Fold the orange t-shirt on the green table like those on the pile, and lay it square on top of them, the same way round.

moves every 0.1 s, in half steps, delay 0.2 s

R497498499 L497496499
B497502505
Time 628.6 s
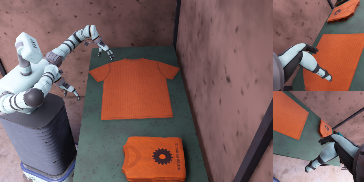C543 R397788540500600500593500462081t513490603i518589604m503590605e372727477 L443774625500600500408500538081t513510603i518411604m503411605e385770684

B489508516
B478516531
B467523546
B458527558
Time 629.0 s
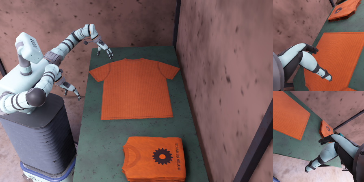C543 R396789548499600501594501467081t513490603i518589604m503590605e374726485 L438774634499600501406499534081t513510603i518411604m503411605e376770692

B453530565
B450532568
B451532568
B455530563
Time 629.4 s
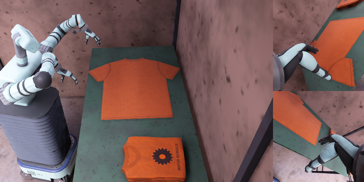C543 R382788585500600500599500486081t513490603i518589604m503590605e374726517 L407774678500600500401500515081t513510603i518411604m503411605e336770721

R502498492 B460526555
B468521544
B479514530
B491507514
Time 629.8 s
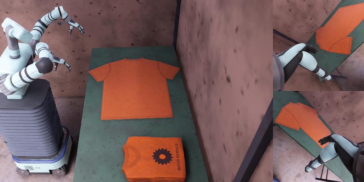C543 R365788613500600499600500502081t513490603i518589604m503590605e369727544 L373774709500600499400500498081t513510603i518411604m503411605e298769739

hold
hold
hold
hold
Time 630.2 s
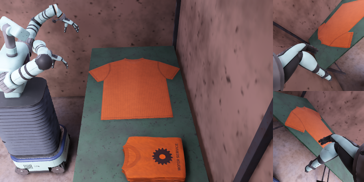C543 R364788616499600500600501505081t513490603i518589604m503590605e368727547 L370774711499600500400499495081t513510603i518411604m503411605e292769741

hold
hold
hold
hold
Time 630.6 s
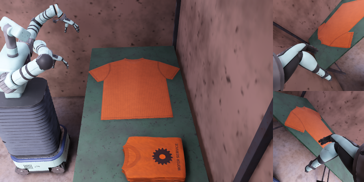C543 R363788617500600500600500505081t513490603i518589604m503590605e368727548 L369774712500600500400500495081t513510603i518411604m503411605e292770741

hold
Le513516501
Le522532500
Le531534499
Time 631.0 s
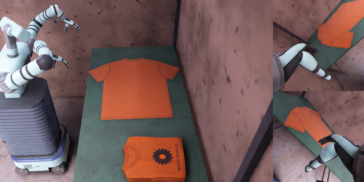C543 R364788616500600500600500505081t513490603i518589604m503590605e368727548 L369774712500600500400500495081t513510603i518411604m503411605e293771741

Rt500504501i500497501m500496500 Lt500497501i500503501m500504500e532530498
R501498494t500509501i500491501m500491500 L498498494t500491501i500509501m500509500
R505498489t500511501i500489501m500488500 L502500492t500488501i500511501m500512500
R513496484t500510500i500490500m500493500 L507500488t500489500i500511500m500511500
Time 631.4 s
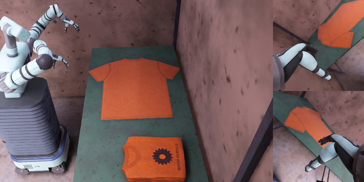C543 R364788616500600500600500505079t513494604i518585605m503586605e368727548 L369774712500600500400500495080t513507604i518415605m503415605e298777741

R521498477t500512501i500494501 L510504486t500493500i500503500m500502500
R531500467t500501500i500499500m500498500 L516510480t500501500m500501500
R540500459t500505500i500497500 L523514473t500496500i500501500m500501500
R550502450t501517498i500489499m500493499 L529518468t500484499i500510500m500506500
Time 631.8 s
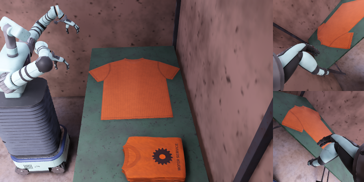C543 R369788612500600500600500505059t513506605i518575606m503578605e368728541 L372776709499600500400499495062t513497605i518423606m504422605e299775741

R559506444t500499500i500500499m500497500 L532522465t500498500i500502500m500503500
R562508442t500496499i500501499m500497500 L532526462e527490497
R563510439t499490500i500505500m500501501 L533528463
R564514441 L533530463
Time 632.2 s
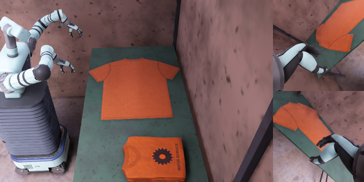C543 R382790600499600500600501505051t513509605i518572605m503574605e367732526 L380781702499600500400499495053t513492605i518427606m504426605e304771741

R560516443t500498500 L532532465
R559518444 L530532466
R558520447 L530534466e545522492
R557522448 L531534467e550536488
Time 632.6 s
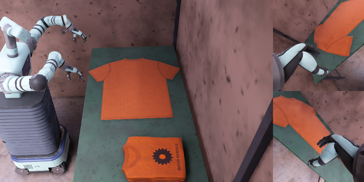C543 R396794588499600500600501505057t513505604i518574605m503575606e364738513 L387789694499600500400499495057t513495605i518426606m504426605e311768739

R555524449 L529536468e547540488
R554526452 L526536471e543542486
R553528453 L524538472
R552526456 L523538473
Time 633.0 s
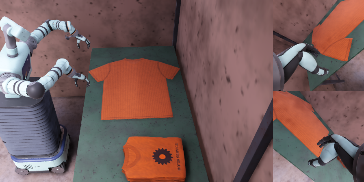C543 R409800577499600500600501505057t513505604i518574605m503575606e362744505 L394798688499600500400499495057t513495605i518425606m504426605e321776737

R549530458 L521540474
R547532459 L522540476
R548532461 L522540478
R547532462 L520540479
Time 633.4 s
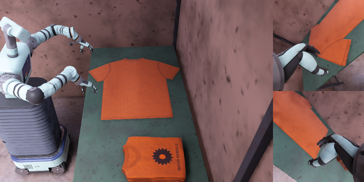C543 R421807568499600500600501505057t513505604i518574605m503575606e361749502 L400808682499600500400499495057t513495605i518425606m504426605e327785733

R543534464 L518542481
R543536467 L515544483e514546478
R542538470 L516546484
R541542471 L514548486
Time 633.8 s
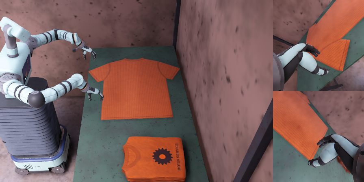C543 R432815560499600500600501505057t513505604i518574605m503575606e362755501 L405818678499600500400499496057t513495605i518425606m504426605e331793729

R539548472 L513548484
R534554475 L512548485
R529556478 L509544489
R523550484 L507538493
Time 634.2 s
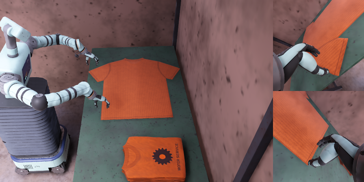C543 R441827554499600500600501505057t513505604i518574605m503575606e365762503 L408829675499600500400499495057t513495605i518425606m504426605e333801725

R518540488 L506530494
R513530491 L502522496
R508520494 L501516497
R502510496 L499508498
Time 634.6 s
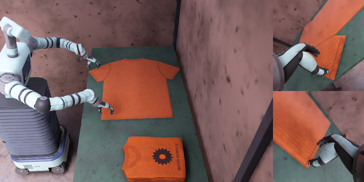C543 R446837551499600500600501505057t513505604i518574605m503575606e367769505 L410837673500600500400500495057t513495605i518425606m504426605e333806723

R501504497 L499502498
hold
hold
hold
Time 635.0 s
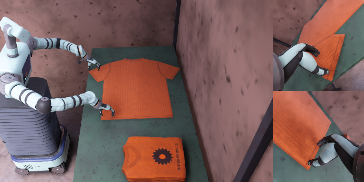C543 R446839550500600500600500505057t513505604i518574605m503575606e367770506 L410839673500600500400500495057t513495605i518425606m504426605e332807722

hold
hold
R496494501 L497492499
R496492501
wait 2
R497498499 L497498499
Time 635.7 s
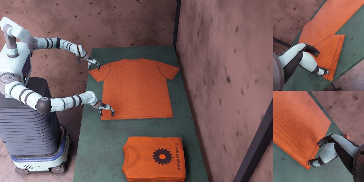C543 R446838550500600500600500505057t513505604i518574605m503575606e367770505 L410838673500600500400500495057t513495605i518425606m504426605e332806722

R498502501 L498502501
R498508501501500497500 L499508503501500497500
R498512501 L501512504
R497514502 L501514504501500497500
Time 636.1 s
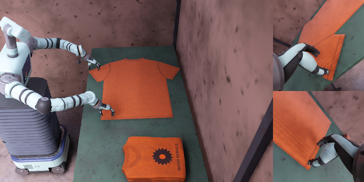C543 R446840550501600500600499505057t513505604i518574605m503575606e367770506 L410839674500600500400500495057t513495605i518425606m504426605e332807722

R497514502499502498500 L499514503
R498510501 L499512503501500497500
R498504501501500497500
hold
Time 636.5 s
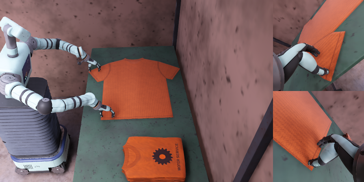C543 R446843551501600500600499504057t513505604i518574605m503575606e367773506 L411843674502600500400502496057t513495605i518425606m504426605e330809722

hold
hold
L497498499
R497500499 L497500499
L498502501
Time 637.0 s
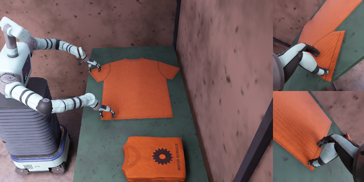C543 R446843551502600500600498504057t513505604i518574605m503575606e367773506 L411843674502600501400502495057t513495605i518425606m504426605e330809722

R497500499 L498504501
R497500499 L497504499
R497500499
R498502501 L497500499
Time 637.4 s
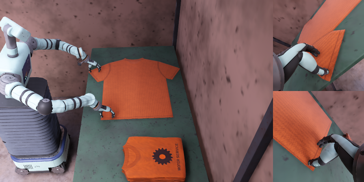C543 R446844551502600500600498504057t513505604i518574605m503575606e367773506 L411844675502600501400502495057t513495605i518425606m504426605e330810722

R500504500m500499499 Lt500501500
R497504499 L499502498
hold
hold
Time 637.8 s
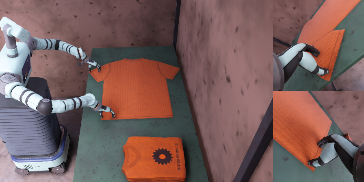C543 R446844551503600500600497504057t513504604i518574605m503574605e367774507 L411844675502600500400502495057t513495605i518425606m504426605e330810722

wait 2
Lt500501500
Rm500500501
hold
Lt501501500
Rt500506500i500495500m500495500 Lt500496500i500503500m500505500
L498502501
Rm500495500 Li500504500m500505500
Rt500506500i500495500m500495500 Lt500495500i500504500m500505500
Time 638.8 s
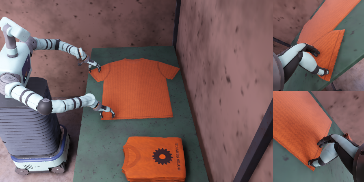C543 R446844551502600500600498504054t512505604i518572605m503573605e367774507 L411844675502600500400502495055t512495605i518427606m504428605e330810722

Ri500495500m500495500 Li500504500m500505500
Rt500505500i500495500m500495500 Lt500495500i500504500m500505500
Rt500505500i500495500m500495500 Lt500495500i500504500m500505500
Ri500495500m500495500 Lt500495500i500505500m500505500
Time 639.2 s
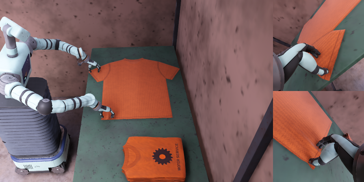C543 R446844551502600500600498504045t512509604i518567605m504568605e367774507 L411844675502600500400502495049t512493604i518431606m504434605e330810722

Rt500505500i500495500m500495500 Lt500495500i500505500m500505500
R499502498i500494500m500495500 Lt500495500i500505500m500505500
Rt500505500i500494500m500495500 Lt500495500i500506500m500505500
Rt500505500i500494500m500495500 Lt501494500i500506500m500505500
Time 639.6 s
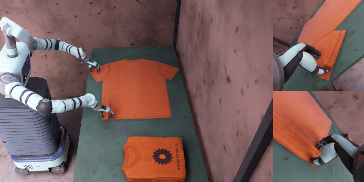C543 R446844551502600500600497504037t512512604i518562606m504563605e367774507 L411844675502600500400502495042t512491604i518436606m504439605e330810722

R497504499i500494500m500495500 Li500507500m500506500
Rt500505500i500494500m500495500 Lt501494500i500507500m500506500
R497502499i500493500m500495500 Lt500494500i500507499m500506499
Rt500505500i500493499m500495500 Li500508499m500506499
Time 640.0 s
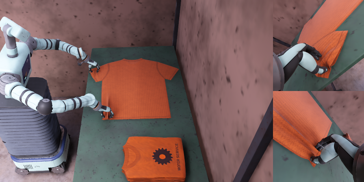C543 R446844551503600500600497504028t512516604i518556606m504557605e367774506 L411844675502600500400502495032t512488604i518442606m504445606e330810722

Rt500505500i500493499m500495500 Lt500494500i500507500m500505500
Rt500505500i500493499m500495500 Li500505500m500504500
Rt500505500m500495500 Lt501494500i500506500m500505500
Rt500506500i500495500m500495500 Lt501494500i500507499m500505500
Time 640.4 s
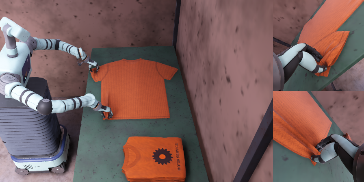C543 R446844551503600500600497504017t512520605i518549605m504551605e367774506 L411844675502600500400502495021t512484605i518450606m504451605e330810722

Rt500506500i500495500m500495500 Lt500493500i500507499m500505500
Rt500506500i500495500m500495500 Lt500493500i500507499m500505500
Rt500506500i500494499m500494500 Lt500493500i500506499m500505500
Rt500507499i500494498m500494499 Lt500493500i500505499m500505500
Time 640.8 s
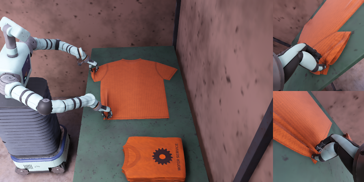C543 R446844551503600500600497504007t512525605i518544606m504546606e367774506 L411844675502600500400502495010t512479605i518456606m504457605e330810722

Rt501504499i499497499m500497499 Lt500493500
Rt502518494i498489495m500494496 Lt500492499
Rt504532486i496480490m501490494 Lt502482495i498509496m501506497
R498502501t506540478i496474484m501486492 L499502498t504469486i497518490m501511493
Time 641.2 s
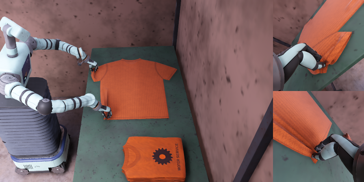C543 R446844551503600500600497504004t512526605i518542606m503543606e367774506 L411844675502600500400502495002t512475606i518461605m503460606e330810722

Lt506460477i496525484m501515490
hold
Rt506540477 L498502501
Ri496474484
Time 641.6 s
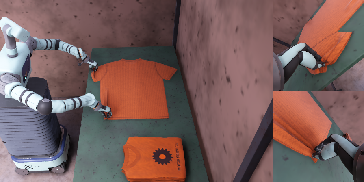C543 R446844551502600500600498504002t512527605i518541605m504543606e367774507 L411844675502600501400502495000t513473605i518461605m504462605e330810722

hold
R497504499
Rm501485491
R497502499 L497504499
hold
Lt505461478
L498502501
hold
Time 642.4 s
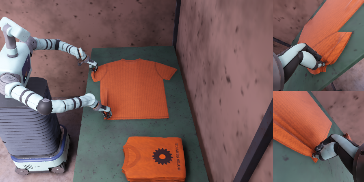C543 R446844551503600500600497504002t512528605i518541605m503543606e367774506 L411844675502600500400502495000t513472605i518461605m504462605e330810722

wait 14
L497502499
R494500499 L496500501
R492496498499500503500 L493494500498500501500
R489492498 L487488499
R483484499499500503500 L483480499499500503500
R478480500 L480474499
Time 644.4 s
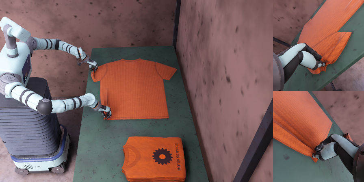C543 R445844551501600500600499504002t512528605i518541605m503543606e367773506 L410844675502600500400502495000t513472605i518461605m504462605e329809723

R474484498501500502500 L474478498499500503500
R470490498 L472486497501500504500
R468494499 L472492497501500504500
R470496498 L471494500499500506500
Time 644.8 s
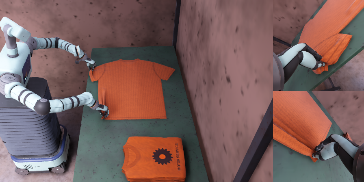C543 R440841551500600500600500504002t512528605i518541605m503543606e365770502 L405840674499600500400499495000t513472605i518461605m504462605e328807725

R470496498 L468494499499500506500
R467496498 L467494498501500504500
R466496499 L468494499501500504500
R467496498 L467494498500500507500
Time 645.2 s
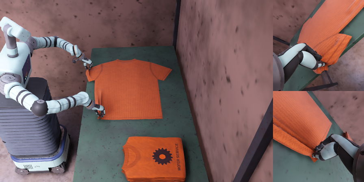C543 R433841550500600500600500504002t512528605i518541605m503543606e362769499 L398839674496600500400496495000t513472605i518461605m504462605e325805727

R467498498 L467494498500500507500
R465498497 L466496499500500507500
R463498498 L466496499500500507500
R463496498 L466496499500502507500
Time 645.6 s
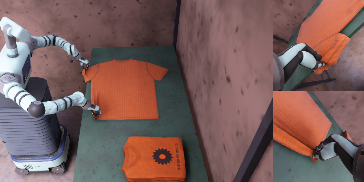C543 R426840550500600500600500504002t512528605i518541605m503543606e359767495 L391838674491600500401491495000t513472605i518461605m504462605e323803729

R463496498 L463496498500500507500
R463498498 L463496498500500507500
R463498498 L462496497498500508500
R461498499 L463496498498500508500
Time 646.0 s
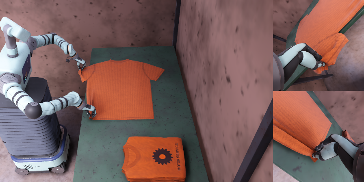C543 R418840550500600500600500504002t512528605i518541605m503543606e355767492 L383838673486599500401486495000t513472605i518461605m504462605e320800732

R463498498 L463496498500500507500
R466498496 L466498499500500507500
R473498499 L473498499
R478496500 L480496499499500503500
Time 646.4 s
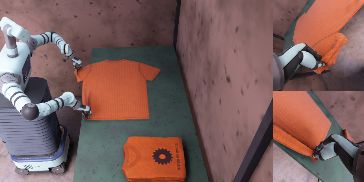C543 R411840549500600500600500504002t512528605i518541605m503543606e352766489 L375838673481598499402481495000t513472605i518461605m504462605e318796734

R486496500 L487498499499500503500
R493498500 L493498500
L496498501
R497498499
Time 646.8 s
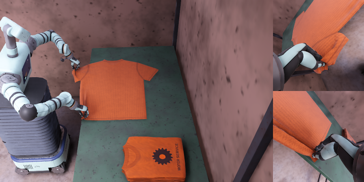C543 R408840549500600500600500504002t512528605i518541605m503543606e351765488 L372838673479598499402479495000t513472605i518461605m504462605e317795734

hold
L497496499
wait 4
R497496499498500501500 L500496500
R500496500499500503500 L504494499501500502500
R502496499500500507500 L512490499501500504500
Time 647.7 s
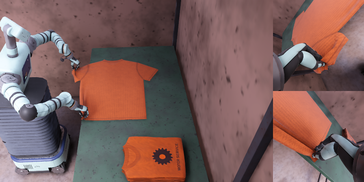C543 R408840549500600500600500504002t512528605i518541605m503543606e351765488 L372838673479598499402479495000t513472605i518461605m504462605e317795735

R502494499499500510500 L519484499500500507500
R504492499500500514500 L527478501499500510500
R507492500499500517500 L534474501499500513500e540496485
R507492500499500520500 L540470502500500514500
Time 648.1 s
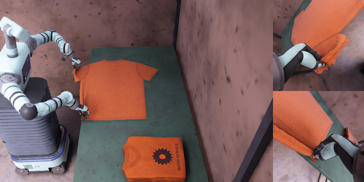C543 R408840549493600500600507504001t512528605i518541605m503543606e352764490 L376836673475597499403475495000t513472605i518461605m504462605e322793733

R509490499498500523500 L540468502500500514500
R510490501498500523500m502486492 L539466501500500514500
R510492501500500522500 L539464501500500514500
R510492501500500522500 L539464501500500514500
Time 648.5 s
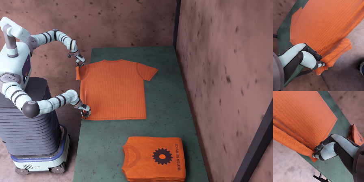C543 R410838549477597499597523504001t512528605i518541605m503543606e356762493 L384830673464593498407464495000t513472605i518461605m504462605e332790730

R510490501498500523500 L539464501498500516500
R510492501498500523500 L537464502499500517500
R512494499498500523500 L537466502499502517500
R512494499500500522500 L539468501500502514500
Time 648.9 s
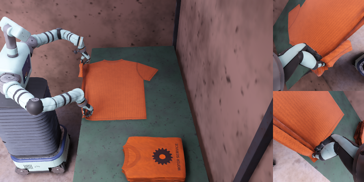C543 R412837549461592498592539504001t512527605i518540605m503542605e361762498 L393822674453588498412453496000t513472605i518461605m504462605e342784725

R512494499499500520500 L539470501500500514500
R513494501497500521500i496475484 L537472502499500517500
R513494501498500523500 L537474502499500517500
R510496501499500520500 L536478500500500514500e542488458
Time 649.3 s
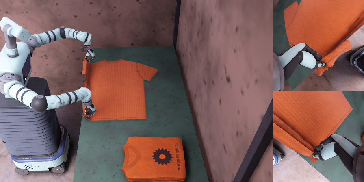C543 R415836549446584497584554503001t512527605i518540605m503542605e366762504 L402816674441581497419441497000t513472605i518461605m504462605e351779718

R508496502499498517500e524504539 L534480501501500512500e537490458
R504498502500498514500e523480545 L527482501499500510500e532488462
R503494501499500506500e517458544 L517486501501500509500
R501494497t506541477e511474527 L510492501502500506500
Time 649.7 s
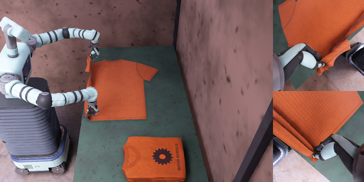C543 R417836550433575497574567504001t512527605i518540605m503542605e370761512 L410811674432574497426432497000t513472605i518461604m504462605e359775710

Re506494513
R498498497500502500500 L500496500500500500500
hold
hold
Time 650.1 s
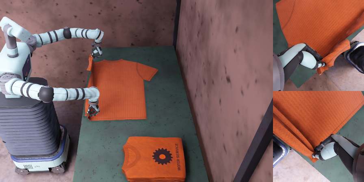C543 R417836550433574496574568503001t512527605i518540605m503542605e371757515 L412810675429571497429429497000t513473605i518461605m504462605e361774707

hold
L497496499
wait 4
R496496501
L494496499 B501500500
R493496500 L492496498 B502500500
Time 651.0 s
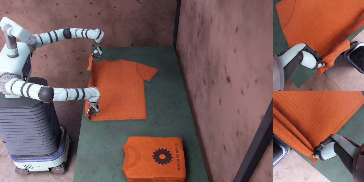C543 R418836549432574497574568503001t512527605i518540605m503542605e371757515 L413810674429571497429429497000t513473605i518461605m504462605e361774707

R490498499 L490498499 B503500500
R490498499 L490498499 B504500500
R488498501 L488496501 B505500500
R486496500 L486496500 B506500500
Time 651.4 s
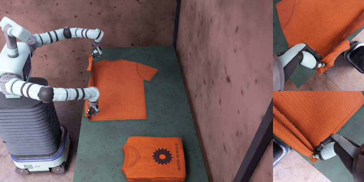C543 R417836549432574497574568503001t512527605i518540605m503542605e372756514 L412810674430571497429429497000t513473605i518461605m504462605e361774708

R484496498 L483498499 B507500500
R482496498 L481498501 B508500500
R480498499 L480496499 B509500500
R478498500 L478496500 B510500500
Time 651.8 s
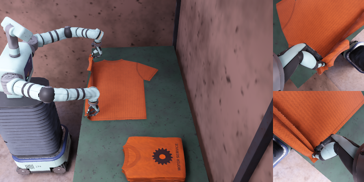C543 R417836550432574497574568503001t512527605i518540605m503542605e374755512 L412810674430571497429429497000t513473605i518461605m504462605e362774711

R476498499 L477498498 B511500500
R474496498 L476496499 B512500500
R474496498 L473496499 B512499500
R473498499 L473498499 B513499500
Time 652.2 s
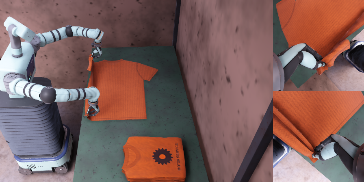C543 R417836550433574497574568503001t512527605i518540605m503542605e376754509 L412810675430571497429430497000t513472605i518461605m504462605e364773715

R470498498 L470498498 B513500500
R470498498 L471496500 B514500500
R468496499 L469496501e489506512 B515500500
R468496499 L468496499 B515500500
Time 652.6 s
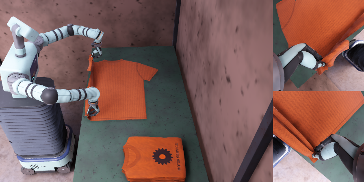C543 R417836549433574497574568503001t512527605i518540605m503542605e380752506 L412810674430571497429430497000t513472605i518461605m504462605e367772719

R468498499 L467498498 B515500500
R466496499 L466496499 B516500500
R465496497 L466496499 B517500500
R466496499 L466498499 B517499500
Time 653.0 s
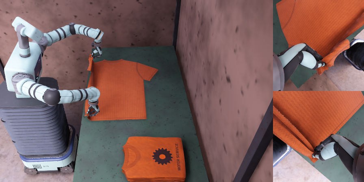C543 R417836550433574497574567503001t512527605i518540605m503542605e384751503 L412810674430571497429430497000t513472605i518461605m504462605e370772723

R466498499 L466498499 B516499500
R465498497 L465496497 B516500500
R463496498 L463496498 B517500500
R464496500e493492493 L464496500 B517500500
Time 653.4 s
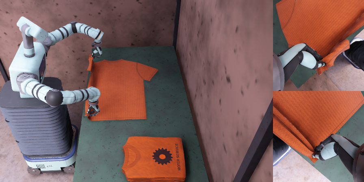C543 R417836549433574497574568503001t512527605i518540605m503542605e388750499 L412810674430571497429430497000t513472605i518461605m504462605e372771726

R466498499 L467498501 B517500500
R466498499 L467498501e485504510 B517500500
R466498499 L466496499 B517500500
R467498498 L466496499 B516499500
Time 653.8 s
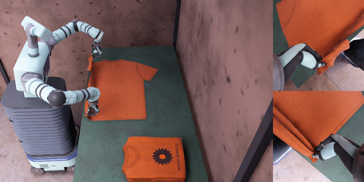C543 R417835550433574497574568503001t512527605i518540605m503542605e392749497 L412810675430571497429430497000t513472605i518461605m504462605e376770730

R467498498 L466496499 B516499500
R466496499 L467496498 B515500500
R467496498 L468498499 B515500500
R468498499 L468498499 B515500500
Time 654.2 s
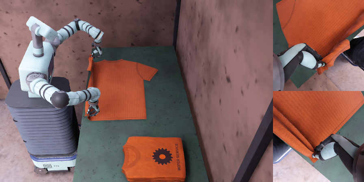C543 R417836549433574497574568503001t512527605i518540605m503542605e397748495 L412810674430571497429430497000t513472605i518461605m504462605e378768732

R471498500 L470496498 B514500500
R473498499 L473496499 B513500500
R473496499 L473496499 B513500500
R473496499 L473498499 B513500500
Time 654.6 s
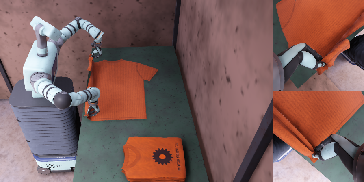C543 R417836550432574497574568503001t512527605i518540605m503542605e400748493 L412810675430571497429430497000t513472605i518461605m504462605e381766735

R476498499 L476498499 B512500500
R477498498 L478498500 B510499500
R479498497 L478496500 B509499500
R480496499 L477496498 B509500500
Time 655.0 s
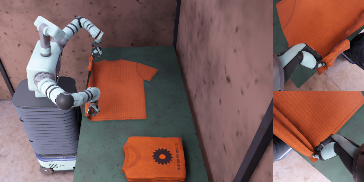C543 R417836550432574497574568503001t512527605i518540605m503542605e404748491 L412810675430571497429429497000t513472605i518461605m504462605e383765736

R481496501 L482496498 B508500500
R486498500 L486498500 B507500500
R487498499 L487498502 B506500500
R487498499 L488498501 B505500500
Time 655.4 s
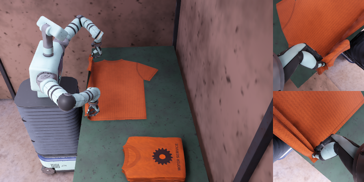C543 R417835550432574497574568503001t512527605i518540605m503542605e406748490 L412810674430571497429430497000t513472605i518461605m504462605e384763737

R487498499 L490496499 B504500500
L490496499 B504500500
R494498499
L497498499
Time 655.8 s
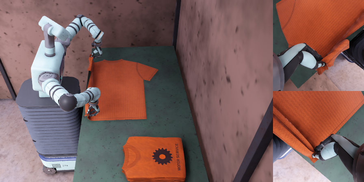C543 R417836550432574497574568503001t512527605i518540605m503542605e407748490 L412810675430571497429429497000t513472605i518461605m504462605e385763737

hold
R496496501
hold
hold
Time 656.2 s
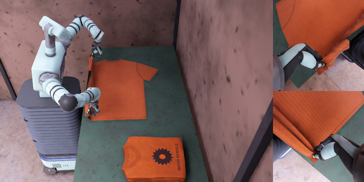C543 R417836549432574497574568503001t512527605i518540605m503542605e407748490 L412810674429571497429429497000t513472605i518461605m504462605e385763737

hold
hold
hold
L500498500
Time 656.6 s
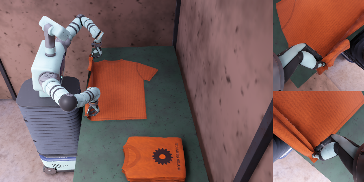C543 R417836550432574497573568503001t512527605i518540605m503542605e407748490 L412810674429571497429429497000t513472605i518461605m504462605e385763737

R500498500499500503500 L503498501499500503500
R503498501501500509500 L510498501499500506500
R504498499500500514500 L519500499500500507500
R507498500499500517500 L527500501501500509500
R508496502501498519500 L530502502499500510500
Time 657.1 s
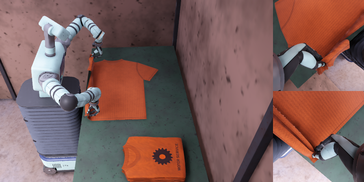C543 R418835550429570497570571503001t512527605i518539605m503542605e409749491 L414810675427569497431427497000t513472605i518461605m504462605e388764736

R510496501500498522500 L533504502499500513500
R510498501498500523500 L532506501499500513500
R510500501498500523500 L532508501501500512500
R507500500500500522500 L533508502501500512500
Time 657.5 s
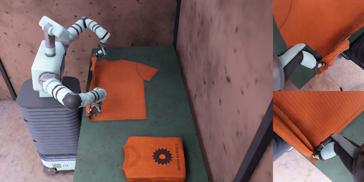C543 R420835550419558496558581503001t512527605i518539604m503542605e414750495 L421811675421562496439421497000t513473605i518461604m504462605e394767733

R509500499500500522500 L532508501501500512500
R509500499498500523500 L529510500499500510500
R508500502498500523500 L529512500498500511500
R508500502498500523500 L530514502499500510500
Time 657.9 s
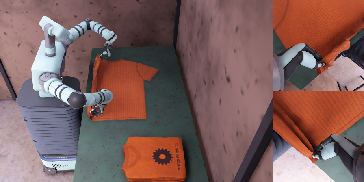C543 R422835550410543496543590502001t512527605i518539604m503541605e419753499 L429813675416554496446416497000t513473605i518461604m504462605e401770730

R509500499498500523500 L528516503501500512500
R509502499500500522500 L527518501501500512500
R507502500500500522500 L526520499499500510500
R506502501499500520500e519532518 L523520499499500510500
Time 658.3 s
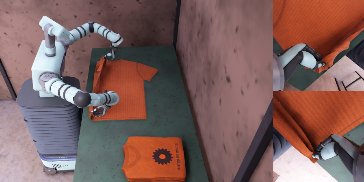C543 R424835550404527495527596501001t512526605i518538604m503541605e424756504 L435817676411545496455411498000t513473605i518461604m504462605e408773725

R501500502500498514500e504554495 L519518499500500507500
R501498497499500506500e489564476 L514514500501500504500
Re488544482 L507506500499500503500e514500486
R498498497498502501500 L502502499
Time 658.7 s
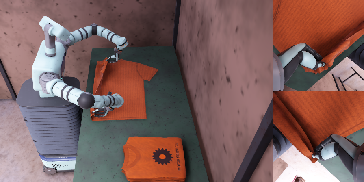C543 R426835550401514495514599501001t512526605i518538604m503541605e425766503 L441822676408539495461408498000t513473605i518461604m504462605e412776721

L501500502500500500500
hold
hold
hold
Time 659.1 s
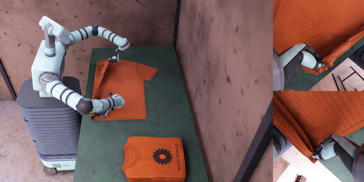C543 R426836550401514496514599500001t512526605i518538604m503541605e424768502 L442823676407538495462407498000t513473605i518461604m504462605e413775720

hold
hold
R499498498 L497496499
hold
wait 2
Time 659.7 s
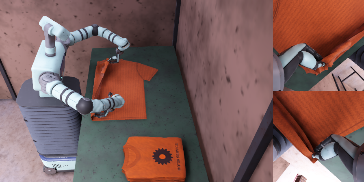C543 R426836550401514496514599500001t512526605i518538604m503541605e424768502 L442823676407538495462407498000t513473605i518461604m504462605e413775720

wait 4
R500498500 L502502499
R502498499501502497500 L507508500
R503498498 L513514501501502497500
L514516500
L509510499
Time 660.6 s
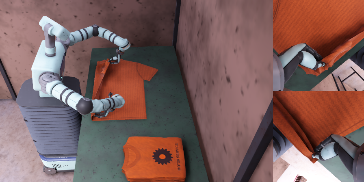C543 R427836549401515497515599500001t512526605i518538604m503541605e424768502 L444825676408538496462408498000t513473605i518461604m504462605e414777719

hold
hold
hold
R500496500499500498500i496477485 Li496524485m501512492
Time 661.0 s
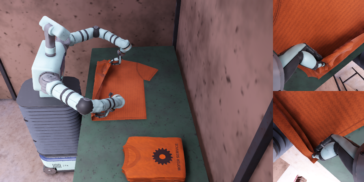C543 R427836549401515497515599500001t512526605i518538604m503541605e424768502 L445827676408539496461408498000t513473605i518461604m504462605e415778718

R502496499t504533484i498485491m501495496 L500498500499500498500t504469485i497515491m500505495
R503496501501500497500t502512495i500505500m500509500 L504498499501500497500t501490496i500494501m500488501
R506496501502500496500t501493499i500519502m500518501 L507500500499500496500t500508499i500481501m500481501
R510494501501498494500t501489500i500522501m500516501 L510500501501500494500t500514500i500478500m501478501
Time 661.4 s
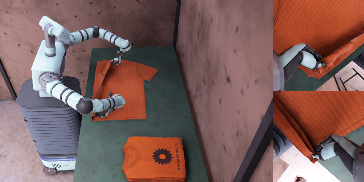C543 R428836550401516497516599499002t512527605i518540604m504543604e424768502 L446827676408540496460408498000t513471604i518459605m502460604e415778718

R513492501500498493500t500485500i499521499m500516500e507486510 L513500501500498493500t500517501i499480499m501484500
R516492502500500493500t500492500i500510499m500508500e508480512 L516500502500498493500t500509501i499491500m501492500
R518490502501500490500t500498500i500503500m500503500e508482512 L517502501502500492500t500502500i500498500
R517490503501498490500i500499500e508486512 L517502501501500490500
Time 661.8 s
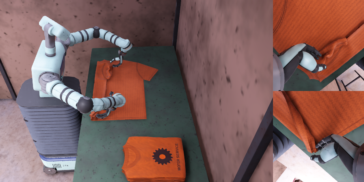C543 R431835550402521496521598500034t513516604i517564605m503563605e425765503 L449828676410544495456410498035t513484604i518436605m503438605e415779717

R516492502500498493500i500498500e508488512 L514500500499500491500
R510494501501500494500i500499500e508490512 L510500501500500493500i500501500
R507494500501500494500e506490508 L507500500
R504496499e507494510 L504498499501500497500
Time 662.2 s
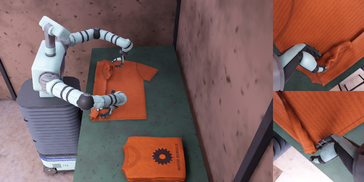C543 R435834550404527496527596501033t513516604i517562605m503562605e426762505 L453829677413549495451413498034t513484604i518437605m504438606e416781716

R502496499e506496508
hold
hold
hold
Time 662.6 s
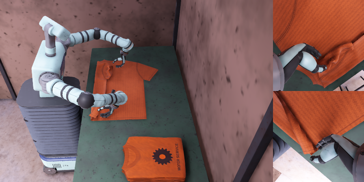C543 R436834550404528496528596501033t513516605i517562605m503562605e426760506 L454829676414550496450414498033t513484604i518438605m504438606e416781716

R498496501499500498500t500497500i500503500m500503500 L498496501499500498500t500503500i500497500m500497500
Rt500491500i500508500m500509500 L498494501499502498500t500509500i500491500m500491500
R496494501498502497500i500508500 L496492501498504497500t500513500i500487500m500487500
R494490502496502493500 L493490500494504494500
R494486502492504491500 L493486500492506491500
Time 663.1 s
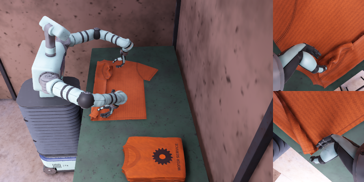C543 R436833550404529495529596500043t513512605i518567605m503568605e426760505 L454829677414551496449414499044t513488604i518432605m504432606e416781716

R494484502489506488500 L490484499488510489500
R492480503486506486500 L488480501486512486500
R491476504483506482500 L487478502484514484500
R489476505482508481500 L484476501482516483500
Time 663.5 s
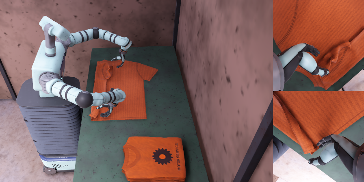C543 R435831551407536497536593493050t513508605i518571605m503571605e424756504 L453826677418557497443418508060t513497604i518425605m504424606e412781720

R488478503481510479500 L483478499481516482500e471520522
R486484504481510479500 L483482499479516480500
R486486504481510479500 L481486501479518480500
R486490504482514481500 L481490501482520481500
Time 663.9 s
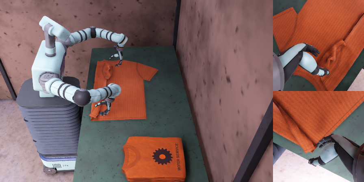C543 R433827552413550497549584477050t513508605i518571605m503571605e422751503 L450822677427568498434430526060t513497604i518425605m504424606e405785726

R484494506482516481500 L480492499485522481500
R484496506484518479500 L479496497487524480500
R482496505485520481500 L476496497488524479500
R480496506485520481500 L476496497488524479500
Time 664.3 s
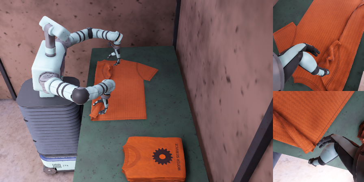C543 R430826553422562498558571460050t513508605i518571605m503571605e421748502 L447821677438578499430445546060t513497604i518425605m504424606e397789730

R480494506485518481500 L476496497489524481500
R480494506485518481500 L474498498489524481500e472532504
R478496507484520479500 L474498498488524479500
R478496507484520479500 L473498496488524479500
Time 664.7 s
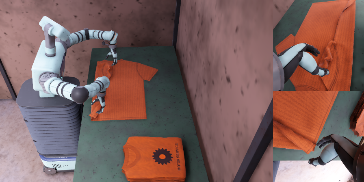C543 R427826554432573501560557444050t513508605i518571605m503571605e421746504 L442821676452588503433461563060t513497604i518425605m504424606e390794732

R478496507484520479500 L473498496489524481500
R478496507485520481500 L473500496489524481500
R480496506485520481500 L475500495489524481500
R480498506484518479500 L476500497489524481500
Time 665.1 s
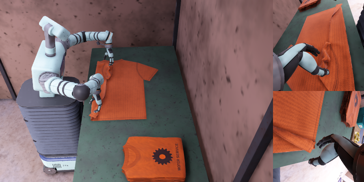C543 R422826556444583501558540429050t513508605i518571605m503571605e424745508 L437822676467595502441478577060t513497604i518425605m504424606e382801733

R480498506487518480500 L476500497489526481500
R480496506489522481500 L478500496494526480500e478536488
R482498505491524479500 L478502496499526481500e484530487
R482502505492524481500 L478504496502528482500
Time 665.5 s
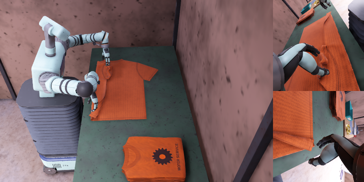C543 R419826558458591499551523417050t513508605i518571605m503571605e428746513 L433822675483599500455492589060t513497604i518425605m504424606e375808732

R482504502495524482500 L479506494502528482500
R483506504497524481500e513504520 L481510496502528482500
R482510509498520482500e510442573 L481510496502528482500e493514493
R481512508496520483500e492364650 L481512496502528482500e483528485
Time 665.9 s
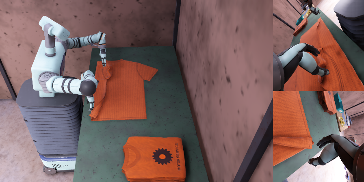C543 R416827559472596501538512408050t513508605i518571605m503571605e431748518 L429824674498600503473497596060t513497604i518425605m504424606e371813730

R483508504495526482500e458340704 L480514499502526482500e478532478
R487504502496528479500e438384700 L478514500502524482500e478528481
R488506501497524481500e447446651 L482512498502524484500e482524483
R492508498497520485500e470486592 L487510494503522486500
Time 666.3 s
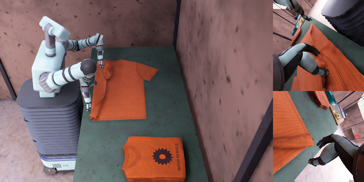C543 R413830560486599502522505403051t513508605i518571605m503571605e424720557 L426827674513599503494498600060t513497604i518425605m504424606e366819726

R493510497498516489500e486502555 L490508492502518489500
R492508498499510491500e495508532 L492506496502512492500
R493502500500506493500e498506516 L493502497501508494500
R493500500499504496500 L494500499501506497500
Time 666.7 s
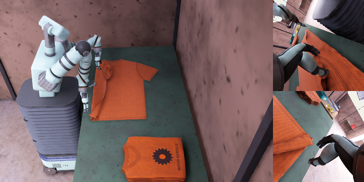C543 R411833560497600500508501400051t513508605i518571605m503571605e419719571 L423830673523597502509496600060t513497604i518425605m504424606e363823724

R494500499499504498500 L494500499501504497500
R497500499500502500500
hold
hold
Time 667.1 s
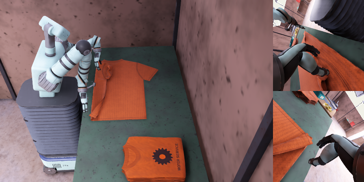C543 R410833561500600500505500400051t513508605i518571605m503571605e420720573 L422831673526597501512496599060t513497604i518425605m504424606e362824723

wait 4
L499498496
hold
L499496498
hold
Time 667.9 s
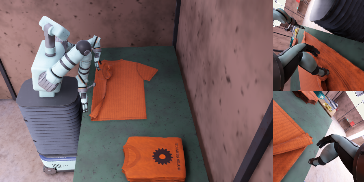C543 R411833561500600500505500400051t513508605i518571605m503571605e420720573 L423831673526597501512496599060t513497604i518425605m504424606e362824723

hold
R498500497 L498498497
R498504497 L498502497
R498510497 L499506498
R499514496 L499512498501500497500
R499520496 L501516497
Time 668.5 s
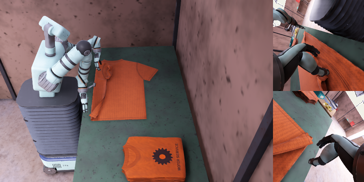C543 R410834561500600500505500400051t513508605i518571605m503571605e421721573 L423832673526597501512496599060t513497604i518425605m504424606e362825722

R499524496 L502520496501498497500
R499522496 L502522496501498497500
R499518496 L505520497499500496500
R501514497 L508516497501500494500
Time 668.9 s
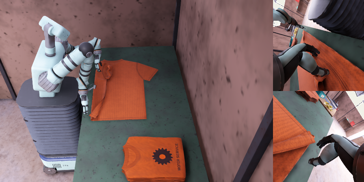C543 R411839560500600500505500400051t513508605i518571605m503571605e423726576 L423837673528596501511495599060t513497604i518425605m504424606e359829719

R501508497 L509514496e502518477
R505498497 L513510498501500497500e508514480
R511492498 L519506497e516510487
R516488499 L525502498e526504492
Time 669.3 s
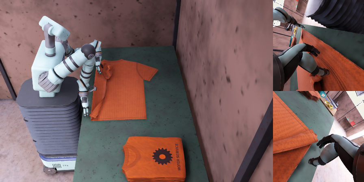C543 R411842560500600500505500400051t513508605i518571605m503571605e425728576 L426841672530595501512495599060t513497604i518425605m504424606e359832714

R521486498 L531500499e531500496
R523490499 L531498499501500504500e536494500
R522494500 L528496498500500507500e541490504
R521494498 L531494499500500507500e542488506
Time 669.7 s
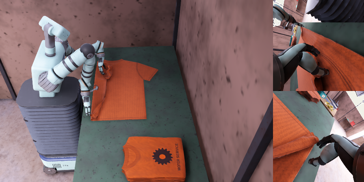C543 R416840560500600500505500400051t513508605i518571605m503571605e424726573 L432842672530595501512495599060t513497604i518425605m504424606e365832714

R522494497 L531492499499500510500e544486504
R524496496 L529492497499500510500
R524498496500500500500e508502483 L529494497499500510500
R522498497501500504500e513506469 L531492499500500514500
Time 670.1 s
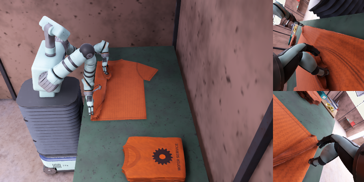C543 R421839560500600500505500400051t513508605i518571605m503571605e424725571 L439841673523597501512496599060t513497604i518425605m504424606e374829715

R522498497501500509500e514506464 L532492498501500519500
R524498496499500510500e514508467 L532492498499500520500
R524498496499500510500e514512467 L532492498499498520500
R521498496499500510500e512510471 L529492497501498519500
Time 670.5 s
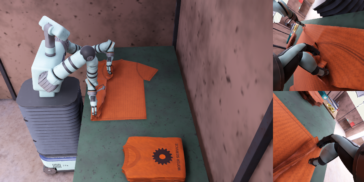C543 R426839560495600500505500400051t513508605i518571605m503571605e427726564 L446841672510599501513498599060t513497604i518425605m504424606e385823716

R518498495500500507500e511512476 L527492497499500517500
R515498497499500506500e510512479 L521494498499500513500
R512498497501500504500e508510480 L515494497499500510500
Re506508484 L508494497500500507500
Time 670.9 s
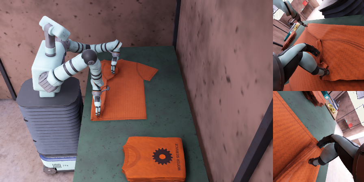C543 R431839559488599500505500400051t513508605i518571605m503571605e429728558 L452840672496600500512501599060t513497604i518425605m504424606e394818715

R501498497500500500500e507510486 L503494498
hold
L499498498
R499498498 L499498498
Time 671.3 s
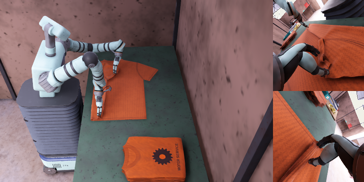C543 R433840559486599500505500400051t513508605i518571605m503571605e430729555 L454840672491600499512502599060t513497604i518425605m504424606e397816715

hold
hold
hold
R501500497 L501498497
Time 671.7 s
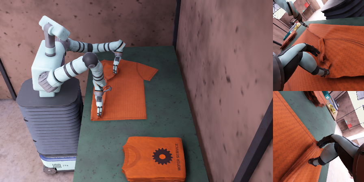C543 R433840559486599500505500400051t513508605i518571605m503571605e430729555 L454840672492600499512502599060t513497604i518425605m504424606e397816715

R503502498499500503500e508514487 L504500495499500503500
R511506498e511518481 L512504492501500504500
R519508497499500503500e512522482 L518508491502500506500
R522506497501500504500e510518486 L522506490500502507500
R521504498501500504500e509520489 L525502491499502506500
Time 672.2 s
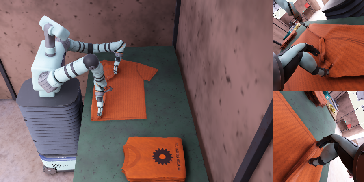C543 R435841559485599499505500400051t513508605i518571605m503571605e432732552 L456841671489599499512502599060t513497604i518425605m504424606e400816713

R521502498499500503500e509518484 L523502492501500504500
R522500497e507516486 L526500492
R522498497501500502500e506512487 L527498494499500503500
R522498497e506514494 L527496494501500504500
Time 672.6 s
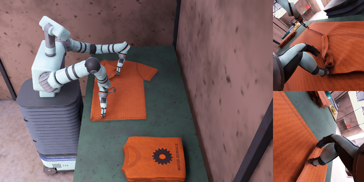C543 R440842559482598499505500400051t513508605i518571605m503571605e433735549 L462842670484599499513503599060t513497604i518425605m504424606e406814708

R522500500e506514491 L529496493
R522500500499500503500e508518490 L529498493499500503500
R521498498e506514491 L530496494499500503500
R518498498e506514491 L526496495501498502500
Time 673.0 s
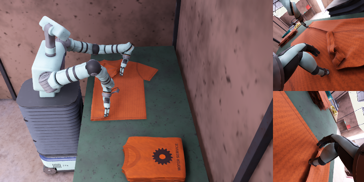C543 R445843559480598499505500400051t513508605i518571605m503571605e435738547 L469843669481598499513503599060t513497604i518425605m504424606e413810703

R513498498500500500500e508516490 L518496498501498502500
R507496500e506510494 L511496498
Re502508496
hold
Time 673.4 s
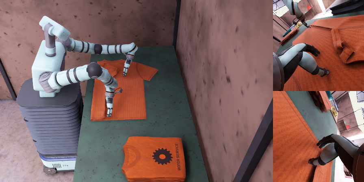C543 R449843558479598499505500400051t513508605i518571605m503571605e435740545 L474843668479598499512504599060t513497604i518425605m504424606e417807699

hold
hold
R499498498
Rt500507500i500494500m500495500 L499496498t500493500i500506500m500505500
R499496498500498500500i500489500m500489500e501506494 L500494500t500487500i500512500m500511500
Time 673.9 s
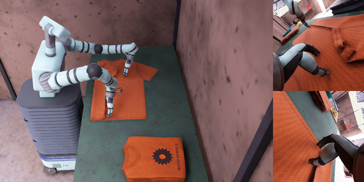C543 R450843559479598499505500400051t513508605i518571605m503571605e435740544 L474843668479598499512504599060t513497604i518425605m504424606e417807699

R503490498502496499500i500495500e501504487 L500490500502496499500t500487500i500512500m500512500
R506486498502492499500t500504500i500495500m500495500e498500487 L503486501502490499500t500494500i500507500
R509480496502486499500t500504500i500497500m500498500e497498485 L508480502502484496500t500491499i500505499m500503499
R517474496503482498500t500504500e494494477 L511474502504480495500t500501500i500502500m500502500
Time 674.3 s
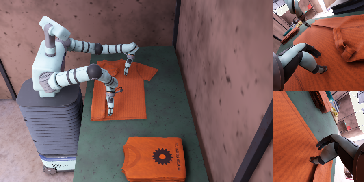C543 R451841558479598499508500400035t513514605i518563605m503561605e435740542 L475841668480598499508503600036t513485604i518436605m504436606e417807699

R523470494505478497500m500499500e492488477 L514470503504474495500t500498500i500503500m500503500
R526466492505474497500t500510498i500493499m500496499e488478482 L518466505504470495500t501490498i499508499m500506499
R527464494505472497500t500503500i500499500m500499500e487478484 L521464506506468494500t500499500i500501500m500502500
R528466496507470496500t500499500i500501500e488484482 L522464504506468494500t500494499i500504499m500503499
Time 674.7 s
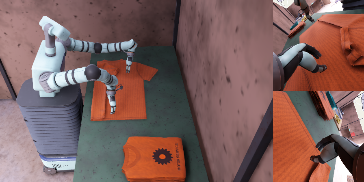C543 R456835557481598499525503403027t513520604i517559605m504560605e433736537 L479836669483599498489500599028t513481604i518441605m504440605e416806702

R531466496507470496500e488488474 L524466503504468492500t499504501i500497501m500499500
R532468493504472495500e488492467 L524468503504468492500
R532470493504472495500m500501500e489494473 L525468505506468494500
R532472493504470495500e488488482 L525470505504468495500
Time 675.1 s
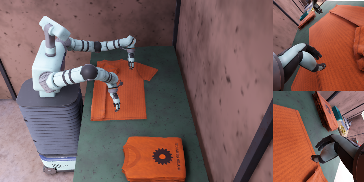C543 R463828557485599499546506411028t513519604i518559605m503559605e430733531 L485829670489599499465497594026t513479604i518441605m504441605e415805704

R534472494504470495500 L525470505504466495500
R534474494502470496500 L525472505502466496500
R534474494502470496500e493506471 L528472506502466496500
R534476494502470496500e493512464 L529474504502466496500
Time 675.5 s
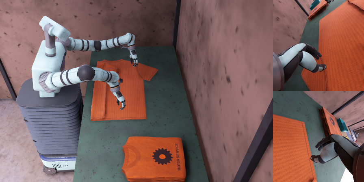C543 R471823555488599498565507425028t513519604i518560605m503560605e427730527 L491823672492600499442496582028t513481604i517440606m504440605e416803705

R536476493504470495500e492506474 L528474503502466496500
R537478494504470495500 L528474503501466497500
R536478496502470496500 L529474504501466497500
R536478496502470496500 L531476506502466496500
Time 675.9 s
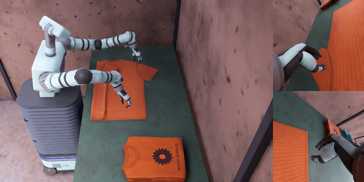C543 R480818554491600498581506442028t513519604i518560605m503560605e424731521 L499818673494600498423496564028t513481604i517440606m504440605e418799704

R538478496502468496500 L532476505503466498500
R540478495502470496500 L531476503503466498500
R539480493504470495500 L531478503502468496500
R540482495504470495500 L534480504502468496500
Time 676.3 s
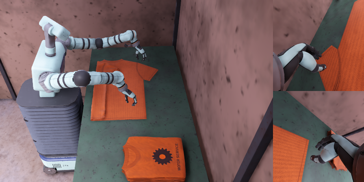C543 R489814554494600498593505463028t513519604i518560605m503560605e423732517 L506813674496600499409496541028t513481604i517440606m504440605e421795702

R541482497502470496500 L534480504502466496500
R540484495502470496500 L534480504502466496500
R538486496504472495500 L531482503502468496500
R534488497504474495500 L528484503502472496500
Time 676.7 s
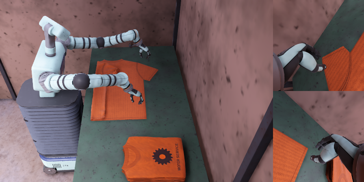C543 R499810553497600499599503485028t513519604i518560605m503560605e423735514 L515810675498600499401498517028t513481604i517440606m504440605e425790697

R527488497502478496500 L524486503501478497500
R519492497501486497500 L516490502502482499500
R513494498501490497500 L510492501502488499500
R506496501 L504494502502494499500
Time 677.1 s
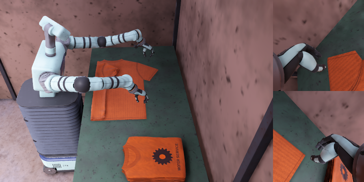C543 R506809552499600500600501501028t513519604i518560605m503560605e424738513 L521808676499600500400499499028t513481604i517440606m504440605e429786692

R501496502500498500500 L500494500
R498496501500498500500 L497496499499498498500
hold
L496498501500500500500
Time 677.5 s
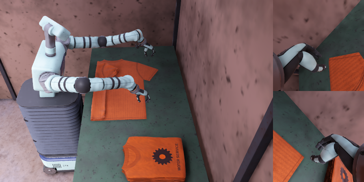C543 R507809552500600500600500505028t513519604i518560605m503560605e424739513 L522807676500600500400500495028t513481604i517440606m504440605e429785691

hold
R498502501 L497502499
R498516501e509530496 L498516501e509524492
R498534501501500502500e513554487 L498534501e513552494
R500550500e516566484 L502550499499500503500e515566497
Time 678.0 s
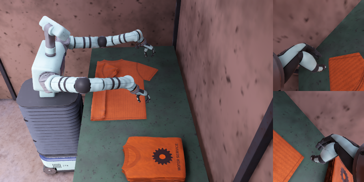C543 R507810552500600500600500505028t513519604i518560605m503560605e425741512 L522809676500600500400500495028t513481604i517440606m504440605e430787691

R502554499e516568484 L502556499e516570502
R500550500e513566484 L497548499e513570506
R496540501500500500500e514562486 L496540501e513566506
R496532501e513558487 L494534502e515560504
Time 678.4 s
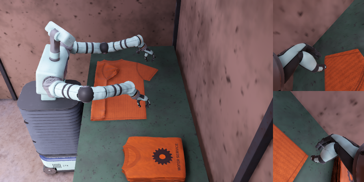C543 R508823552499600500600501505028t513519604i518560605m503560605e427755508 L523822676498600500400498495028t513481604i517440606m504440605e432803692

R496534501e513558487 L496534501e515558504
R497534499e513558487 L497532499e517558503
R497534499e512562485 L497532499e517560503
R496528501e512564485 L496528501e518558505
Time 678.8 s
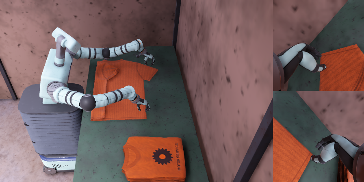C543 R507832552499600500600501505028t513519604i518560605m503560605e429767504 L522831676499600500400499495028t513481604i517440606m504440605e435818694

R496518501499500498500e511562483 L494516502e521552506
R496502501e507548486 L494500502501500497500e517534503
R496492501e505522497 L494490499
Re506508501
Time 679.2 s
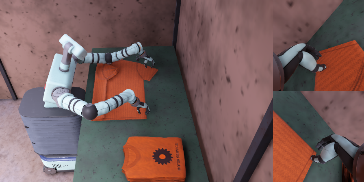C543 R507837552499600500600501505028t513519604i518560605m503560605e430780499 L522836676500600500400500495028t513481604i517440606m504440605e438829696

hold
R497500499500500500500
L500502500
Le499488510
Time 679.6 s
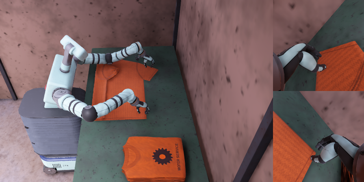C543 R507836552500600500600500505028t513519604i518560605m503560605e430780499 L521834676500600500400500495028t513481604i517440606m504440605e439829696

R498500501 Le495470532
Le493456543
Le493450540
Le492446534
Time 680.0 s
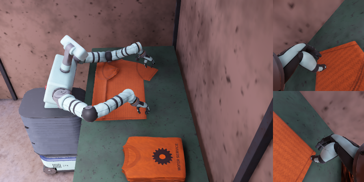C543 R507836552500600500600500505028t513519604i518560605m503560605e430780499 L522835676500600501400500495028t513481604i517440606m504440605e437823702

L497498499e493444529
Le494446521
Le496450515
hold
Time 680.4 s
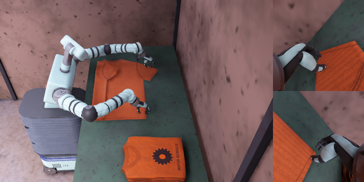C543 R507836552500600500600500505028t513519604i518560605m503560605e430780499 L522835676500600501400500495028t513481604i517440606m504440605e435811710

hold
L498498501
hold
hold
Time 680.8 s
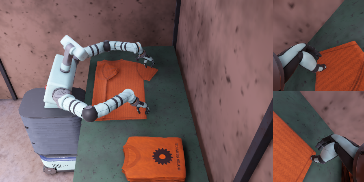C543 R507836552500600500600500505028t513519604i518560605m503560605e430780499 L522835676500600500400500495028t513481604i517440606m504440605e435807711

R497502499 L508498502
R497506499 L522500504
R496512498501500497500 L532506505501500497500
R496516498 L536514507
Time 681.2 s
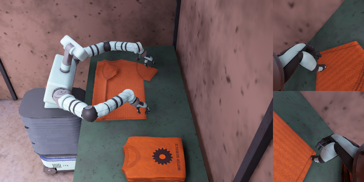C543 R507837552500600500600500505028t513519604i518560605m503560605e430781499 L524835677500600500400500496028t513481604i517440606m504440605e436807709

R497518499 L531520506
R498516501 L525522505501500497500
R497514499 L517524503
R497510499 L508524502499500498500
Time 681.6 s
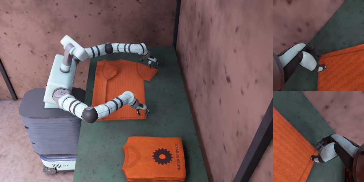C543 R507841552501600500600499505028t513519604i518560605m503560605e430783498 L532839678501600500400501495028t513481604i517440606m504440605e439809703

R498504501 L503514501
hold
hold
hold
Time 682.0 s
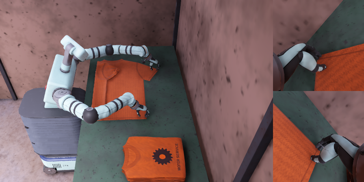C543 R507843552501600500600499505028t513519604i518560605m503560605e430783498 L534843678502600500400502495028t513481604i517440606m504440605e440811702

hold
hold
L497496502
hold
L496496501
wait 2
R497498499
L497500499
R497500499 L497502499
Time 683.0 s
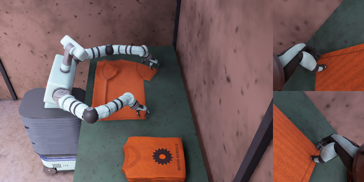C543 R507843552501600500600499505028t513519604i518560605m503560605e430783498 L533843679502600500400502495028t513481604i517440606m504440605e440811702

L497504499
R498500501 L497504499
L496502501
R497500499 L496504501
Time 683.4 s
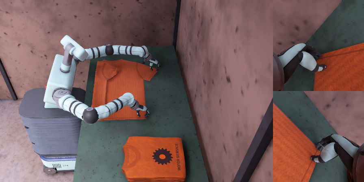C543 R507844552501600500600499505028t513519604i518560605m503560605e431784498 L534844678502600500400502495028t513481604i517440606m504440605e440811702

hold
R498500501
R498502501 L498506501i501500500
R500502500
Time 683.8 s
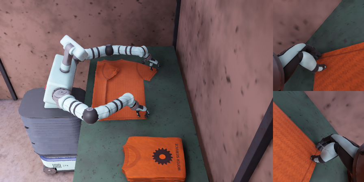C543 R506844552501600500600499505028t513519604i518560605m503560605e431784499 L533844678502600500400502495028t512480604i517440606m504440605e440811702

R500504500 Lt501501501
L498504501
Lt500502501
hold
Rt500500501 Li500500499
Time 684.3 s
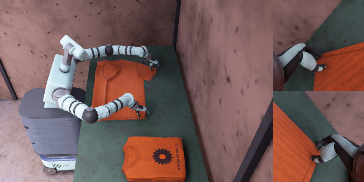C543 R506844552501600500600499505028t513519604i518560605m503560605e431784499 L533844678502600500400502496028t513480605i518440605m504440605e440811702

Rm500500501
Lt501503500
Li499500500
R498504501t500506500i500496500m500495500 L497504499t500495500i499503501m500504501
R496504501m500494500 L496504501t500496500
R494502499t500507499i500496500 L494504502t500496500i500504500m500505500
R494502499t500507499i500496500m500494499 L494504502t501495500i500505500m500506500
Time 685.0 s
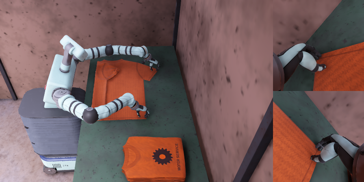C543 R506844552501600500600499505023t512521605i517557605m503556606e431784499 L533844678502600500400502496024t512479605i517442605m504443606e440811702

R496502501i500496500m500494499 L494504502i500505500m500506500
R496500501i500496500m500495500 L493504500t500496500i500505500m500505500
R494500499t500504500i500496500m500496500 L493506500t500495500i500506500m500506500
R494502499t500504500i500496500m500495500 L493506500t500495500i500506500m500506500
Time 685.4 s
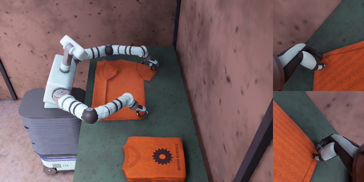C543 R505844552501600500600499505012t512526604i517552605m503550605e430784498 L532844678502600500400502495015t512475605i517447605m504449606e439812703

R496502501t500504500i500496500m500495500 L494504502t500495500i500506500m500506500
R496502501t500504500i500495500m500495500 L494504502t501494500i500506500m500506500
R496502501t500505500i500495500m500495500 L496506501t500494500i500506500m500506500
Rt500505500i500495500m500494500 L496506501t500494500i500507499m500506500
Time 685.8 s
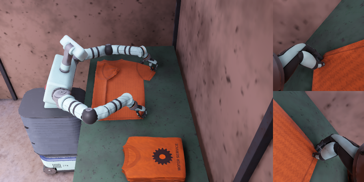C543 R504844552501600500600499505004t512529605i517548605m503545606e430784498 L531844678502600500400502495003t512470605i517453606m504456606e438812704

Rt500506500i500494500m500494500 Lt500493499i500507498
Rt500502499i500494499m500498499 Lt500492499
Ri500493498 Lt501491497i500507498m500503498
Rt502519494i499489496m501492496 Lt503476490i498516493m500508495
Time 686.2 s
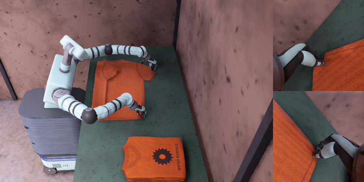C543 R504844552501600500600499505001t512529606i518544606m503542607e430784498 L531844678502600500400502495000t512467606i518457606m504461606e438812705

Rt504533486i498482491m501487494 Lt505464479i497525486m501512492
Rt506543475i497475485m502483490 Lt506461475i496526484m501512492
hold
hold
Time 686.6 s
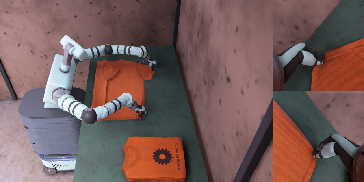C543 R504844552501600500600499505000t512530606i518542605m504542607e430784498 L531845678502600500400502495000t511464605i518459605m504465603e438812705

Rm502485491 Lm501509494
hold
hold
hold
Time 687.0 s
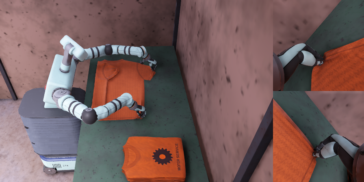C543 R504844552501600500600499505000t513531605i518542605m503540606e430784497 L531845678502600500400502495000t511463604i518459605m504465603e438812705

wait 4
Li496525485
hold
hold
hold
L498502501
hold
hold
Lt507463477
hold
hold
Lm501511493
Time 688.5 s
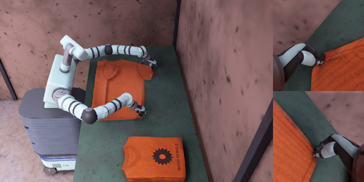C543 R504844552501600500600499505000t513531605i518542605m503540606e430784497 L531844678502600500400502495000t511460604i519459605m504464604e438812705

hold
hold
hold
R497502499 L498502501
R496500501 L494498502
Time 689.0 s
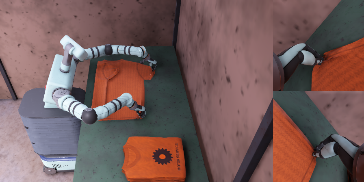C543 R504844552501600500600499505000t513531605i518542605m503540606e430784497 L531844678502600500400502495000t511459603i519460605m504463605e438812705

R494498502501500497500 L488490501501500497500
R491494501501500494500 L481480501501500494500
R487488499500500493500 L473468499500500493500
R486484500500500493500 L467460498500500493500
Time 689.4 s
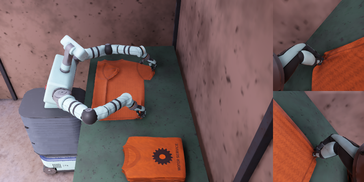C543 R504844552503600500600497505000t513532605i518542605m503540606e429784496 L529843678504600501400504496000t511459603i519460605m504463605e437812708

R486482500500500493500 L463458498500498493500
R486484500502500492500 L461460499500498493500
R486484500501500490500 L463460498500500493500
R484486498499500491500 L463460498500500493500
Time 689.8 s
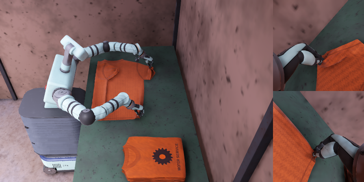C543 R501841551509600501600491504000t513531605i518542605m503540606e426783494 L522834678510599501401510495000t511459603i519460605m504463605e432809715

R484486498500500493500 L461460499500500493500
R486486500502500492500 L461462499500500493500
R486486500502500492500 L462464497500500493500
R484488498499500491500 L460466498500500493500
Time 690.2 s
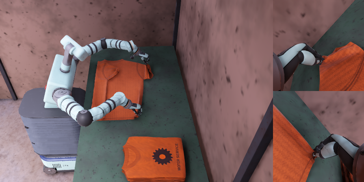C543 R498838551516599501599484504000t513531605i518542605m503540606e422782492 L514826678516599501401516495000t511459603i519460605m504463605e426806721

R484490498499500491500 L460466498500500493500
R484488498502500492500 L460466498500500493500
R484488501502500492500 L460466498500500493500
R484490501499500491500 L460466498502500492500
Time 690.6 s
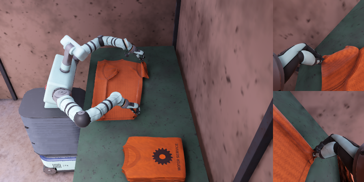C543 R495836551522598501597478504000t513531605i518542605m503540606e419782490 L506819677522597501403522495000t511459603i519460605m504463605e421802725

R484490498499500491500 L458468499501500490500
R484490498502500492500 L458470499499500491500
R483490499502500492500 L458470499500500493500
R484490498501500490500 L457470497500500493500
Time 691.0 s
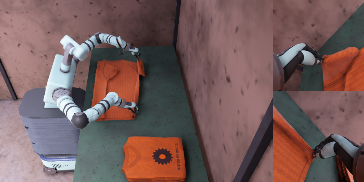C543 R493834551529596501596471504000t513531605i518542605m503540606e417782488 L497812677529596502405529495000t511459603i519460605m504463605e415798730

R486492500499500491500 L460474498500500493500
R486494500500500493500 L463476498500500493500
R487494499500500493500 L468480499501500494500
R492494498 L476484499499500496500
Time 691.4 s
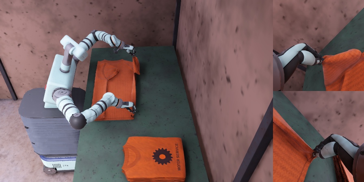C543 R490833551535594502594465504000t513531605i518542605m503540606e414782487 L489807676535594502407535495000t511459603i519460605m504463605e409794733

R494496499501500497500 L484488498
R494498499 L492492498
hold
hold
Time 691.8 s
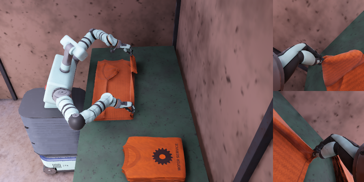C543 R488832551537593502593463504000t513531605i518542605m503540606e413783486 L485804676537593502407537495000t511459603i519460605m504463605e406793734

hold
L496498501
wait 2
L499496498502500499500
hold
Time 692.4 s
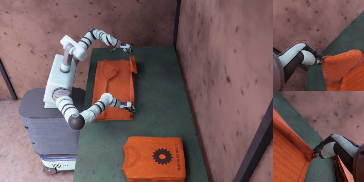C543 R488832551537593502593463504000t513531605i518542605m503540606e413783486 L485804676537593502407537495000t511459603i519460605m504463605e406792734

hold
hold
hold
Re504510499
Re505518497
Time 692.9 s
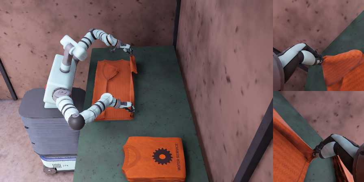C543 R488832551537593502593463504000t513531605i518542605m503540606e413783486 L485804676537593503407537495000t511459603i519460605m504463605e407793734

hold
Re505518497
R498498501e508532494
Re507528496 L498498501
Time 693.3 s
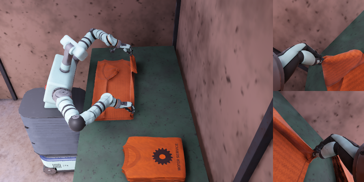C543 R488832551537593502593463504000t513531605i518542605m503540606e413786485 L485804676537593503407537495000t511459603i519460605m503463605e406792734

hold
R497496499 Le500498500
Re503504498 L497494499
hold
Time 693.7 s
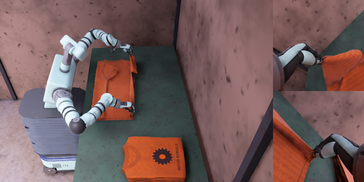C543 R489832551537593502593463504000t513531605i518542605m503540606e413789484 L485805676537593502407537495000t511459603i519460605m504463605e406792734

hold
hold
hold
hold
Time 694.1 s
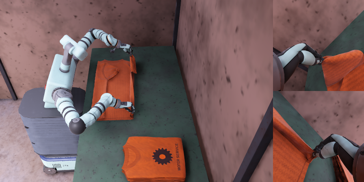C543 R489832551537593502593463504000t513531605i518542605m503540606e413789484 L485804676537593503407537495000t511459603i519460605m504463605e406792734

hold
hold
hold
hold
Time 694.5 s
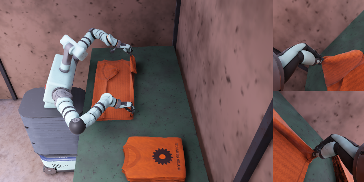C543 R488832551537593502593463504000t513531605i518542605m503540606e413789484 L485804676537593503407537495000t511459603i519460605m503463605e406792734

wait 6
R497496499500500507500 L493498500
R497496499500502514500 L486498500498500501500
R494496499499504524500 L478498500498500504500
R493498500499504532500 L476500499499500506500
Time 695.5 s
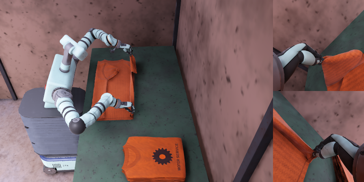C543 R488832551534594502594466504000t513531605i518542605m503540606e414789485 L484805676537593502407537495000t511459603i519460605m503463605e405791734

R491498501499506534500 L473500499501500504500
R493498500499506534500 L472500497501502504500
R493496500499506534500 L471500500499500506500
R493496500499506532500 L473500499
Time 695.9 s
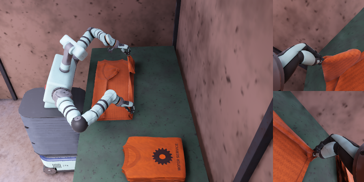C543 R486832551511599500599489500000t513532605i518542605m503540606e418787488 L479805676534594502406534495000t511459603i519460605m503463605e402789735

R493498500499504524500 L477498498499500503500
R494498499498502518500 L483498499499502503500
R497498499499500510500
hold
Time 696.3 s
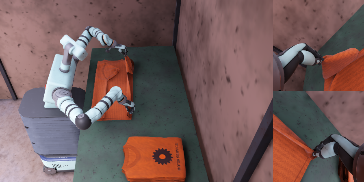C543 R485833551489599499599511497000t513532605i518542605m503540605e422786491 L474806676532595501405532495000t511459603i519460605m503463605e398787736

hold
R497496499
L497498499
R497498499e505500504 Le504498499
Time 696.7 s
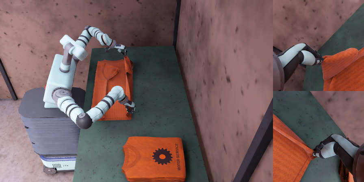C543 R485833551486599499599514497000t513532605i518542605m503540605e423786491 L474806676531595501405531496000t511459603i519460605m503463605e398787736

Re505500504 L497498499
R497498499e503494505 L497498499e503494498
R500502500e504494507 L500502500e501490497
Re502484506 Le499484498
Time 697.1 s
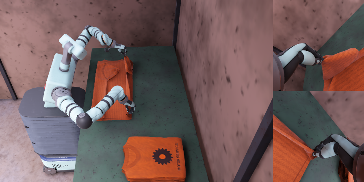C543 R484833551486599499599514497000t513532605i518542605m503540605e423786491 L473807676531595501405531496000t511459603i519460605m503463605e398787736

Re503486508 Le502490499
Re500482507 Le501486497
R497500499e501480509 Le498484497
Re501482509 L497500499e501486497
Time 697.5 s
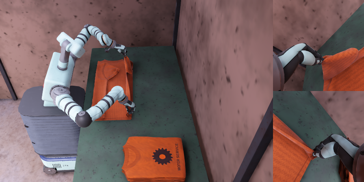C543 R485833551486599499599514497000t513532605i518542605m503540605e422781492 L474806676531595501405531496000t511459603i519460605m503463605e396782736

Re501484509 Le501486497
Re501484509 Le499486496
Re499484510 Le499488496
Re499480513 Le498484494
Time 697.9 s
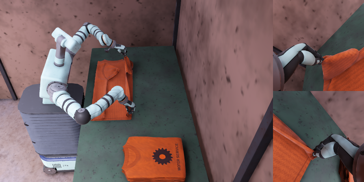C543 R485833551486599499599514497000t513532605i518542605m503540605e421777493 L474806676531595501405531496000t511459603i519460605m503463605e395778736

Re500476514 Le497482495
Re500480514 Le498486494
Re499482513 Le498486494
Re499482513 Le497486492
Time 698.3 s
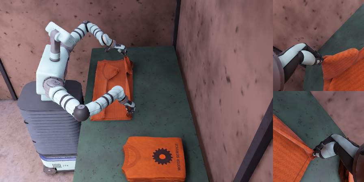C543 R484833551486599499599514497000t513532605i518542605m503540606e420772495 L474806676531595501405531496000t511459603i519460605m503463605e394774735

R497498499e499482513 Le497486492
Re497482514 L497496499e496486493
R497496499e498484516 Le496486491
Re498482516 L497496499e496484491
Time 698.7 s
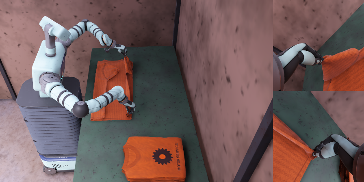C543 R484833551486599499599514497000t513532605i518542605m503540606e419767497 L474806676531595501405531496000t511459603i519460605m503463605e392770734

Re498484516 Le496484491
Re498486516 Le496486491
R497496499e497488514 L497496499e497488492
Re499492510 Le498492494
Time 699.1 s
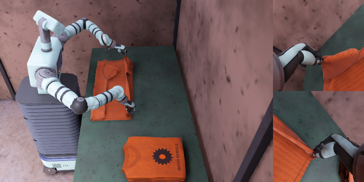C543 R484833551486599499599514497000t513532605i518542605m503540606e418763500 L474806676531595501405531496000t511459603i519460605m503463605e391766732

Re501494509 L497496499e499496496
R499494498 Le499494498
hold
hold
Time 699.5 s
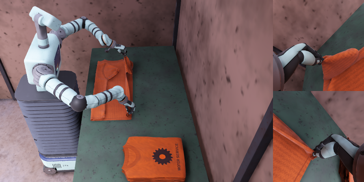C543 R484833551486599499599514497000t513532605i518542605m503540606e417761501 L474806676531595501405531496000t511459603i519460605m503463605e390764732

hold
R498494501
hold
hold
hold
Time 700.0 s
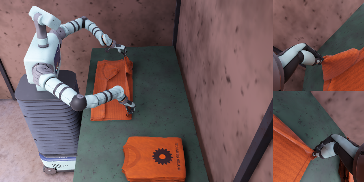C543 R485833551486599500599514497000t513532605i518542605m503540606e417761501 L474806676531595501405531496000t511459603i519460605m503463605e390764732

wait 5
R497496499 L494498499
R494498499 L489502498
R492500498 L480508499
R489500498500502500500 L470514498
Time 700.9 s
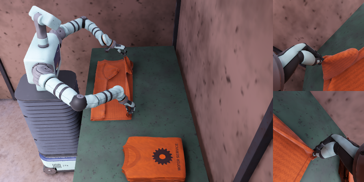C543 R484833551486599500599514497000t513532605i518542605m503540605e417761501 L473807675531595501405531496000t511459603i519460605m503463605e390764732

R487502499 L463520498501498497500
R487504499 L457524497
R487504499 L457528497
R486504497 L459528496501500497500
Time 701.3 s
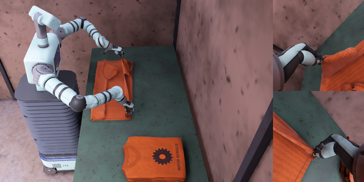C543 R482834551486599500599514496000t513532605i518542605m503540605e417761500 L465812675532595502405532495000t511459603i519460605m503463605e385767734

R486504497 L460528498
R486504500 L460530498
R487506499 L460530498
R487506499 L462532497499500503500
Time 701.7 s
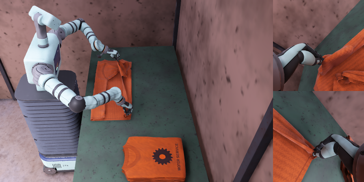C543 R479836550486599500599514496000t513532605i518542605m503540605e415762499 L457819675534594502406534495000t511459603i519460605m503463605e380771735

R488504501 L462532497500500507500
R487506499 L463532498500500507500
R487506499 L465532497499500506500
R487506499 L465534497499500506500e490510499
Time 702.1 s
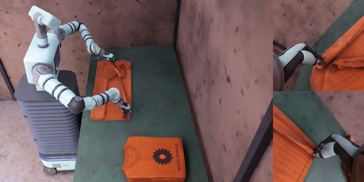C543 R477838550486599500599514496000t513532605i518542605m503540605e415762498 L449827674530595502405530495000t511459603i519460605m503463605e377774736

R490506499 L467532498499500506500
R492504498 L473526499501500504500
R493502500 L480518499
L489508498499500503500
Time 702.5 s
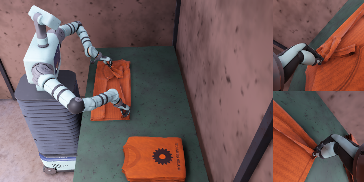C543 R475840550486599500599514496000t513532605i518542605m503539605e414763498 L442834674527596501404527495000t511459603i519460605m503463605e374777736

R497498499 L494500499
L498498501
hold
hold
hold
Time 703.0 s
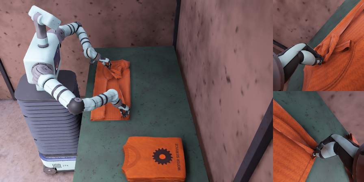C543 R475840550486599500599514496000t513532605i518542605m503539605e414763498 L441836674525597501403525495000t511459603i519460605m503463605e373778736

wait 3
L493496500
L487498499501500502500
L482498498
L477500498501500504500
L476500499499500506500
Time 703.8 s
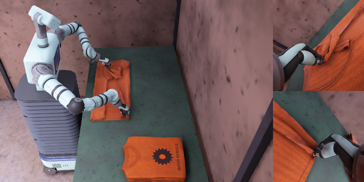C543 R475840550486599500599514496000t513532605i518542605m503539605e414763498 L438836674524597501403525495000t511459603i519460605m503463605e372777736

L476500499499500506500
L474498498499500506500
L476498499501500504500
L480500499501500504500
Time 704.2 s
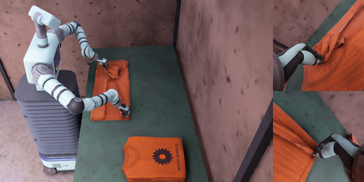C543 R475840550486599500599514496000t513532605i518542605m503539605e414763498 L433836673520598501402520495000t511459603i519460605m503463605e370777737

L486500500501500504500
L493498500
hold
hold
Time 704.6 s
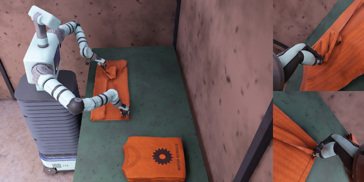C543 R475840550486599500599514496000t513532605i518542605m503539605e414763498 L430837673518598501402518495000t511459603i519460605m503463605e369776737

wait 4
L499496498
L500492500
R499494498 L502486499
L502482499499500498500
R500492500 L504476499501500497500
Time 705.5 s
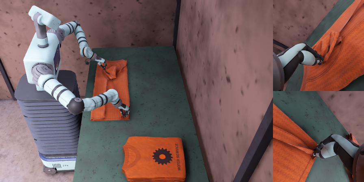C543 R475840550486599500599514496000t513532605i518542605m503539605e414763498 L431835673518598501402518495000t511459603i519460605m503463605e370776737

R500490500 L508470502501500497500
R502490499 L513464501
R503490501 L514458500501498497500e516474502
R503488501 L517458501499500496500
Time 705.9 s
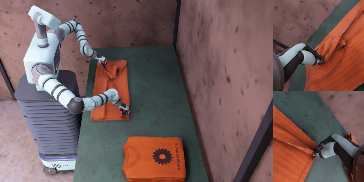C543 R475838550486599500599514496000t513532605i518542605m503539605e414763498 L433830673519598501402519495000t511459603i519460605m503463605e371772738

R503488501497500499500 L520460501499500496500
R504490499 L520462501
R504490499500500500500 L522462500501500497500
R504488499 L523464502499500496500
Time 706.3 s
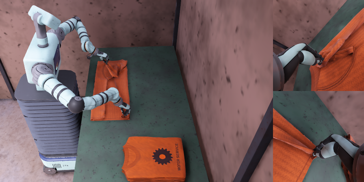C543 R477837550486599498599514496000t513532605i518542605m503539605e415761499 L438821674522598501402522495000t511459603i519460605m503463605e374767738

R504488499 L524464501499500496500
R506488501 L524466501501500497500
R507490500 L526468499501500497500
R507490500 L529466500499500496500
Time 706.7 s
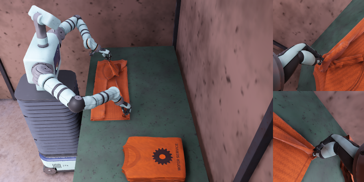C543 R478835550486599499599514496000t513532605i518542605m503539605e415760499 L443814674524597501403524495000t511459603i519460605m503463605e376763738

R507488500 L532466501501500494500
R507488500 L533466502501500494500
R510488501 L535466503499500496500
R512488499 L537468502499500496500
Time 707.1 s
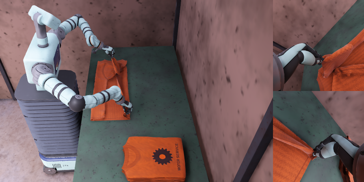C543 R480833550486599499599514496000t513532605i518542605m503539605e416760500 L451807674527596501404527495000t511459603i519460605m503463605e379761737

R512490499 L539472501499500496500
R512492499 L542476501
R510492501 L542482501501500497500
R510494501 L543488503501500494500
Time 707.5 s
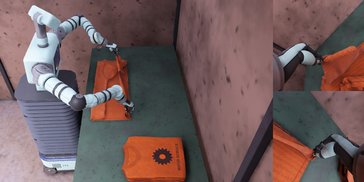C543 R483832550486599499599514496000t513532605i518542605m503539605e417759501 L460802675529596501404529495000t511459603i519460605m503463605e383761735

R512496499 L544492502e526506488
R513498501 L550496503
R513498501 L556502501
R514498500 L559504502
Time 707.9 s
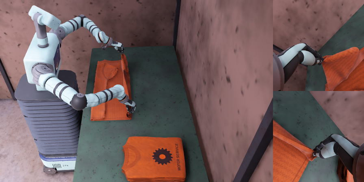C543 R486831551486599499599514496000t513532605i518542605m503539605e418760503 L471801675531595501405531495000t511459603i519460605m503463605e389762733

R513502501 L557506503
R510502501 L552508502
R509502499 L542508501
R504502499 L523508502
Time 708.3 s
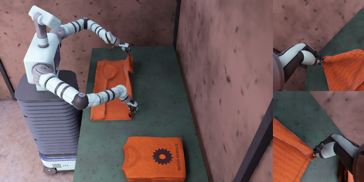C543 R490832551486599499599514496000t513532605i518542605m503539605e420761505 L484803676531595501405531495000t511459603i519460605m503463605e396766728

L507508500
R494500499 L493510500
R492500498 L480510499
R490500499 L470510498
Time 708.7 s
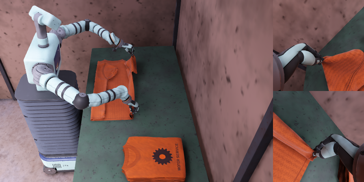C543 R490833551486599499599514496000t513532605i518542605m503539605e420761505 L487805676531595501405531495000t511459603i519460605m503463605e397768726

R488502501 L466512499
R487502499 L458514499
R486500497 L455514497e480500513
R484500498 L452514496
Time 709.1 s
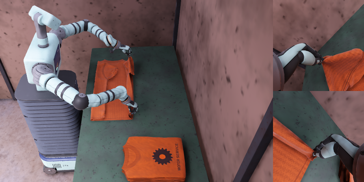C543 R488834551486599499599514496000t513532605i518542605m503539605e419762504 L480809676531595502405531495000t511459603i519460605m503463605e393769729

R483502499 L450516497
R483502499 L448516498
R484500498 L450516497
R486500497 L455516497
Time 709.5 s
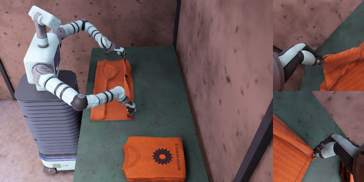C543 R485835551486599499599514496000t513532605i518542605m503539605e418762502 L469813675531595501405531495000t511459603i519460605m503463605e387770732

R487502499 L457518497
R488502501 L463518498
R490502499 L467518498
R490502499 L470518498499500503500
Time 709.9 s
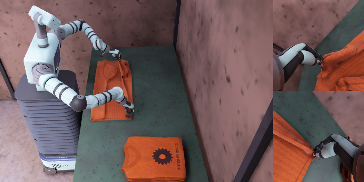C543 R483836550486599499599514496000t513532605i518542605m503539605e417762501 L460817675531595502405531495000t511459603i519460605m503463605e382772734

R490502499 L471520500
R489502498 L470520498501500504500
R489504498 L472520497e494504502
R492504498 L474522498499500503500
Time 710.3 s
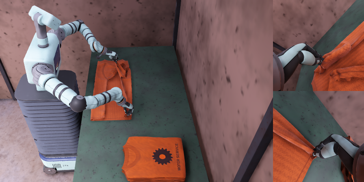C543 R481837550486599499599514496000t513532605i518542605m503539605e416762500 L454822675529596501404529495000t511459603i519460605m503463605e379773735

R493504500 L474524498499500503500
R491502501 L474522498499500503500
R490502499 L476522499499500503500
R492504498 L476524499499500503500
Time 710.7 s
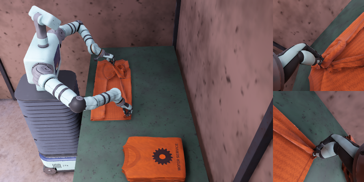C543 R479838550486599499599514496000t513532605i518542605m503539605e416763500 L448828674527596501404527495000t511459603i519460605m503463605e376775735

R494504499 L477524498
R494504499 L482522498499500503500
R494502499 L484518498
R494502499 L487512499501498502500
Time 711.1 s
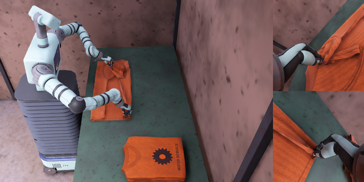C543 R478840550486599499599514496000t513532605i518542605m503539605e416763500 L444833674525597501403525495000t511459603i519460605m503463605e374778735

L490508499
L494506499
R497498499 L496502501
L497498499
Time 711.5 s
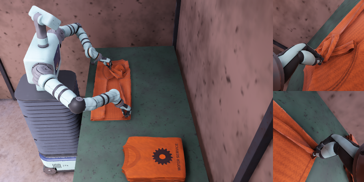C543 R478840550486599499599514496000t513532605i518542605m503539605e415764500 L442836674525597501403525495000t511459603i519460605m503463605e373780735

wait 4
R497498499t505539476 L496498501t507468479i495524485
R496498501t503529485i498484491m501494495 L494496499499502503500t505479488i497516491m501504496
R496498501t501506496i500503498m500509499 L493496500t502503499i499498499m500490500
R496498501t500488500i500516500m500521502 L493496500501500504500t501520502i499484501m499480501
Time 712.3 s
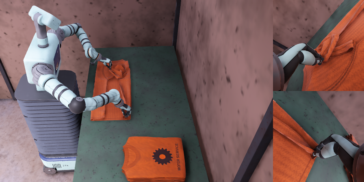C543 R477841550486599499599514496000t513532605i518542605m503539605e415764500 L442837674524597501403524495000t511459603i519460605m504463605e373780735

R496500501t500485500i499517500m501518501 L492496498499500506500t502523502i499481501m499483501
R496500501t500483501i499516500m502515500 L492494498499500506500t502528503i499481500
R496498501t500492500i500506500m501505499 L493494500501500504500t501514500i499491499m500494500
R496498501t500498500i500501500 L493496500501500504500t500503500i500498500m500497500
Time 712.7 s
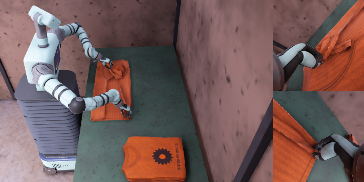C543 R477841550486599499599514496022t513523605i518557605m503558606e415764500 L440836674520598501402520495017t512475605i518445606m504445605e373778736

R496498501m499499500 L493496500t500498500i500502500
R496498501i500499500 L494496499499502503500
Li500501500
Lt500499500
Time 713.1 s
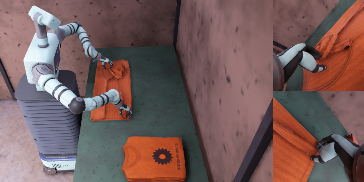C543 R476841551486599499599514496030t513518605i518561605m503560605e415764499 L439836674518598501402518495028t513482605i518440605m504441605e373777736

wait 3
L497496499t500506500i500495500m500494500
R496498501 L497494499t500511500i500489500m500488500
R494498502500502500500 L496492501501504502500t500516500i500484500m500484500
R492498503 L496490501501506502500t500518500i500482500m500483500
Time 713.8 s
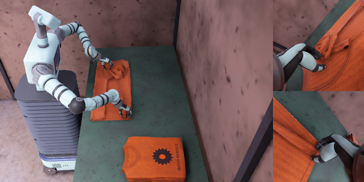C543 R476841551486599499599514496029t513518605i518560605m503560605e415764499 L439836674517599500402517496032t513483605i518438605m504438605e373777736

R489496505501502502500 L494486499501510502500t500517500i500486501m500484500
R484498506501504502500 L494482499502512503500i500490500
R482498509499506503500 L494478499502516506500
R480498513499506503500 L497478499502518506500e507456507
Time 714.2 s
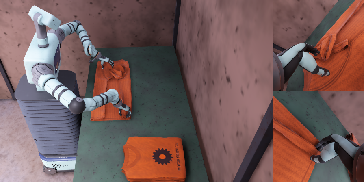C543 R474841552485599499599515494029t513518605i518560605m503560605e415764499 L438834674516599500401516502074t513504605i518417606m504418606e373773737

R481498518498506501500 L497480499502518506500e508460504
R481498518498506501500 L497480499503520508500
R482498519499508503500 L500482500503524508500
R482498524499510503500 L504484499501528509500
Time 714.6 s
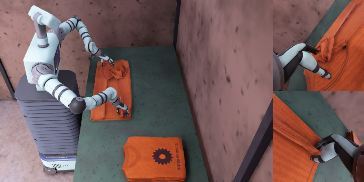C543 R470842555484599499598516489029t513518605i518560605m503560605e416764501 L437830674511599500402511516079t513506604i518415606m504415605e374764739

R484498527497510502500 L509486496499530510500
R484496530497510502500 L514486496499530510500
R485496532499510503500 L521488496499532510500
R486498536499510503500 L526488495499532510500
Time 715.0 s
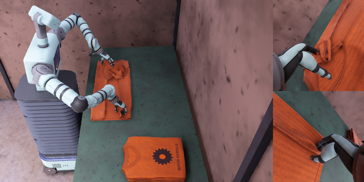C543 R467842560482598499597518482029t513518605i518560605m503560605e419765505 L439827673504600500407503536079t513506604i518415606m504415605e375758739

R487498538497510502500 L527490494499532510500
R487496538497510502500 L527492494499532510500
R485496539498510501500e522496541 L527494494499534510500
R486496540500508500500e524486544 L529494497498534508500
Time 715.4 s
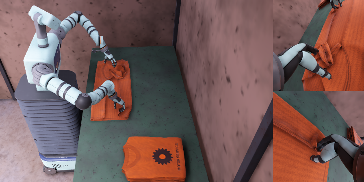C543 R464842568480598499595519474029t513518605i518560605m503560605e424766512 L445825672495600499418497558079t513506604i518415606m504415605e382755736

R487496545500506500500e525482548 L532496498496532508500
R486498548498506501500e525484553 L534500497496532508500
R487498549498506501500e523486557 L537502497496532508500
R486496550500506500500e522486558 L539502498494532506500
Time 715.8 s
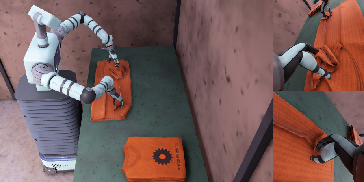C543 R461842578480598499593519468029t513518605i518560605m503560605e429762522 L452825672488599499436493576079t513506604i518415606m504415605e390757733

R487496549500504500500e518486555 L539502498494532506500
R488496547500504500500e514494553 L538504496494532506500
R486494543500504500500e509494549 L536504496496530505500
R484496537500504500500e508490548 L533504495496528505500
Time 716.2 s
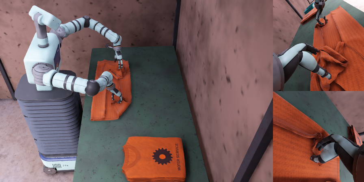C543 R459842590479598499592519464029t513518605i518560605m503560605e433759534 L461826672482598498457494590079t513506604i518415606m504415605e399764725

R483492533 L528506496496524505500
R484486530 L527510497498520504500
R483480526500500500500 L527508497497520502500
R484478523 L524510496497518502500
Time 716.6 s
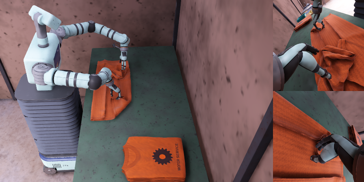C543 R456841598479598500591519462029t513518605i518560605m503560605e434757543 L468828672477597498476496597079t513506604i518415606m504415605e409769715

R485478517 L521510496498516501500
R484480513 L516508494498514501500e527520446
R488484508 L509504496498510501500e521520455
R492486506 L505504497498506501500e516514463
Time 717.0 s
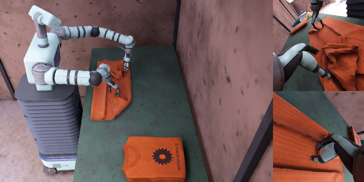C543 R453837603479598499591519462029t513518605i518560605m503560605e434754546 L474831671475597499490499599079t513506604i518415606m504415605e416773704

R493490504 L501502497500504500500e513510472
L499498498
R497496499
L497496499500500500500
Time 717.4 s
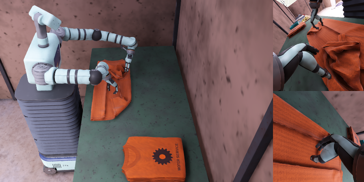C543 R451835604479598499591519462029t513518605i518560605m503560605e434753547 L476833671474597498495500600079t513506604i518415606m504415605e418775699

R499496498
hold
hold
hold
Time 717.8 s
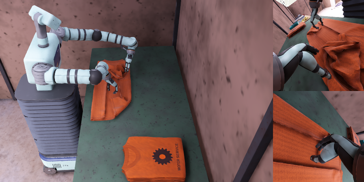C543 R451834605479598500591519462029t513518605i518560605m503560605e434753547 L476833671474597498495500600079t513506604i518415606m504415605e418775699

L495496496
R499498496
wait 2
R497496499
L494494499
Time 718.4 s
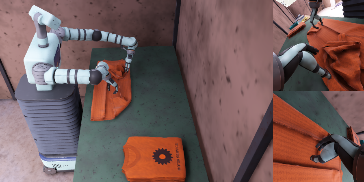C543 R451835604479598500591519462029t513518605i518560605m503560605e434753547 L476833671474597498495500600079t513506604i518415606m504415605e418775699

Rt500503500i500499500m500499500 L494496499
R498496497499504498500t500507498i500496499m500498499 L496500498
R498494497499508498500t500503500i500499500m500499500 L495504496
R498494494498514497500t500499500 L494508494e501516487
R497492492497522495500 L491512494
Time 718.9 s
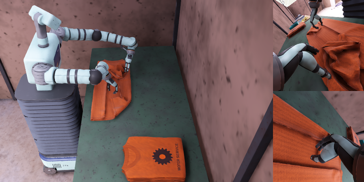C543 R451834604480598499590518460024t513522604i518558605m503559605e434753547 L475833671474597498495500600079t513506604i518415606m504415605e417775699

R497492492494526494500 L487516494
R496492491494528494500 L484516494
R495494489496532493500 L483512492500502500500
R497494488496532493500 L480508492502502499500
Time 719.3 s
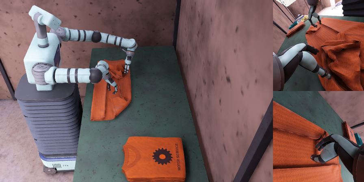C543 R451833603483599499582514445026t513520604i518559605m503559605e434752550 L474837670474597499495500600079t513506604i518415606m504415605e416779700

R497496488494532494500 L476504492502500496500
R496498486496532493500 L471502493499500496500
R497498485496532493500 L468500492498500494500
R497498485497532495500 L466500492500500493500
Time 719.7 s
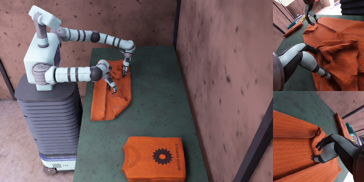C543 R451833600488599499567508426026t513520604i518559605m503559605e434752553 L470840669476597500495499600079t513506604i518415606m504415605e411781706

R498498487498530494500e499516503 L466498492501500494500
R497500488498530494500 L468496492499500496500
R497500488498530494500 L471496493498500494500
R497500488498530494500 L471496493500500493500
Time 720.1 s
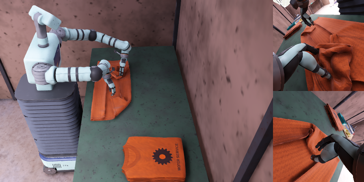C543 R451833598492600500547504412026t513520604i518559605m503559605e434755554 L463840667481598500495499600079t513506604i518415606m504415605e405782713

R498502489499530496500 L469496494500500493500
R498502489499528496500 L469496494500500493500
R498502489498528494500 L472496494500500493500
R496502491498526494500 L474496493500500493500
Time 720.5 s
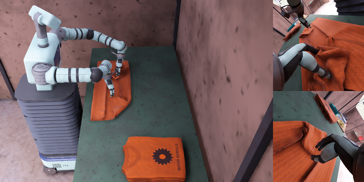C543 R451834596496600500526501403026t513520604i518559605m503559605e434757554 L457840666486599500495500600079t513506604i518415606m504415605e399782719

R497502492499522496500 L478494493
R498500494501516497500 L485496496501500497500
R499498496499510498500 L491496497
R498498497 L493496497499500498500
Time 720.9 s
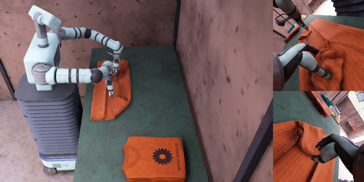C543 R451835594500600500508500400026t513520604i518559605m503559605e434758555 L452840665491600500495499600079t513507604i518415606m504415605e395782722

hold
hold
hold
hold
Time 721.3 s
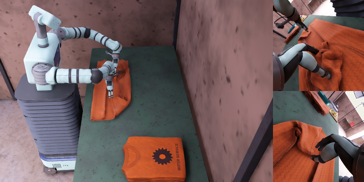C543 R451835594500600499505499400026t513520604i518559605m503559605e434759555 L452840665492600500495500600079t513507604i518415606m504415605e394782723

hold
L499498498
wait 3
R499500498 L495496496
R499502498 L492496496
R499504498 L484498494501500497500
R499508498502500499500 L477498494
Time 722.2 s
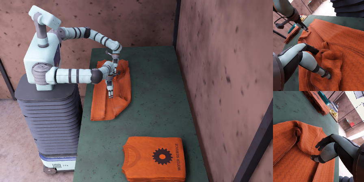C543 R451836594500600499505499400026t513520604i518559605m503559605e434759555 L451840665492600500495500600079t513507604i518415606m504415605e394782723

R499510498 L474496493499500496500
R501510497 L474496493
R502510499 L474496491501500497500
R500510500 L476496492501500494500
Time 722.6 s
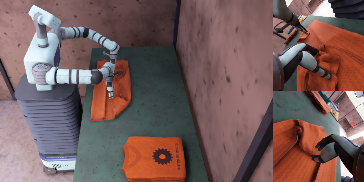C543 R452838594500600500505500400026t513520604i518559605m503559605e434761555 L446840663494600500495500600079t513507604i518415606m504415605e390782726

R499510498 L474498493
R499510498 L473498492501500497500
R500510500503500501500 L474498491499500496500
R502510499 L477496491
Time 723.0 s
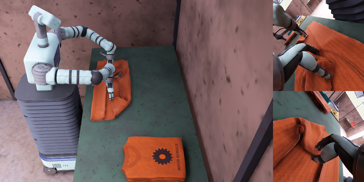C543 R452841594500600500505500400026t513520604i518559605m503559605e433763556 L441840662498600501495499600079t513507604i518415606m504415605e387782728

R501506497 L482496495
R499502498 L489498498502500499500
R499500498 L493498497
hold
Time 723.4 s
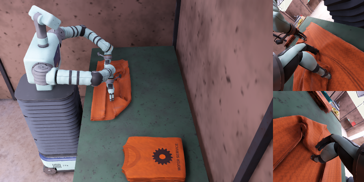C543 R452843594500600501505501400026t513520604i518559605m503559605e433764556 L437840661500600500495500600079t513507604i518415606m504415605e384782730

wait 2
Rt500504500i500495500m500495500
hold
Rt500504500i500495500m500495500
Rt500504500i500495500m500495500
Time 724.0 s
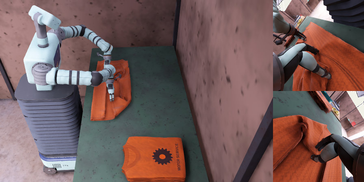C543 R452843594500600501505501400020t513522604i518556605m503556605e433765556 L437840661500600501495499600079t513507604i518415606m504415605e384782730

Rt500504500i500495500m500495500
Rt499504500i500495500m500495500
Rt499504500i500494500m500494500
Rt500504500i500494500m500494500
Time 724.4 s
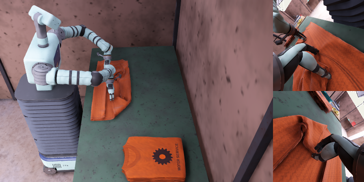C543 R452843594500600501505501400011t513527604i518550605m503550605e433765556 L437840661500600501495499600079t513507604i518415606m504415605e384782730

Rt500504500i500494500m500494500
Rt500504500i500494499m500494499
Rt500505500i500493498m500494499
Rt500505500i500494498m500495500
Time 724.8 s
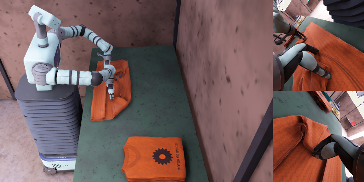C543 R452843594500600501505501400000t513531605i518544606m503543606e433765556 L437840661500600501495499600079t513507604i518415606m504415605e384782730

Rt500507499
Rt501510497i499494498m501497499
Rt503525489i498484493m501492495
Rt505537479i496476487m502488492
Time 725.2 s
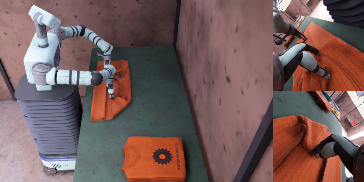C543 R452843594500600501505501400000t513532606i518543606m503539606e433765556 L437840661500600501495499600079t513507604i518415606m504415605e384782730

Rt506536477i497475485m501488492
hold
Rt506532479
hold
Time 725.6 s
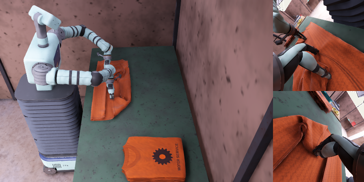C543 R452843594500600501505501400000t511540603i518538604m503537604e433765556 L437840661500600501495499600079t513507604i518415606m504415605e384782730

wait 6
R498492497 L497492499t500494500i500503500m500505500
R501486494500498500500 L494484499499500498500t500489500i500509500m500511500
R504474492498494501500e503488493 L493474500t500489500m500512500
R508466490499490503500 L492466503t500490500i500505499m500512500
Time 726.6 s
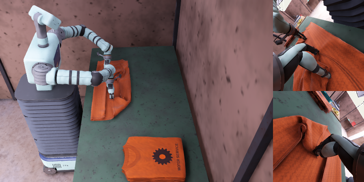C543 R453842594500600501505501400000t511540603i518538604m503537604e433764556 L437839661500600500495500600069t513501605i518419607m504420605e384781730

R511464491499490503500 L494464506t500489500i500506499m500512500
R511464488499490503500 L496466508t500488500i500509500m500512500
R513466487499488503500 L499466510i500510500m500505500
R514468486499486503500t501496502i500504501m500505501 L506468513t500497500i500510500m500504500
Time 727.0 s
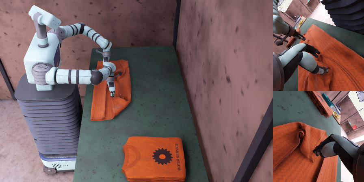C543 R455835592498600500513500401000t511540603i518538604m503537604e434758553 L436832663500600500495500600044t513488605i518429606m504435606e383776732

R514468486501486502500 L512470518t500498500i500505500
R516470484501488502500t503509496i499494497m501500499 L516472521t500498499i500502499
R516472484499488503500t502514493i499487495m500497498 L520474523t500490498i500506499m500504499
R516474484499488503500t502512494i499489495m500498498 L521476524t500499500i500502500m500501500
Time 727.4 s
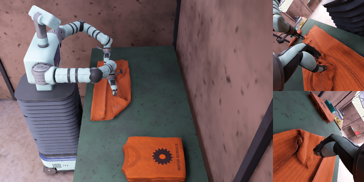C543 R459828589496600500523501403000t512539604i518544606m503540604e435752550 L439826667500600500495500600033t513483605i518438606m504439605e383772734

R513480487500490500500t501505497i497494497m500499499 L517482518
R506488491500494500500t499495501i497503501m500502501 L509490511m500498500
R501494494t500496501i499502501m500501501 L503494505i500499500m500499500
Rt500497501
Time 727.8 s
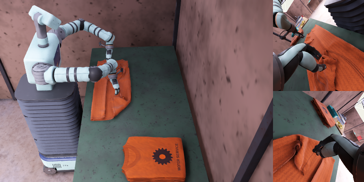C543 R462825587495600499530501405000t512542602i519540604m503540604e434748547 L443822671500600500495500600029t513481605i518440606m504440605e384770734

hold
Rt499497500
Ri501500500 Lt500503500i500498500m500498500
R494500499500502500500t499490501i502506502m499507502 L498500497t500507500i500493500m500493500
R491502501502504499500t498479502i502517503m498518503 L495504496
R486508500501508497500t498472502i501526503m499523502 L492512496
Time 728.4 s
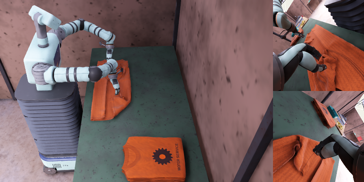C543 R462825587495600499530501405000t512540601i520541605m503540604e434748547 L443822672500600500495500600033t513483605i518438605m504438605e384770734

R479514502501512497500t499478501i500520501m500514500 L488518493
R478518503501514497500t501488500i499513499m501511499 L488520493
R478520503499516496500t501496500i498507498 L490522492
R479522502499516496500 L491524494
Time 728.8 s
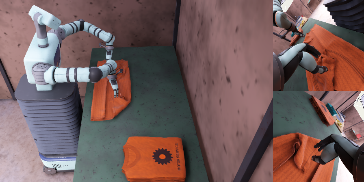C543 R458828588496600500523501403034t510514603i521562609m502561606e435751548 L441826671500600500495500600044t513488605i518432605m504432605e383772734

R483524499501514497500t501500501i499501498m501501500 L492524496
R487522499501514497500 L492524496
R490524499501512497500i499499499 L492524496
R491526501502508499500t501501500i499499499m500499499e497532502 L495524496
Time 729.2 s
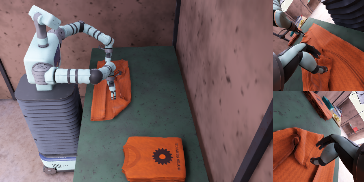C543 R455833588499600500512500401041t511512604i519566606m503566606e434756549 L440832670500600500495500600044t513489605i518432605m504432605e382776733

R493526500500504500500t501501500 L496524498
R496526498500502500500 L498522497
R496526498500502500500 L498520497
R496518498500502500500 L498514497
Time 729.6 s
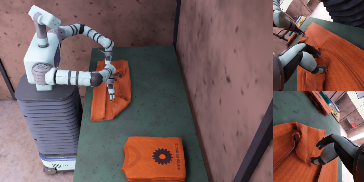C543 R454839588500600500506500400039t512513604i518565605m503565605e434762550 L439838670500600500495500600044t513489605i518432605m504432605e382779732

R496508498 L497506499
R497502499 L497500499
hold
hold
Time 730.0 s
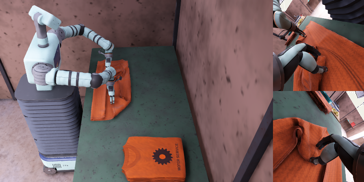C543 R453843589500600500505500400039t512513604i518565605m503564605e433764551 L439841670500600500495500600044t513489605i518432605m504432605e381781731

Rt500503500i500498500m500498500 Lt500496500i500503500m500503500
Rt500505500i500495500m500496500 Lt500494500i500505500m500505500
Rm500496500 Lt500494500i500505500m500505500
Rt500504500i500495500m500496500 Lt500495500i500505500m500505500
Rt500504500i500495500m500496500 Lt500496500i500506500m500505500
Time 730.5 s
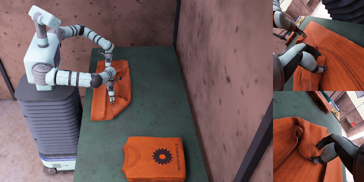C543 R453843589500600500505500400032t512517604i518561605m503561605e433764551 L439841669500600500495500600035t513484605i518436606m504436605e381781731

Rm500496500 Lt500496500i500506500m500505500
Rt500504500i500495500m500496500 Lt500496500i500506500m500505500
Rt500504500i500495500m500496500 Lt500495500i500506500m500505500
Rt500504500i500495500m500496500 Lt500495500i500506500m500505500
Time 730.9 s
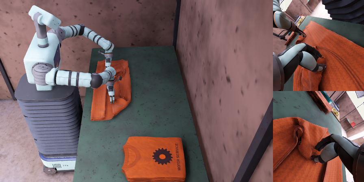C543 R453843589500600500505500400023t512520604i518556605m503557605e433764551 L439841669500600500495500600024t513479605i518443606m504442605e381781731

Rt500504500i500495500m500496500 Lt500495500i500506500m500505500
Rt500504500i500495500m500496500 Lt500495500i500506500m500505500
Rt500504500i500495500m500496500 Lt500495500i500506500m500505500
Rt500504500i500494500m500495500 Lt500495500i500507500m500505500
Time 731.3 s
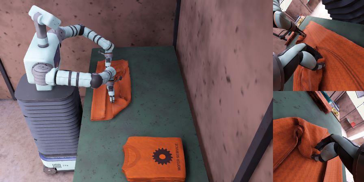C543 R453843589500600500505500400014t513525604i518550606m503552605e433764551 L439841669500600500495500600012t513474605i518450606m504448605e381781731

Rt500504500i500494500m500495500 Lt500494500i500507500m500506500
Rt500505500i500494499m500495500 Lt500494499i500508498m500506499
Rt500505500i500493499m500495500 Lt500494500m500506500
Rt500505500i500494498m500495500 Lm500506499
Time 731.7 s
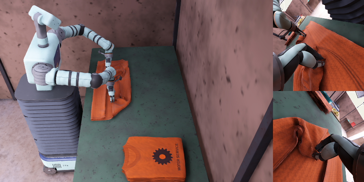C543 R453843589500600500505500400004t512529605i518545606m503547605e433764551 L439841669500600500495500600002t513469605i518456606m504454606e381781731

Rt500506500m500494500 Lt500498499m500506499
Rt500503499m500494499 Lt500491498i499503499m500504498
Rt501508498i499497499m501497498 Lt501483495i498508497m500506497
Rt502516495i498492497m501494497 Lt502476492i498512495m501507496
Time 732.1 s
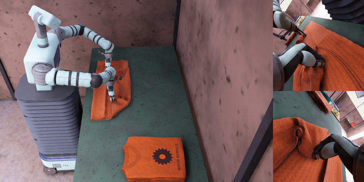C543 R453843589500600500505500400002t512529606i519542605m503543607e433764551 L439841669500600500495500600000t513470606i518458606m503457607e381781731

Rt502523492i498488495m501493496 Lt503474489i498515493m501509495
Rt503525491i498486494m501492496
Rt503524490
Rt502525490m500490495
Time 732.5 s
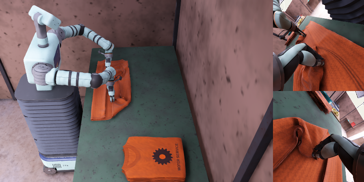C543 R453843589500600500505500400000t513530606i520542605m504543606e433764551 L439841670500600500495500600000t513468606i519457606m504456607e381781731

Ri498485493
hold
hold
hold
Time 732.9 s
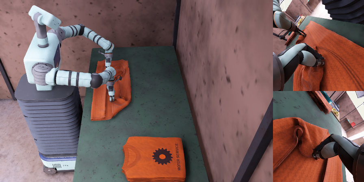C543 R453843589500600500505500400000t511530606i518542605m501543606e433764551 L439841669500600500495500600000t513468606i520457606m504456607e381781731

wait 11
R499496496
R499492496500498500500
R503488493500496500500 L497494499
R506482491501494502500 L494492499
R509476489501490502500 L493490500
R511472488501488502500 L491490501
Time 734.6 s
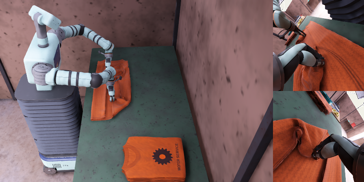C543 R454842588499600500507500400000t511530606i518542605m501543606e434762550 L439841670500600500495500600000t513468606i520457606m504456607e381780732

R514468486499486503500 L491492501
R515470483499486503500 L492492503
R517470482501486502500 L492494503
R517470482501482502500 L491496501
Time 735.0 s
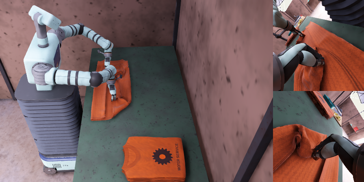C543 R457836585497600500517501401000t511530606i518542605m501543606e434756547 L437840670500600500495500600000t513468606i520457606m504456607e380779733

R518468481499478503500 L491496501
R520468479501478504500 L489496502
R520468479501476504500e497480473 L488496503
R521470477501476504500 L488498503
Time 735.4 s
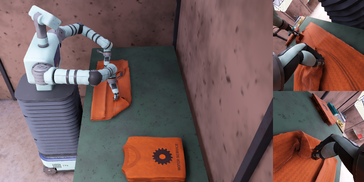C543 R462830581495600500531501405000t511530606i518542605m501543606e434750542 L436839671500600500495500600000t513468606i520457606m504456607e378778734

R522474476502476503500 L489498502
R522480476502476503500 L489496502
R524482474502472503500 L488498503
R526486473503470505500 L488500503
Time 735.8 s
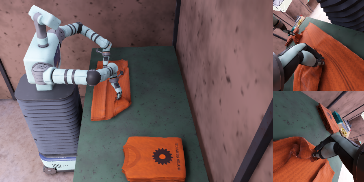C543 R467824577492600500548504412000t511530606i518542605m501543606e433746535 L434839672500600500495500600000t513468606i520457606m504456607e376777735

R526488471503470505500 L488500503
R526490471503470505500 L489498502
R523492473502474503500 L491498501
R519494478503480501500 L492500503
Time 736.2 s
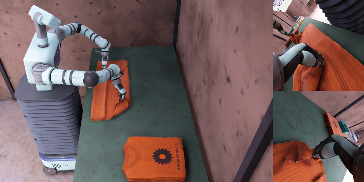C543 R473822571488599500567508426000t512530606i518542605m501543606e431743528 L432840673500600500495500600000t513468606i520457606m504456607e375777735

R512496485503486501500 L494500502
R504496492501492502500 L496498501
hold
hold
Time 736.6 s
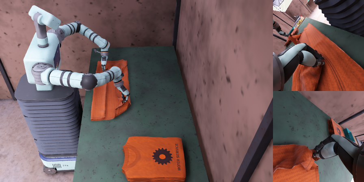C543 R476821567486599500576510436000t512530606i518542605m501542606e430743524 L430840674500600500495500600000t513468606i520457606m504456607e374777736

hold
hold
hold
R499498498
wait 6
Lt501479492i497511495m500506496
R499498496500498500500 Lt499500500i499493502m499489501
R501498494502496499500 Lt499527501i499470502m499471501
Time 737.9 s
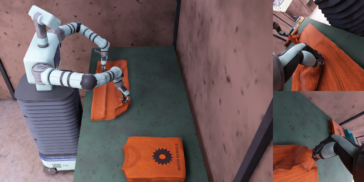C543 R477821567486599499576510436000t512530606i518542605m501542606e430743524 L430840674500600500495500600000t513468606i520457606m504455607e374777736

R503498493502496499500 Lt500539499i500460500m500462499
R505500489500494500500 Lt500535498i499468498
R507502488500490500500 L499498498i498480496m500484497
R510502486502488499500
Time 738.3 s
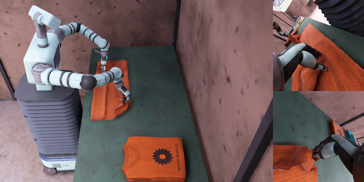C543 R478821566486599499579510439000t512530606i518542605m501542606e429743523 L430840674500600500495500600065t513500606i519424608m504420607e374777736

R512504485503488501500
R511504483503488501500 L501496497i500496499
R511504483502486499500
R512506485502486499500
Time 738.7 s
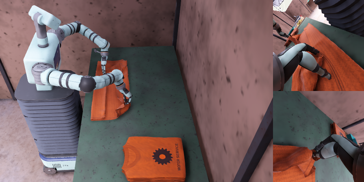C543 R480823563486599499584511447000t512530606i518542605m501542606e428744519 L431840674500600500495500600078t512507604i517418606m503415605e374777736

R512506485502486499500 L499498498
R509504484503486501500
R509504484504486499500
R510506486503486498500 L499496498
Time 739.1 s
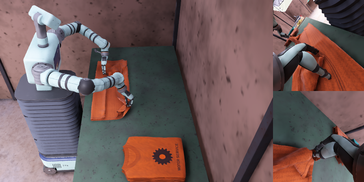C543 R483825560486599499589512457000t512530606i518542605m501542606e427746516 L431840674500600500495500600080t512507604i517415605m503415605e374777736

R510508486502486499500
R510508486503486501500
R509508484503488501500 L500498500
R509508484502488499500 L500496500500502500500
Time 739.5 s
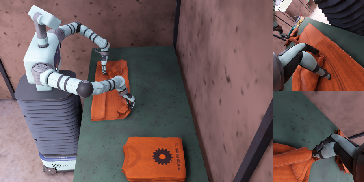C543 R486827557487599500594513467000t512530606i518542605m501542606e426748513 L431840674500600500495500600080t512507604i517415605m503415605e374777736

R510508486502486499500
R512510485502486499500 L499496498500500500500
R511510483502486499500 L499494498
R510510486503486501500
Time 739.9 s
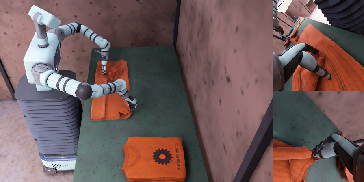C543 R489829554487599500596513477000t512530606i518542606m501542606e424750511 L431840674500600500496500600080t512507604i517415605m503415605e374777735

R508512487503488501500 L499494498
R507512488502488499500 L500492500
R507508488502486499500 L500492500
R503506491502486499500 L499492498
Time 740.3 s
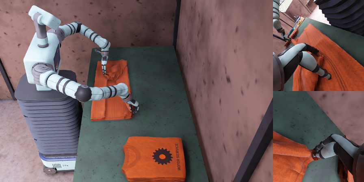C543 R491832551487599500598513487000t512530606i518542606m501542606e424753510 L432839674500600500496500600080t512507604i517415605m503414605e375777735

R501506494502488499500 L499492498
R498504497503492501500 L502488499
R494502499501496502500 L506486501
R492502498500498500500 L508482502
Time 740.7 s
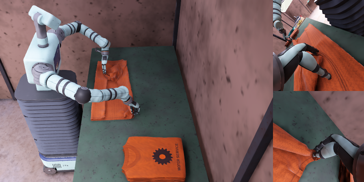C543 R492834550487599500599513496000t512530606i518542606m501542606e423754509 L432838674500600500496500600080t512507604i517415605m503414605e375776736

R490502499 L511478502
R489502498500498500500 L514476503
R486500497 L517476503
R484500498500498500500 L519478504
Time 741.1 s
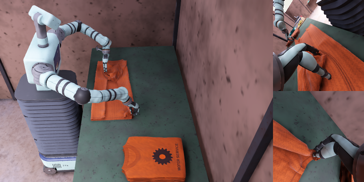C543 R490835550486599500599514497000t512530606i518542606m501542606e422754508 L435834674500600500496500600080t512507604i517415605m503414605e377774735

R484500498 L522478504
R486502497500498500500 L522482504
R487502499 L523486502
R487502499 L524492503
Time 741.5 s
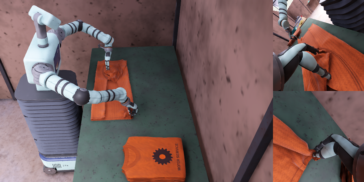C543 R488836550486599499599514499000t512530606i518542606m501542606e421754506 L440830675500600500496500600080t512507604i517415605m503414605e380773735

R487502499 L524494503
R487502499 L526496502
R487504499 L528498503
R487504499 L529498504
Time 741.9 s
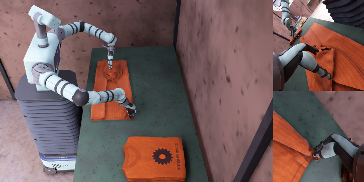C543 R485837550486599499599514499000t512530606i518542606m501542606e420754505 L446829676500600500496500600080t512507604i517415605m503414605e384774732

R489504498 L531498503
R489506498 L534500504
R487506499 L535502503
R487506499 L537502502
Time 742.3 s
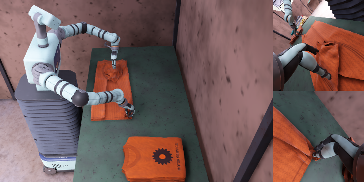C543 R483839550486599499599514499000t512530606i518542606m501542606e420755504 L453830677500600500496500600080t512507604i517415605m503414605e389776729

R490504499 L537502502
R490504499 L533504502
R492504498 L528504503
R493502500 L523502502
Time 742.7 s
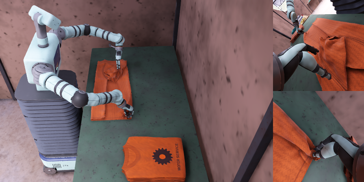C543 R481841550486599499599514499000t512530606i518542606m501542606e419756503 L462831678499600500496500600080t512507604i517415605m503414605e395778724

R493500500 L516500502
R494500499 L508500502
L504498499
hold
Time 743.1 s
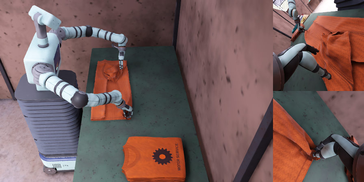C543 R480842550486599499599514499000t512530606i518542606m501542606e419756503 L466832679500600500496500600080t512507604i517415605m503414605e399779721

L497498499
hold
hold
hold
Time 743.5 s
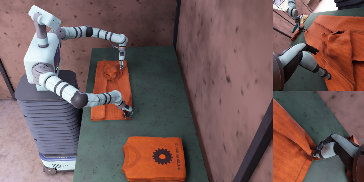C543 R480842550486599499599514499000t512530606i518542606m501542606e419756503 L466832679500600500496500600080t512507604i517415605m503414605e399779721

hold
L498496501
L498498504
L500502507
R494498499 L501506512
L501510516
R494496499500498500500 L502512518
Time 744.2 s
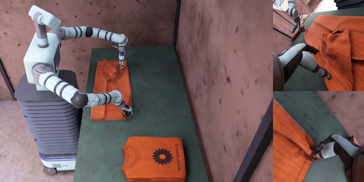C543 R480842550486599499599514499000t512530606i518542606m501542606e419756503 L467833680500600500496500600080t512507604i517415605m503414605e399779721

L502512518
R496498498 L503512515
R496498498 L502512511500498500500
R494498499 L501512509
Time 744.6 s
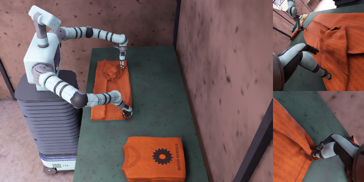C543 R480842549486599499599514500000t512530606i518542606m501542606e419756503 L467837684500600500496500600080t512507604i517415605m503414605e399781720

R493498497 L502514506
R493498497 L502516506
R495498496 L502514503
R495498496 L504510502
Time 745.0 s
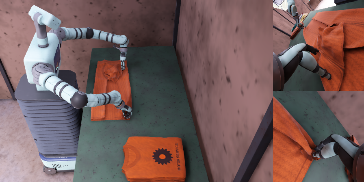C543 R479842549486599499599514500000t512530606i518542606m501542606e418756502 L468840686500600499495501600080t512507604i517415605m503414605e400782718

R495498496 L506504501
R495498496 L507498500
R494498499 L512496499
R494498499 L513496498
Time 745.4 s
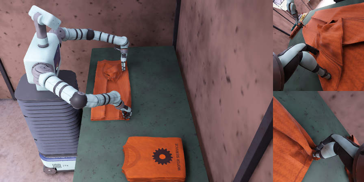C543 R478842548486599499599514500000t512530606i518542606m501542606e418756501 L470843687500600500495500600080t512507604i517415605m503414605e401783716

L516496499
R496498498 L517496501
R494498499 L514496500
R494498499 L512496499
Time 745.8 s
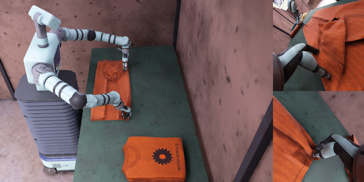C543 R478842548486599499599514500000t512530606i518542606m501542606e417756501 L474843687500600499495500600080t512507604i517415605m503414605e405783712

L509496499
L503496498
L500496500
hold
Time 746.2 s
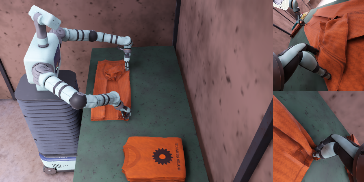C543 R477843548486599499599514500000t512530606i518542606m501542606e417756501 L476843687500600499495501600080t512507604i517415605m503414605e408782710

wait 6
Rt503521492i498488495m503494497
Rt502508496i499500499m502503499
Rt501493499i499514501m500513500
Rt500487499i500518501m500515500
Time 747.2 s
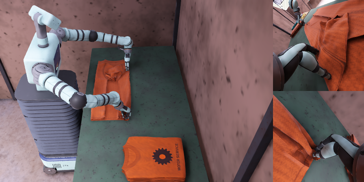C543 R477842548486599499599514500000t512530606i518542606m503542606e417756501 L477843687500600500495500600080t512507604i517415605m503414605e408782710

Rt500485499i500519498m501515499
Rt500491500i500515497m501509500
Ri499511497
Ri500503499 L497496499
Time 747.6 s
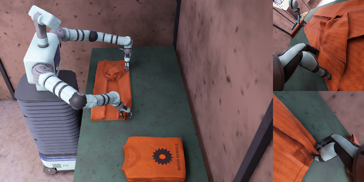C543 R477842548486599499599514500027t512519604i518559605m503558605e417756501 L477843687500600500495500600080t512507604i517415605m503414605e408782710

R496496501i500497501
Rt500501500
Rt500505499i500501501m500498499 L498494501
R496498501t501509499i500500501m500497499
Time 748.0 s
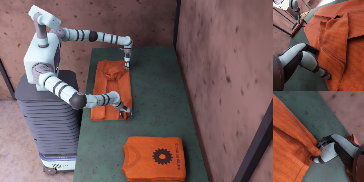C543 R477842548486599499599514500033t513517604i518564604m504561606e417756501 L477843687500600500495500600080t512507604i517415605m503414605e408782710

R494498499t501511498i500498500m500496499 L497494499
R494496499 L497492499502500499500
Rt500503500m500498500 L497490499
R496496501t499490502m500504501 L496490498
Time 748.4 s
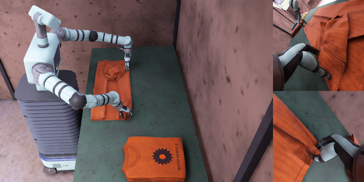C543 R476842548486599499599514500021t513526603i518562605m504558605e417756501 L477842687500600500495500600080t512507604i517415605m503414605e408782710

R494494499 L496486498
R494492499 L495478496500498500500
R496486501 L492468496500496500500e495482518
R496480501t500499500 L487460494500496500500
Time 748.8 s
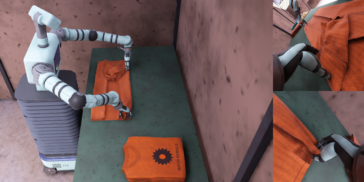C543 R476842548486599499599514500029t513520605i518561605m504560605e417755500 L477840687500600500495500600080t512507604i517415605m503414605e407781712

R494476499 L484456494500494500500
R496472498 L483458492500492500500
R497466499 L479462490498490501500
R498460501 L474464491498486501500
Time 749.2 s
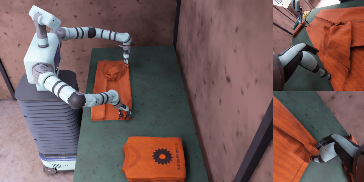C543 R475838548486599499599514500031t512518605i518561605m504561605e416753499 L474832686500600501490499600080t512507604i517415605m503414605e403776718

R498458501 L473466492500486500500
R497458499 L474470491500490500500
R498466497 L478478493498492501500
R499478498 L488484496
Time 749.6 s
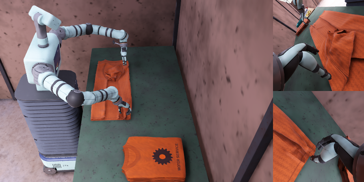C543 R475830548486599499599514500031t512518605i518561605m504561605e414747498 L469824684500600501481499598080t512507604i517415605m503414605e397773725

R500488500 L493490497
L497496499500500500500
hold
L497496499
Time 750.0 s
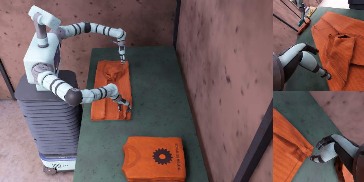C543 R475826548486599499599514500031t512518605i518561605m504561605e414746497 L467822683500600500478500598080t512507604i517415605m503414605e395772726

hold
B499497502
B497489510
B494478520
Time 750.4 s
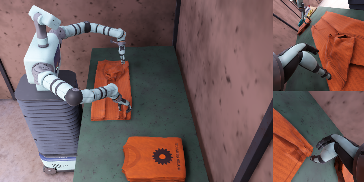C543 R475826548486599499599514500031t512518605i518561605m504561605e414746497 L467822683500600500478500598080t512507604i517415605m503414605e395772726

R494498492503500501500 B490467530
R495498489 B488458538
B486450545
B484443550
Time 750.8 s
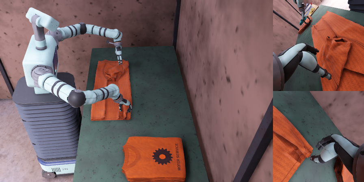C543 R477826546486599498599514509031t512518605i518561605m504561605e420746490 L457822680500600500470500595080t512507604i517415605m503414605e381772717

B484439554
B484438555
B484440554
B485443552
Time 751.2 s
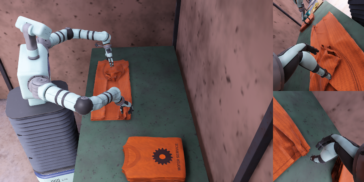C543 R480826542486599496596514524031t512518605i518561605m504561605e433746478 L438822671500600500455500589080t512507604i517415605m503414605e358772695

B486448547
B488456540
B490465531
B493476522
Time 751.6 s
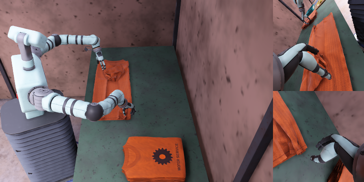C543 R483826539487599495591514538031t512518605i518561605m504561605e446746470 L424822660500600501442499582080t512507604i517415605m503414605e341772673

B496487512
hold
hold
hold
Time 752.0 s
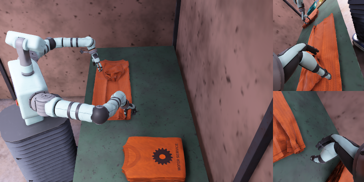C543 R485826539487599494590514542031t512518605i518561605m504561605e451746467 L420822657499600500439499579080t512507604i517415605m503414605e336772666

hold
hold
hold
hold
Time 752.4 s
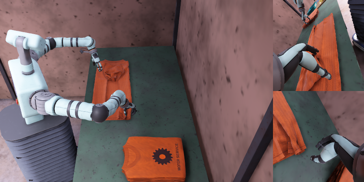C543 R484826539487599494590514542031t512518605i518561605m504561605e450746467 L420822658500600500439500579080t512507604i517415605m503414605e336772667

hold
hold
Lm500501500
Li499499500m500512499
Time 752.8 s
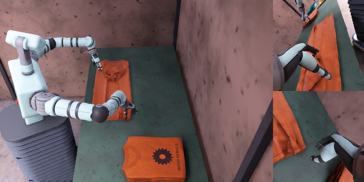C543 R484826539487599494590514542031t512518605i518561605m504561605e450746467 L420822658499600500439500579080t512507604i517415605m503414605e336772667

Lt500502499i497498499m501537486
Lt500503499i496497498m501543470
Lt500503499m502533460
hold
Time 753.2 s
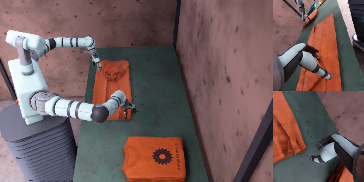C543 R484826539487599494590514542031t512518605i518561605m504561605e450746467 L420822658500600500439500579064t512508604i515415605m504449592e336772667

Lm501504486
Lm500501496
hold
Ri500500501
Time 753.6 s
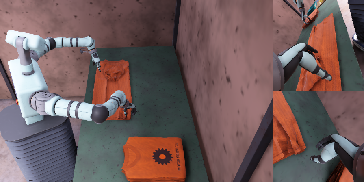C543 R484826539487599494590514542031t512518605i518561605m504561605e450746467 L420822658500600500439500579059t512510603i513415605m505463563e336772667

Rt500497500i500504501m500497498
Rt500488501i498512502m500485489
Rt500480501i496522500m501477474
Rt501479499i496522498m501480466
Rt500483498i497515497m501490472
Rt500489498
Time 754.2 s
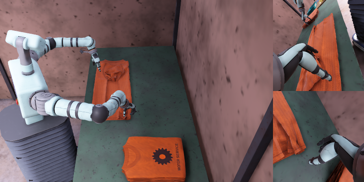C543 R484826539487599494590514542048t513500606i514582606m504538580e450746467 L420822658500600500439500579059t512510603i513415605m505463563e336772667

Rm501499494
Rm500500496
Rt500499500m500501497
hold
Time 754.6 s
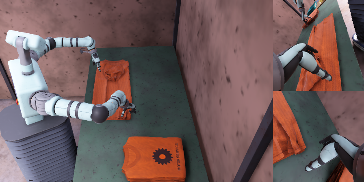C543 R484826539487599494590514542059t513490603i513588604m505536565e450746467 L420822658500600500439500579059t512510603i513415605m505463563e336772667

hold
hold
hold
hold
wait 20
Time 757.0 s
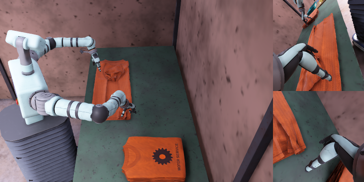C543 R484826539487599494590514542060t512490603i513588604m505537563e450746467 L420822658500600500439500579060t512510603i513413605m505463563e336772667

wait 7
Ri500499500 Lt500498500i499501500
Rt500506501i500494501 L499496496t500490501i499506501
Rt500511501i500489501 L499496491500498500500t500485501i499511500
R497496499500502500500t500512501i500489500 L498494482500496500500t500485501i500510500
Rt500512500 L498490475500494500500t500487500
R497498502502502499500t500511500i500493499 L500488464500492500500t500488500i500507499
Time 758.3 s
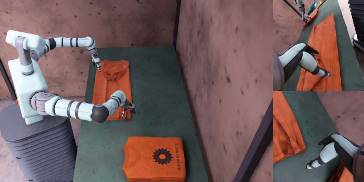C543 R484826539487599494590514541044t513499605i513576606m505537563e450746467 L420822656499600500438500578040t512497604i512425606m505463563e336772667

R497498502502504499500t500512500i500490500 L501488451500490500500t500489500i500510500
R497498502501506497500t500502500i500498500 L501488440500486500500t500497500i500511500
R496496505501506497500t500508499i500492499m500500498 L502488434499484498500t500498500i500505500
R494496506502506499500t500502500i500496500m501500500 L503488428499482498500t500498500i500504500
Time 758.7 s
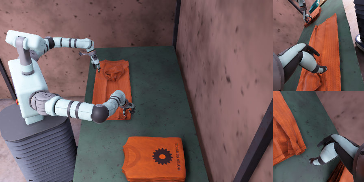C543 R484826540488599495591513539028t513511605i513567606m505537563e450746468 L420820646499600501431499573023t512485605i513435606m505463563e334770667

R494496506502506499500t500503500 L502488424499482498500i500504499m500500499
R496498505502506499500t500503500i500496500 L502490424499482498500t501492499i501511498m500500498
R496498505502506499500t501511498i501489498m500500498 L502492424498482501500t500498500i500503500m500499500
R496498505501506497500t500501500i500499500m499500500 L502492424498484501500i500498501m500500501
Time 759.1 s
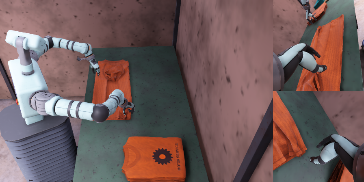C543 R483826542489599497593512535023t513514604i513562605m506537562e451747469 L421818630500600501422500563017t513482604i513441605m505464562e335770667

R495496503501506497500i500504500 L503494426500482500500t500502500
R493496504503506498500i499507501 L502496424500482500500t500502500
R494496506503506498500 L501494425499482498500
R494498506502508499500 L502496427499482498500
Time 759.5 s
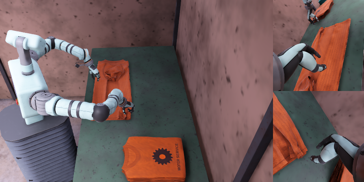C543 R483826543490599498595510530020t513516604i513562605m505537562e451747470 L422817613499600501414499552018t513482604i513440606m505464563e342771666

R494498506501508497500 L503496426500482500500
R493498504501506497500 L502496424500482500500
R493496504501506497500 L502498424499480498500
R493498504501508497500 L503502421497480499500
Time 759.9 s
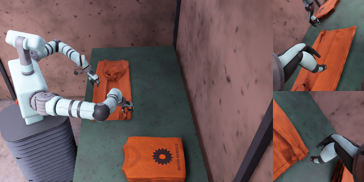C543 R482826544491600500596508525022t513516604i513563606m505537562e452748472 L423817597500600501408500539018t513482604i513440606m505464563e352775661

R494500506501508497500 L502504417498480501500
R493500507499508496500 L501506415500480500500
R493502507499508496500 L503508414500480500500
R492504506499510496500 L502512417500480500500
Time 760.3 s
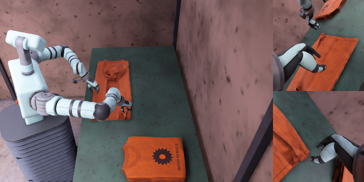C543 R481826546494600500598506519022t513516604i513563606m505537562e452748474 L424819579500600500403500525018t513482604i513440606m505464563e366781650

R492504506499510496500 L503514421500480500500
R492504506501508497500 L502516427499480498500
R492506506499508498500 L500518435499480498500
R493508507498508497500 L499520448500482500500
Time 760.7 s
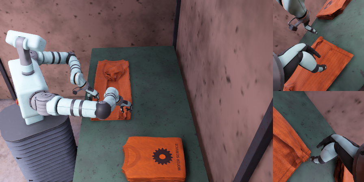C543 R480828547496600501599503512022t513516604i513563606m505537562e453749477 L426822561500600500400500510018t513482604i513440606m505464563e378786634

R494508506499508496500 L499522460500486500500
R494514506501506497500 L498528468499490498500
R494518506501504497500 L498534475499494498500
R495520503 L499534481500496500500
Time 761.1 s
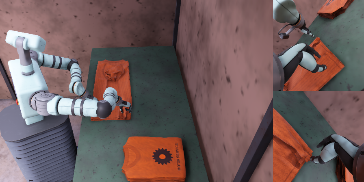C543 R479831548498600500600502507022t513516604i513563606m505537562e453752480 L426828551500600500400500498018t513482604i513440606m505464563e382791622

R494520502499502498500 L497532485
R496516501 L497524492
R498510501 L498516497499498498500
R497504502 L497510499
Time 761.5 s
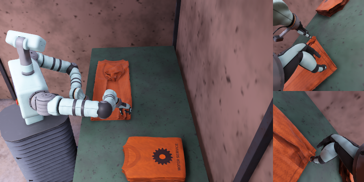C543 R479836549500600500600500505022t513516604i513563606m505537562e454755482 L426836548500600501400500496018t513482604i513440606m505464563e381795619

R497502502500502500500 L497504499
hold
hold
L497498502
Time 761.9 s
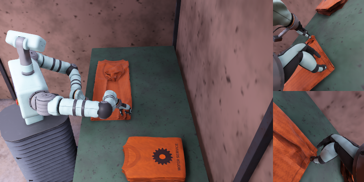C543 R479837549499600500600501504022t513516604i513563606m505537562e454756483 L426838548500600500400500495018t513482604i513440606m505464563e381796618

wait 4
R497496502
L497498502
hold
R497496499
hold
R498498501499500498500
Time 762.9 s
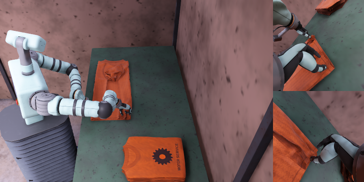C543 R478837549500600500600500504022t513516604i513563606m505537562e454756483 L426838548500600500400500495018t513482604i513440606m505464563e381796618

R497500502493500497500 L498500501
R498504504489500498500 L498504501501500497500
R499506506485498496500 L497508502499500496500
R496508505482498495500e502492542 L496510501499500496500
R496508505483500497500e501490548 L496508501499500496500
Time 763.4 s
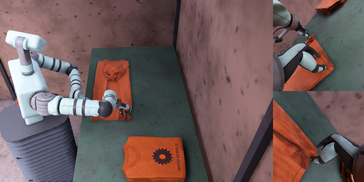C543 R479839549501600494600499504022t513516604i513563606m505537562e454756488 L426839548501600500400501495018t513482604i513440606m505464563e380797619

R498506504485500496500e498492544 L497506499499500496500
R498504504488500496500 L498506501
R497502502492500498500 L498504501501500497500
Re499496513
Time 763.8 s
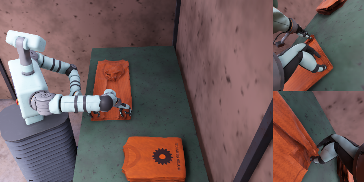C543 R479841550504598482600497505022t513516604i513563606m505537562e454754497 L426841548504600500400504495018t513482604i513440606m505464563e379798619

hold
hold
hold
hold
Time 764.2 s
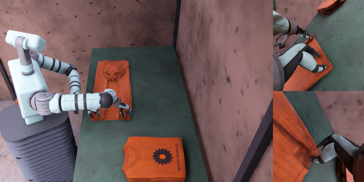C543 R479841550505598480600496505022t513516604i513563606m505537562e454753498 L426842548505600500400505495018t513482604i513440606m505464563e379798619

R497500499 L497498499
L497500499
hold
R500498500 L498500501
R499500498
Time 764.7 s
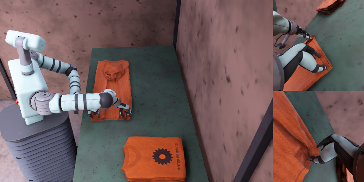C543 R479842550505598480600496505022t513516604i513563606m505537562e454753498 L426842548505600500400505495018t513482604i513440606m505464563e379798619

R497500499 L497500499
L497502499
R498498501 L498502501
R497500499 L498502501
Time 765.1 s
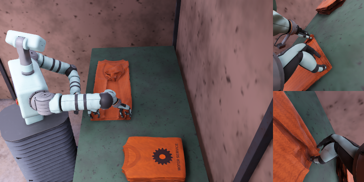C543 R479842549505598480600496505022t513516604i513563605m505537562e454754498 L426843548505600500400505495018t513482604i513440606m505464563e379798618

L498502501
R499498498 L497502499
R500498500
R500500500 L498502501
hold
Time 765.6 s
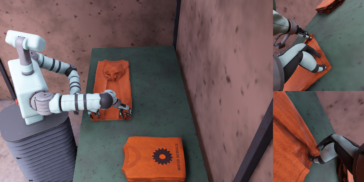C543 R479843549505598480600496505022t513516604i513563606m505537562e454754498 L426844548505600500400505495018t513482604i513439606m505464563e378799618

R497498499
Li499499499
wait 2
Lt500501501
Rt500503500i500497500 Lt500499500i500501500
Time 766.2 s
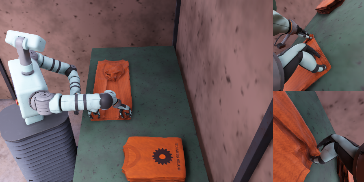C543 R479843549505598480600496505022t513516604i513563606m505537562e454754498 L426844548505600500400505495019t513482604i512439605m505464563e378799618

R497498499t500506500i500494500 Lt500496500i500503500
R494500499 L501500502t500495500
R493500500t500505500i500494500 Li500504500
R493500500t500504500i500494500 L503502501t500496500
R494500499t500504500i500494500 L503500501t500495500i500504501
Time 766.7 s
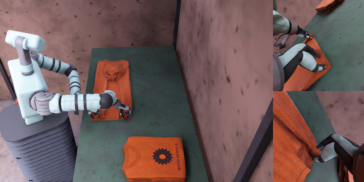C543 R478844549505598480600496505014t513521604i513558606m505537562e454755498 L426844548505600500400505495014t512479605i512441605m505464563e379798618

R494500499t500504500i500493500 L503500501
R494500499t500504500i501493500 L503502501t500495500i500505500
R493502500t500505500i501492499 L503502501t501495500i501507500
R493502500t500505500i501491499 L503502501t501495500i501507500
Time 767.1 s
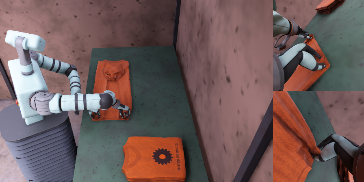C543 R477844549505598480600496505007t513525605i513553606m505537562e454755498 L427844548505600500400505495010t512476605i512445606m505464563e379798618

R494502499t500505500i501491499 L504502502t501494500i501507500
R494502499t500505500i501492499 L504502502t501493499i501508499
R492502498t500506500i501497499 L504502502t500493499i501508499
R492504498t500507499 L503502501t500493499i501508498
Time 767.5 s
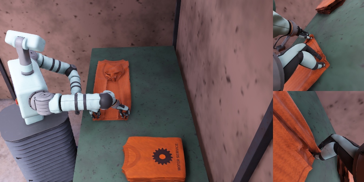C543 R476844549505598480600496505000t513529605i513547607m505537562e454755499 L428844548505600500400505496002t512472605i513452606m505464563e379798618

R493502497t500508499 L503502501t500499499i501507498
Ri501493498 Lt501496499
Rt501513496i502484495m500500498 Lt502488496i502512496m500500498
Rt502521491i504476490m500500497 L500502500t502480493i503519492m500500497
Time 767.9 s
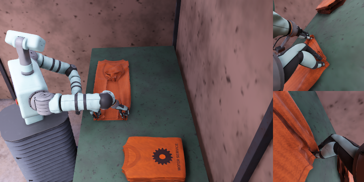C543 R475844549505598480600496505000t512532606i514547606m505537562e454755499 L429844548505600500400505495000t512472605i514455606m505464563e379798618

Rt503524489i505474488 Lt503477491i504522490
Rm500500497 Lm500500497
R497502499 Lm500500497
Rm500500497 Lt503477491i504521490
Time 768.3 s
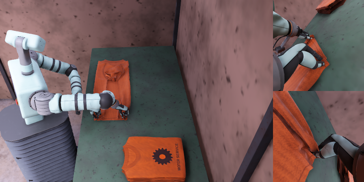C543 R475844549505598480600496505000t513532605i514545606m505537559e454755499 L429844548505600500400505495000t512470605i515458605m505464559e379798618

Lm500500497
Rm500500497
Lt503476491m500500497
Rm501500498
Rm501500498 Lm500499498
Rm500501498 Lt503476490i504521489
Lm500499499
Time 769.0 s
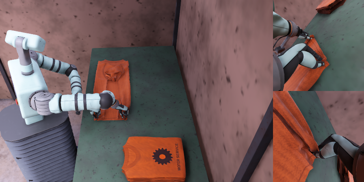C543 R475844549505598480600496505000t513532605i514545606m506537554e454755499 L429844548505600500400505495000t512470605i514457605m505463554e379798618

hold
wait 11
R498496501 L499496503
R498490504e499488510 L499490506498500501500
R498478511499500503500e499474520 L499478513497500502500
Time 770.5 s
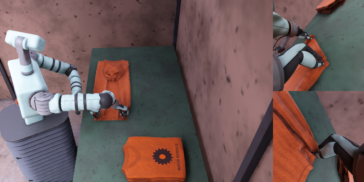C543 R475844549505598480600496505000t513532605i514545606m505538553e454754499 L429844548505600500400505495000t512469605i514457606m505462553e379798618

R498464518499500506500 L498466518495502503500
R497458524499502506500 L496460522496502505500
R496458527 L497458524495500503500
R497460528499500503500 L498462526
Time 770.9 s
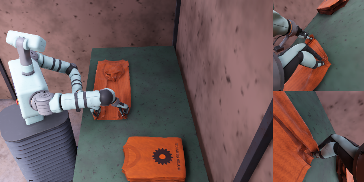C543 R476839552502598479600499505000t513532605i514545606m505538553e453748502 L429839551503600497400503496000t512469605i514456606m505462553e380795623

R496462529499500503500 L497464528497500502500
R497464531499500503500 L497464531497500502500
R498464533499500503500 L496464534496500501500e493474536
R497464535499502503500 L497466535
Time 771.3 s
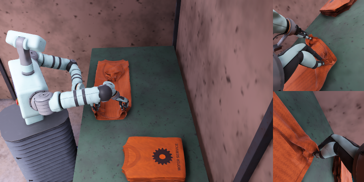C543 R475831558500598479600501504000t513532605i514545606m505538553e452744505 L429831557501600494400501496000t512469605i514456606m505462553e378792629

R494468535 L497468535497500502500
R496476527 L497476528
R498484516 L497484517
R499490506501500502500 L499492506
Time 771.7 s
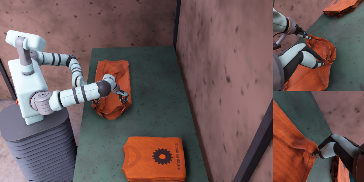C543 R475824566498598479600503504000t513532605i514545606m505538553e451741510 L428824565500600492400500496000t512469605i514456606m505462553e376787637

hold
hold
hold
R497498499
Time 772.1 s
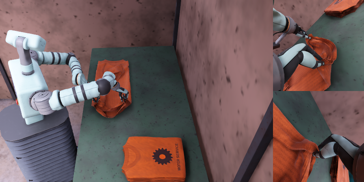C543 R475823567497598479600504503000t513532605i514545606m505538553e451741511 L429823566500600492400500496000t512469605i514456606m505462553e376786637

hold
hold
R499498498
hold
hold
R497498499
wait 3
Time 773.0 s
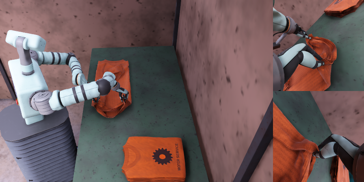C543 R475823567497598479600504503000t513532605i514545606m505538553e451741511 L429823566500600492400500496000t512469605i514456606m505462553e376786637

hold
R498494501 L497494502
R500490507 L496490508
R501480516502500499500 L491482516499500498500
R504472524 L489472524
R505466533504500499500 L486466533498500501500
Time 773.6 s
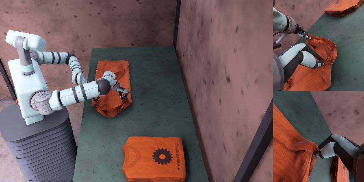C543 R475821569497598479600503503000t513532605i514545606m505538553e450740512 L428821568500600491400500496000t512469605i514456606m505462553e375785639

R506460537507500500500 L485462539498500501500
R504458538 L488458539
R505458540504498499500 L488458539
R502458539506498498500 L489458538
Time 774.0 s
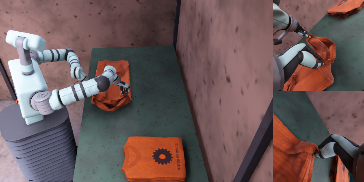C543 R477814577497598482600503504000t513532605i514545606m505538553e449737516 L425813576500600490400500496000t512469605i514457606m505462553e371780647

R501458538506500498500 L491458537499500498500
R501458538504500499500 L491458537
R499458539504500499500 L492460539501500502500
R499456539506500498500 L494460538504500502500
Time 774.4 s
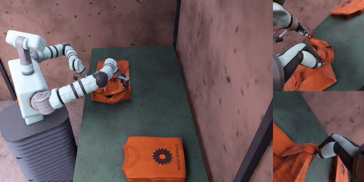C543 R477805586498599486600503504000t513532605i514545606m505538553e446735521 L424805585501599489400501496000t512469605i514457606m505462553e365773654

R498458537506500498500 L496458537
R498458537505500497500 L496458537503500501500
R498458537505500497500 L496458537504500499500
R497458535506498498500 L496458537
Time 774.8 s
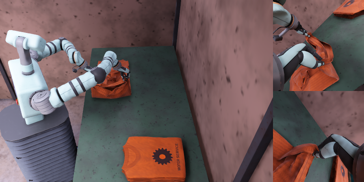C543 R478796595499599490600502504000t513532605i514545606m505538553e442732527 L423796594500600491400500496000t512469605i514457606m505462553e360765659

R497458535506500498500 L496460537503498501500
R497464531505500497500 L497466531503498501500
R497470524 L497470524503500501500
R498478516503500498500 L498478516
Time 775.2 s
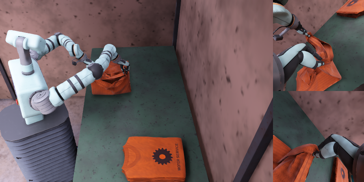C543 R477788604500600493600500504000t513532605i514545606m505538553e438731533 L422788602500600493400500495000t512469605i514457606m505462553e355759663

R499488506 L500488507
R500492500
hold
L498496497
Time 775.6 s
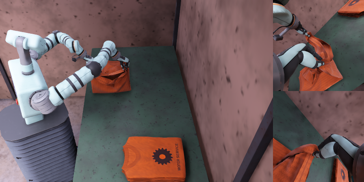C543 R477785607501600495600499504000t513532605i514545606m505538553e436730535 L422785605500600494400500496000t512469605i514457606m505462553e353757664

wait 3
R498498494 L499498496
R500496493 L500498493
hold
hold
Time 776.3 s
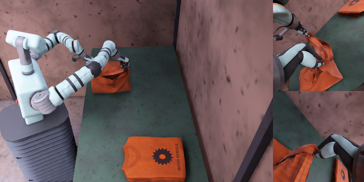C543 R477785607501600495600499504000t513532605i514545606m505538553e437730535 L422785605500600494400500495000t512469605i514457606m505462553e354757664

hold
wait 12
R498498494 L499496496
L500496493 B501501500
R499496491 L499498491 B501502500
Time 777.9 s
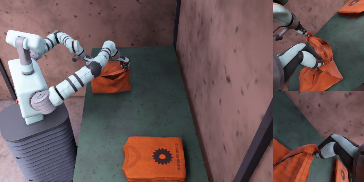C543 R477785606501600495600499504000t513532605i514545606m505538553e437730534 L422785604500600494400500495000t512469605i514457606m505462553e354757664

R499496491 L499498491 B501503500
R499496491 L499496491 B502504500
R498496489 L498496489 B502504500
R498498487 L498498487 B502505500
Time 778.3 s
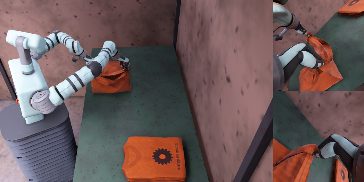C543 R478785606501600495600499504000t513532605i514545606m505538553e438729534 L422785604500600494400500495000t512469605i514457606m505462553e355756665

R501496483e511508488 L499496484 B503506500
R499496481e512506485 L499496484 B503506500
R498498482 L501498483 B503507500
R499498481 L499496481 B503508500
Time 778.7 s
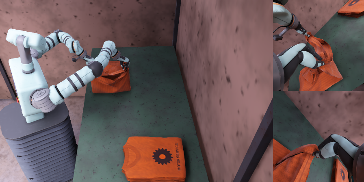C543 R478785606501600495600499504000t513532605i514545606m505538553e440729534 L422785604500600494400500495000t512469605i514457606m505462553e357756666

R499496481 L498494479 B504508500
R498496479 L497498478 B505508500
R499496477 L499498477 B505509500
R502498474 L501498476 B504510499
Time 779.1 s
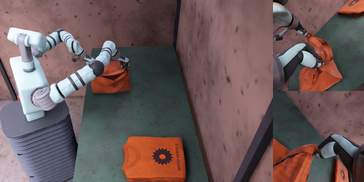C543 R477785606501600495600499504000t513532605i514545606m505538553e441728534 L422785604500600494400500495000t512469605i514457606m505462553e360755668

R499498474 L501496476 B505511499
R497496473 L498496472 B505512500
R498496472 L498496472 B505512500
R498496472 L498496472 B506512500
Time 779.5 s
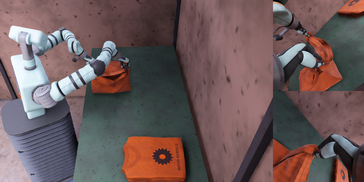C543 R478785606501600495600499504000t513532605i514545606m505538553e443726534 L422785604500600494400500496000t512469605i514457606m505462553e365754671

R499496469 L500496471 B507512500
R502498470499500503500 L502498470e524506482 B506513500
R501498468 L501498468 B506514500
R498496468 L498496468 B506514500
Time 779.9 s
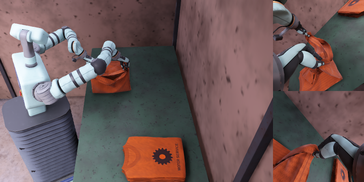C543 R478785606500600495600500504000t513532605i514545606m505538553e445724534 L422785604500600494400500496000t512469605i514457606m505462553e370754673

R498496468 L496496469 B507514500
R499496467 L497498466 B507514500
R499496467 L501498466 B507514500
R499498467 L501496466 B507515500
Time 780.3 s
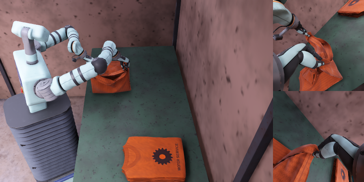C543 R478785606500600495600500504000t513532605i514545606m505538553e446723534 L422785604500600494400500496000t512469605i514457606m505462553e375752676

R499496467 L498496465 B507515500
R499496467 L497496466 B507515500
R499496467 L497498466 B507515500
R498496465 L499498467 B508516499
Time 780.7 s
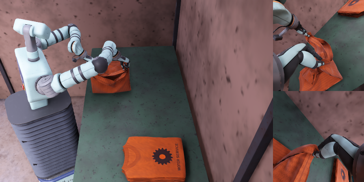C543 R478785606500600495600500504000t513532605i514545606m505538553e446722534 L422785604500600494400500496000t512469605i514457606m505462553e380750677

R498496465 L499496467 B508516499
R499498467 L499496467e521500469 B507515500
R499498467 L498496465e521502469 B507515500
R498496465 L497496463 B507516500
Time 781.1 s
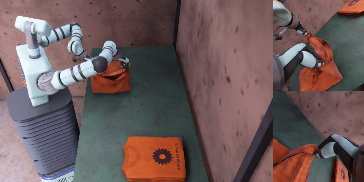C543 R478785606500600495600500504000t513532605i514545606m505538553e446721535 L422785604500600494400500496000t512469605i514457606m505462553e385748678

R498496465 L498498465 B507516500
R498496468 L498498468 B507515500
R499496469 L499496469 B508515500
R499496467 L498496468 B507515500
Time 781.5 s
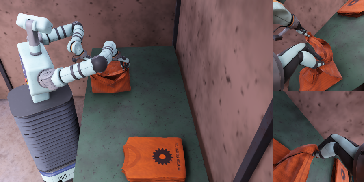C543 R478785606500600495600500504000t513532605i514545606m505538553e446720535 L422786604500600494400500496000t512469605i514457606m505462553e389747679

R501498468 L498498468 B507514500
R498496468 L498496468 B507514500
R496496469 L499496469 B507514500
R498496472 L497498471 B506514499
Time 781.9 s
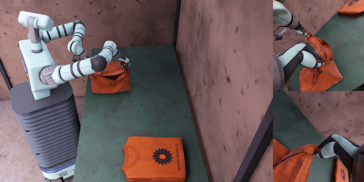C543 R478785606500600495600500504000t513532605i514545606m505538553e445720535 L422785604500600494400500496000t512469605i514457606m505462553e392744680

R498496472 L497498473e509506474 B506513499
R498496472 L497496473 B506513500
R498498472 L498496472 B506513500
R498498475 L498498475 B506512500
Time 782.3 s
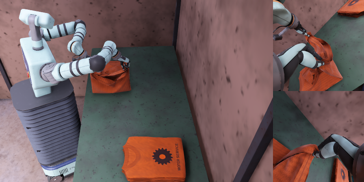C543 R478785606500600495600500504000t513532605i514545606m505538553e443720536 L422785604500600494400500496000t512469605i514457606m505462553e394744680

R497496478 L497498478 B506511500
R499496477 L499496477 B505511500
R497496478 L499496477 B505511500
R496496479 L496496479 B505510500
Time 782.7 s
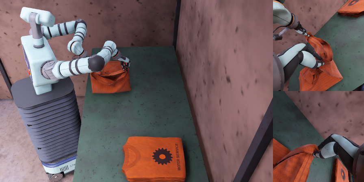C543 R478785606500600495600500504000t513532605i514545606m505538553e441720536 L423786604500600494400500496000t512469605i514457606m505462553e395743680

R497496481 L495496482 B504509500
R499496481 L498498482 B504509500
R498496482 L498498482 B504508500
R497498485 L497496485 B504507500
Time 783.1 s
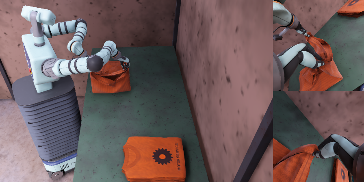C543 R478785606500600495600500504000t513532605i514545606m505538553e439721536 L422786604500600494400500496000t512469605i514457606m505462553e396742680

R498498487499498498500 L497496485 B503507500
R498496487 L498496487 B503506500
R498494489 L496496491 B503505500
R496496491 L496496491 B502505500
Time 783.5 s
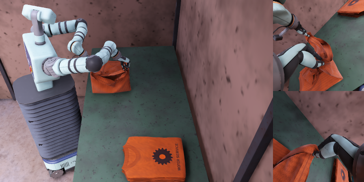C543 R478785606501600494600500505000t513532605i514545606m505538553e438721537 L423785604500600494400500496000t512469605i514457606m505462553e396742680

R497498492 L499498491e502508492 B502505500
R498496494 L497498495e502510492 B502503500
R498496497 L496496498 B501502500
R498496497 L498496497 B500502500
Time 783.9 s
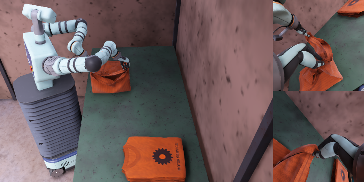C543 R478785606501600494600500505000t513532605i514545606m505538553e437721537 L422785604500600494400500496000t512469605i514457606m505462553e396742681

L497496495
R494496499
hold
R498496501
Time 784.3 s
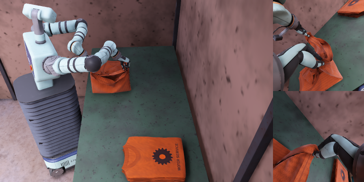C543 R478785606501600494600500505000t513532605i514545606m505538553e437721537 L422785604500600494400500496000t512469605i514457606m505462553e396742680

hold
L497498502
hold
hold
hold
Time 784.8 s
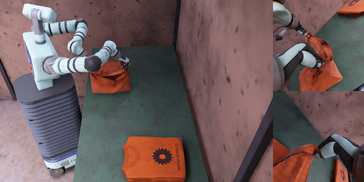C543 R478785606501600494600500505000t513532605i514545606m505538553e437721537 L422786604500600494400500496000t512469605i514457606m505462553e396742680

hold
B500501500
B503507500
B509518500
B515531500
B519542500
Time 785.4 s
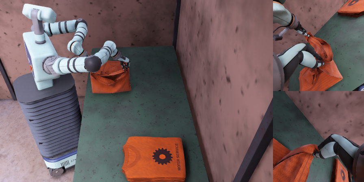C543 R478785607501600495600500505000t513532605i514545606m505538553e437721541 L422786605500600495400500496000t512469605i514457606m505462553e396742685

B522550500
B525553500
B525553500
B523550500
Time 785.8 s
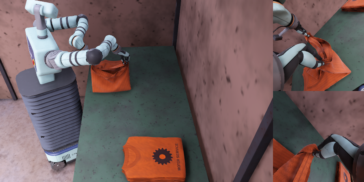C543 R477785630501600494600500505000t513532605i514545606m505538553e436721565 L421786628500600494400500496000t512469605i514457606m505462553e395742708

B520544500
B516534501
B510523501
B504510500
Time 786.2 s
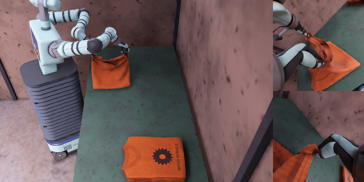C543 R476785653501600494600500505000t513532605i514545606m505538553e434721585 L420785651500600494400500496000t512469605i514457606m505462553e394742728

hold
hold
hold
hold
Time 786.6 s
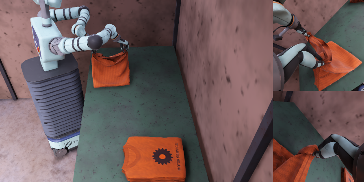C543 R475785657501600494600499505000t513532605i514545606m505538553e434721587 L419785655500600494400500496000t512469605i514457606m505462553e394742731

hold
hold
hold
hold
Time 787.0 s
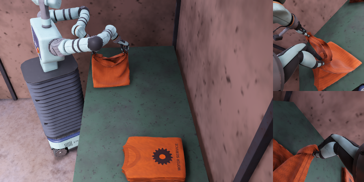C543 R475785657501600494600500505000t513532605i514545606m505538553e434721588 L420786655500600494400500496000t512469605i514457606m505462553e394742732

hold
hold
hold
hold
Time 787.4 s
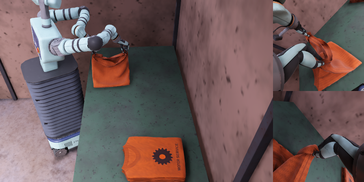C543 R475785656501600495600500505000t513532605i514545606m505538553e434721588 L420786654500600494400500496000t512469605i514457606m505462553e394742731

hold
hold
hold
hold
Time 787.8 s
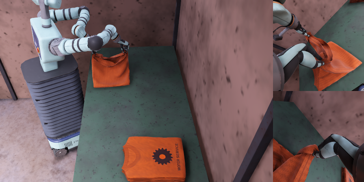C543 R475785657501600494600500505000t513532605i514545606m505538553e434721588 L420786655500600494400500496000t512469605i514457606m505462553e394742731

hold
hold
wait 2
R496494501
Re500506500 L496494501e503504501
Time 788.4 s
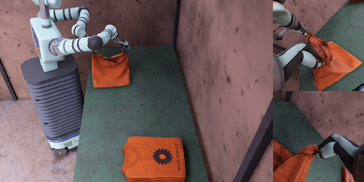C543 R475785657501600494600500505000t513532605i514545606m505538553e434721588 L420786655500600494400500496000t512469605i514457606m505462553e394742731

Re501514497 Le504506499
R498494501e501520497 Le506508501
Re499520496 Le507508500
Re499526496 Le507510500
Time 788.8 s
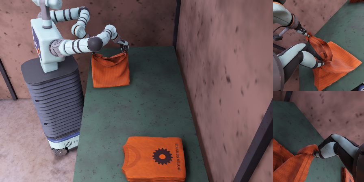C543 R475785657501600494600500505000t513532605i514545606m505538553e434723587 L420785655500600494400500496000t512469605i514457606m505462553e394743731

Re501530494 Le507510500
Re501532494 Le507510500
Re502534496 Le509512499
Re502538496 Le509514499
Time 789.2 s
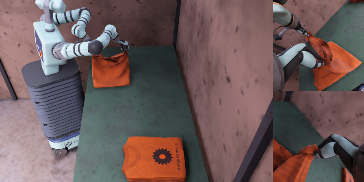C543 R475785657501600494600500505000t513532605i514545606m505538553e434730586 L420785655500600494400500496000t512469605i514457606m505462553e396745731

Re503540498 Le508514497
Re504540499 Le506514498
Re506536501 Le506514498
R496496501e506534501 L496496501e506514498
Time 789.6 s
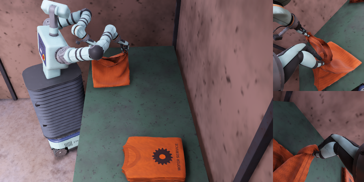C543 R476785657501600494600500505000t513532605i514545606m505538553e435738585 L420785655500600494400500496000t512469605i514457606m505462553e398748731

Re507530503 Le504514499
Re507526503 Le504514499
Re507520503 L498498501e503512501
R498500501e505516504 Le504510502
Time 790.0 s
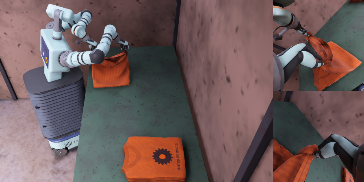C543 R475785657501600494600499505000t513532605i514545606m505538553e435745585 L420785655500600494400500496000t512469605i514457606m505462553e398750731

hold
hold
R496496501
hold
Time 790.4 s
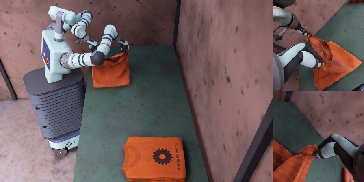C543 R476785657501600494600499505000t513532605i514545606m505538553e436747585 L420785655500600494400500496000t512469605i514457606m505462553e398750731

hold
hold
hold
R498502508497500499500 L497502507497500499500
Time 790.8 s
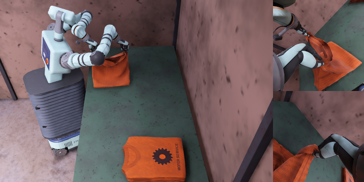C543 R475785657501600494600499505000t513532605i514545606m505538553e436747585 L420785655500600494400500496000t512469605i514457606m505462553e398750731

R497508517496500501500 L496508515496500501500
R497518531491500501500 L495518532490500499500
R498528547487500499500 L498528547486500500500
R496536558483500499500 L499536556483500499500e511566570
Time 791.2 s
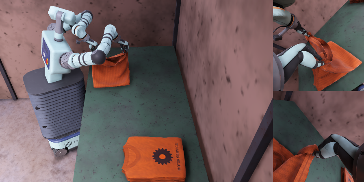C543 R475787660500600491600500505000t513532605i514545606m505538553e438745590 L420788658501600490400500496000t512469605i514457606m505462553e399753736

R495540561480500499500 L497540560483500499500e505574576
R496542558482500498500 L496542558483500499500e497580579
R497544557483500499500 L496544555481500501500e491588576
R496544555483500499500 L496544555481498501500e482596577
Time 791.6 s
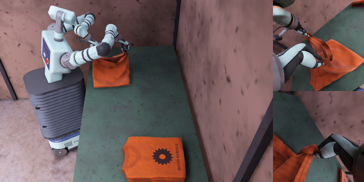C543 R475797673501597477600500505000t513532605i514545606m505538553e445742607 L420797670501597477400500496000t512469605i514457606m505462553e400768752

R496544555482500498500 L496544555482498498500
R496544555480500499500 L496544555482500498500
R493548555480500499500 L495548554481500501500
R495548554482500498500 L497548553481500501500
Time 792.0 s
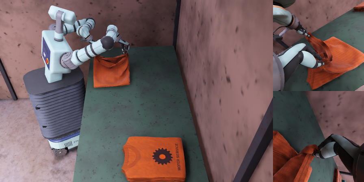C543 R475807684501593462600501504000t513532605i514545606m505538553e448744628 L419807682502593462400500496000t512469605i514457606m505462553e394789768

R497546553482498498500 L497548550480500499500
R498546547483498499500 L497546545482500498500e420604542
R495540539484500498500 L498540540484500498500e423586529
R497528524489500498500 L499528527490500499500
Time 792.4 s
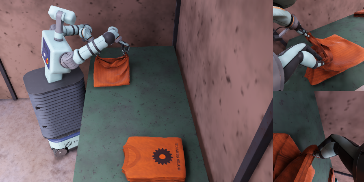C543 R475818696502586449600501505000t513532605i514545606m505538553e448749648 L419818693502586449400500496000t512469605i514457606m505462553e379812780

R499514513 L497516514496500501500
R499504503498500501500
R499500498500500500500
L498498497500500500500
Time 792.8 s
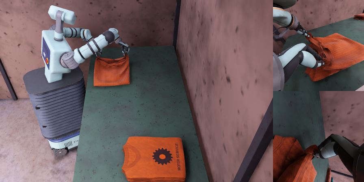C543 R474823700502583444600500504000t513532605i514545606m505538553e446753655 L419823697502583445400500496000t512469605i514457606m505462553e371819783

L499498498
hold
hold
R498496501
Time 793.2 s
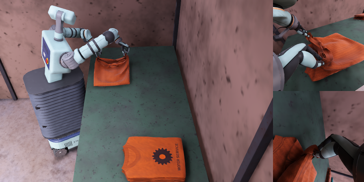C543 R474823700502583444600500504000t513532605i514545606m505538553e446753655 L419823697502583445400500496000t512469605i514457606m505462553e371819783

L497496499
hold
hold
hold
hold
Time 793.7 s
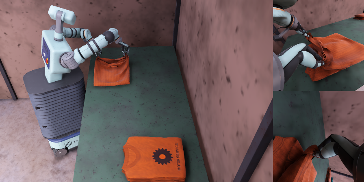C543 R474823700502583444600500504000t513532605i514545606m505538553e446753655 L419823697502583445400500496000t512469605i514457606m505462553e370819783

hold
R498508511493500500500 L499508513493500500500
R498522526487500499500 L498522526486500500500
R497534538483498499500 L497536538482500498500
R497544543480498499500 L497544543477500498500
R495550539477500498500 L498552540477498498500
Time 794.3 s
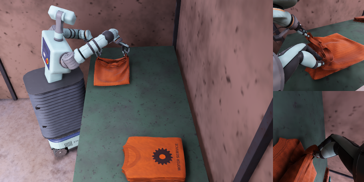C543 R475827705502578437600500504000t513532605i514545606m505538553e443758665 L419827702503578437400500496000t512469605i514457606m505462553e359826786

R496552534477500498500 L498554533479498497500
R497548524483498499500 L497548524482500498500
R497536514489498498500 L499538517486500500500
R499520506494500499500 L500520507
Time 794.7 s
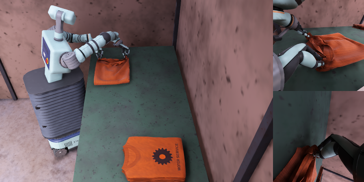C543 R474839712503566425600501504000t513532605i514545606m505538553e435772680 L418839710504566425400500496000t512469605i514457606m505462553e340836786

hold
hold
L498498497
hold
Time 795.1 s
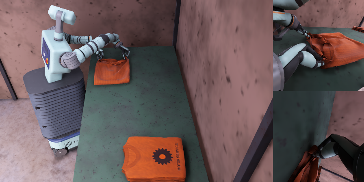C543 R474841713503564423600500504000t512532605i514545606m505538553e433775682 L418841711504564423400500495000t512469605i514457606m505462553e337837785

hold
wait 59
R498494494 L501494494
R499488491 L501488490
R499476481 L499476481
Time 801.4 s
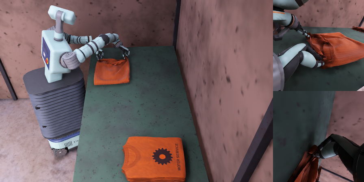C543 R474841713503564423600500504000t512532605i514545606m505538553e434775682 L418841711504564423400500495000t512469605i514457606m505462553e337837785

R500464471e519470475 L498464472e531502492
R501450461 L499452462
R502442453 L501442451
R502436446500500500500 L502436446
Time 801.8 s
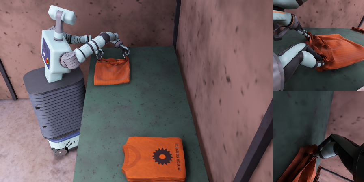C543 R474836709503564423600500505000t513532605i514545606m505538553e437767676 L418836707504564423400500495000t512469605i514457606m505462553e344837784

R502432441 L501432444
R502432441500500500500 L499432441500502500500
R502434438 L499434438
R502434438 L501434437
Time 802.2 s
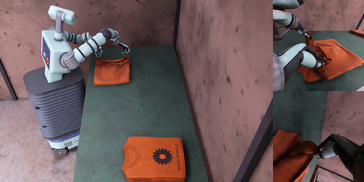C543 R475822698504565424600500505000t513532605i514545606m505538553e441751664 L419822695503564423400500495000t512469605i514457606m505462553e362831780

R501434437e503454440 L501434437
R502436434 L500438435
R502438434 L502438434e572450450
R502438434 L500438435e565446447
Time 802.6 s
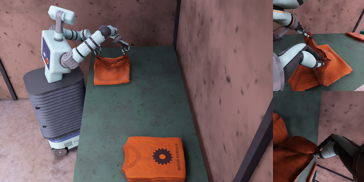C543 R475808684504565424600500506000t513532605i514545606m505538553e441739650 L420808682503564423400500496000t512469605i514457606m505462553e381820772

R502438434 L500438435e560442446
R502440434 L500440435
R502442434 L499442433
R502442434 L499442433
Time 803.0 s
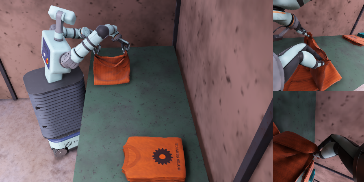C543 R476795669504565424600500505000t513532605i514545606m505538553e438730634 L420795667503564424400500496000t512469605i514457606m505462553e395806760

R501442432 L499444433e531428448
R501444432 L499446431e523402458
R501446432 L499446431e514386467
R499448433 L498448436e504390466
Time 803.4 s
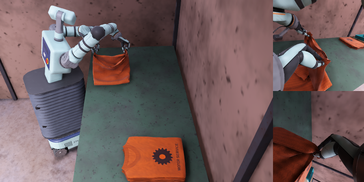C543 R477783654504565424600500505000t513532605i514545606m505538553e432724618 L421783652503565424400500496000t512469605i514457606m505462553e403787748

R499452438 L499450441e497408463
R498460451e487504451 L498458451e496438464
R499468462e496512462 L500470464
R500480478e502512477 L500480478
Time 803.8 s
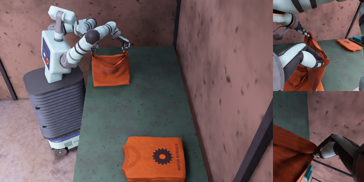C543 R478773640504565424600500505000t513532605i514545606m505538553e426723604 L421773637503565424400500496000t512469605i514457606m505462553e403766739

R499490491e503508491 L499488491e496484493
R498492497 L496492498
R496494501 L496494501
hold
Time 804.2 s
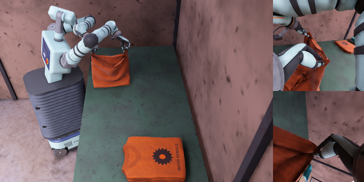C543 R478770635504565424600500505000t513532605i514545606m505538553e426724600 L422770633503564423400500496000t512469605i514457606m505462553e402762736

hold
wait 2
L495498503
R495494503
hold
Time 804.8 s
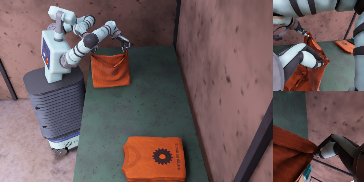C543 R478770635504565424600500505000t513532605i514545606m505538553e426724600 L422769633503564423400500496000t512469605i514457606m505462553e402762736

L497496502
hold
hold
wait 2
R495500503 L496500505
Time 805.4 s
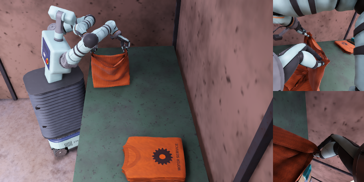C543 R478770636504565424600500505000t513532605i514545606m505538553e426724600 L422770633503564423400500496000t512469605i514457606m505462553e402762736

R496504508 L496506512
R496512522 L497516524
R496524537 L496526537
R494536549497500499500 L494536549
R494546559 L496546558
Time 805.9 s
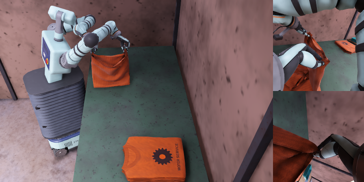C543 R478772639504565424600500505000t513532605i514545606m505538553e428724605 L421773637503564423400500496000t512469605i514457606m505462553e402766742

R493550565 L496550563
R492552563 L494552564500500500500
R493554562500500500500e538530571 L494554564
R493554562 L494556564500500500500
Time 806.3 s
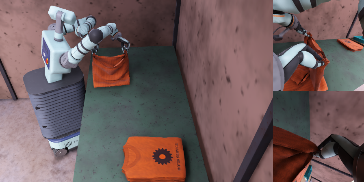C543 R477783652504563423600500505000t513532605i514545606m505538553e434726619 L421783650503564423400500496000t512469605i514457606m505462553e400777755

R495554561500500500500 L495556561498500501500
R495554561 L495554561
R494556559500500500500 L495556561
R494556559497500499500 L494556559499500498500
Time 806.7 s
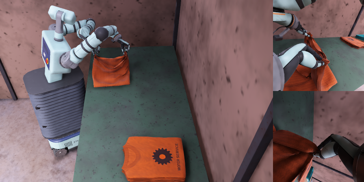C543 R476796666503563422600500504000t513532605i514545606m505538553e440733635 L421796664503563422400500496000t512469605i514457606m505462553e393791769

R496556558 L496556558497500499500
R496556558 L496558558
R496558555500498500500e510560565 L496558555498500501500
R495560554497498499500e507566565 L496558555
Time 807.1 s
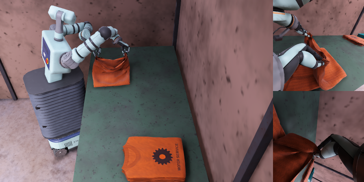C543 R475809679503561421600500504000t512532605i514545606m505538553e443743651 L420809677504561421400500496000t512469605i514457606m505462553e380805782

R495560554e495558568 L496560555
R497562553 L497562553499500498500
R496562548 L496564548
R497562543 L497562543
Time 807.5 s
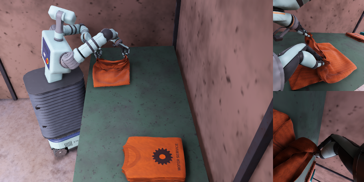C543 R475824692503560420600500504000t512532605i514545606m505538553e442756666 L419824690503561421400500496000t512469605i514457606m505462553e364814791

R497554531 L498556533
R497542521 L497544521e467504508
R499528510 L501528512e481498503
R499516503 L501514504
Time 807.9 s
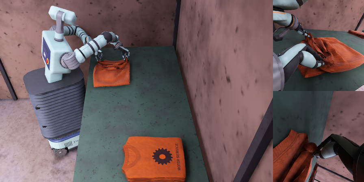C543 R474837701503560420600500504000t512532605i514545606m505538553e440767674 L419837699504560420400500496000t512469605i514457606m505462553e352818794

hold
hold
hold
hold
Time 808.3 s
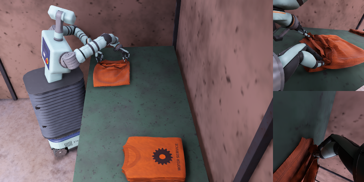C543 R474840702504560420600500505000t512532605i514545606m505538553e439770675 L419840700504560420400500496000t512469605i514457606m505462553e351818794

hold
R501498494 L498498494
L500498493
hold
R499498496
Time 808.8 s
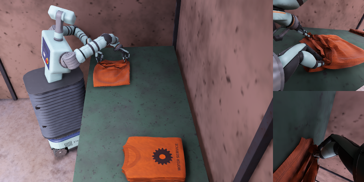C543 R475840702504560420600500505000t512532605i514545606m505538553e440770675 L419840700504560420400500496000t512469605i514457606m505462553e351818794

hold
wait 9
R498498504 L499498503
R498498511 L498498511498500501500
R498498516498500501500 L496498515
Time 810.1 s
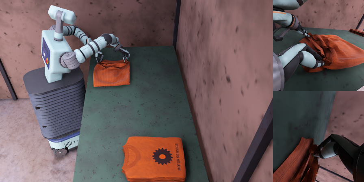C543 R475840702504560420600500505000t512532605i514545606m505538553e439770675 L419840700504560420400500496000t512469605i514457606m505462553e351818794

R499500517 L497500517497500499500
R499500517499500498500 L498500516
R499498513 L498498511
R497498507500500500500 L497498507
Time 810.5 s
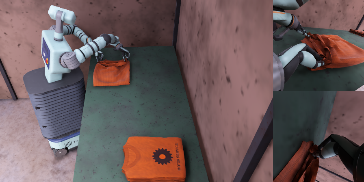C543 R475841706503559419600500505000t512532605i514545606m505538553e436773679 L418840704504559419400500495000t512469605i514457606m505462553e348815796

hold
hold
hold
hold
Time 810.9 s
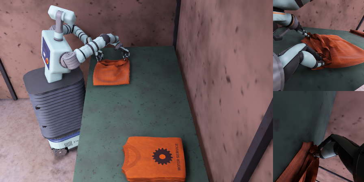C543 R475841708504559419600500504000t512532605i514545606m505538553e436774680 L418841705504559419400500496000t512469605i514457606m505462553e347815797

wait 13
Lt503478491
Rt502515494i503485493m500499502 Lt502486494i502513494m500500502
Rt501497499i500503499m500500505 Lt501502499i500495500m500500505
R501496497t500485499i499516499m500499509 Lt500514500i498482500m500501508
Rt500482500i499518499 Lt500516500i498479500
Rt500485500i499516500 Lt500514500i499483499m500501504
Rt500493500i500507500 Lt500506500i500493500m500500502
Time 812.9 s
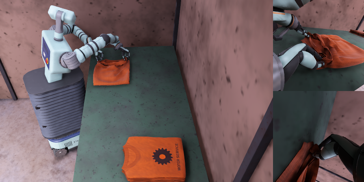C543 R475841708504559419600500504007t513525604i513553605m505537560e436774680 L418841705504559419400500496008t513476605i513447606m505463559e347815797

Rt500498500i500501500 Li500499500
hold
Rt500501500
hold
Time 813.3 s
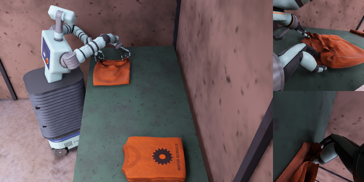C543 R475841708504559419600500504022t513515605i513563605m505537562e436774680 L418841705504559419400500496023t513485605i513437605m505463562e347815797

R499498498 L498498497
L496498498
R502496499
R504496499 L494498499
R504498499 L493498500
R504498499 L493498500
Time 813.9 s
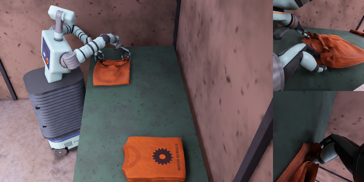C543 R475841708504559419600500504022t513516605i513563605m505537562e435774680 L417841705504559419400500496023t513485605i513437605m505463562e346815797

R507498500 L493498500
R506498501 L491498501
R504496502 L491498504
R503496505 L492498506
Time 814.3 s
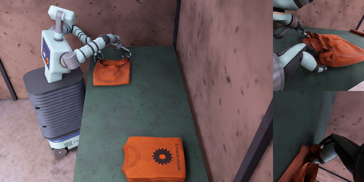C543 R477841709503559419600500504022t513516605i513563605m505537562e435776681 L416841706504559419400500496023t513485605i513437605m505463562e345814798

R499494510 L493496512
R496492515502500499500 L494494516
R496496501500500500500 L495498503
hold
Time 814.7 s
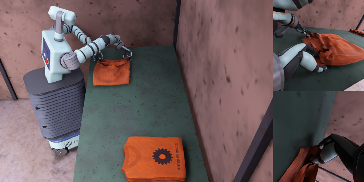C543 R478841710503560420600500504022t513516605i513563605m505537562e434777682 L415841706503559419400500496023t513485605i513437605m505463562e344814798

L497498502
R495496503
hold
hold
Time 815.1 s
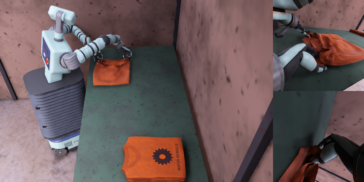C543 R478841709503559420600500504022t513516605i513563605m505537562e434777681 L415841706504559419400500496023t513485605i513437605m505463562e344814798

hold
hold
hold
hold
hold
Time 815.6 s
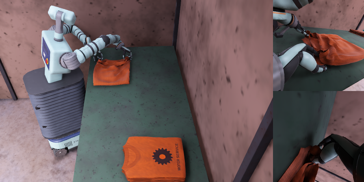C543 R478841709503559420600500504022t513516605i513563605m505537562e434777681 L415841706504559419400500496023t513485605i513437605m505463562e344814798

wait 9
R496496505502500499500 L498496504502500499500
R497492509504500499500 L497494507506500501500
R497486514507500500500 L499486510513500501500
R498500501497500499500 L499500503500500500500
hold
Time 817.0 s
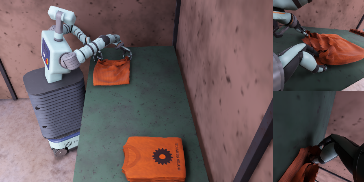C543 R478840710503561421600500504022t513516605i513563605m505537562e434776681 L415841706504560420400500496023t513485605i513437605m505463562e344814798

hold
R498498501500500500500
hold
L499498498
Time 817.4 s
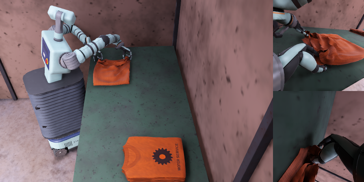C543 R477841710504560420600500504022t513516605i513563605m505537562e434777682 L415841706504560420400500496023t513485605i513437605m505463562e344814798

L499498491
L498498487
L499496484
hold
L500496486
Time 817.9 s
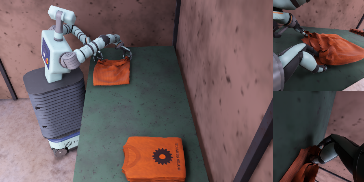C543 R478841710504560420600500504022t513516605i513563605m505537562e434776682 L415841705503560420400500496023t513485605i513437605m505463562e345815798

R499498498
hold
hold
hold
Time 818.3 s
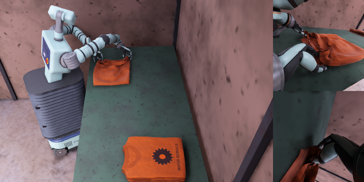C543 R478841711504560420600500504022t513516605i513563605m505537562e434776682 L415841704504560420400500496023t513485605i513437605m505463562e346816797

hold
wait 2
R499496496
R500496493 L501498494 B500500502
R502498489500502500500 L503498493500502500500 B499499505
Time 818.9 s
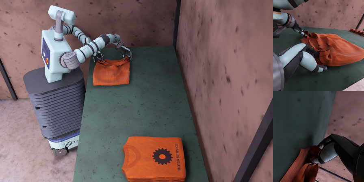C543 R478841710504560420600500504022t513516605i513563605m505537562e434776681 L415841704504560420400500496023t513485605i513437605m505463562e346816797

R504498485500504500500 L504496492500504500500 B499499507
R504496481 L505496489500504500500 B499499509
R506496479502504499500 L505498489500504500500 B499498510
R509496477502506499500 L507498488500504500500 B499498512
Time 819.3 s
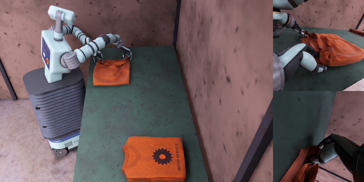C543 R477841710504560420600500505022t513516605i513563605m505537562e435775682 L415841704503560420400500496023t513485605i513437605m505463562e345816796

R508496473501506502500 L507498486502506499500 B498498514
R510496472500506500500 L507498486502506499500 B498498515
R509496470500506500500 L509496484500506500500 B498497516
R512498468500508500500 L511498483500508500500 B498497518
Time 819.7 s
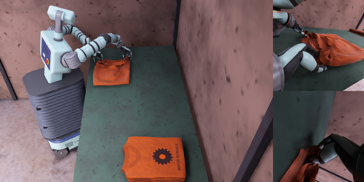C543 R477841710504560420600500504022t513516605i513563605m505537562e437774682 L415841704504560420400500496023t513485605i513437605m505463562e343815795

R514498464500508500500 L514498481500508500500 B497497519
R513496462500508500500 L514496481500508500500 B497497520
R513496462500508500500 L511496481500508500500 B498497521
R515496461500510500500 L513496479500508500500 B498496522
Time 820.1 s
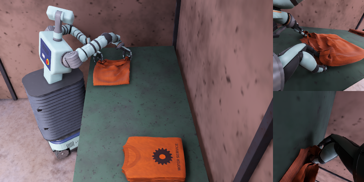C543 R478841710503560420600500504022t513516605i513563605m505537562e440772682 L416841704503560420400500496023t513485605i513437605m505463562e341813793

R517498460500510500500 L514498481501510502500 B497496523
R516498458500510500500 L514496478502510499500 B497497524
R514496457500510500500 L513496477502508499500 B497497524
R516496458500510500500 L513498479500508500500 B497496523
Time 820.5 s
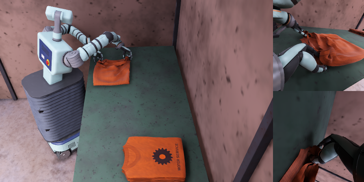C543 R478841710503560420600500504022t513516605i513563605m505537562e442770683 L416841704503560420400500496023t513485605i513437605m505463562e339811790

R516496458500510500500e524504474 L513498479500510500500 B497496523
R516498458500510500500 L514496478500510500500 B497496523
R517498460500508500500 L514498478500510500500 B497496523
R515496461500508500500 L513498479500508500500 B497496523
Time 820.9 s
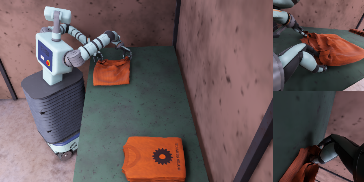C543 R478841710503560420600500504022t513516605i513563605m505537562e446769684 L416841704503560420400500496023t513485605i513437605m505463562e336808787

R515496461500510500500 L511496481500508500500 B497497522
R513496462500510500500 L511496481500508500500 B497497521
R513496465500508500500 L512496482500508500500 B498497520
R512498468500506500500 L511498483500508500500 B498497520
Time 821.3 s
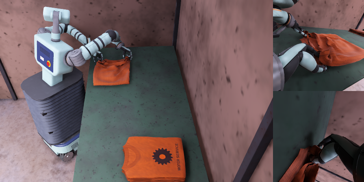C543 R478841710503560420600500504022t513516605i513563605m505537562e448767684 L415841704503560420400500496023t513485605i513437605m505463562e334804784

R512498468500508500500 L511498483502508499500 B498497518
R509496470500508500500 L508496483502506499500 B498497516
R509496474500506500500 L507496486500506500500 B498498515
R509496477500504500500 L506498487 B498498514
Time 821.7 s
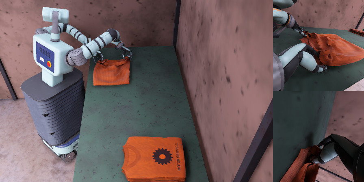C543 R478841710503560420600500504022t513516605i513563605m505537562e450766685 L416841704503560420400500496023t513485605i513437605m505463562e333802781

R507496478500504500500 L505498489500504500500 B498498512
R505496482500504500500 L504496488500504500500 B499498510
R504496485500504500500 L502496489500504500500 B499499508
R504498488 L503498493 B499499506
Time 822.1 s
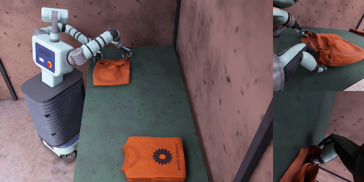C543 R477841710503560420600500504022t513516605i513563605m505537562e451765686 L415841704503560420400500496023t513485605i513437605m505463562e331801779

R502498492 L501496494 B499499505
hold
R499496498500502500500
R499496498
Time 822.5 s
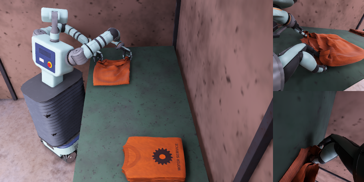C543 R477841710504560420600500505022t513516605i513563605m505537562e451765686 L416841704504560420400500495023t513485605i513437605m505463562e331801778

hold
hold
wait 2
R498496501502500499500 L498496501503500501500
R499494503504500499500 L499494506504500499500
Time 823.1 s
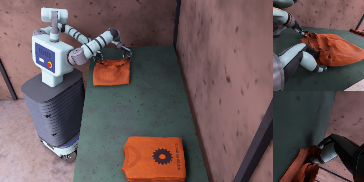C543 R478841710503560420600500504022t513516605i513563605m505537562e451765686 L416841704504560420400500495023t513485605i513437605m505463562e331801778

R500488507507500500500 L501488512509500499500
R502482511512500499500 L501482516514502500500
R501478509514502500500 L502478513517502501500
R499476503517502501500 L502474506520502501500
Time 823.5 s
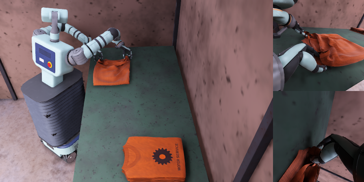C543 R478839712503565424600500504022t513516605i513563605m505537562e452763685 L416839707503565424400500496023t513485605i513437605m505463562e331797779

R497470499522500500500 L503470501523500502500
R495464496524500501500 L502466496524500501500
R494458494524500501500 L501460494524500501500
R492454496524500501500 L501454494524500501500
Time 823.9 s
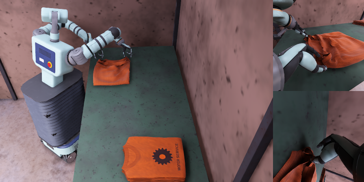C543 R478834713502576435600500503022t513516605i513563605m505537562e455758678 L417834708502577436400500497023t513485605i513437605m505463562e334786778

R489450495526500502500 L500450493524500501500
R488446493526500502500 L501446494524500501500
R487442494524500501500 L501444494524500501500
R485444496522502500500 L498446494522500500500
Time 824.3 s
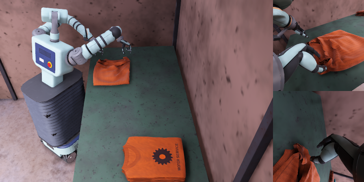C543 R476824713502587451600500504022t513516605i513563605m505537562e458751666 L418823708502587451400500497023t513485605i513437605m505463562e338772776

R488458496514502500500 L499458496516500502500
R493474497508500502500 L499474498510500501500
R496486501503500501500 L497486499
R497494499 L497494499
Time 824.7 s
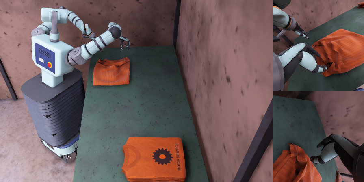C543 R474815712501593462600500503022t513516605i513563605m505537562e458746658 L418815708501593462400500496023t513485605i513437605m505463562e339761772

hold
hold
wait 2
R496496501 L496498501
hold
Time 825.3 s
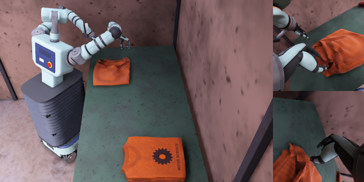C543 R474815712501593462600500503022t513516605i513563605m505537562e458746658 L418815708501593463400500497023t513485605i513437605m505463562e339761772

R496496501
hold
hold
R496498493t500497500i500503500 L498498494t500496500i500503500
R494500484t500491500i500508500 L498500487498500501500t500494500i500509500
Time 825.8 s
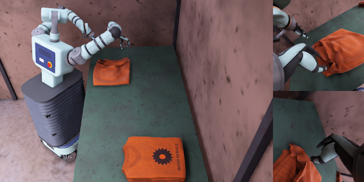C543 R474815712501593462600500503022t513516605i513563605m505537562e458746658 L418815708501593463400500497023t513485605i513437605m505463562e339761772

R491502468497500499500t500488500i500512500 L501504476497500499500t500494500i500505500
R487506451i500509500 L504508463494500499500t500495500i500506500
R483512439494500499500e512506463 L505512453493500500500t500495500i500504500
R481516431493500500500e512510463 L506514448493500500500t500499500i500502500
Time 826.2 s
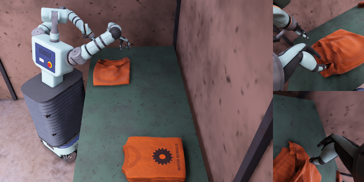C543 R472816707501592461600500503035t512507605i513573605m505537562e459746653 L419816704501592461400500497014t513480605i513443605m505463562e342762770

R480518434491500501500 L506518451493500500500t501493498i501507498m500500499
R481518443491500501500 L504518456493500500500t500498500i500502500m500500501
R483520453492500498500 L503520465492498498500t500495499i500505499m500501500
R487520463492500498500 L503520472492498498500t500490497i501510497m500500498
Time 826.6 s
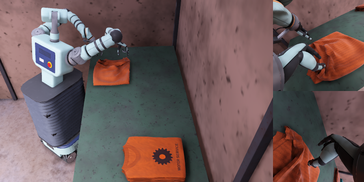C543 R469820693502590457600500504040t513503605i513575605m505537562e461747645 L420820693501590456400499497006t513474604i513448605m505463562e349767766

R491520475491500501500 L501522480492500498500t500501500i500498500m500500501
R491522487491500501500 L501522490493500500500m500500501
R492526496 L499526498493500500500i499493502
R494528502494500499500 L498530504494500499500
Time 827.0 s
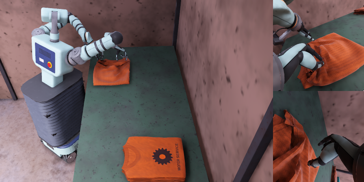C543 R467825686502587451600500504040t513503605i513575605m505537562e462748645 L422825688502587451400500496000t513470603i514452604m505464562e352774766

R494528506494500499500 L497530507496500498500
R497530509496500501500 L498530508496500501500
R498526511496500501500 L497524509496500501500
R496518512497500499500 L498516511496500498500
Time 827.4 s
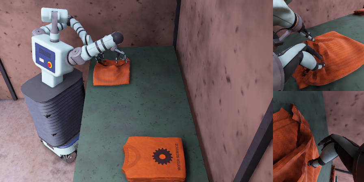C543 R466832686502585448600500504040t513503605i513575605m505537562e463752651 L422832688502585447400500496007t513474604i513447605m505464563e351782767

R496512515 L496510515497500499500
R496508519497500499500 L495506518
R498504526 L496504522497500499500e488496511
R498504530 L495502525
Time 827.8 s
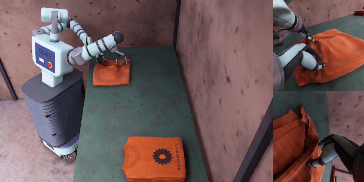C543 R466837689502584446600500504040t513503605i513575605m505537562e463755657 L422836691502584445400500496007t513474604i513447605m505464563e349785769

R498504530 L494502528
R498502530497498499500 L494502528
R498502530 L493502526497500499500
R499502532 L493502526
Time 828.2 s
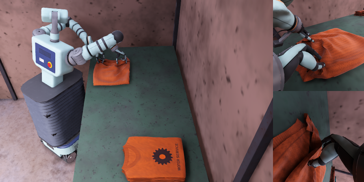C543 R466839696502583444600500504040t513503605i513575605m505537562e461756664 L421837697502583444400500496007t513474604i513447605m505464563e345783772

R500502529500500500500 L492502524
R499502524 L493502522
R500502522 L492506520
R502502521 L489506519
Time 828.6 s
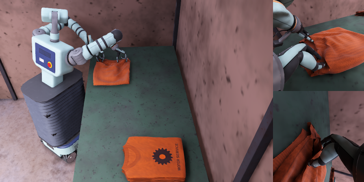C543 R466840703502582443600500504040t513503605i513575605m505537562e459758670 L420838703502582443400500496007t513474604i513447605m505464563e342783774

R503502519 L488506518
R503500519 L487506516
R503500519 L487504516
R503500519 L487502516
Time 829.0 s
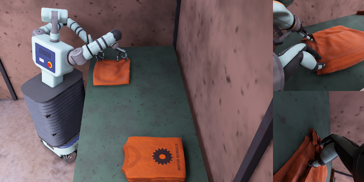C543 R467841708502582443600500504040t513503605i513575605m505537562e458760673 L419840708502582443400500496007t513474604i513447605m505464563e338783776

R503498519 L485500517
R505496518 L485500517
R504496517 L487498516
R503496515 L488496515
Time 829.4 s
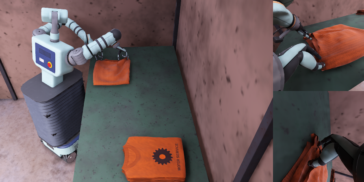C543 R468841712502582443600500504040t513503605i513575605m505537562e457761676 L416841712502582443400500496007t513474604i513447605m505464563e335783778

R503490515502500499500 L489490512
R503482515504500499500 L492484510503500501500
R503472512507500500500 L494474509507500500500
R503464508507500500500 L496466505508500502500
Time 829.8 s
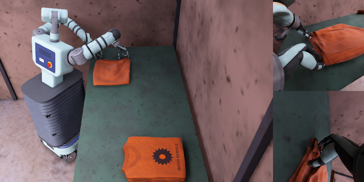C543 R469840716502583444600500504040t513503605i513575605m505537562e456761678 L414840716502582443400500496007t513474604i513447605m505464563e332780779

R502460503510500501500 L497462499510500501500
R503458498512500499500e509486474 L498458494512500499500
R504454492514500500500 L502454489514500500500
R503450486514500500500 L504450485516500502500
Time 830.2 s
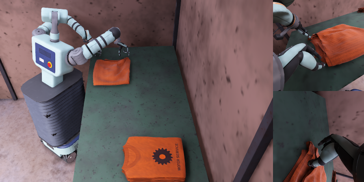C543 R470833718502586450600500504040t513503605i513575605m505537562e457756673 L414833717502586449400500496007t513474604i513447605m505464563e332772778

R502446482514500500500 L507448478516500502500
R502446482514500500500 L508446476514500500500e522442471
R502450482513500501500 L508450476513500501500e518450473
R502456482510500501500 L507456478510500501500e514464478
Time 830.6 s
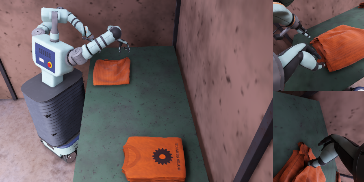C543 R472823716502592460600500505040t513503605i513575605m505537562e459750663 L415823714501591459400500496007t513474604i513447605m505464563e336759773

R500470486506500501500 L504470485507500500500e510474486
R497482492503502501500 L500484493
L499492498
hold
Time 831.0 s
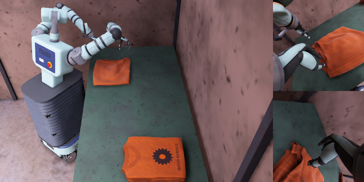C543 R472815712501594466600500504040t513503605i513575605m505537562e459747656 L417815710501594466400500496007t513474604i513447605m505464563e338753769

R497496499
hold
B499499500
B494495500
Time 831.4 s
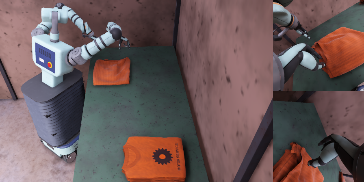C543 R472815712501594466600500504040t513503605i513575605m505537562e459747656 L417815710501594465400500496007t513474604i513447605m505464563e338753769

B486488500
L497496492502500499500 B476479500
L498494487 B467472500
B460466500
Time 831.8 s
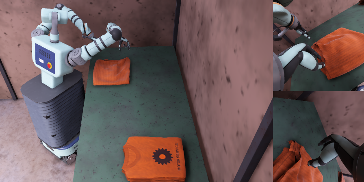C543 R472815706501594466600500504040t513503605i513575605m505537562e460747648 L417815704501594465400500496007t513474604i513447605m505464563e338752761

B455462500
B453460500
B454461500
B458464500
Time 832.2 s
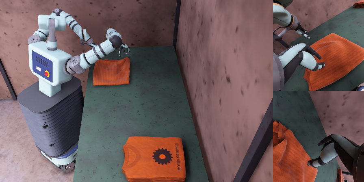C543 R474815679501594466600500504040t513503605i513575605m505537562e461747623 L419814677501594466400500496007t513474604i513447605m505464563e340752736

B464469500
B471475500
B480483500
B490492500
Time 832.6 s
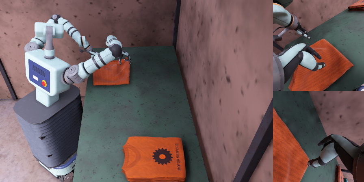C543 R475815657501594467600500504040t513503605i513575605m505537562e462747602 L420815655501594466400500496007t513474604i513447605m505464563e341753715

hold
hold
hold
hold
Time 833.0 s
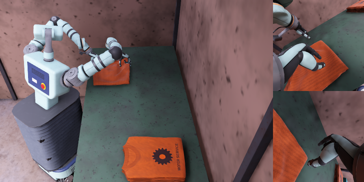C543 R475815656501594466600500504040t513503605i513575605m505537562e462747599 L420815653501594465400500496007t513474604i513447605m505464563e341753712

hold
hold
hold
hold
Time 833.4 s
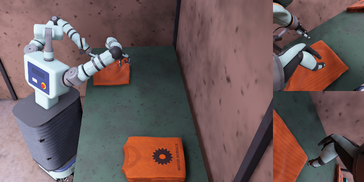C543 R475815654501594466600500504040t513503605i513575605m505537562e462747599 L420815652501594466400500496007t513474604i513447605m505464563e341752712

hold
R494498499501500502500
R490502499503502505500
R483506504504506509500e499504510
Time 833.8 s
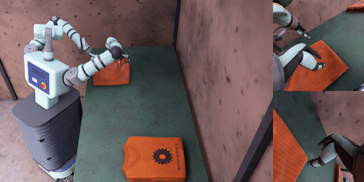C543 R475815655501594466600501504040t513503605i513575605m505537562e463747599 L420815653501594466400500496007t513474604i513447605m505464563e341753712

R477512508506508516500e499504513
R467516512507510522500e501508512
R460520515509514525500e502510511
R452522518513518530500e502510511
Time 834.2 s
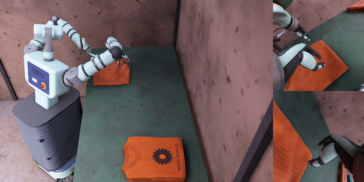C543 R470818657488595471599512498040t513503605i513575605m505537562e463748600 L420815653501594466400500496007t513474604i513447605m505464563e341753712

R443520523514522536500e500508514
R433520530515526540500e502516518
R425516535516532545500e503520519
R419508544518538548500e501514516
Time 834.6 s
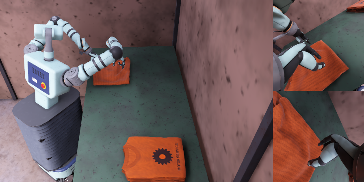C543 R457823663460590484591538485040t513503605i513575605m505537562e463750602 L420815653501594466400500496007t513474604i513447605m505464563e341753712

R415498552518544553500e502518518
R413488560517552558500e504522517
R414476569516558564500e502522521
R421462579511564567500e502524521
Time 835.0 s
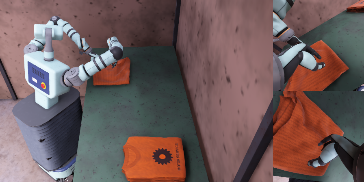C543 R437823675427567514561572466040t513503605i513575605m505537562e463753606 L420815653501594466400500496007t513474604i513447605m505464563e341752712

R433450588506572570500e504528521
R448438595502576575500e502524518
R467432599497580579500e502528521
R489426603489584582500e503534519
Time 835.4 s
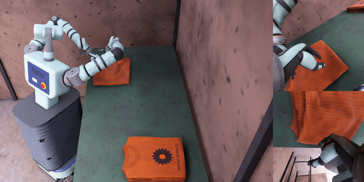C543 R423812696422525558494589454040t513503605i513575605m505537562e463758610 L420815653501594466400500496007t513474604i513447605m505464563e341753712

R510424602483586586500e502532521
R529430598477586592500e500532522
R548440593470586599500e499532520
R563458580463582604500e499532520
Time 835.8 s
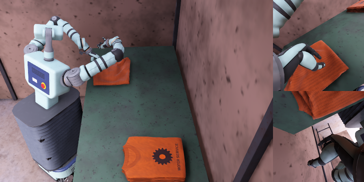C543 R426796720467498594420554473040t513503605i513575605m505537562e463763614 L420815653501594466400500496007t513474604i513447605m505464563e341752712

R572480568460576606500e499536520
R573500552457570608500e499538517
R569516538455564609500e498534518
R558532526453560610500e495532518
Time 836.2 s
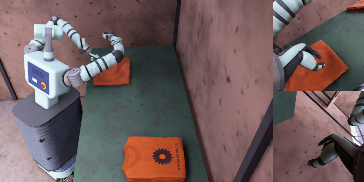C543 R443793736517526595406477523040t513503605i513575605m505537562e463769618 L420815653501594466400500496007t513474604i513447605m505464563e341753712

R552544516453558603500e495530518
R564552503451556578500e494524516
R577556485449552546500e494512513
R573548468448542527500e495500511
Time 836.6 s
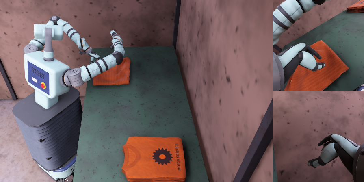C543 R457804739518572567460442572040t513503605i513575605m505537562e462774621 L420815653501594466400500496007t513474604i513447605m505464563e341753712

R559540458450534522500e494498509
R537534451450524522500e493500512
R522526450454516521500
R510520450458510521500
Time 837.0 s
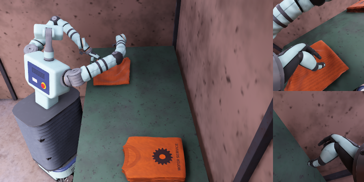C543 R470815730514594530491471595040t513503605i513575605m505537562e461773621 L420815653501594466400500496007t513474604i513447605m505464563e341752712

R501514454466506521500
R494508458471502517500
R492504462475500517500
R492498469478498514500
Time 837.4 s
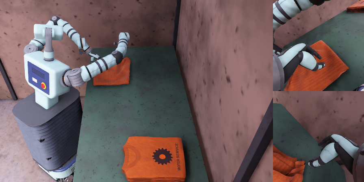C543 R471820719500600503498497600040t513503605i513575605m505537562e461773622 L420815653501594466400500496007t513474604i513447605m505464563e341752712

R492496477483498511500
R491496482488498508500
R494498487493498504500
R496496493
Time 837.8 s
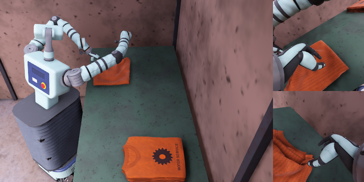C543 R469820713491599490497509600040t513503605i513575605m505537562e461773622 L420815653501594466400500496007t513474604i513447605m505464563e341752712

hold
R496496498500500500500
hold
Ri500499500 Lt500501500i500499500
Rt500505500i500495500 Lt500507500i500493500
L497498502500498500500t500512500i500488500
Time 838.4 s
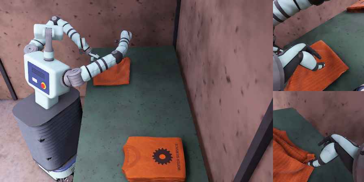C543 R469820713490599489496510599040t513503605i513575605m505537562e461773622 L420815653501594466400500496007t513475604i513447605m505464563e341752712

R498498497i500495500 L497498509501492502500t500513500i500487500
R498500497t500503500i500496500 L497496517501486502500
R498500497t500503500 L498496526501482502500
R498502497t500499500i500499500 L499498534502476503500
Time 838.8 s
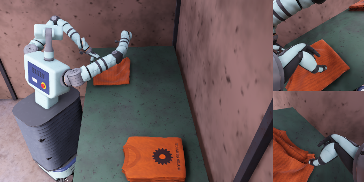C543 R469820712490599489496510599032t513508605i513569605m505537562e461773622 L420815655503594466400499490026t513487604i513434605m505464563e340751712

R498502497t500505500i500493500 L499500542505470504500
R497502495t500502500i500499500 L500502543505466504500
R497504495t500506500i500495500 L500502543503464505500
R497506495497500499500t501500500i500503500 L498502544503466505500
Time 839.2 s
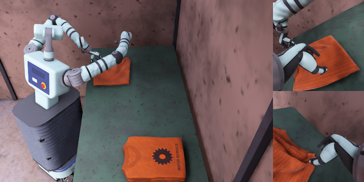C543 R469821712490599489496510599027t513511605i513565605m505537562e461773622 L420815664507595469405497469029t513489604i513432605m505464563e338749711

R496504493t500499500 L500502543505466504500
R496504493 L499504542505464504500
R498504494 L499504539503466505500
R498504494 L501506540504466507500
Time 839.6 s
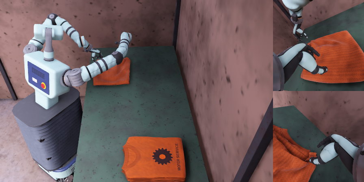C543 R469823711490599488496512599028t513511605i513567605m505537562e462774621 L421816674511596474417495444029t513489604i513432605m505464563e338746710

R497506492 L501506540504466507500
R497506492 L499506539505464504500
R496506493 L499508539505464504500
R496506493 L501506538503466505500
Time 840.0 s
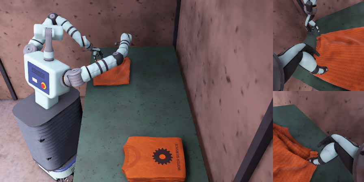C543 R469825710490599488496512599028t513511605i513567605m505537562e463775620 L421819683513597479435493424029t513489604i513432605m505464563e340743707

R498506494497500499500 L500508536502468506500
R497506492 L500512536500468507500
R496506493 L502514535499466506500
R497506492 L502516535499466506500
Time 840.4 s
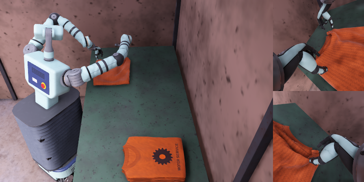C543 R469827709490599487496513599028t513511605i513567605m505537562e463776619 L422821692513598484457491410029t513489604i513432605m505464563e344743704

R496506491 L501518533499468506500
R496508491 L502522532497468507500
R496508491498500501500 L503522529497470507500
R497506492 L500522529500472507500
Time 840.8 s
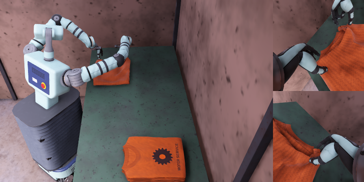C543 R468830707490599487496513599028t513511605i513567605m505537562e464776618 L423826700513598485481487403029t513489604i513432605m505464563e349745702

R496504493 L499518524501476504500
R496502493 L499514517499480503500
R497500495499500498500 L499508510499486503500
L499502506500492500500
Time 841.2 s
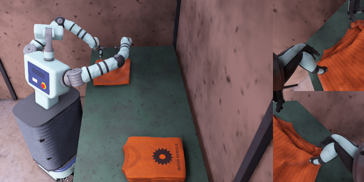C543 R468831706490598486496514599028t513511605i513567605m505537562e465777617 L423831705511598486500486401029t513489604i513432605m505464563e353749700

R496498498 L498500504
hold
hold
hold
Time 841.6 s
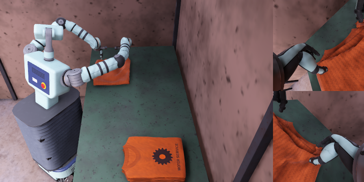C543 R468832706490598486496514599028t513511605i513567605m505537562e465777617 L424832706511598487504486401029t513489604i513432605m505464563e354750700

R497502499 L497500499
R497508499 L497508502
R496514501 L497516502501500502500
R495518503 L498518504
R496518505 L498518504
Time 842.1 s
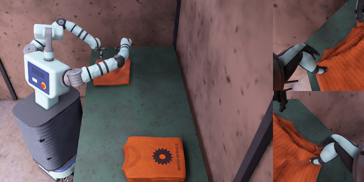C543 R468834706490598486496514599028t513511605i513567605m505537562e465778617 L424834707511599487504486401029t513489604i513432605m505464563e355751700

R496514508 L498516504
R495510511 L498512504
R493508512 L496508505
R494506513 L496506505
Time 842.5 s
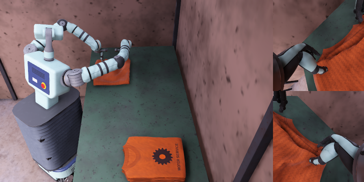C543 R468838708490598485496514599028t513511605i513567605m505537562e463781619 L424838708511599487504486401029t513489604i513432605m505464563e356754701

R494506516 L496506505
R496506515 L498506504
R496506512 L498506504e507512500
R497506509 L497508502e507512500
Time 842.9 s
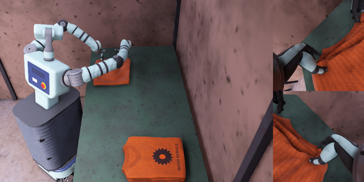C543 R467840712490598485496514599028t513511605i513567605m505537562e461783623 L424840709511599487504487401029t513489604i513432605m505464563e356755701

R496508505e488506515 L498506501e506510501
R498504501 L497504499
R497500499 L497502499
hold
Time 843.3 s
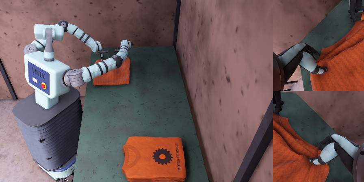C543 R467842713490598486496514599028t513511605i513567605m505537562e460784626 L424842710511599487504487401029t513489604i513432605m505464563e357756701

hold
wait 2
R496498498 L496498498
R496502498
R495504496 L497500499
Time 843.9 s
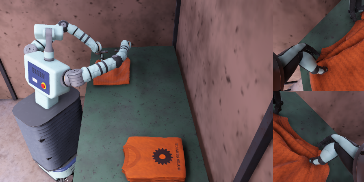C543 R467843713490598486496514599029t513511605i513567605m505537562e460784626 L423843710511599487504487401029t513489604i513432605m505464563e357756701

R495502496
Lt499500501
L499500498
hold
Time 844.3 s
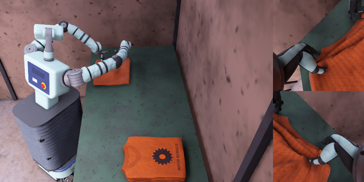C543 R467844713490599486496514599029t513511605i512568605m505537562e460785625 L423843710511599487504487401029t513489604i513432605m505464563e357757701

hold
R496502498 L497500499
hold
L499500498t500500499
Ri501500500
hold
Li499500500
Rt500503500i500498501 L497500499498500501500t500498500i500502500
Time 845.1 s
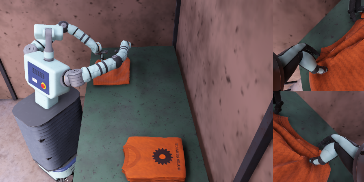C543 R467844713490599486496513599029t513511605i513568605m505537562e460785626 L424844709511599487504487401028t513489604i513432605m505464563e357757701

R497502495t500505500i500495500 L499502498493500500500t500495500i500505500
R498502494496500501500t500505500 L498504497484500498500
R498502494493500500500t500505500i500495500 L497504495484500498500t500495500i500505500
R498502494493500500500t500504500i500495500 L497504495490500499500t500496500i500505500
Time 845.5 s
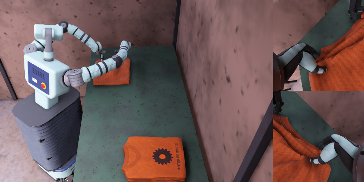C543 R467844713490598485496514599024t513514605i513565605m505537562e460785626 L424843709511598482504482402024t513486604i513435605m505464563e356758703

R497502492493500500500t500504500 L498506494490500499500t500496500i500504500
R499502491492498498500t500504500i501495500 L500504493490500499500t500496500i500504500
R499504491490498499500t500504500i500495500 L500504493488500501500t500496500i500503500
R499504491490500499500t500505500i500495500 L498504494488500501500t500496500i500503501
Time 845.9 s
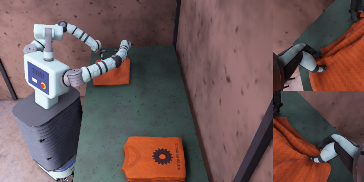C543 R467844712490598481496519598018t513518605i513562605m505537562e459784627 L424844708512596476504475403018t513482604i513441605m505464562e354759704

R499504491490500499500t500505500i500495500 L498504494487500499500t500496500i500502501
R499504491487500499500t500505500i500495500 L498504494487500499500t500496500i500502501
R499504491490500499500t500505500i500496500 L498506494491500501500t500495500i500503500
R499504491494500499500t500505500i500496500 L499504491t500495500i500503501
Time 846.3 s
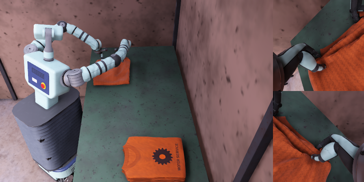C543 R467844711490596474496526597010t513524605i513557605m505537562e457784629 L424844707512594468503467406011t513479605i513447605m505464562e353760707

R501504490t499505499i500496500 Lt500495500
R499504488t499506499i500496500 L499502491t500494500i500502501
R501502490t500505500i500497501 L499502491t500493499i500504500
Ri500497500 Lt499493499i500505500
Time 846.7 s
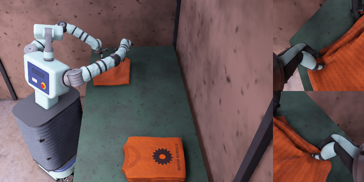C543 R467844710491596472496527596003t513529604i513552605m505537562e457784629 L424844706512593466504466406006t513476605i514451605m505464562e353760707

Rt500505500i500495500 Lt499497499i500506500
Rt500506500i501494500 Lt500489497i501509497m500500499
Rt500507500 Lt502478493i503518492m500500497
R498502494t500508499i501493499 Lt503470488i505524487
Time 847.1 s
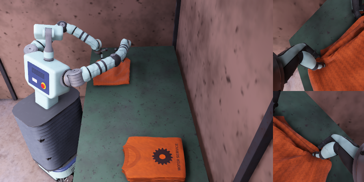C543 R467844709491596472496528596000t513532605i513549606m505537562e457784629 L424844706512593466504466406004t513475605i514454606m505464562e353760706

Ri501495499 L499500498m500500497
Rt501515495i502486495m500500499 Lm500500497
Rt502525490i504477490m500500497
Rt503531486i505471485 Lm500500497
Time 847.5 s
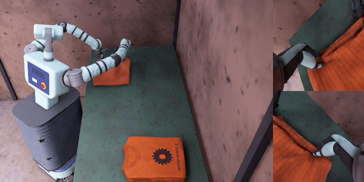C543 R467844709491596472496528596000t513534606i514548606m505537562e457784629 L424844705512593466504465406000t513472605i514455606m505464559e353760706

Rm500500497
Rm500500497 Lm500500497
hold
Rm500500497 Lm500500498
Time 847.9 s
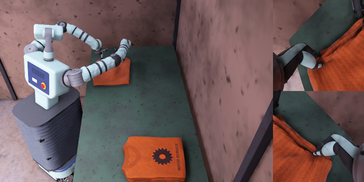C543 R467844709491596472496528596000t513535606i514547606m505537558e457784629 L424844705512593466504465406000t513472605i514455606m505464555e353760706

Lm500499498
Rm500500498
Rm500500498 Lm500499499
hold
Rm500501498
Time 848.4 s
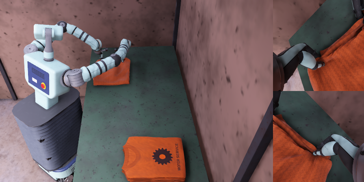C543 R467844709491596472496528596000t513535606i514547606m505537554e457784629 L424844705512593466504465406001t513472605i514455606m505462553e353760706

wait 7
R499496498 L499496498
R499488496503500501500 L498488497503500501500
R500476493506500501500 L498474497506500498500
R499464491507500500500i505472486 L496462493509498499500
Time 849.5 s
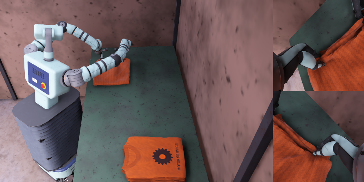C543 R467843709491596472496527596000t513535606i514547606m505538553e458783628 L424843705511594467504466406000t513471605i514455606m505462553e353759706

R498456489509500499500t502527489i504474488 L496458491510498501500
R498456489510500501500t502520493i503481493 L498458489513500501500
R499458491510500501500t501517494i502485494 L497460492513500501500
R499460491510500501500t502518494i503484494 L497460492513500501500
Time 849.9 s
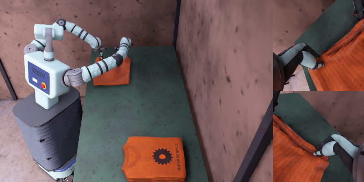C543 R467835707490597479496521598000t512534606i514546606m505538553e462779622 L424835704512596474504474404000t513471605i514455606m505462553e353753703

R498460489510500501500e509482477 L497462492513500501500
R498460489510500501500e507480478 L499462491512500499500
R498462489510500501500 L498462489512500499500
R498466489510500501500 L498466489510500501500
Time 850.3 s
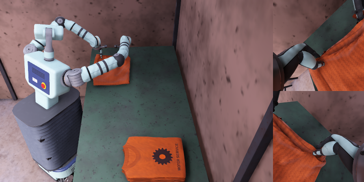C543 R468827706490599487496513599000t513535606i519546607m505538553e465774616 L424827703511598484504483402000t513471605i514455606m505462553e353746698

R499474491507500500500 L497476492508500502500
R498484494 L497484495506500501500
R498492497501500502500
hold
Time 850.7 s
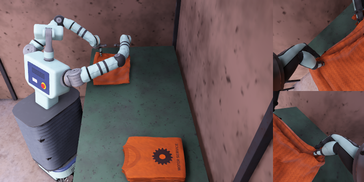C543 R468822704490599492496508600000t512536606i520545606m505538553e466772612 L424822701511599490504489401000t513471604i514455606m505462553e354742695

hold
R497496499
hold
hold
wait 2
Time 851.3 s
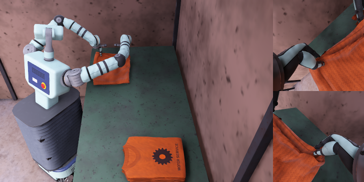C543 R468822704489599492496507600000t512536606i520545606m505538553e466772612 L424821701511599490504489401000t513471604i514455606m505462553e354742695

hold
hold
hold
hold
hold
hold
hold
hold
hold
hold
hold
hold
hold
hold
hold
hold
hold
hold
hold
hold
hold
L497496499
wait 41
R496494498502500499500 L496494498
R495490496 L496492498502500499500
R497484492504500499500 L497486495504500499500
R498480489504500499500 L496480491507500500500
R499472484507500500500 L497472485509500499500
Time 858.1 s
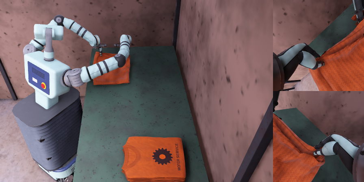C543 R468821704490599493496506600000t512536606i520545606m505538553e467771610 L424821701511599491504490401000t513471604i514455606m505462553e354741694

R497462481510500501500 L496464483510500501500
R497456478512500499500 L495458482513500501500
R497452478513500501500 L497456481514500500500
R497452478513500501500 L497454481514500500500
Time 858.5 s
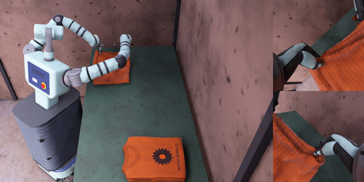C543 R468815701490599500496500600000t512536606i520545606m505538553e469769603 L424815698511599498504498400000t513470604i514454606m505462553e354736688

R498452479513500498500 L497452481514500500500
R498450479514500500500 L498450482514500500500
R498450479513500501500 L496452483516500502500
R498450479513500501500 L496452483516500502500
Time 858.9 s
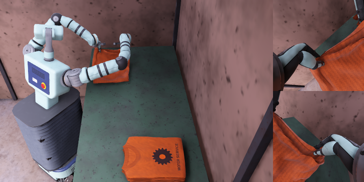C543 R468805696490599510496489599000t512536605i520545606m505538553e470766595 L424805694511599509504509400000t513470604i514454606m505462553e354730681

R497450481512500499500e500484471 L497450485514500500500
R497448481512502499500 L496448483512502499500
R498448482513502501500 L496448483512502499500
R498448482513502501500 L497448485513502501500
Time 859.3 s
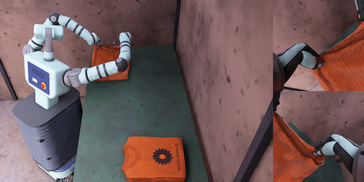C543 R468794692490597520496480598000t512536605i520545606m505538553e471763587 L424794691510597520504520402000t513470604i514454606m505462553e352725673

R496448483512502499500 L497448485513502501500
R497448485512502499500 L497446485512502499500
R497446485512502499500 L497446488512502499500
R496448486510502501500 L496448491512502499500i505525487e496494491
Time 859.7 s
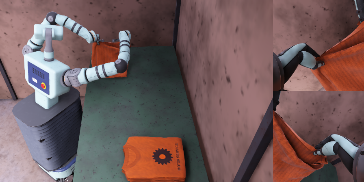C543 R468783689490595529498471596000t512536605i520545606m505538553e470761581 L424783688510595529502529404000t513470604i514454606m505462553e350722667

R497448488511502502500 L496448493513502501500e498498501
R497448488512504499500 L495448496513504498500e495498503
R497448488512506499500 L497450499513506498500
R496448491512506499500 L497448502512508499500e492496510
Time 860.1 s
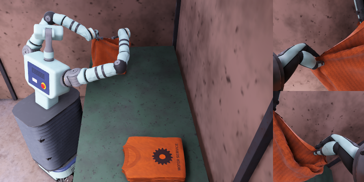C543 R468772686490592537500462593000t512536605i520545606m505538553e469759577 L424772686510592537500537407000t513469604i514454606m505462553e348720666

R496448491512508499500 L495450503512508499500e492498520
R494454492511508498500 L496454505509506499500e492500517
R494460494509506499500 L496458505509506499500e493500512
R497466495507506500500 L496466505509506499500e495500511
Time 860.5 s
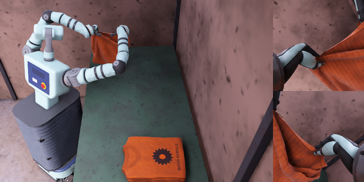C543 R468761684493589546505454589000t511536605i520545606m505538553e468756574 L424762687513589544495545411000t513469604i514454606m505462553e346718668

R498474497504504499500 L496476505e499504513
R496482498504502499500 L497484502503502501500e503508515
L496490501503502501500e506508516
L496494501
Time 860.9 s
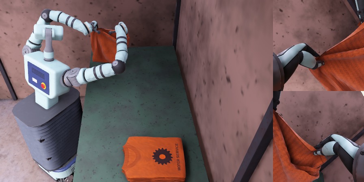C543 R468756684495586550508450586000t511536605i520545606m505538553e468755573 L424755688515587548492549413000t513469604i514453606m505462553e344718670

R497494499
hold
R494496499
hold
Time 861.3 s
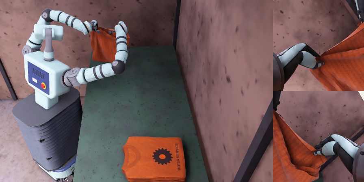C543 R468755684495586551508450586000t511536605i520545606m505538553e468755573 L424755688515586548491550414000t513469604i514453606m505462553e344718671

hold
R497496499
hold
hold
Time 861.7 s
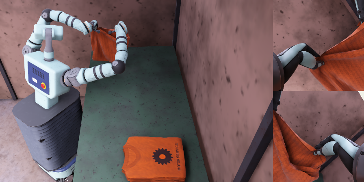C543 R468755684495586551508449586000t511536605i520545606m505538553e468755573 L424755688515586548491550414000t513469604i514453606m505462553e344718671

hold
hold
hold
hold
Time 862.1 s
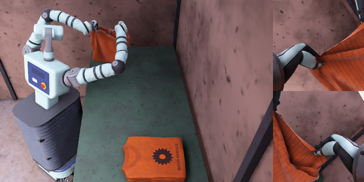C543 R468755684495586551508450586000t511536605i520545606m505538553e468755573 L424755688515586548491550414000t513469604i514453606m505462553e344718671

hold
hold
hold
hold
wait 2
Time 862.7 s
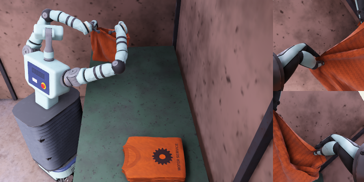C543 R468755684495586551508450586000t511536605i520545606m505538553e468755573 L424755688515586548491550414000t513469604i514453606m505462553e344718671

hold
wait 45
R494494499502502499500 L497494502502502499500
R493490500502504499500 L494492506503504498500
R487486502503510498500 L490486514503508498500
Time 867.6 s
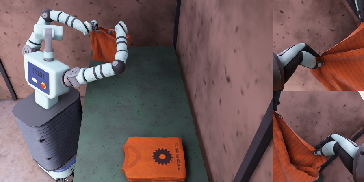C543 R468755684495586551509449586000t511536605i520545606m505538553e468755573 L424755689516586549491550414000t513469604i514453606m505462553e344718671

R481482503505514497500 L488482522506512498500
R479478504508516497500 L487480528508516497500e478510553
R477476506509516496500 L486478529509518496500e478520565
R477478506509516496500 L485476532509518496500e475520560
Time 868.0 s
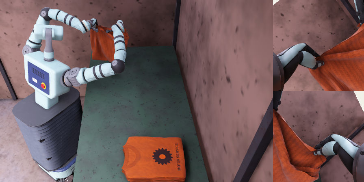C543 R466752685501584555516446582000t511536605i520545606m505538553e467753573 L423752693522583551484554417000t513469604i514453606m505462553e340719679

R479478504508518497500 L488478532509516496500e472516552
R478476503509518496500 L488476529509516496500
R476476504509518496500 L487476528509518496500
R476476504509518496500 L486478529509518496500
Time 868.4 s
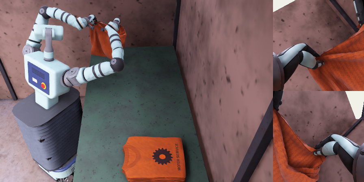C543 R462747686511579560525440576000t511536605i520545606m505538553e466751574 L421747700530579553475560424000t514469604i514453606m505462553e333722690

R477476506509518496500 L485478532509518496500
R477478506508518497500 L488478532509518496500
R479478504508516497500 L487478531509518496500
R481478503509516496500 L487478528508516494500
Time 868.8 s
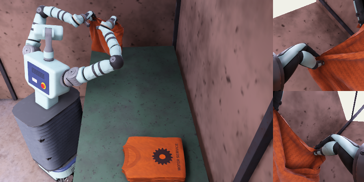C543 R458743687522575563534434567000t511537605i520545606m505538553e465748577 L419743707540574554467566433000t514468604i514453606m505462553e325726699

R481480503508514497500e491482523 L489480524507514496500
R485484503505510497500 L492484517506510498500
R490490499503506498500 L494490509
R496496498 L497494502502502499500
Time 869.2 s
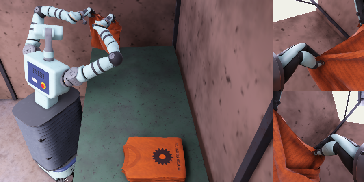C543 R455739689530571564538430560000t511537605i520545606m505538553e463745581 L417739713547570553462571440000t514468604i514453606m505462553e319729705

hold
hold
L496498498
hold
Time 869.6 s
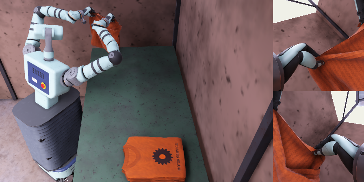C543 R455739689531570564539429559000t511537605i520545606m505538553e463744582 L418739713548570553461571441000t514468604i514453606m505462553e318730706

B498498497
B492492490
B483485480
B474477469
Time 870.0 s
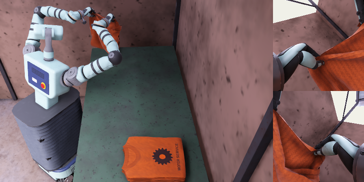C543 R456739687532571563540430559000t511537605i520545606m505538553e463744578 L419739712549570552461571441000t514468604i514453606m505462553e320730704

B466470460
B460465453
B455462448
B452460444
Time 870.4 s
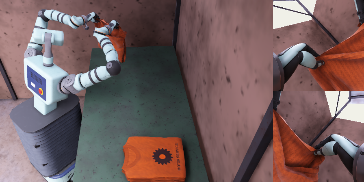C543 R467739651539570560546429553000t511537605i520545606m505538553e461744543 L433739680555570546454571447000t514468604i514453606m505462553e333729686

B451459443
B453460444
B456462447
B460466453
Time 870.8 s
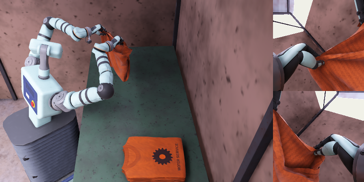C543 R475739599548570552555429544000t511537605i520545606m505538553e451744495 L447739634562570536445571456000t514468604i514453606m505462553e350729657

B466471461
B474477469
B483485479
B492493490
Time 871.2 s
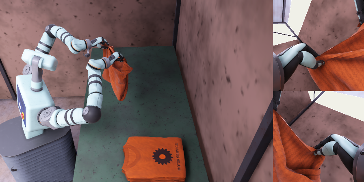C543 R475738561554570546560429537000t511537605i520545606m505538553e439744462 L451738599566570529440571463000t515468604i514454606m505462553e358730635

B498494494
B500487488
B499475478
B498464467
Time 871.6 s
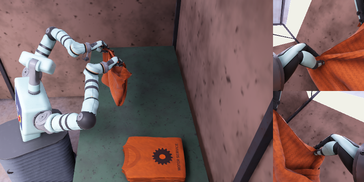C543 R476739555556571543561430536000t511537605i520545606m505538553e437744453 L454739594567570525439571464000t515468604i514454606m505462553e362730629

B497454458
B496446451
B495440447
B495437443
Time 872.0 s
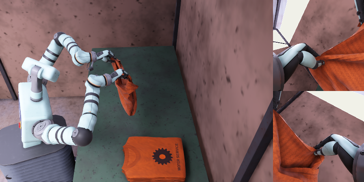C543 R486739515561570537565429527000t511537605i520545606m505538553e434745421 L469739556569570518435571473000t515468604i514454606m505462553e382729605

B495437442
B495439444
B495443448
B496449454
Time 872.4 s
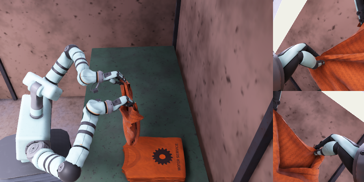C543 R492739461566570526569429516000t511537605i520545606m505538553e424744378 L482739505571570505431571484000t515468604i513454606m505462553e405729568

B497458461
B498468471
B499479481
B500491492
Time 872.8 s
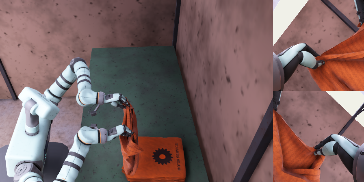C543 R490739423569570518570429507000t510537605i520545606m505538553e413744350 L485739467571570497430571493000t515468604i513454606m505462553e416730541

hold
hold
hold
hold
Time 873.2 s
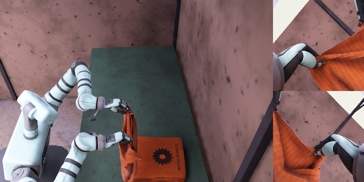C543 R490739421569570516570429507000t510537605i520545606m505538553e412744347 L486739465571570495430571493000t515468604i513454606m505462553e418730538

hold
hold
hold
hold
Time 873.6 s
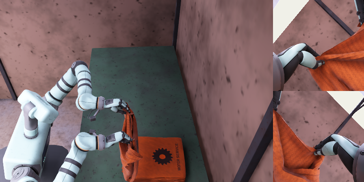C543 R490739419569570516570429506000t510537605i520545606m505538553e412744346 L486739464571570496430571494000t515468604i513454606m505462553e418730537

hold
hold
hold
hold
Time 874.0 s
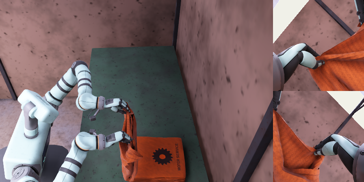C543 R490739420569570516570429506000t510537605i520545606m505538553e412744346 L486739464571570496430571494000t515468604i513454606m505462553e418730537

hold
hold
hold
hold
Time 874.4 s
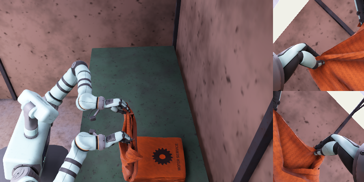C543 R490739420569570516570429506000t510537605i520545606m505538553e412744346 L486739464571570496430571494000t515468604i513454606m505462553e418730537

hold
hold
hold
hold
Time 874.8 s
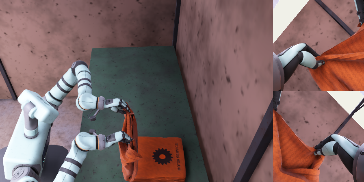C543 R490739420569570516570429506000t510537605i520545606m505538553e412744346 L486739464571570496430571494000t515468604i513454606m505462553e418730537

hold
hold
hold
hold
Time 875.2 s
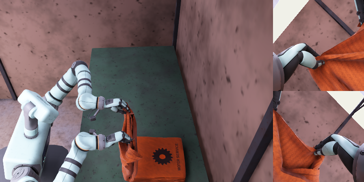C543 R490739420569570516570429506000t510537605i520545606m505538553e412744346 L486739464571570496430571494000t515468604i513454606m505462553e418730537

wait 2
R498496504 L499496503
R502496506 L502498506
R504496509499502498500 L505498511
R507498514501502497500 L509498513501502497500
R509498518501502497500 L511498517
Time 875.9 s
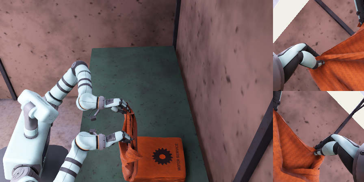C543 R490739421569570516570429506000t510537605i520545606m505538553e413744347 L486739465571570496430571494000t515468604i513454606m505462553e418730538

R513498520501502497500 L516498521501502497500
R517496525499502496500 L521498524499504496500
R522496529499504496500 L526500528499504496500
R526496531501504494500 L529500529499504496500
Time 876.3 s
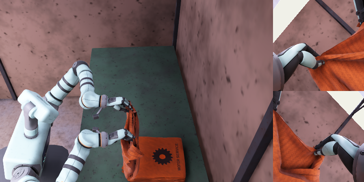C543 R494739424571569515569428505000t510537605i520545606m505538553e417744351 L490739469573569495431572495000t515468604i513454606m505462553e419733542

R529498529501504494500 L534502530499504496500
R531498525500504493500 L537502526501504494500
R533498521500504493500 L539502522501504494500
R534498516500504493500 L540504517500504493500
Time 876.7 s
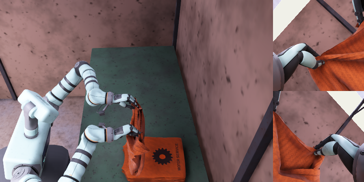C543 R500739431574566513566425503000t510537605i520545606m505538553e423744358 L498740475574566492433574497000t515468604i513454606m505462553e420738546

R537498512500504493500 L540504514500504493500e513518501
R539500508500502493500 L543504510500502493500e514516496
R540502507500502493500e520508523 L543506507498502494500e518518491
R542504506500502493500t504518494i497483493 L543506507498502494500
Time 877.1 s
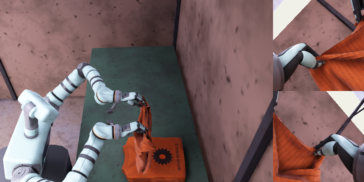C543 R509739434577563511563422501000t510537605i520545606m505538553e428746364 L508741478577563491437577499000t515468604i513454606m505462553e423742547

R540504507500502493500t504516494i497485493 L544506509500502493500
R542506506500502493500t504519493i498482492 L545508506500502493500
R545508506500502493500t506518494i501484493 L547508505500502493500
R544508504500502493500t507520493i502482492 L547508505500502493500
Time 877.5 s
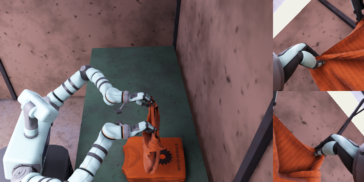C543 R519741436580559510559419500000t507536605i515544606m505538553e432748369 L519744480580559489440580500000t515468604i513454606m505462553e427746545

R543508503500502493500t507522492i502479491 L547508505500502493500
R543508503500502493500t507524490i502477489 L545510503500502493500e521522477
R543508503500502493500t508527488i503475487e518516534 L544510504500502493500e521520474
R542508501500500493500t508529487i504473486e517514532 L545508503500500493500e523526470
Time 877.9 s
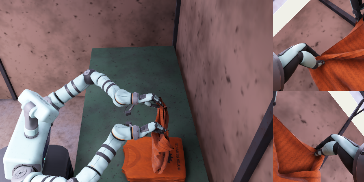C543 R530743437583555508555417499000t508536605i515544606m505538553e437753375 L530746481582556488444583501000t515468604i513454606m505462553e431750541

R542506501500500493500 L544506502499500491500e526526466
R542508498500500493500 L544510502499500491500
R540508499500500493500 L544510502500500493500
R539510498500500493500 L543510500498500494500
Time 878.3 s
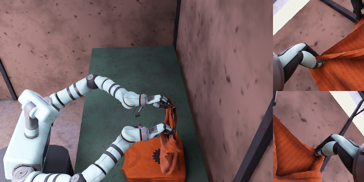C543 R541746437586551508551414499000t507537605i514545606m505538552e440756382 L541749482585551487449586501000t515468604i513454606m505462553e435755535

R538510499500500493500 L540510499498500494500
R533508499 L535508498500500493500
R528508498499500496500 L531506499
R523506499501500494500 L526504499501498494500
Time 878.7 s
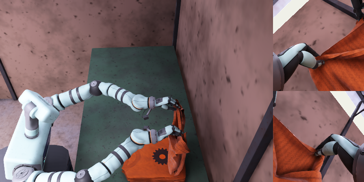C543 R551749437588547508547412499000t507537605i514545606m505538552e443760389 L552752481587548487452588501000t515468604i513453606m505462553e440761526

R519504497501502494500t507522492i503479491 L521504498
R515502497t507516495i502485494 L514504500499500496500
R509500499499500498500 L507502500
R502500499 L503500501
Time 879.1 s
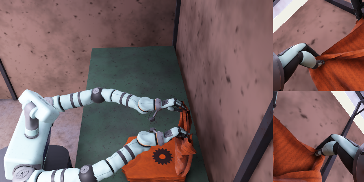C543 R557751437589545508545411499000t507536605i515544606m505538553e444763396 L558754481588545487455589501000t515468604i513453606m505462553e442765517

R499498498501500497500 L500498500
R496498498
R496498498
hold
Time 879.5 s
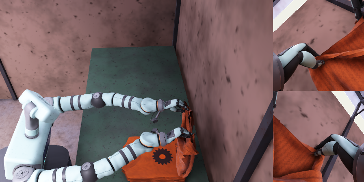C543 R559751437590543508544410499000t509536605i517544606m505538553e444764399 L561755481589544487456590501000t515468604i513453606m505462553e442767511

hold
hold
hold
hold
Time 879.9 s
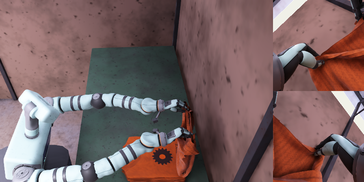C543 R560751437590543508544410499000t509536605i517544606m505538553e444765400 L561755481589544487456590501000t515468604i513453606m505462553e442767511

R491498497
R488498496
hold
hold
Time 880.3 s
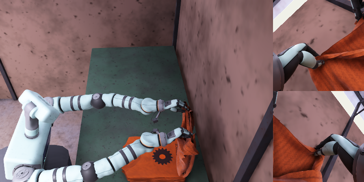C543 R559751437590543508544410499000t509536605i517544606m505538553e444765398 L561755481589544487456590501000t515468604i513453606m505462553e442767511

hold
R493496500
hold
hold
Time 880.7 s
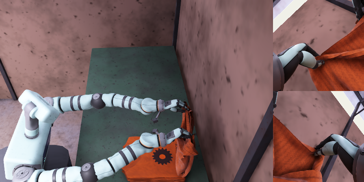C543 R559751436590543508544410499000t509536605i517544606m505538553e444765398 L561755481589544487456590501000t515468604i513453606m505462553e442767511

hold
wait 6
R492500498 L491500501499500498500
R492504498 L490504499
R492510498 L487512499
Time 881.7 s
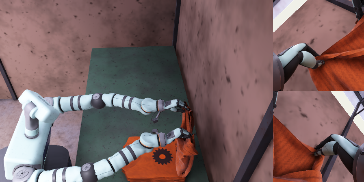C543 R559751436590543508544410499000t509536605i517544606m505538553e444765397 L561755481589544487456590501000t515468604i513453606m505462553e442767511

R490518499e502508499 L484518501
R487522499 L482522502
R482524498501500502500 L477522501
R476524499 L473522499
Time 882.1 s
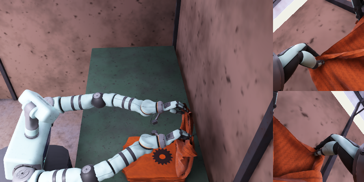C543 R558755436590543508543410499000t509536605i517544606m505538553e444766394 L560759481589543487456590501000t515468604i513453606m505462553e442769517

R471516500499500503500 L469518501e497504535
R465514502 L465512502501500502500
R458510502t505519494i499483493 L460510505
R456510503501500502500t505517494i499484493 L457510504499500503500
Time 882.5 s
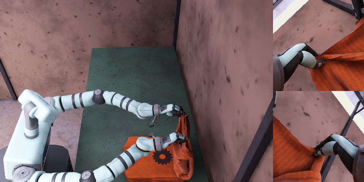C543 R553761436589545508545411499000t509536605i517544606m505538553e444767386 L555764481589544487456590501000t515468604i513453606m505462553e441770527

R458512502t506520493i500482492e495500474 L459512503499500503500
R461512502499500503500t506523492i500480491e494500477 L462512504499500503500
R462512501t507526490i502478489e496506479 L463514503
R462514501499500503500t507523491i502479490 L465516502501500502500
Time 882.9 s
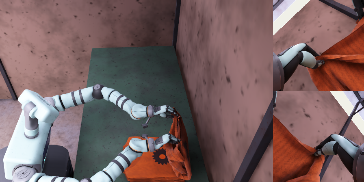C543 R544764437589546508546411498000t508536605i516544606m505538553e443768379 L546767482588545487455589501000t515468604i513453606m505462553e439770537

R465516502t507521493i502482492 L465516502501500502500
R467518501501500502500t507523492i503480491 L467516501499500503500
R467518501501500502500t506516495i501486494 L468520502
R468520502 L468520502e494506516
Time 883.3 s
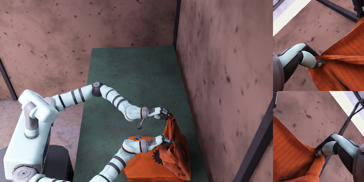C543 R537768437588547507547412499000t508536605i515544606m505538553e441770374 L539771482588546487453588501000t515468604i513453606m505462553e437772543

R468520502499500503500 L469520501501500502500e493506514
R467520501 L469520501e494512513
R467522501 L468520502499500503500
R469524501 L469524501
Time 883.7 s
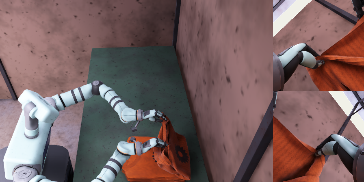C543 R530773438587548508549413499000t507536605i514545606m505538553e440772370 L532777482587548487452588501000t515468604i513453606m505462553e435774547

R474522501499500503500 L472522502
R477518501 L477518501
R478514500e498506494 L481512501501500502500
R486506500e499500498 L487508499
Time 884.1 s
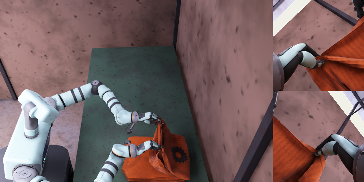C543 R524779438587550508550413499000t507537605i514545606m505538553e440775368 L526782483586549487451587501000t515468604i513453606m505462553e434777550

R493502500 L493502500
L496498501
hold
hold
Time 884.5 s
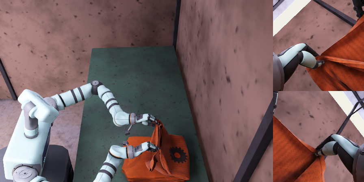C543 R522781438586550508550413499000t507537605i514545606m505538553e440775367 L524784483586549487450587501000t515468604i513453606m505462553e434778551

hold
hold
R497494499
R500494500 L497494499
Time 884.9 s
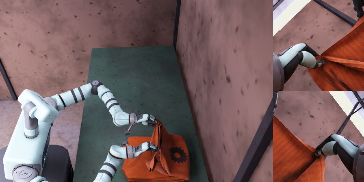C543 R522781438586550508550413499000t507537605i514545606m505538553e440775367 L524784483586549487450587501000t515468604i513453606m505462553e434778551

hold
hold
hold
hold
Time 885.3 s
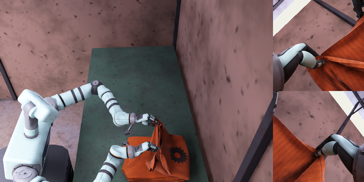C543 R522781438586550508550413499000t507537605i514545606m505538553e440775368 L524784483586549487450587501000t515468604i513453606m505462553e434778551

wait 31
R500494500 L499494498
R503492498 L503492498
R511486498 L512486499
R518478498502500499500 L519478499499500498500
R525472498 L525472498
R531468496501498497500 L529466497501500497500e511482476
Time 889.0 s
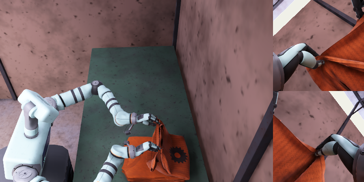C543 R525779438586550508550413499000t507537605i514545606m505538553e440774369 L527782482586549487450587501000t515468604i513453606m505462553e435777549

R534464497t507517495i502484494 L532464498
R535464498t508520493i503481492e507482524 L533464499501500497500
R535462498501500497500t507522492i502479491e507480529 L533462499
R533462499t507525490i502478489 L532462501
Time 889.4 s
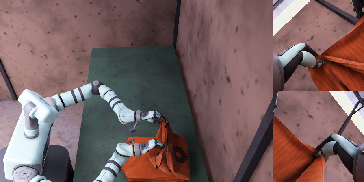C543 R533773438587549509549413499000t508536605i516544606m505538553e441771372 L534776482587548487452588501000t515468604i513453606m505462553e437773544

R533462499501500497500t508528488i503475487 L532460501501500497500
R533462499t508530487i504473486 L533462502499500496500
R535462498499500496500 L533462502
R534462501 L532464501501498497500
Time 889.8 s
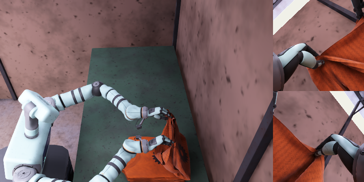C543 R541765438588547509548412498000t507536605i514544606m505538553e442768378 L542768482587547487453588501000t515468604i513453606m505462553e438770538

R534462501499500496500 L532462501499498496500
R532462501 L530462502499500496500
R527462501501500497500 L526462502
R522464504501500497500 L521462506501500497500
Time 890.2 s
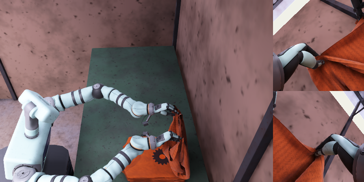C543 R550757438589545509545411499000t507536605i515544606m505538553e444765387 L551761482589545487455589501000t515468604i513453606m505462553e440768530

R514468510 L512466511
R507474517 L505474518499498498500
R501480516t508523492i503480491 L501482516
R497488509t507517495i502486495 L498488511e500492486
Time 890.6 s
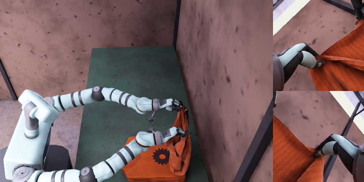C543 R555751440589544509545411499000t507536605i515543606m505538553e444763396 L556754484589544487456590501000t515468604i513453606m505462553e441765524

Le499496488
hold
hold
hold
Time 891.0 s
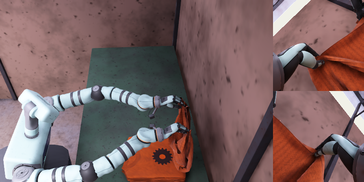C543 R556749442589544509544410499000t507535605i514543605m505539553e444763398 L556752486589543488456590501000t515468604i513453606m505462553e441764524

R496500501 L496500501
R494504499 L494504502
R494514499 L494512502
R493522500 L493520500
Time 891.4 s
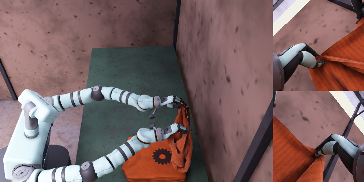C543 R556750442589544509544410499000t507535605i514543605m505539553e444763398 L557753486589543488456590501000t515468604i513453606m505462553e441764524

R491530501e505516497 L491528501
R488532501e504516492 L489532502
R484528501e501512487 L485526503
R476520499e501510480 L478518503
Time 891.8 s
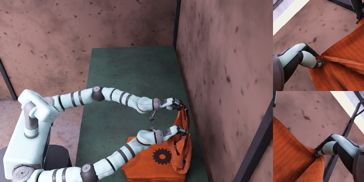C543 R555756442589544509544410499000t507535605i514543605m505539553e445766395 L556759486589543488456590501000t515468604i513453606m505462553e441769528

R467514501499500503500e499510474 L469514501499500503500
R460512501 L461514502
R454512499499500503500 L453512502501500502500
R451512502t507520493i502484493 L453512502
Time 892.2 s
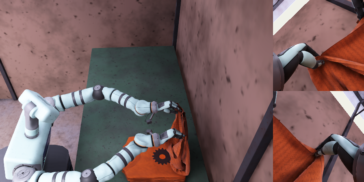C543 R550761443589545509545411499000t507535605i514543605m505539553e444767388 L551764487589544488455589500000t515468604i513453606m505462553e439770535

R452512501499500503500t508523492i503482492 L453512502499500503500e488500532
R455514501t508525490i503479490 L455512501
R458514502502498503500t508527489i503477488e496504479 L458514502499500503500
R461516499t508529488i504475487 L462516501501500504500
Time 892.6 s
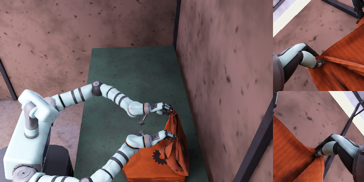C543 R540764443588546509546411499000t507536605i515543606m505538553e443769380 L542768487588546488454589500000t515468604i513453606m505462553e436770544

R464518500499500503500t509530487i505474486 L465518502
R464520500t508528488i504476487 L465520502
R465520502499500503500t508521493i503482492 L467520501499502503500
R465520502t507517495i502486494 L468518502
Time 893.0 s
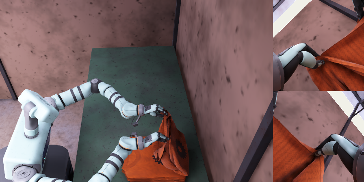C543 R532769443587548509548412499000t507536605i514544606m505538553e442770375 L534772488587547488452588501000t515468604i513453606m505462553e434772550

R465522502499500503500e499508491 L465522502499500503500e493506514
R467522501501500504500 L465522502
R467522501 L468520499502500503500
R468522499 L471520500
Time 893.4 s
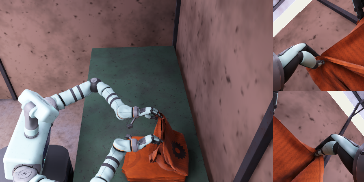C543 R525774444586550509550413499000t508536605i516544606m505539553e441773372 L526778488586549487451587501000t515468604i513453606m505462553e432774554

R474518501499500503500 L475518502499500503500
R479514502 L479514502
R486508500 L486508500
R492502498 L492504498
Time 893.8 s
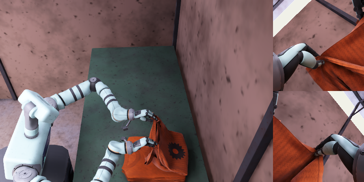C543 R519779444585551510551414499000t508536605i516544606m505539553e441776370 L521783488585551487449586501000t515468604i513453606m505462553e430776557

R494498499
hold
hold
hold
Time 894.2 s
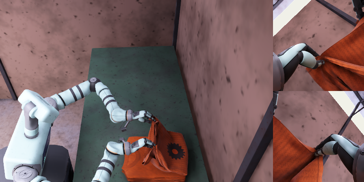C543 R518781444585551510552414499000t508536605i516544606m505539553e441776370 L520784488585551487449586501000t515468604i513453606m505462553e430777557

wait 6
Re501490504
Re498466508
R497498499e496446512
Rt506518494i500484493e495440518
Rt506520493i501482492e492442517
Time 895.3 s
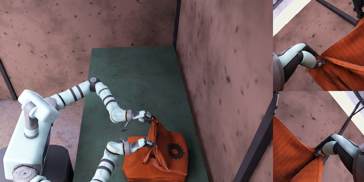C543 R518781444585551510551414499000t508536605i516544606m505539553e440769371 L520784488585551487449586501000t515468604i513453606m505462553e430777557

Rt507523492i501480491e490440521
Rt507526489i501477488e493454522
Rt509529487i504474486
Rt508524491i503479490
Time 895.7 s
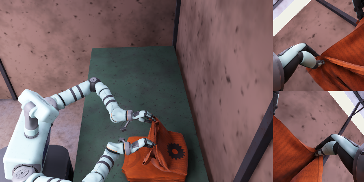C543 R518781444586551510551414499000t507536605i515544606m505539553e438757375 L520784488585551487449586501000t515468604i513453606m505462553e430777557

Rt507516495i502486494
hold
hold
R496494498
hold
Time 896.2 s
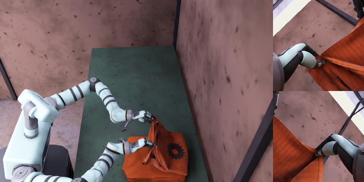C543 R518781444585551510552414499000t506536605i514544606m505538553e438756375 L520784488585551487449586501000t515468604i513453606m505462553e430777557

R494496499 L496496501
R492498498501502502500 L491496501501500502500
R484500498 L486498500
R477500498499500503500 L478500500499498503500
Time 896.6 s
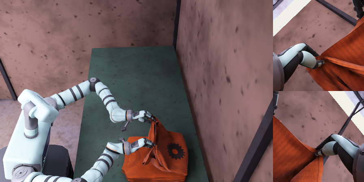C543 R517781444585552509552415499000t507536605i514544606m505538553e438756375 L519784488585551488448586501000t515468604i513453606m505462553e430776557

R471502500 L474502501
R467504501499500503500 L469502501501500504500
R466508499501502504500 L469506501e494494509
R468510499501502504500e500498500 L471508500501500504500
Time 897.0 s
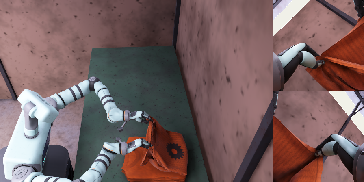C543 R512782444584554509554416499000t507536605i514544606m505538553e437757373 L514786489584553488446584501000t515468604i513454606m505462553e428777559

R471516500501500504500 L473514499501500504500
R473518499501500504500 L474516501501500504500
R473522499501500504500 L474520501501500504500
R476526499498500504500 L476522499501500504500
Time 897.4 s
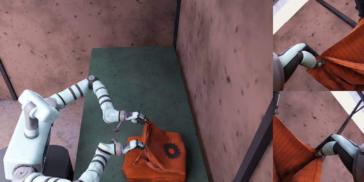C543 R505786444582556509557418498000t507536605i514544606m505538553e437757372 L508789489582556488444583501000t515468604i513454606m505462553e427777562

R476528499498500504500 L478526500501500504500
R477530501501500504500 L480530499501500504500
R478530500501500504500e506514506 L480530499501498504500
R480532499501500504500e505512504 L480530499501500504500
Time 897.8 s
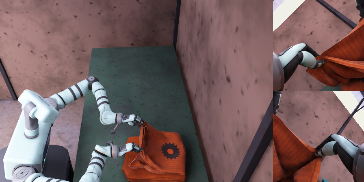C543 R500793444580559509559419499000t507537605i514544606m505538553e438761371 L504796489580559488441581501000t515468604i514454606m505462553e426780563

R480530499501500504500 L480528499501500504500
R478530500501500504500 L481528501501500504500
R480530499501500504500 L481528501501500504500
R482528498501500504500 L483526499499500506500e500510500
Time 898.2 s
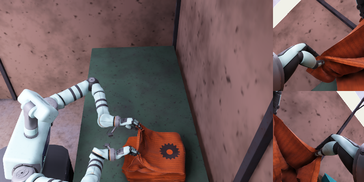C543 R496801444578561509562421499000t507537605i514544606m505538553e439764372 L500803489578561488438579501000t515468604i514454606m505462553e425783564

R480526499499500506500 L484526498499500506500e502508499
R481528501499500506500 L483526499501500504500
R483528499501500504500e506538494 L483526499501500504500
R483528499501500504500 L486526500501500504500
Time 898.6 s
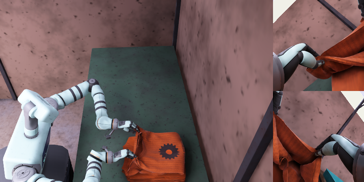C543 R493808444576564509565424499000t507537605i514544606m505538553e440769372 L496810489576564488436576501000t515468604i514454606m505462553e425785564

R484530498501500504500 L487526499501500504500
R486526500501500504500e503530498 L487524499501500504500
R487520499501500504500e501532497 L488520501501500504500
R492516498e499526496 L490514499
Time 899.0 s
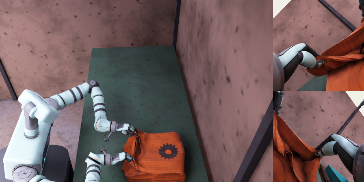C543 R490815444574567509567426498000t507537605i514545606m505538553e441776371 L494816489574567488433574502000t515468604i514454606m505462553e424789564

R493508497e500516500 L494506499
R496504498 L497502499
hold
L497496499
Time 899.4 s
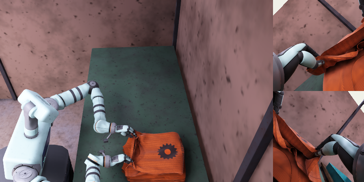C543 R489818444573568509568427498000t507537605i514545606m505538553e441780370 L493819489573568488432573502000t515468604i514454606m505462553e424790565

hold
hold
R494502499499500503500 L497502499499498503500
R492508498 L494506499
R492514498501500504500 L490512499501500504500
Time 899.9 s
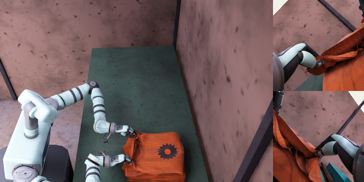C543 R488818444572568509569427499000t507537605i514545606m505538553e441780370 L493819489572568489432573501000t515468604i514454606m505462553e424790564

R490518499499500506500 L488516501500500507500
R487522499499500506500 L488520501500500507500e501502497
R487524499500500507500 L489520498499500506500e502502496
R487522499 L489518498499500506500
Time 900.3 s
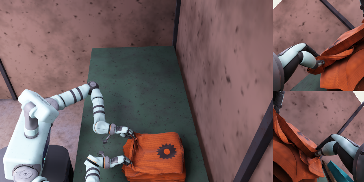C543 R487823444570571509571430499000t507537605i514545606m505538553e441783370 L491824489569571489428570501000t515468604i514454606m505462553e424791565

R487520499501500504500e499524498 L488518501502500506500
R492516498501500504500e498526497 L490514499502500506500
R494510499499500503500e498522497 L494510499
R496504498t508519494i503482493
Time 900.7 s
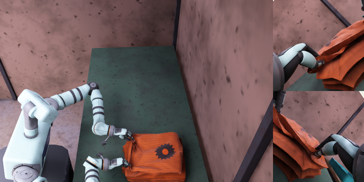C543 R485828444567574509574433499000t507537605i514545606m505538553e441788370 L489828489566574489426567501000t515468604i514453606m505462553e424793564

Rt508521492i503480491 L497502499
Rt508524491i504477490
Rt509527489i505476488
Rt509529487i505474486
Rt509530487i505473486
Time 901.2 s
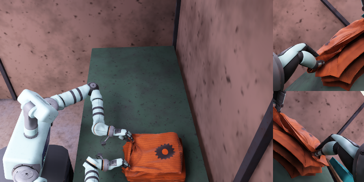C543 R484828444567574509574433499000t507536605i514544606m505538553e441789369 L488829489566574489426567501000t515468604i513453606m505462553e424793564

R499498498499500503500t508520492i503481491m500500501 L500498500499500503500t500484494i503518492m500500502
R502496499t506498499i500501498m500499505 L503496501t498501499i500500498m500503504
R504494499501500504500t506482501i499517500m500499506 L504494499499500503500t498514500i499485499m500501508
R504494499t506479499i498520499m500499508 L504494499501500504500t497517500i498483499m500499506
R503492498t505478498i498520499m500499504 L504492499t498517500i498483499m500499505
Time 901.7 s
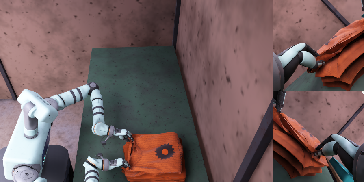C543 R485828444566575509575434499000t508535605i514546605m505538555e441788369 L489828489565575488425566501000t515470604i514452606m505464556e424792564

R502494499499500503500t504479498i499509499m500499503 L503494498m500500502
R503494501501500504500t503481499i500501500m500500502 L503494498499500503500t499510500i500498500m500500502
R503494501t500489501i500500501 L503494498t500508500m500500501
R503496501499500503500t500504501i501493500m500501500 L504494499499500503500i500502501
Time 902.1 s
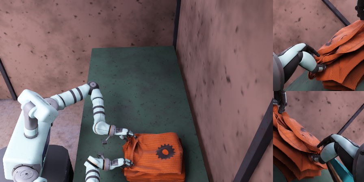C543 R486827444564576509576436499021t514518602i513566605m505536561e441787369 L490827489564576489423564501023t512484604i512434604m505463562e424791564

R503496501499500503500t500516499i502485497m500500497 L504494499t501497500i501502500
R503496501499500503500t501525495i503477494 L504494499501500502500t501489500i501507500m500500498
R504494499501500502500t501519496i502484496m500500497 L503492498501500502500t501482498i501513498m500500497
R502492499501500502500t500507499i500496499m500500497 L502492499499500503500t501484498i501512498
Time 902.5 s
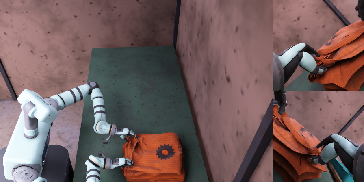C543 R487827444562578509578437499010t514523603i514555604m505537560e441785369 L491827489562577488422563501024t513486604i513437605m505463562e425790564

R500494500499500503500t499500501i499502501 Lt500491499i500507499m500500497
Rt499498502i499503502m500500497 L500496500501500502500t500497500i500501500m500500497
Rt499497502i499504502 Lt500500501i500499501
Rt499497502m500500498 Lt500501501i500499501m500500497
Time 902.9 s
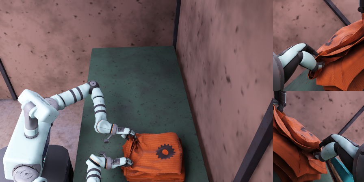C543 R488826444561579509579439499000t514533601i514549602m505537557e441785369 L492826489561579488421561501003t513471603i514448604m506463558e425789564

Ri499502501 Li500499501m500500499
Rt499492501i499505501m500500503
Rt499487501i499510501m500500504 Li499500500m500500502
Rt500487501i500511501 L497498499m500500503
R499498498i500507500m500500502
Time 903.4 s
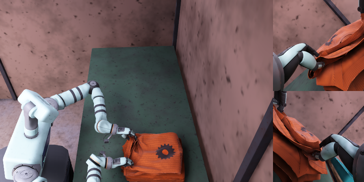C543 R488826444561579509579439499007t513526604i513554605m505537557e441785369 L492826489560579489421561501006t513473604i514446605m506463556e425789564

Rm500500504 L499498498i500499500m500500502
Rt500496500 Lt499501500m500500502
Rt500495500
hold
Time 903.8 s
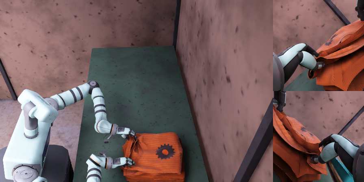C543 R488826444561579509579439499019t513518604i513563605m505537561e441784369 L492826489560579489421561501006t513473604i513446605m506463559e425789564

Rt500495500
Rt500494500 Lm500500501
hold
hold
Rt500494500
Rt500494501
hold
Rt500494501
hold
Rt500493500
hold
Rt499493501
Rt499493501
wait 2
R497500499501500502500t500492500 L497498499
R496500501501500504500t499492500 L494498499501500504500
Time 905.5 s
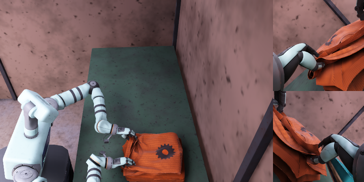C543 R488826444561579509579439499021t513516605i513563605m505537562e441784369 L492826489560579489421561501007t513474604i513445605m506463561e425789564

R493500500499500510500 L492498498499500510500
R490498499500500514500 L490496499500502514500
R488498501502500518500t500491501e499482498 L486496500501502516500
R486498500502500521500e499478498 L484496501501500519500
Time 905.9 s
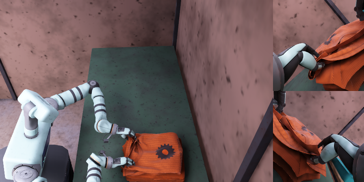C543 R487826444556583509583444498022t512515604i513563605m505537562e441783368 L491827489555583488417555502007t512474604i513445605m506463561e425787564

R486500500500500522500 L482498502500500522500
R486500500500500522500 L482498502500500522500
R484500501502500521500 L484498501502500521500e502474496
R484500501502500521500t500494500 L484498501502500521500
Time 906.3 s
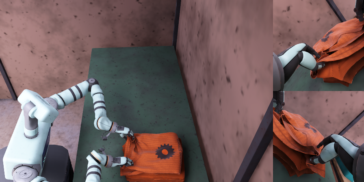C543 R484827444542590509591458498023t513514605i513563605m505537562e440779368 L487827489542590488409542502007t512474604i513445605m506463561e424783565

R483500499501500519500 L482498502501500519500
R483500499500500514500 L479498502500500514500
R481500501501500512500t499497499 L479498502501500512500
R481500501501500512500t500502499 L480500506501500512500
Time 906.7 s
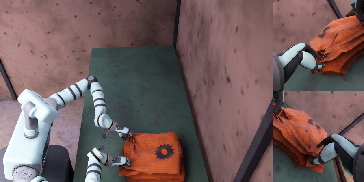C543 R481827444529595510596471498028t513510605i513563605m505537562e440776367 L483828490529595488404530502007t512474604i513445605m506463561e424778565

R481500501501500512500t500505499 L480500506501500512500
R478502500501500512500t500505500 L479498504501500512500
R477502501501500509500 L478498503501500509500
R477500501499500506500 L478498503502500506500t500509500i500494500m500500502
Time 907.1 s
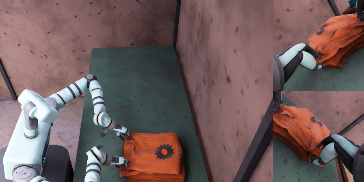C543 R476828445520597510598480498025t513513604i513563605m505537562e440775367 L479828491521597489402521502007t512474604i513445605m506463561e422776566

R476500499501500504500 L478498503501500504500t500511500i500491500
R476500499501500504500 L477500501501500504500
R476498499 L477498501
R474496501499500503500 L476496499499500503500
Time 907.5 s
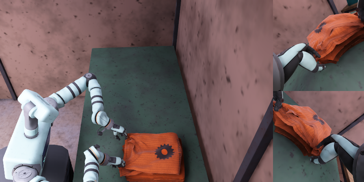C543 R471829445517598511599483498023t513515604i513563605m505537562e440775367 L474829492517598489402517502020t512483604i513437605m506464563e421775567

R473488499e499484503 L473490499
R474480498 L470480498
R476472499 L470472498
R477464498 L474466498
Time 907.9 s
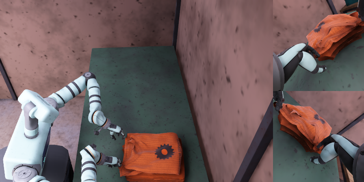C543 R466827445516598510599485498023t513515604i513563605m505537562e439771368 L468827492516598489401516502022t512485604i513436605m506464563e420774568

R482462498 L478466500
R485462496501500497500 L480464499502500499500e492476503
R488460493 L484462501501500497500e489472502
R489458491501500497500 L485458503
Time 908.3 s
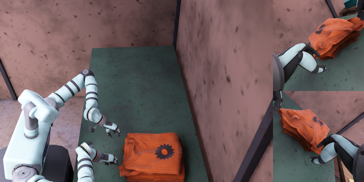C543 R462820444516598511599484498023t513515604i513563605m505537562e438765367 L463820492516598489401517502022t512485604i513436605m506464563e418769569

R489454488 L486454504501500497500
R490450485498500497500 L487450506
R491448482 L487448506501500497500
R492446481501500497500 L488446508499500496500
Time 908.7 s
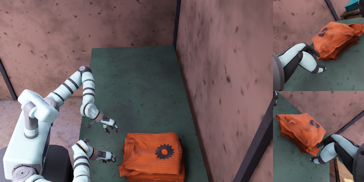C543 R460810442519598510598482498023t513515604i513563605m505537562e434759364 L461810493518598489402519502022t512485604i513436605m506464563e414763571

R495450482501500497500 L493448507
R496458483 L496456508
R498470489499500498500 L498470504
R498482494 L498482501
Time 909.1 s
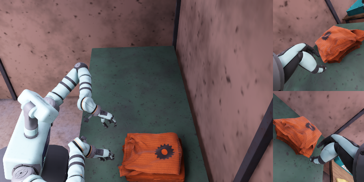C543 R459800438520597510598480498023t513515604i513563605m505537562e429754359 L459800495520597489402521502022t512485604i513436605m506464563e409758573

L498490501
R499496498
hold
R497496499
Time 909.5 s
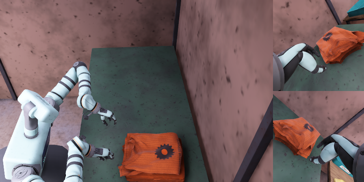C543 R460798437521597510598479498023t513515604i513563605m505537562e428753358 L459798495520597489402520502022t512485604i513436605m506464563e408758573

R497496499t500496500i500504500 Lt501505500i500496500
R497494499t500491500i500510500 L497496499t501510500i500491500
R498492497t500486500i500515500 L497492502t500515500i500486500
R497486492t500483500i500517500 L497484507t500517500i500483500
R495480489t500482499i500516499 L495478511501500497500t500517499i500484499
R494476487 L493476512t500512499
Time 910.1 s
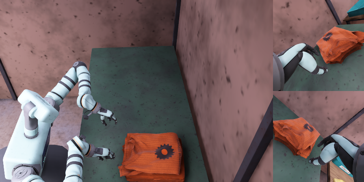C543 R460797437521597510598479498039t513504605i513576605m505537562e427752358 L459797496520597489402520502040t513496604i513425605m506464563e407757573

R494474487i500505499 L493476512
R495474489 L494474513
R497474488 L496474512
R496474486 L496474512
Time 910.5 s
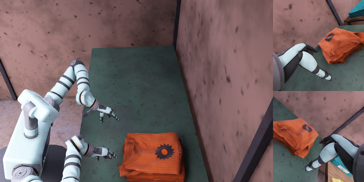C543 R459792434521597510598479498061t513490603i513589604m505537562e424750355 L459792498521597489402521502061t513511603i513411604m506464563e403756575

R496474486 L494474513
R496474486 L494474513
R497474488 L494474513
R497476488 L494474513
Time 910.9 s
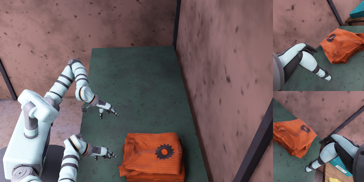C543 R458787431521597510598479498061t513489603i513588604m505537562e421748352 L458787501521597489402521502061t513511603i513411604m506464563e399755577

R494476487502500499500 L494476513
R494476487 L496478512
R495478489 L497478509
R497484492 L497484507
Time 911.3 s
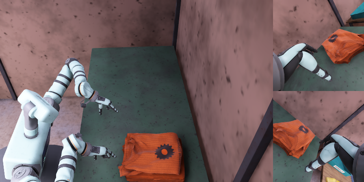C543 R458782428521597511598479498061t513489603i513588604m505537562e417747349 L457782505521597489402521502061t513511603i513411604m506464563e395754578

L498490504
R499496498
hold
R497496499
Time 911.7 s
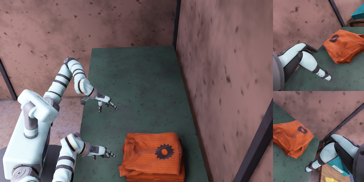C543 R458780427521597511598479498061t513489603i513588604m505537562e416747349 L457780506521597489402521502061t513511603i513411604m506464563e394754579

hold
hold
hold
hold
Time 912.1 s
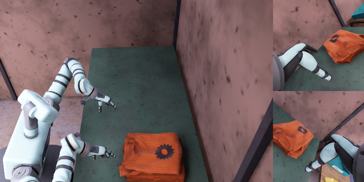C543 R458780427521597511598479498061t513489603i513588604m505537562e416747349 L457780506521597489402521502061t513511603i513411604m506464563e394754579

hold
hold
hold
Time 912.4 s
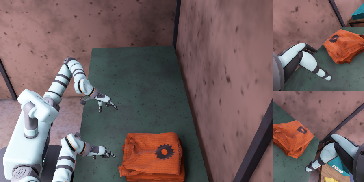C543 R458780427521597511598479498061t513489603i513588604m505537562e416747349 L457780506521597489402521502061t513511603i513411604m506464563e394754579

hold
hold
hold
hold
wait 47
done
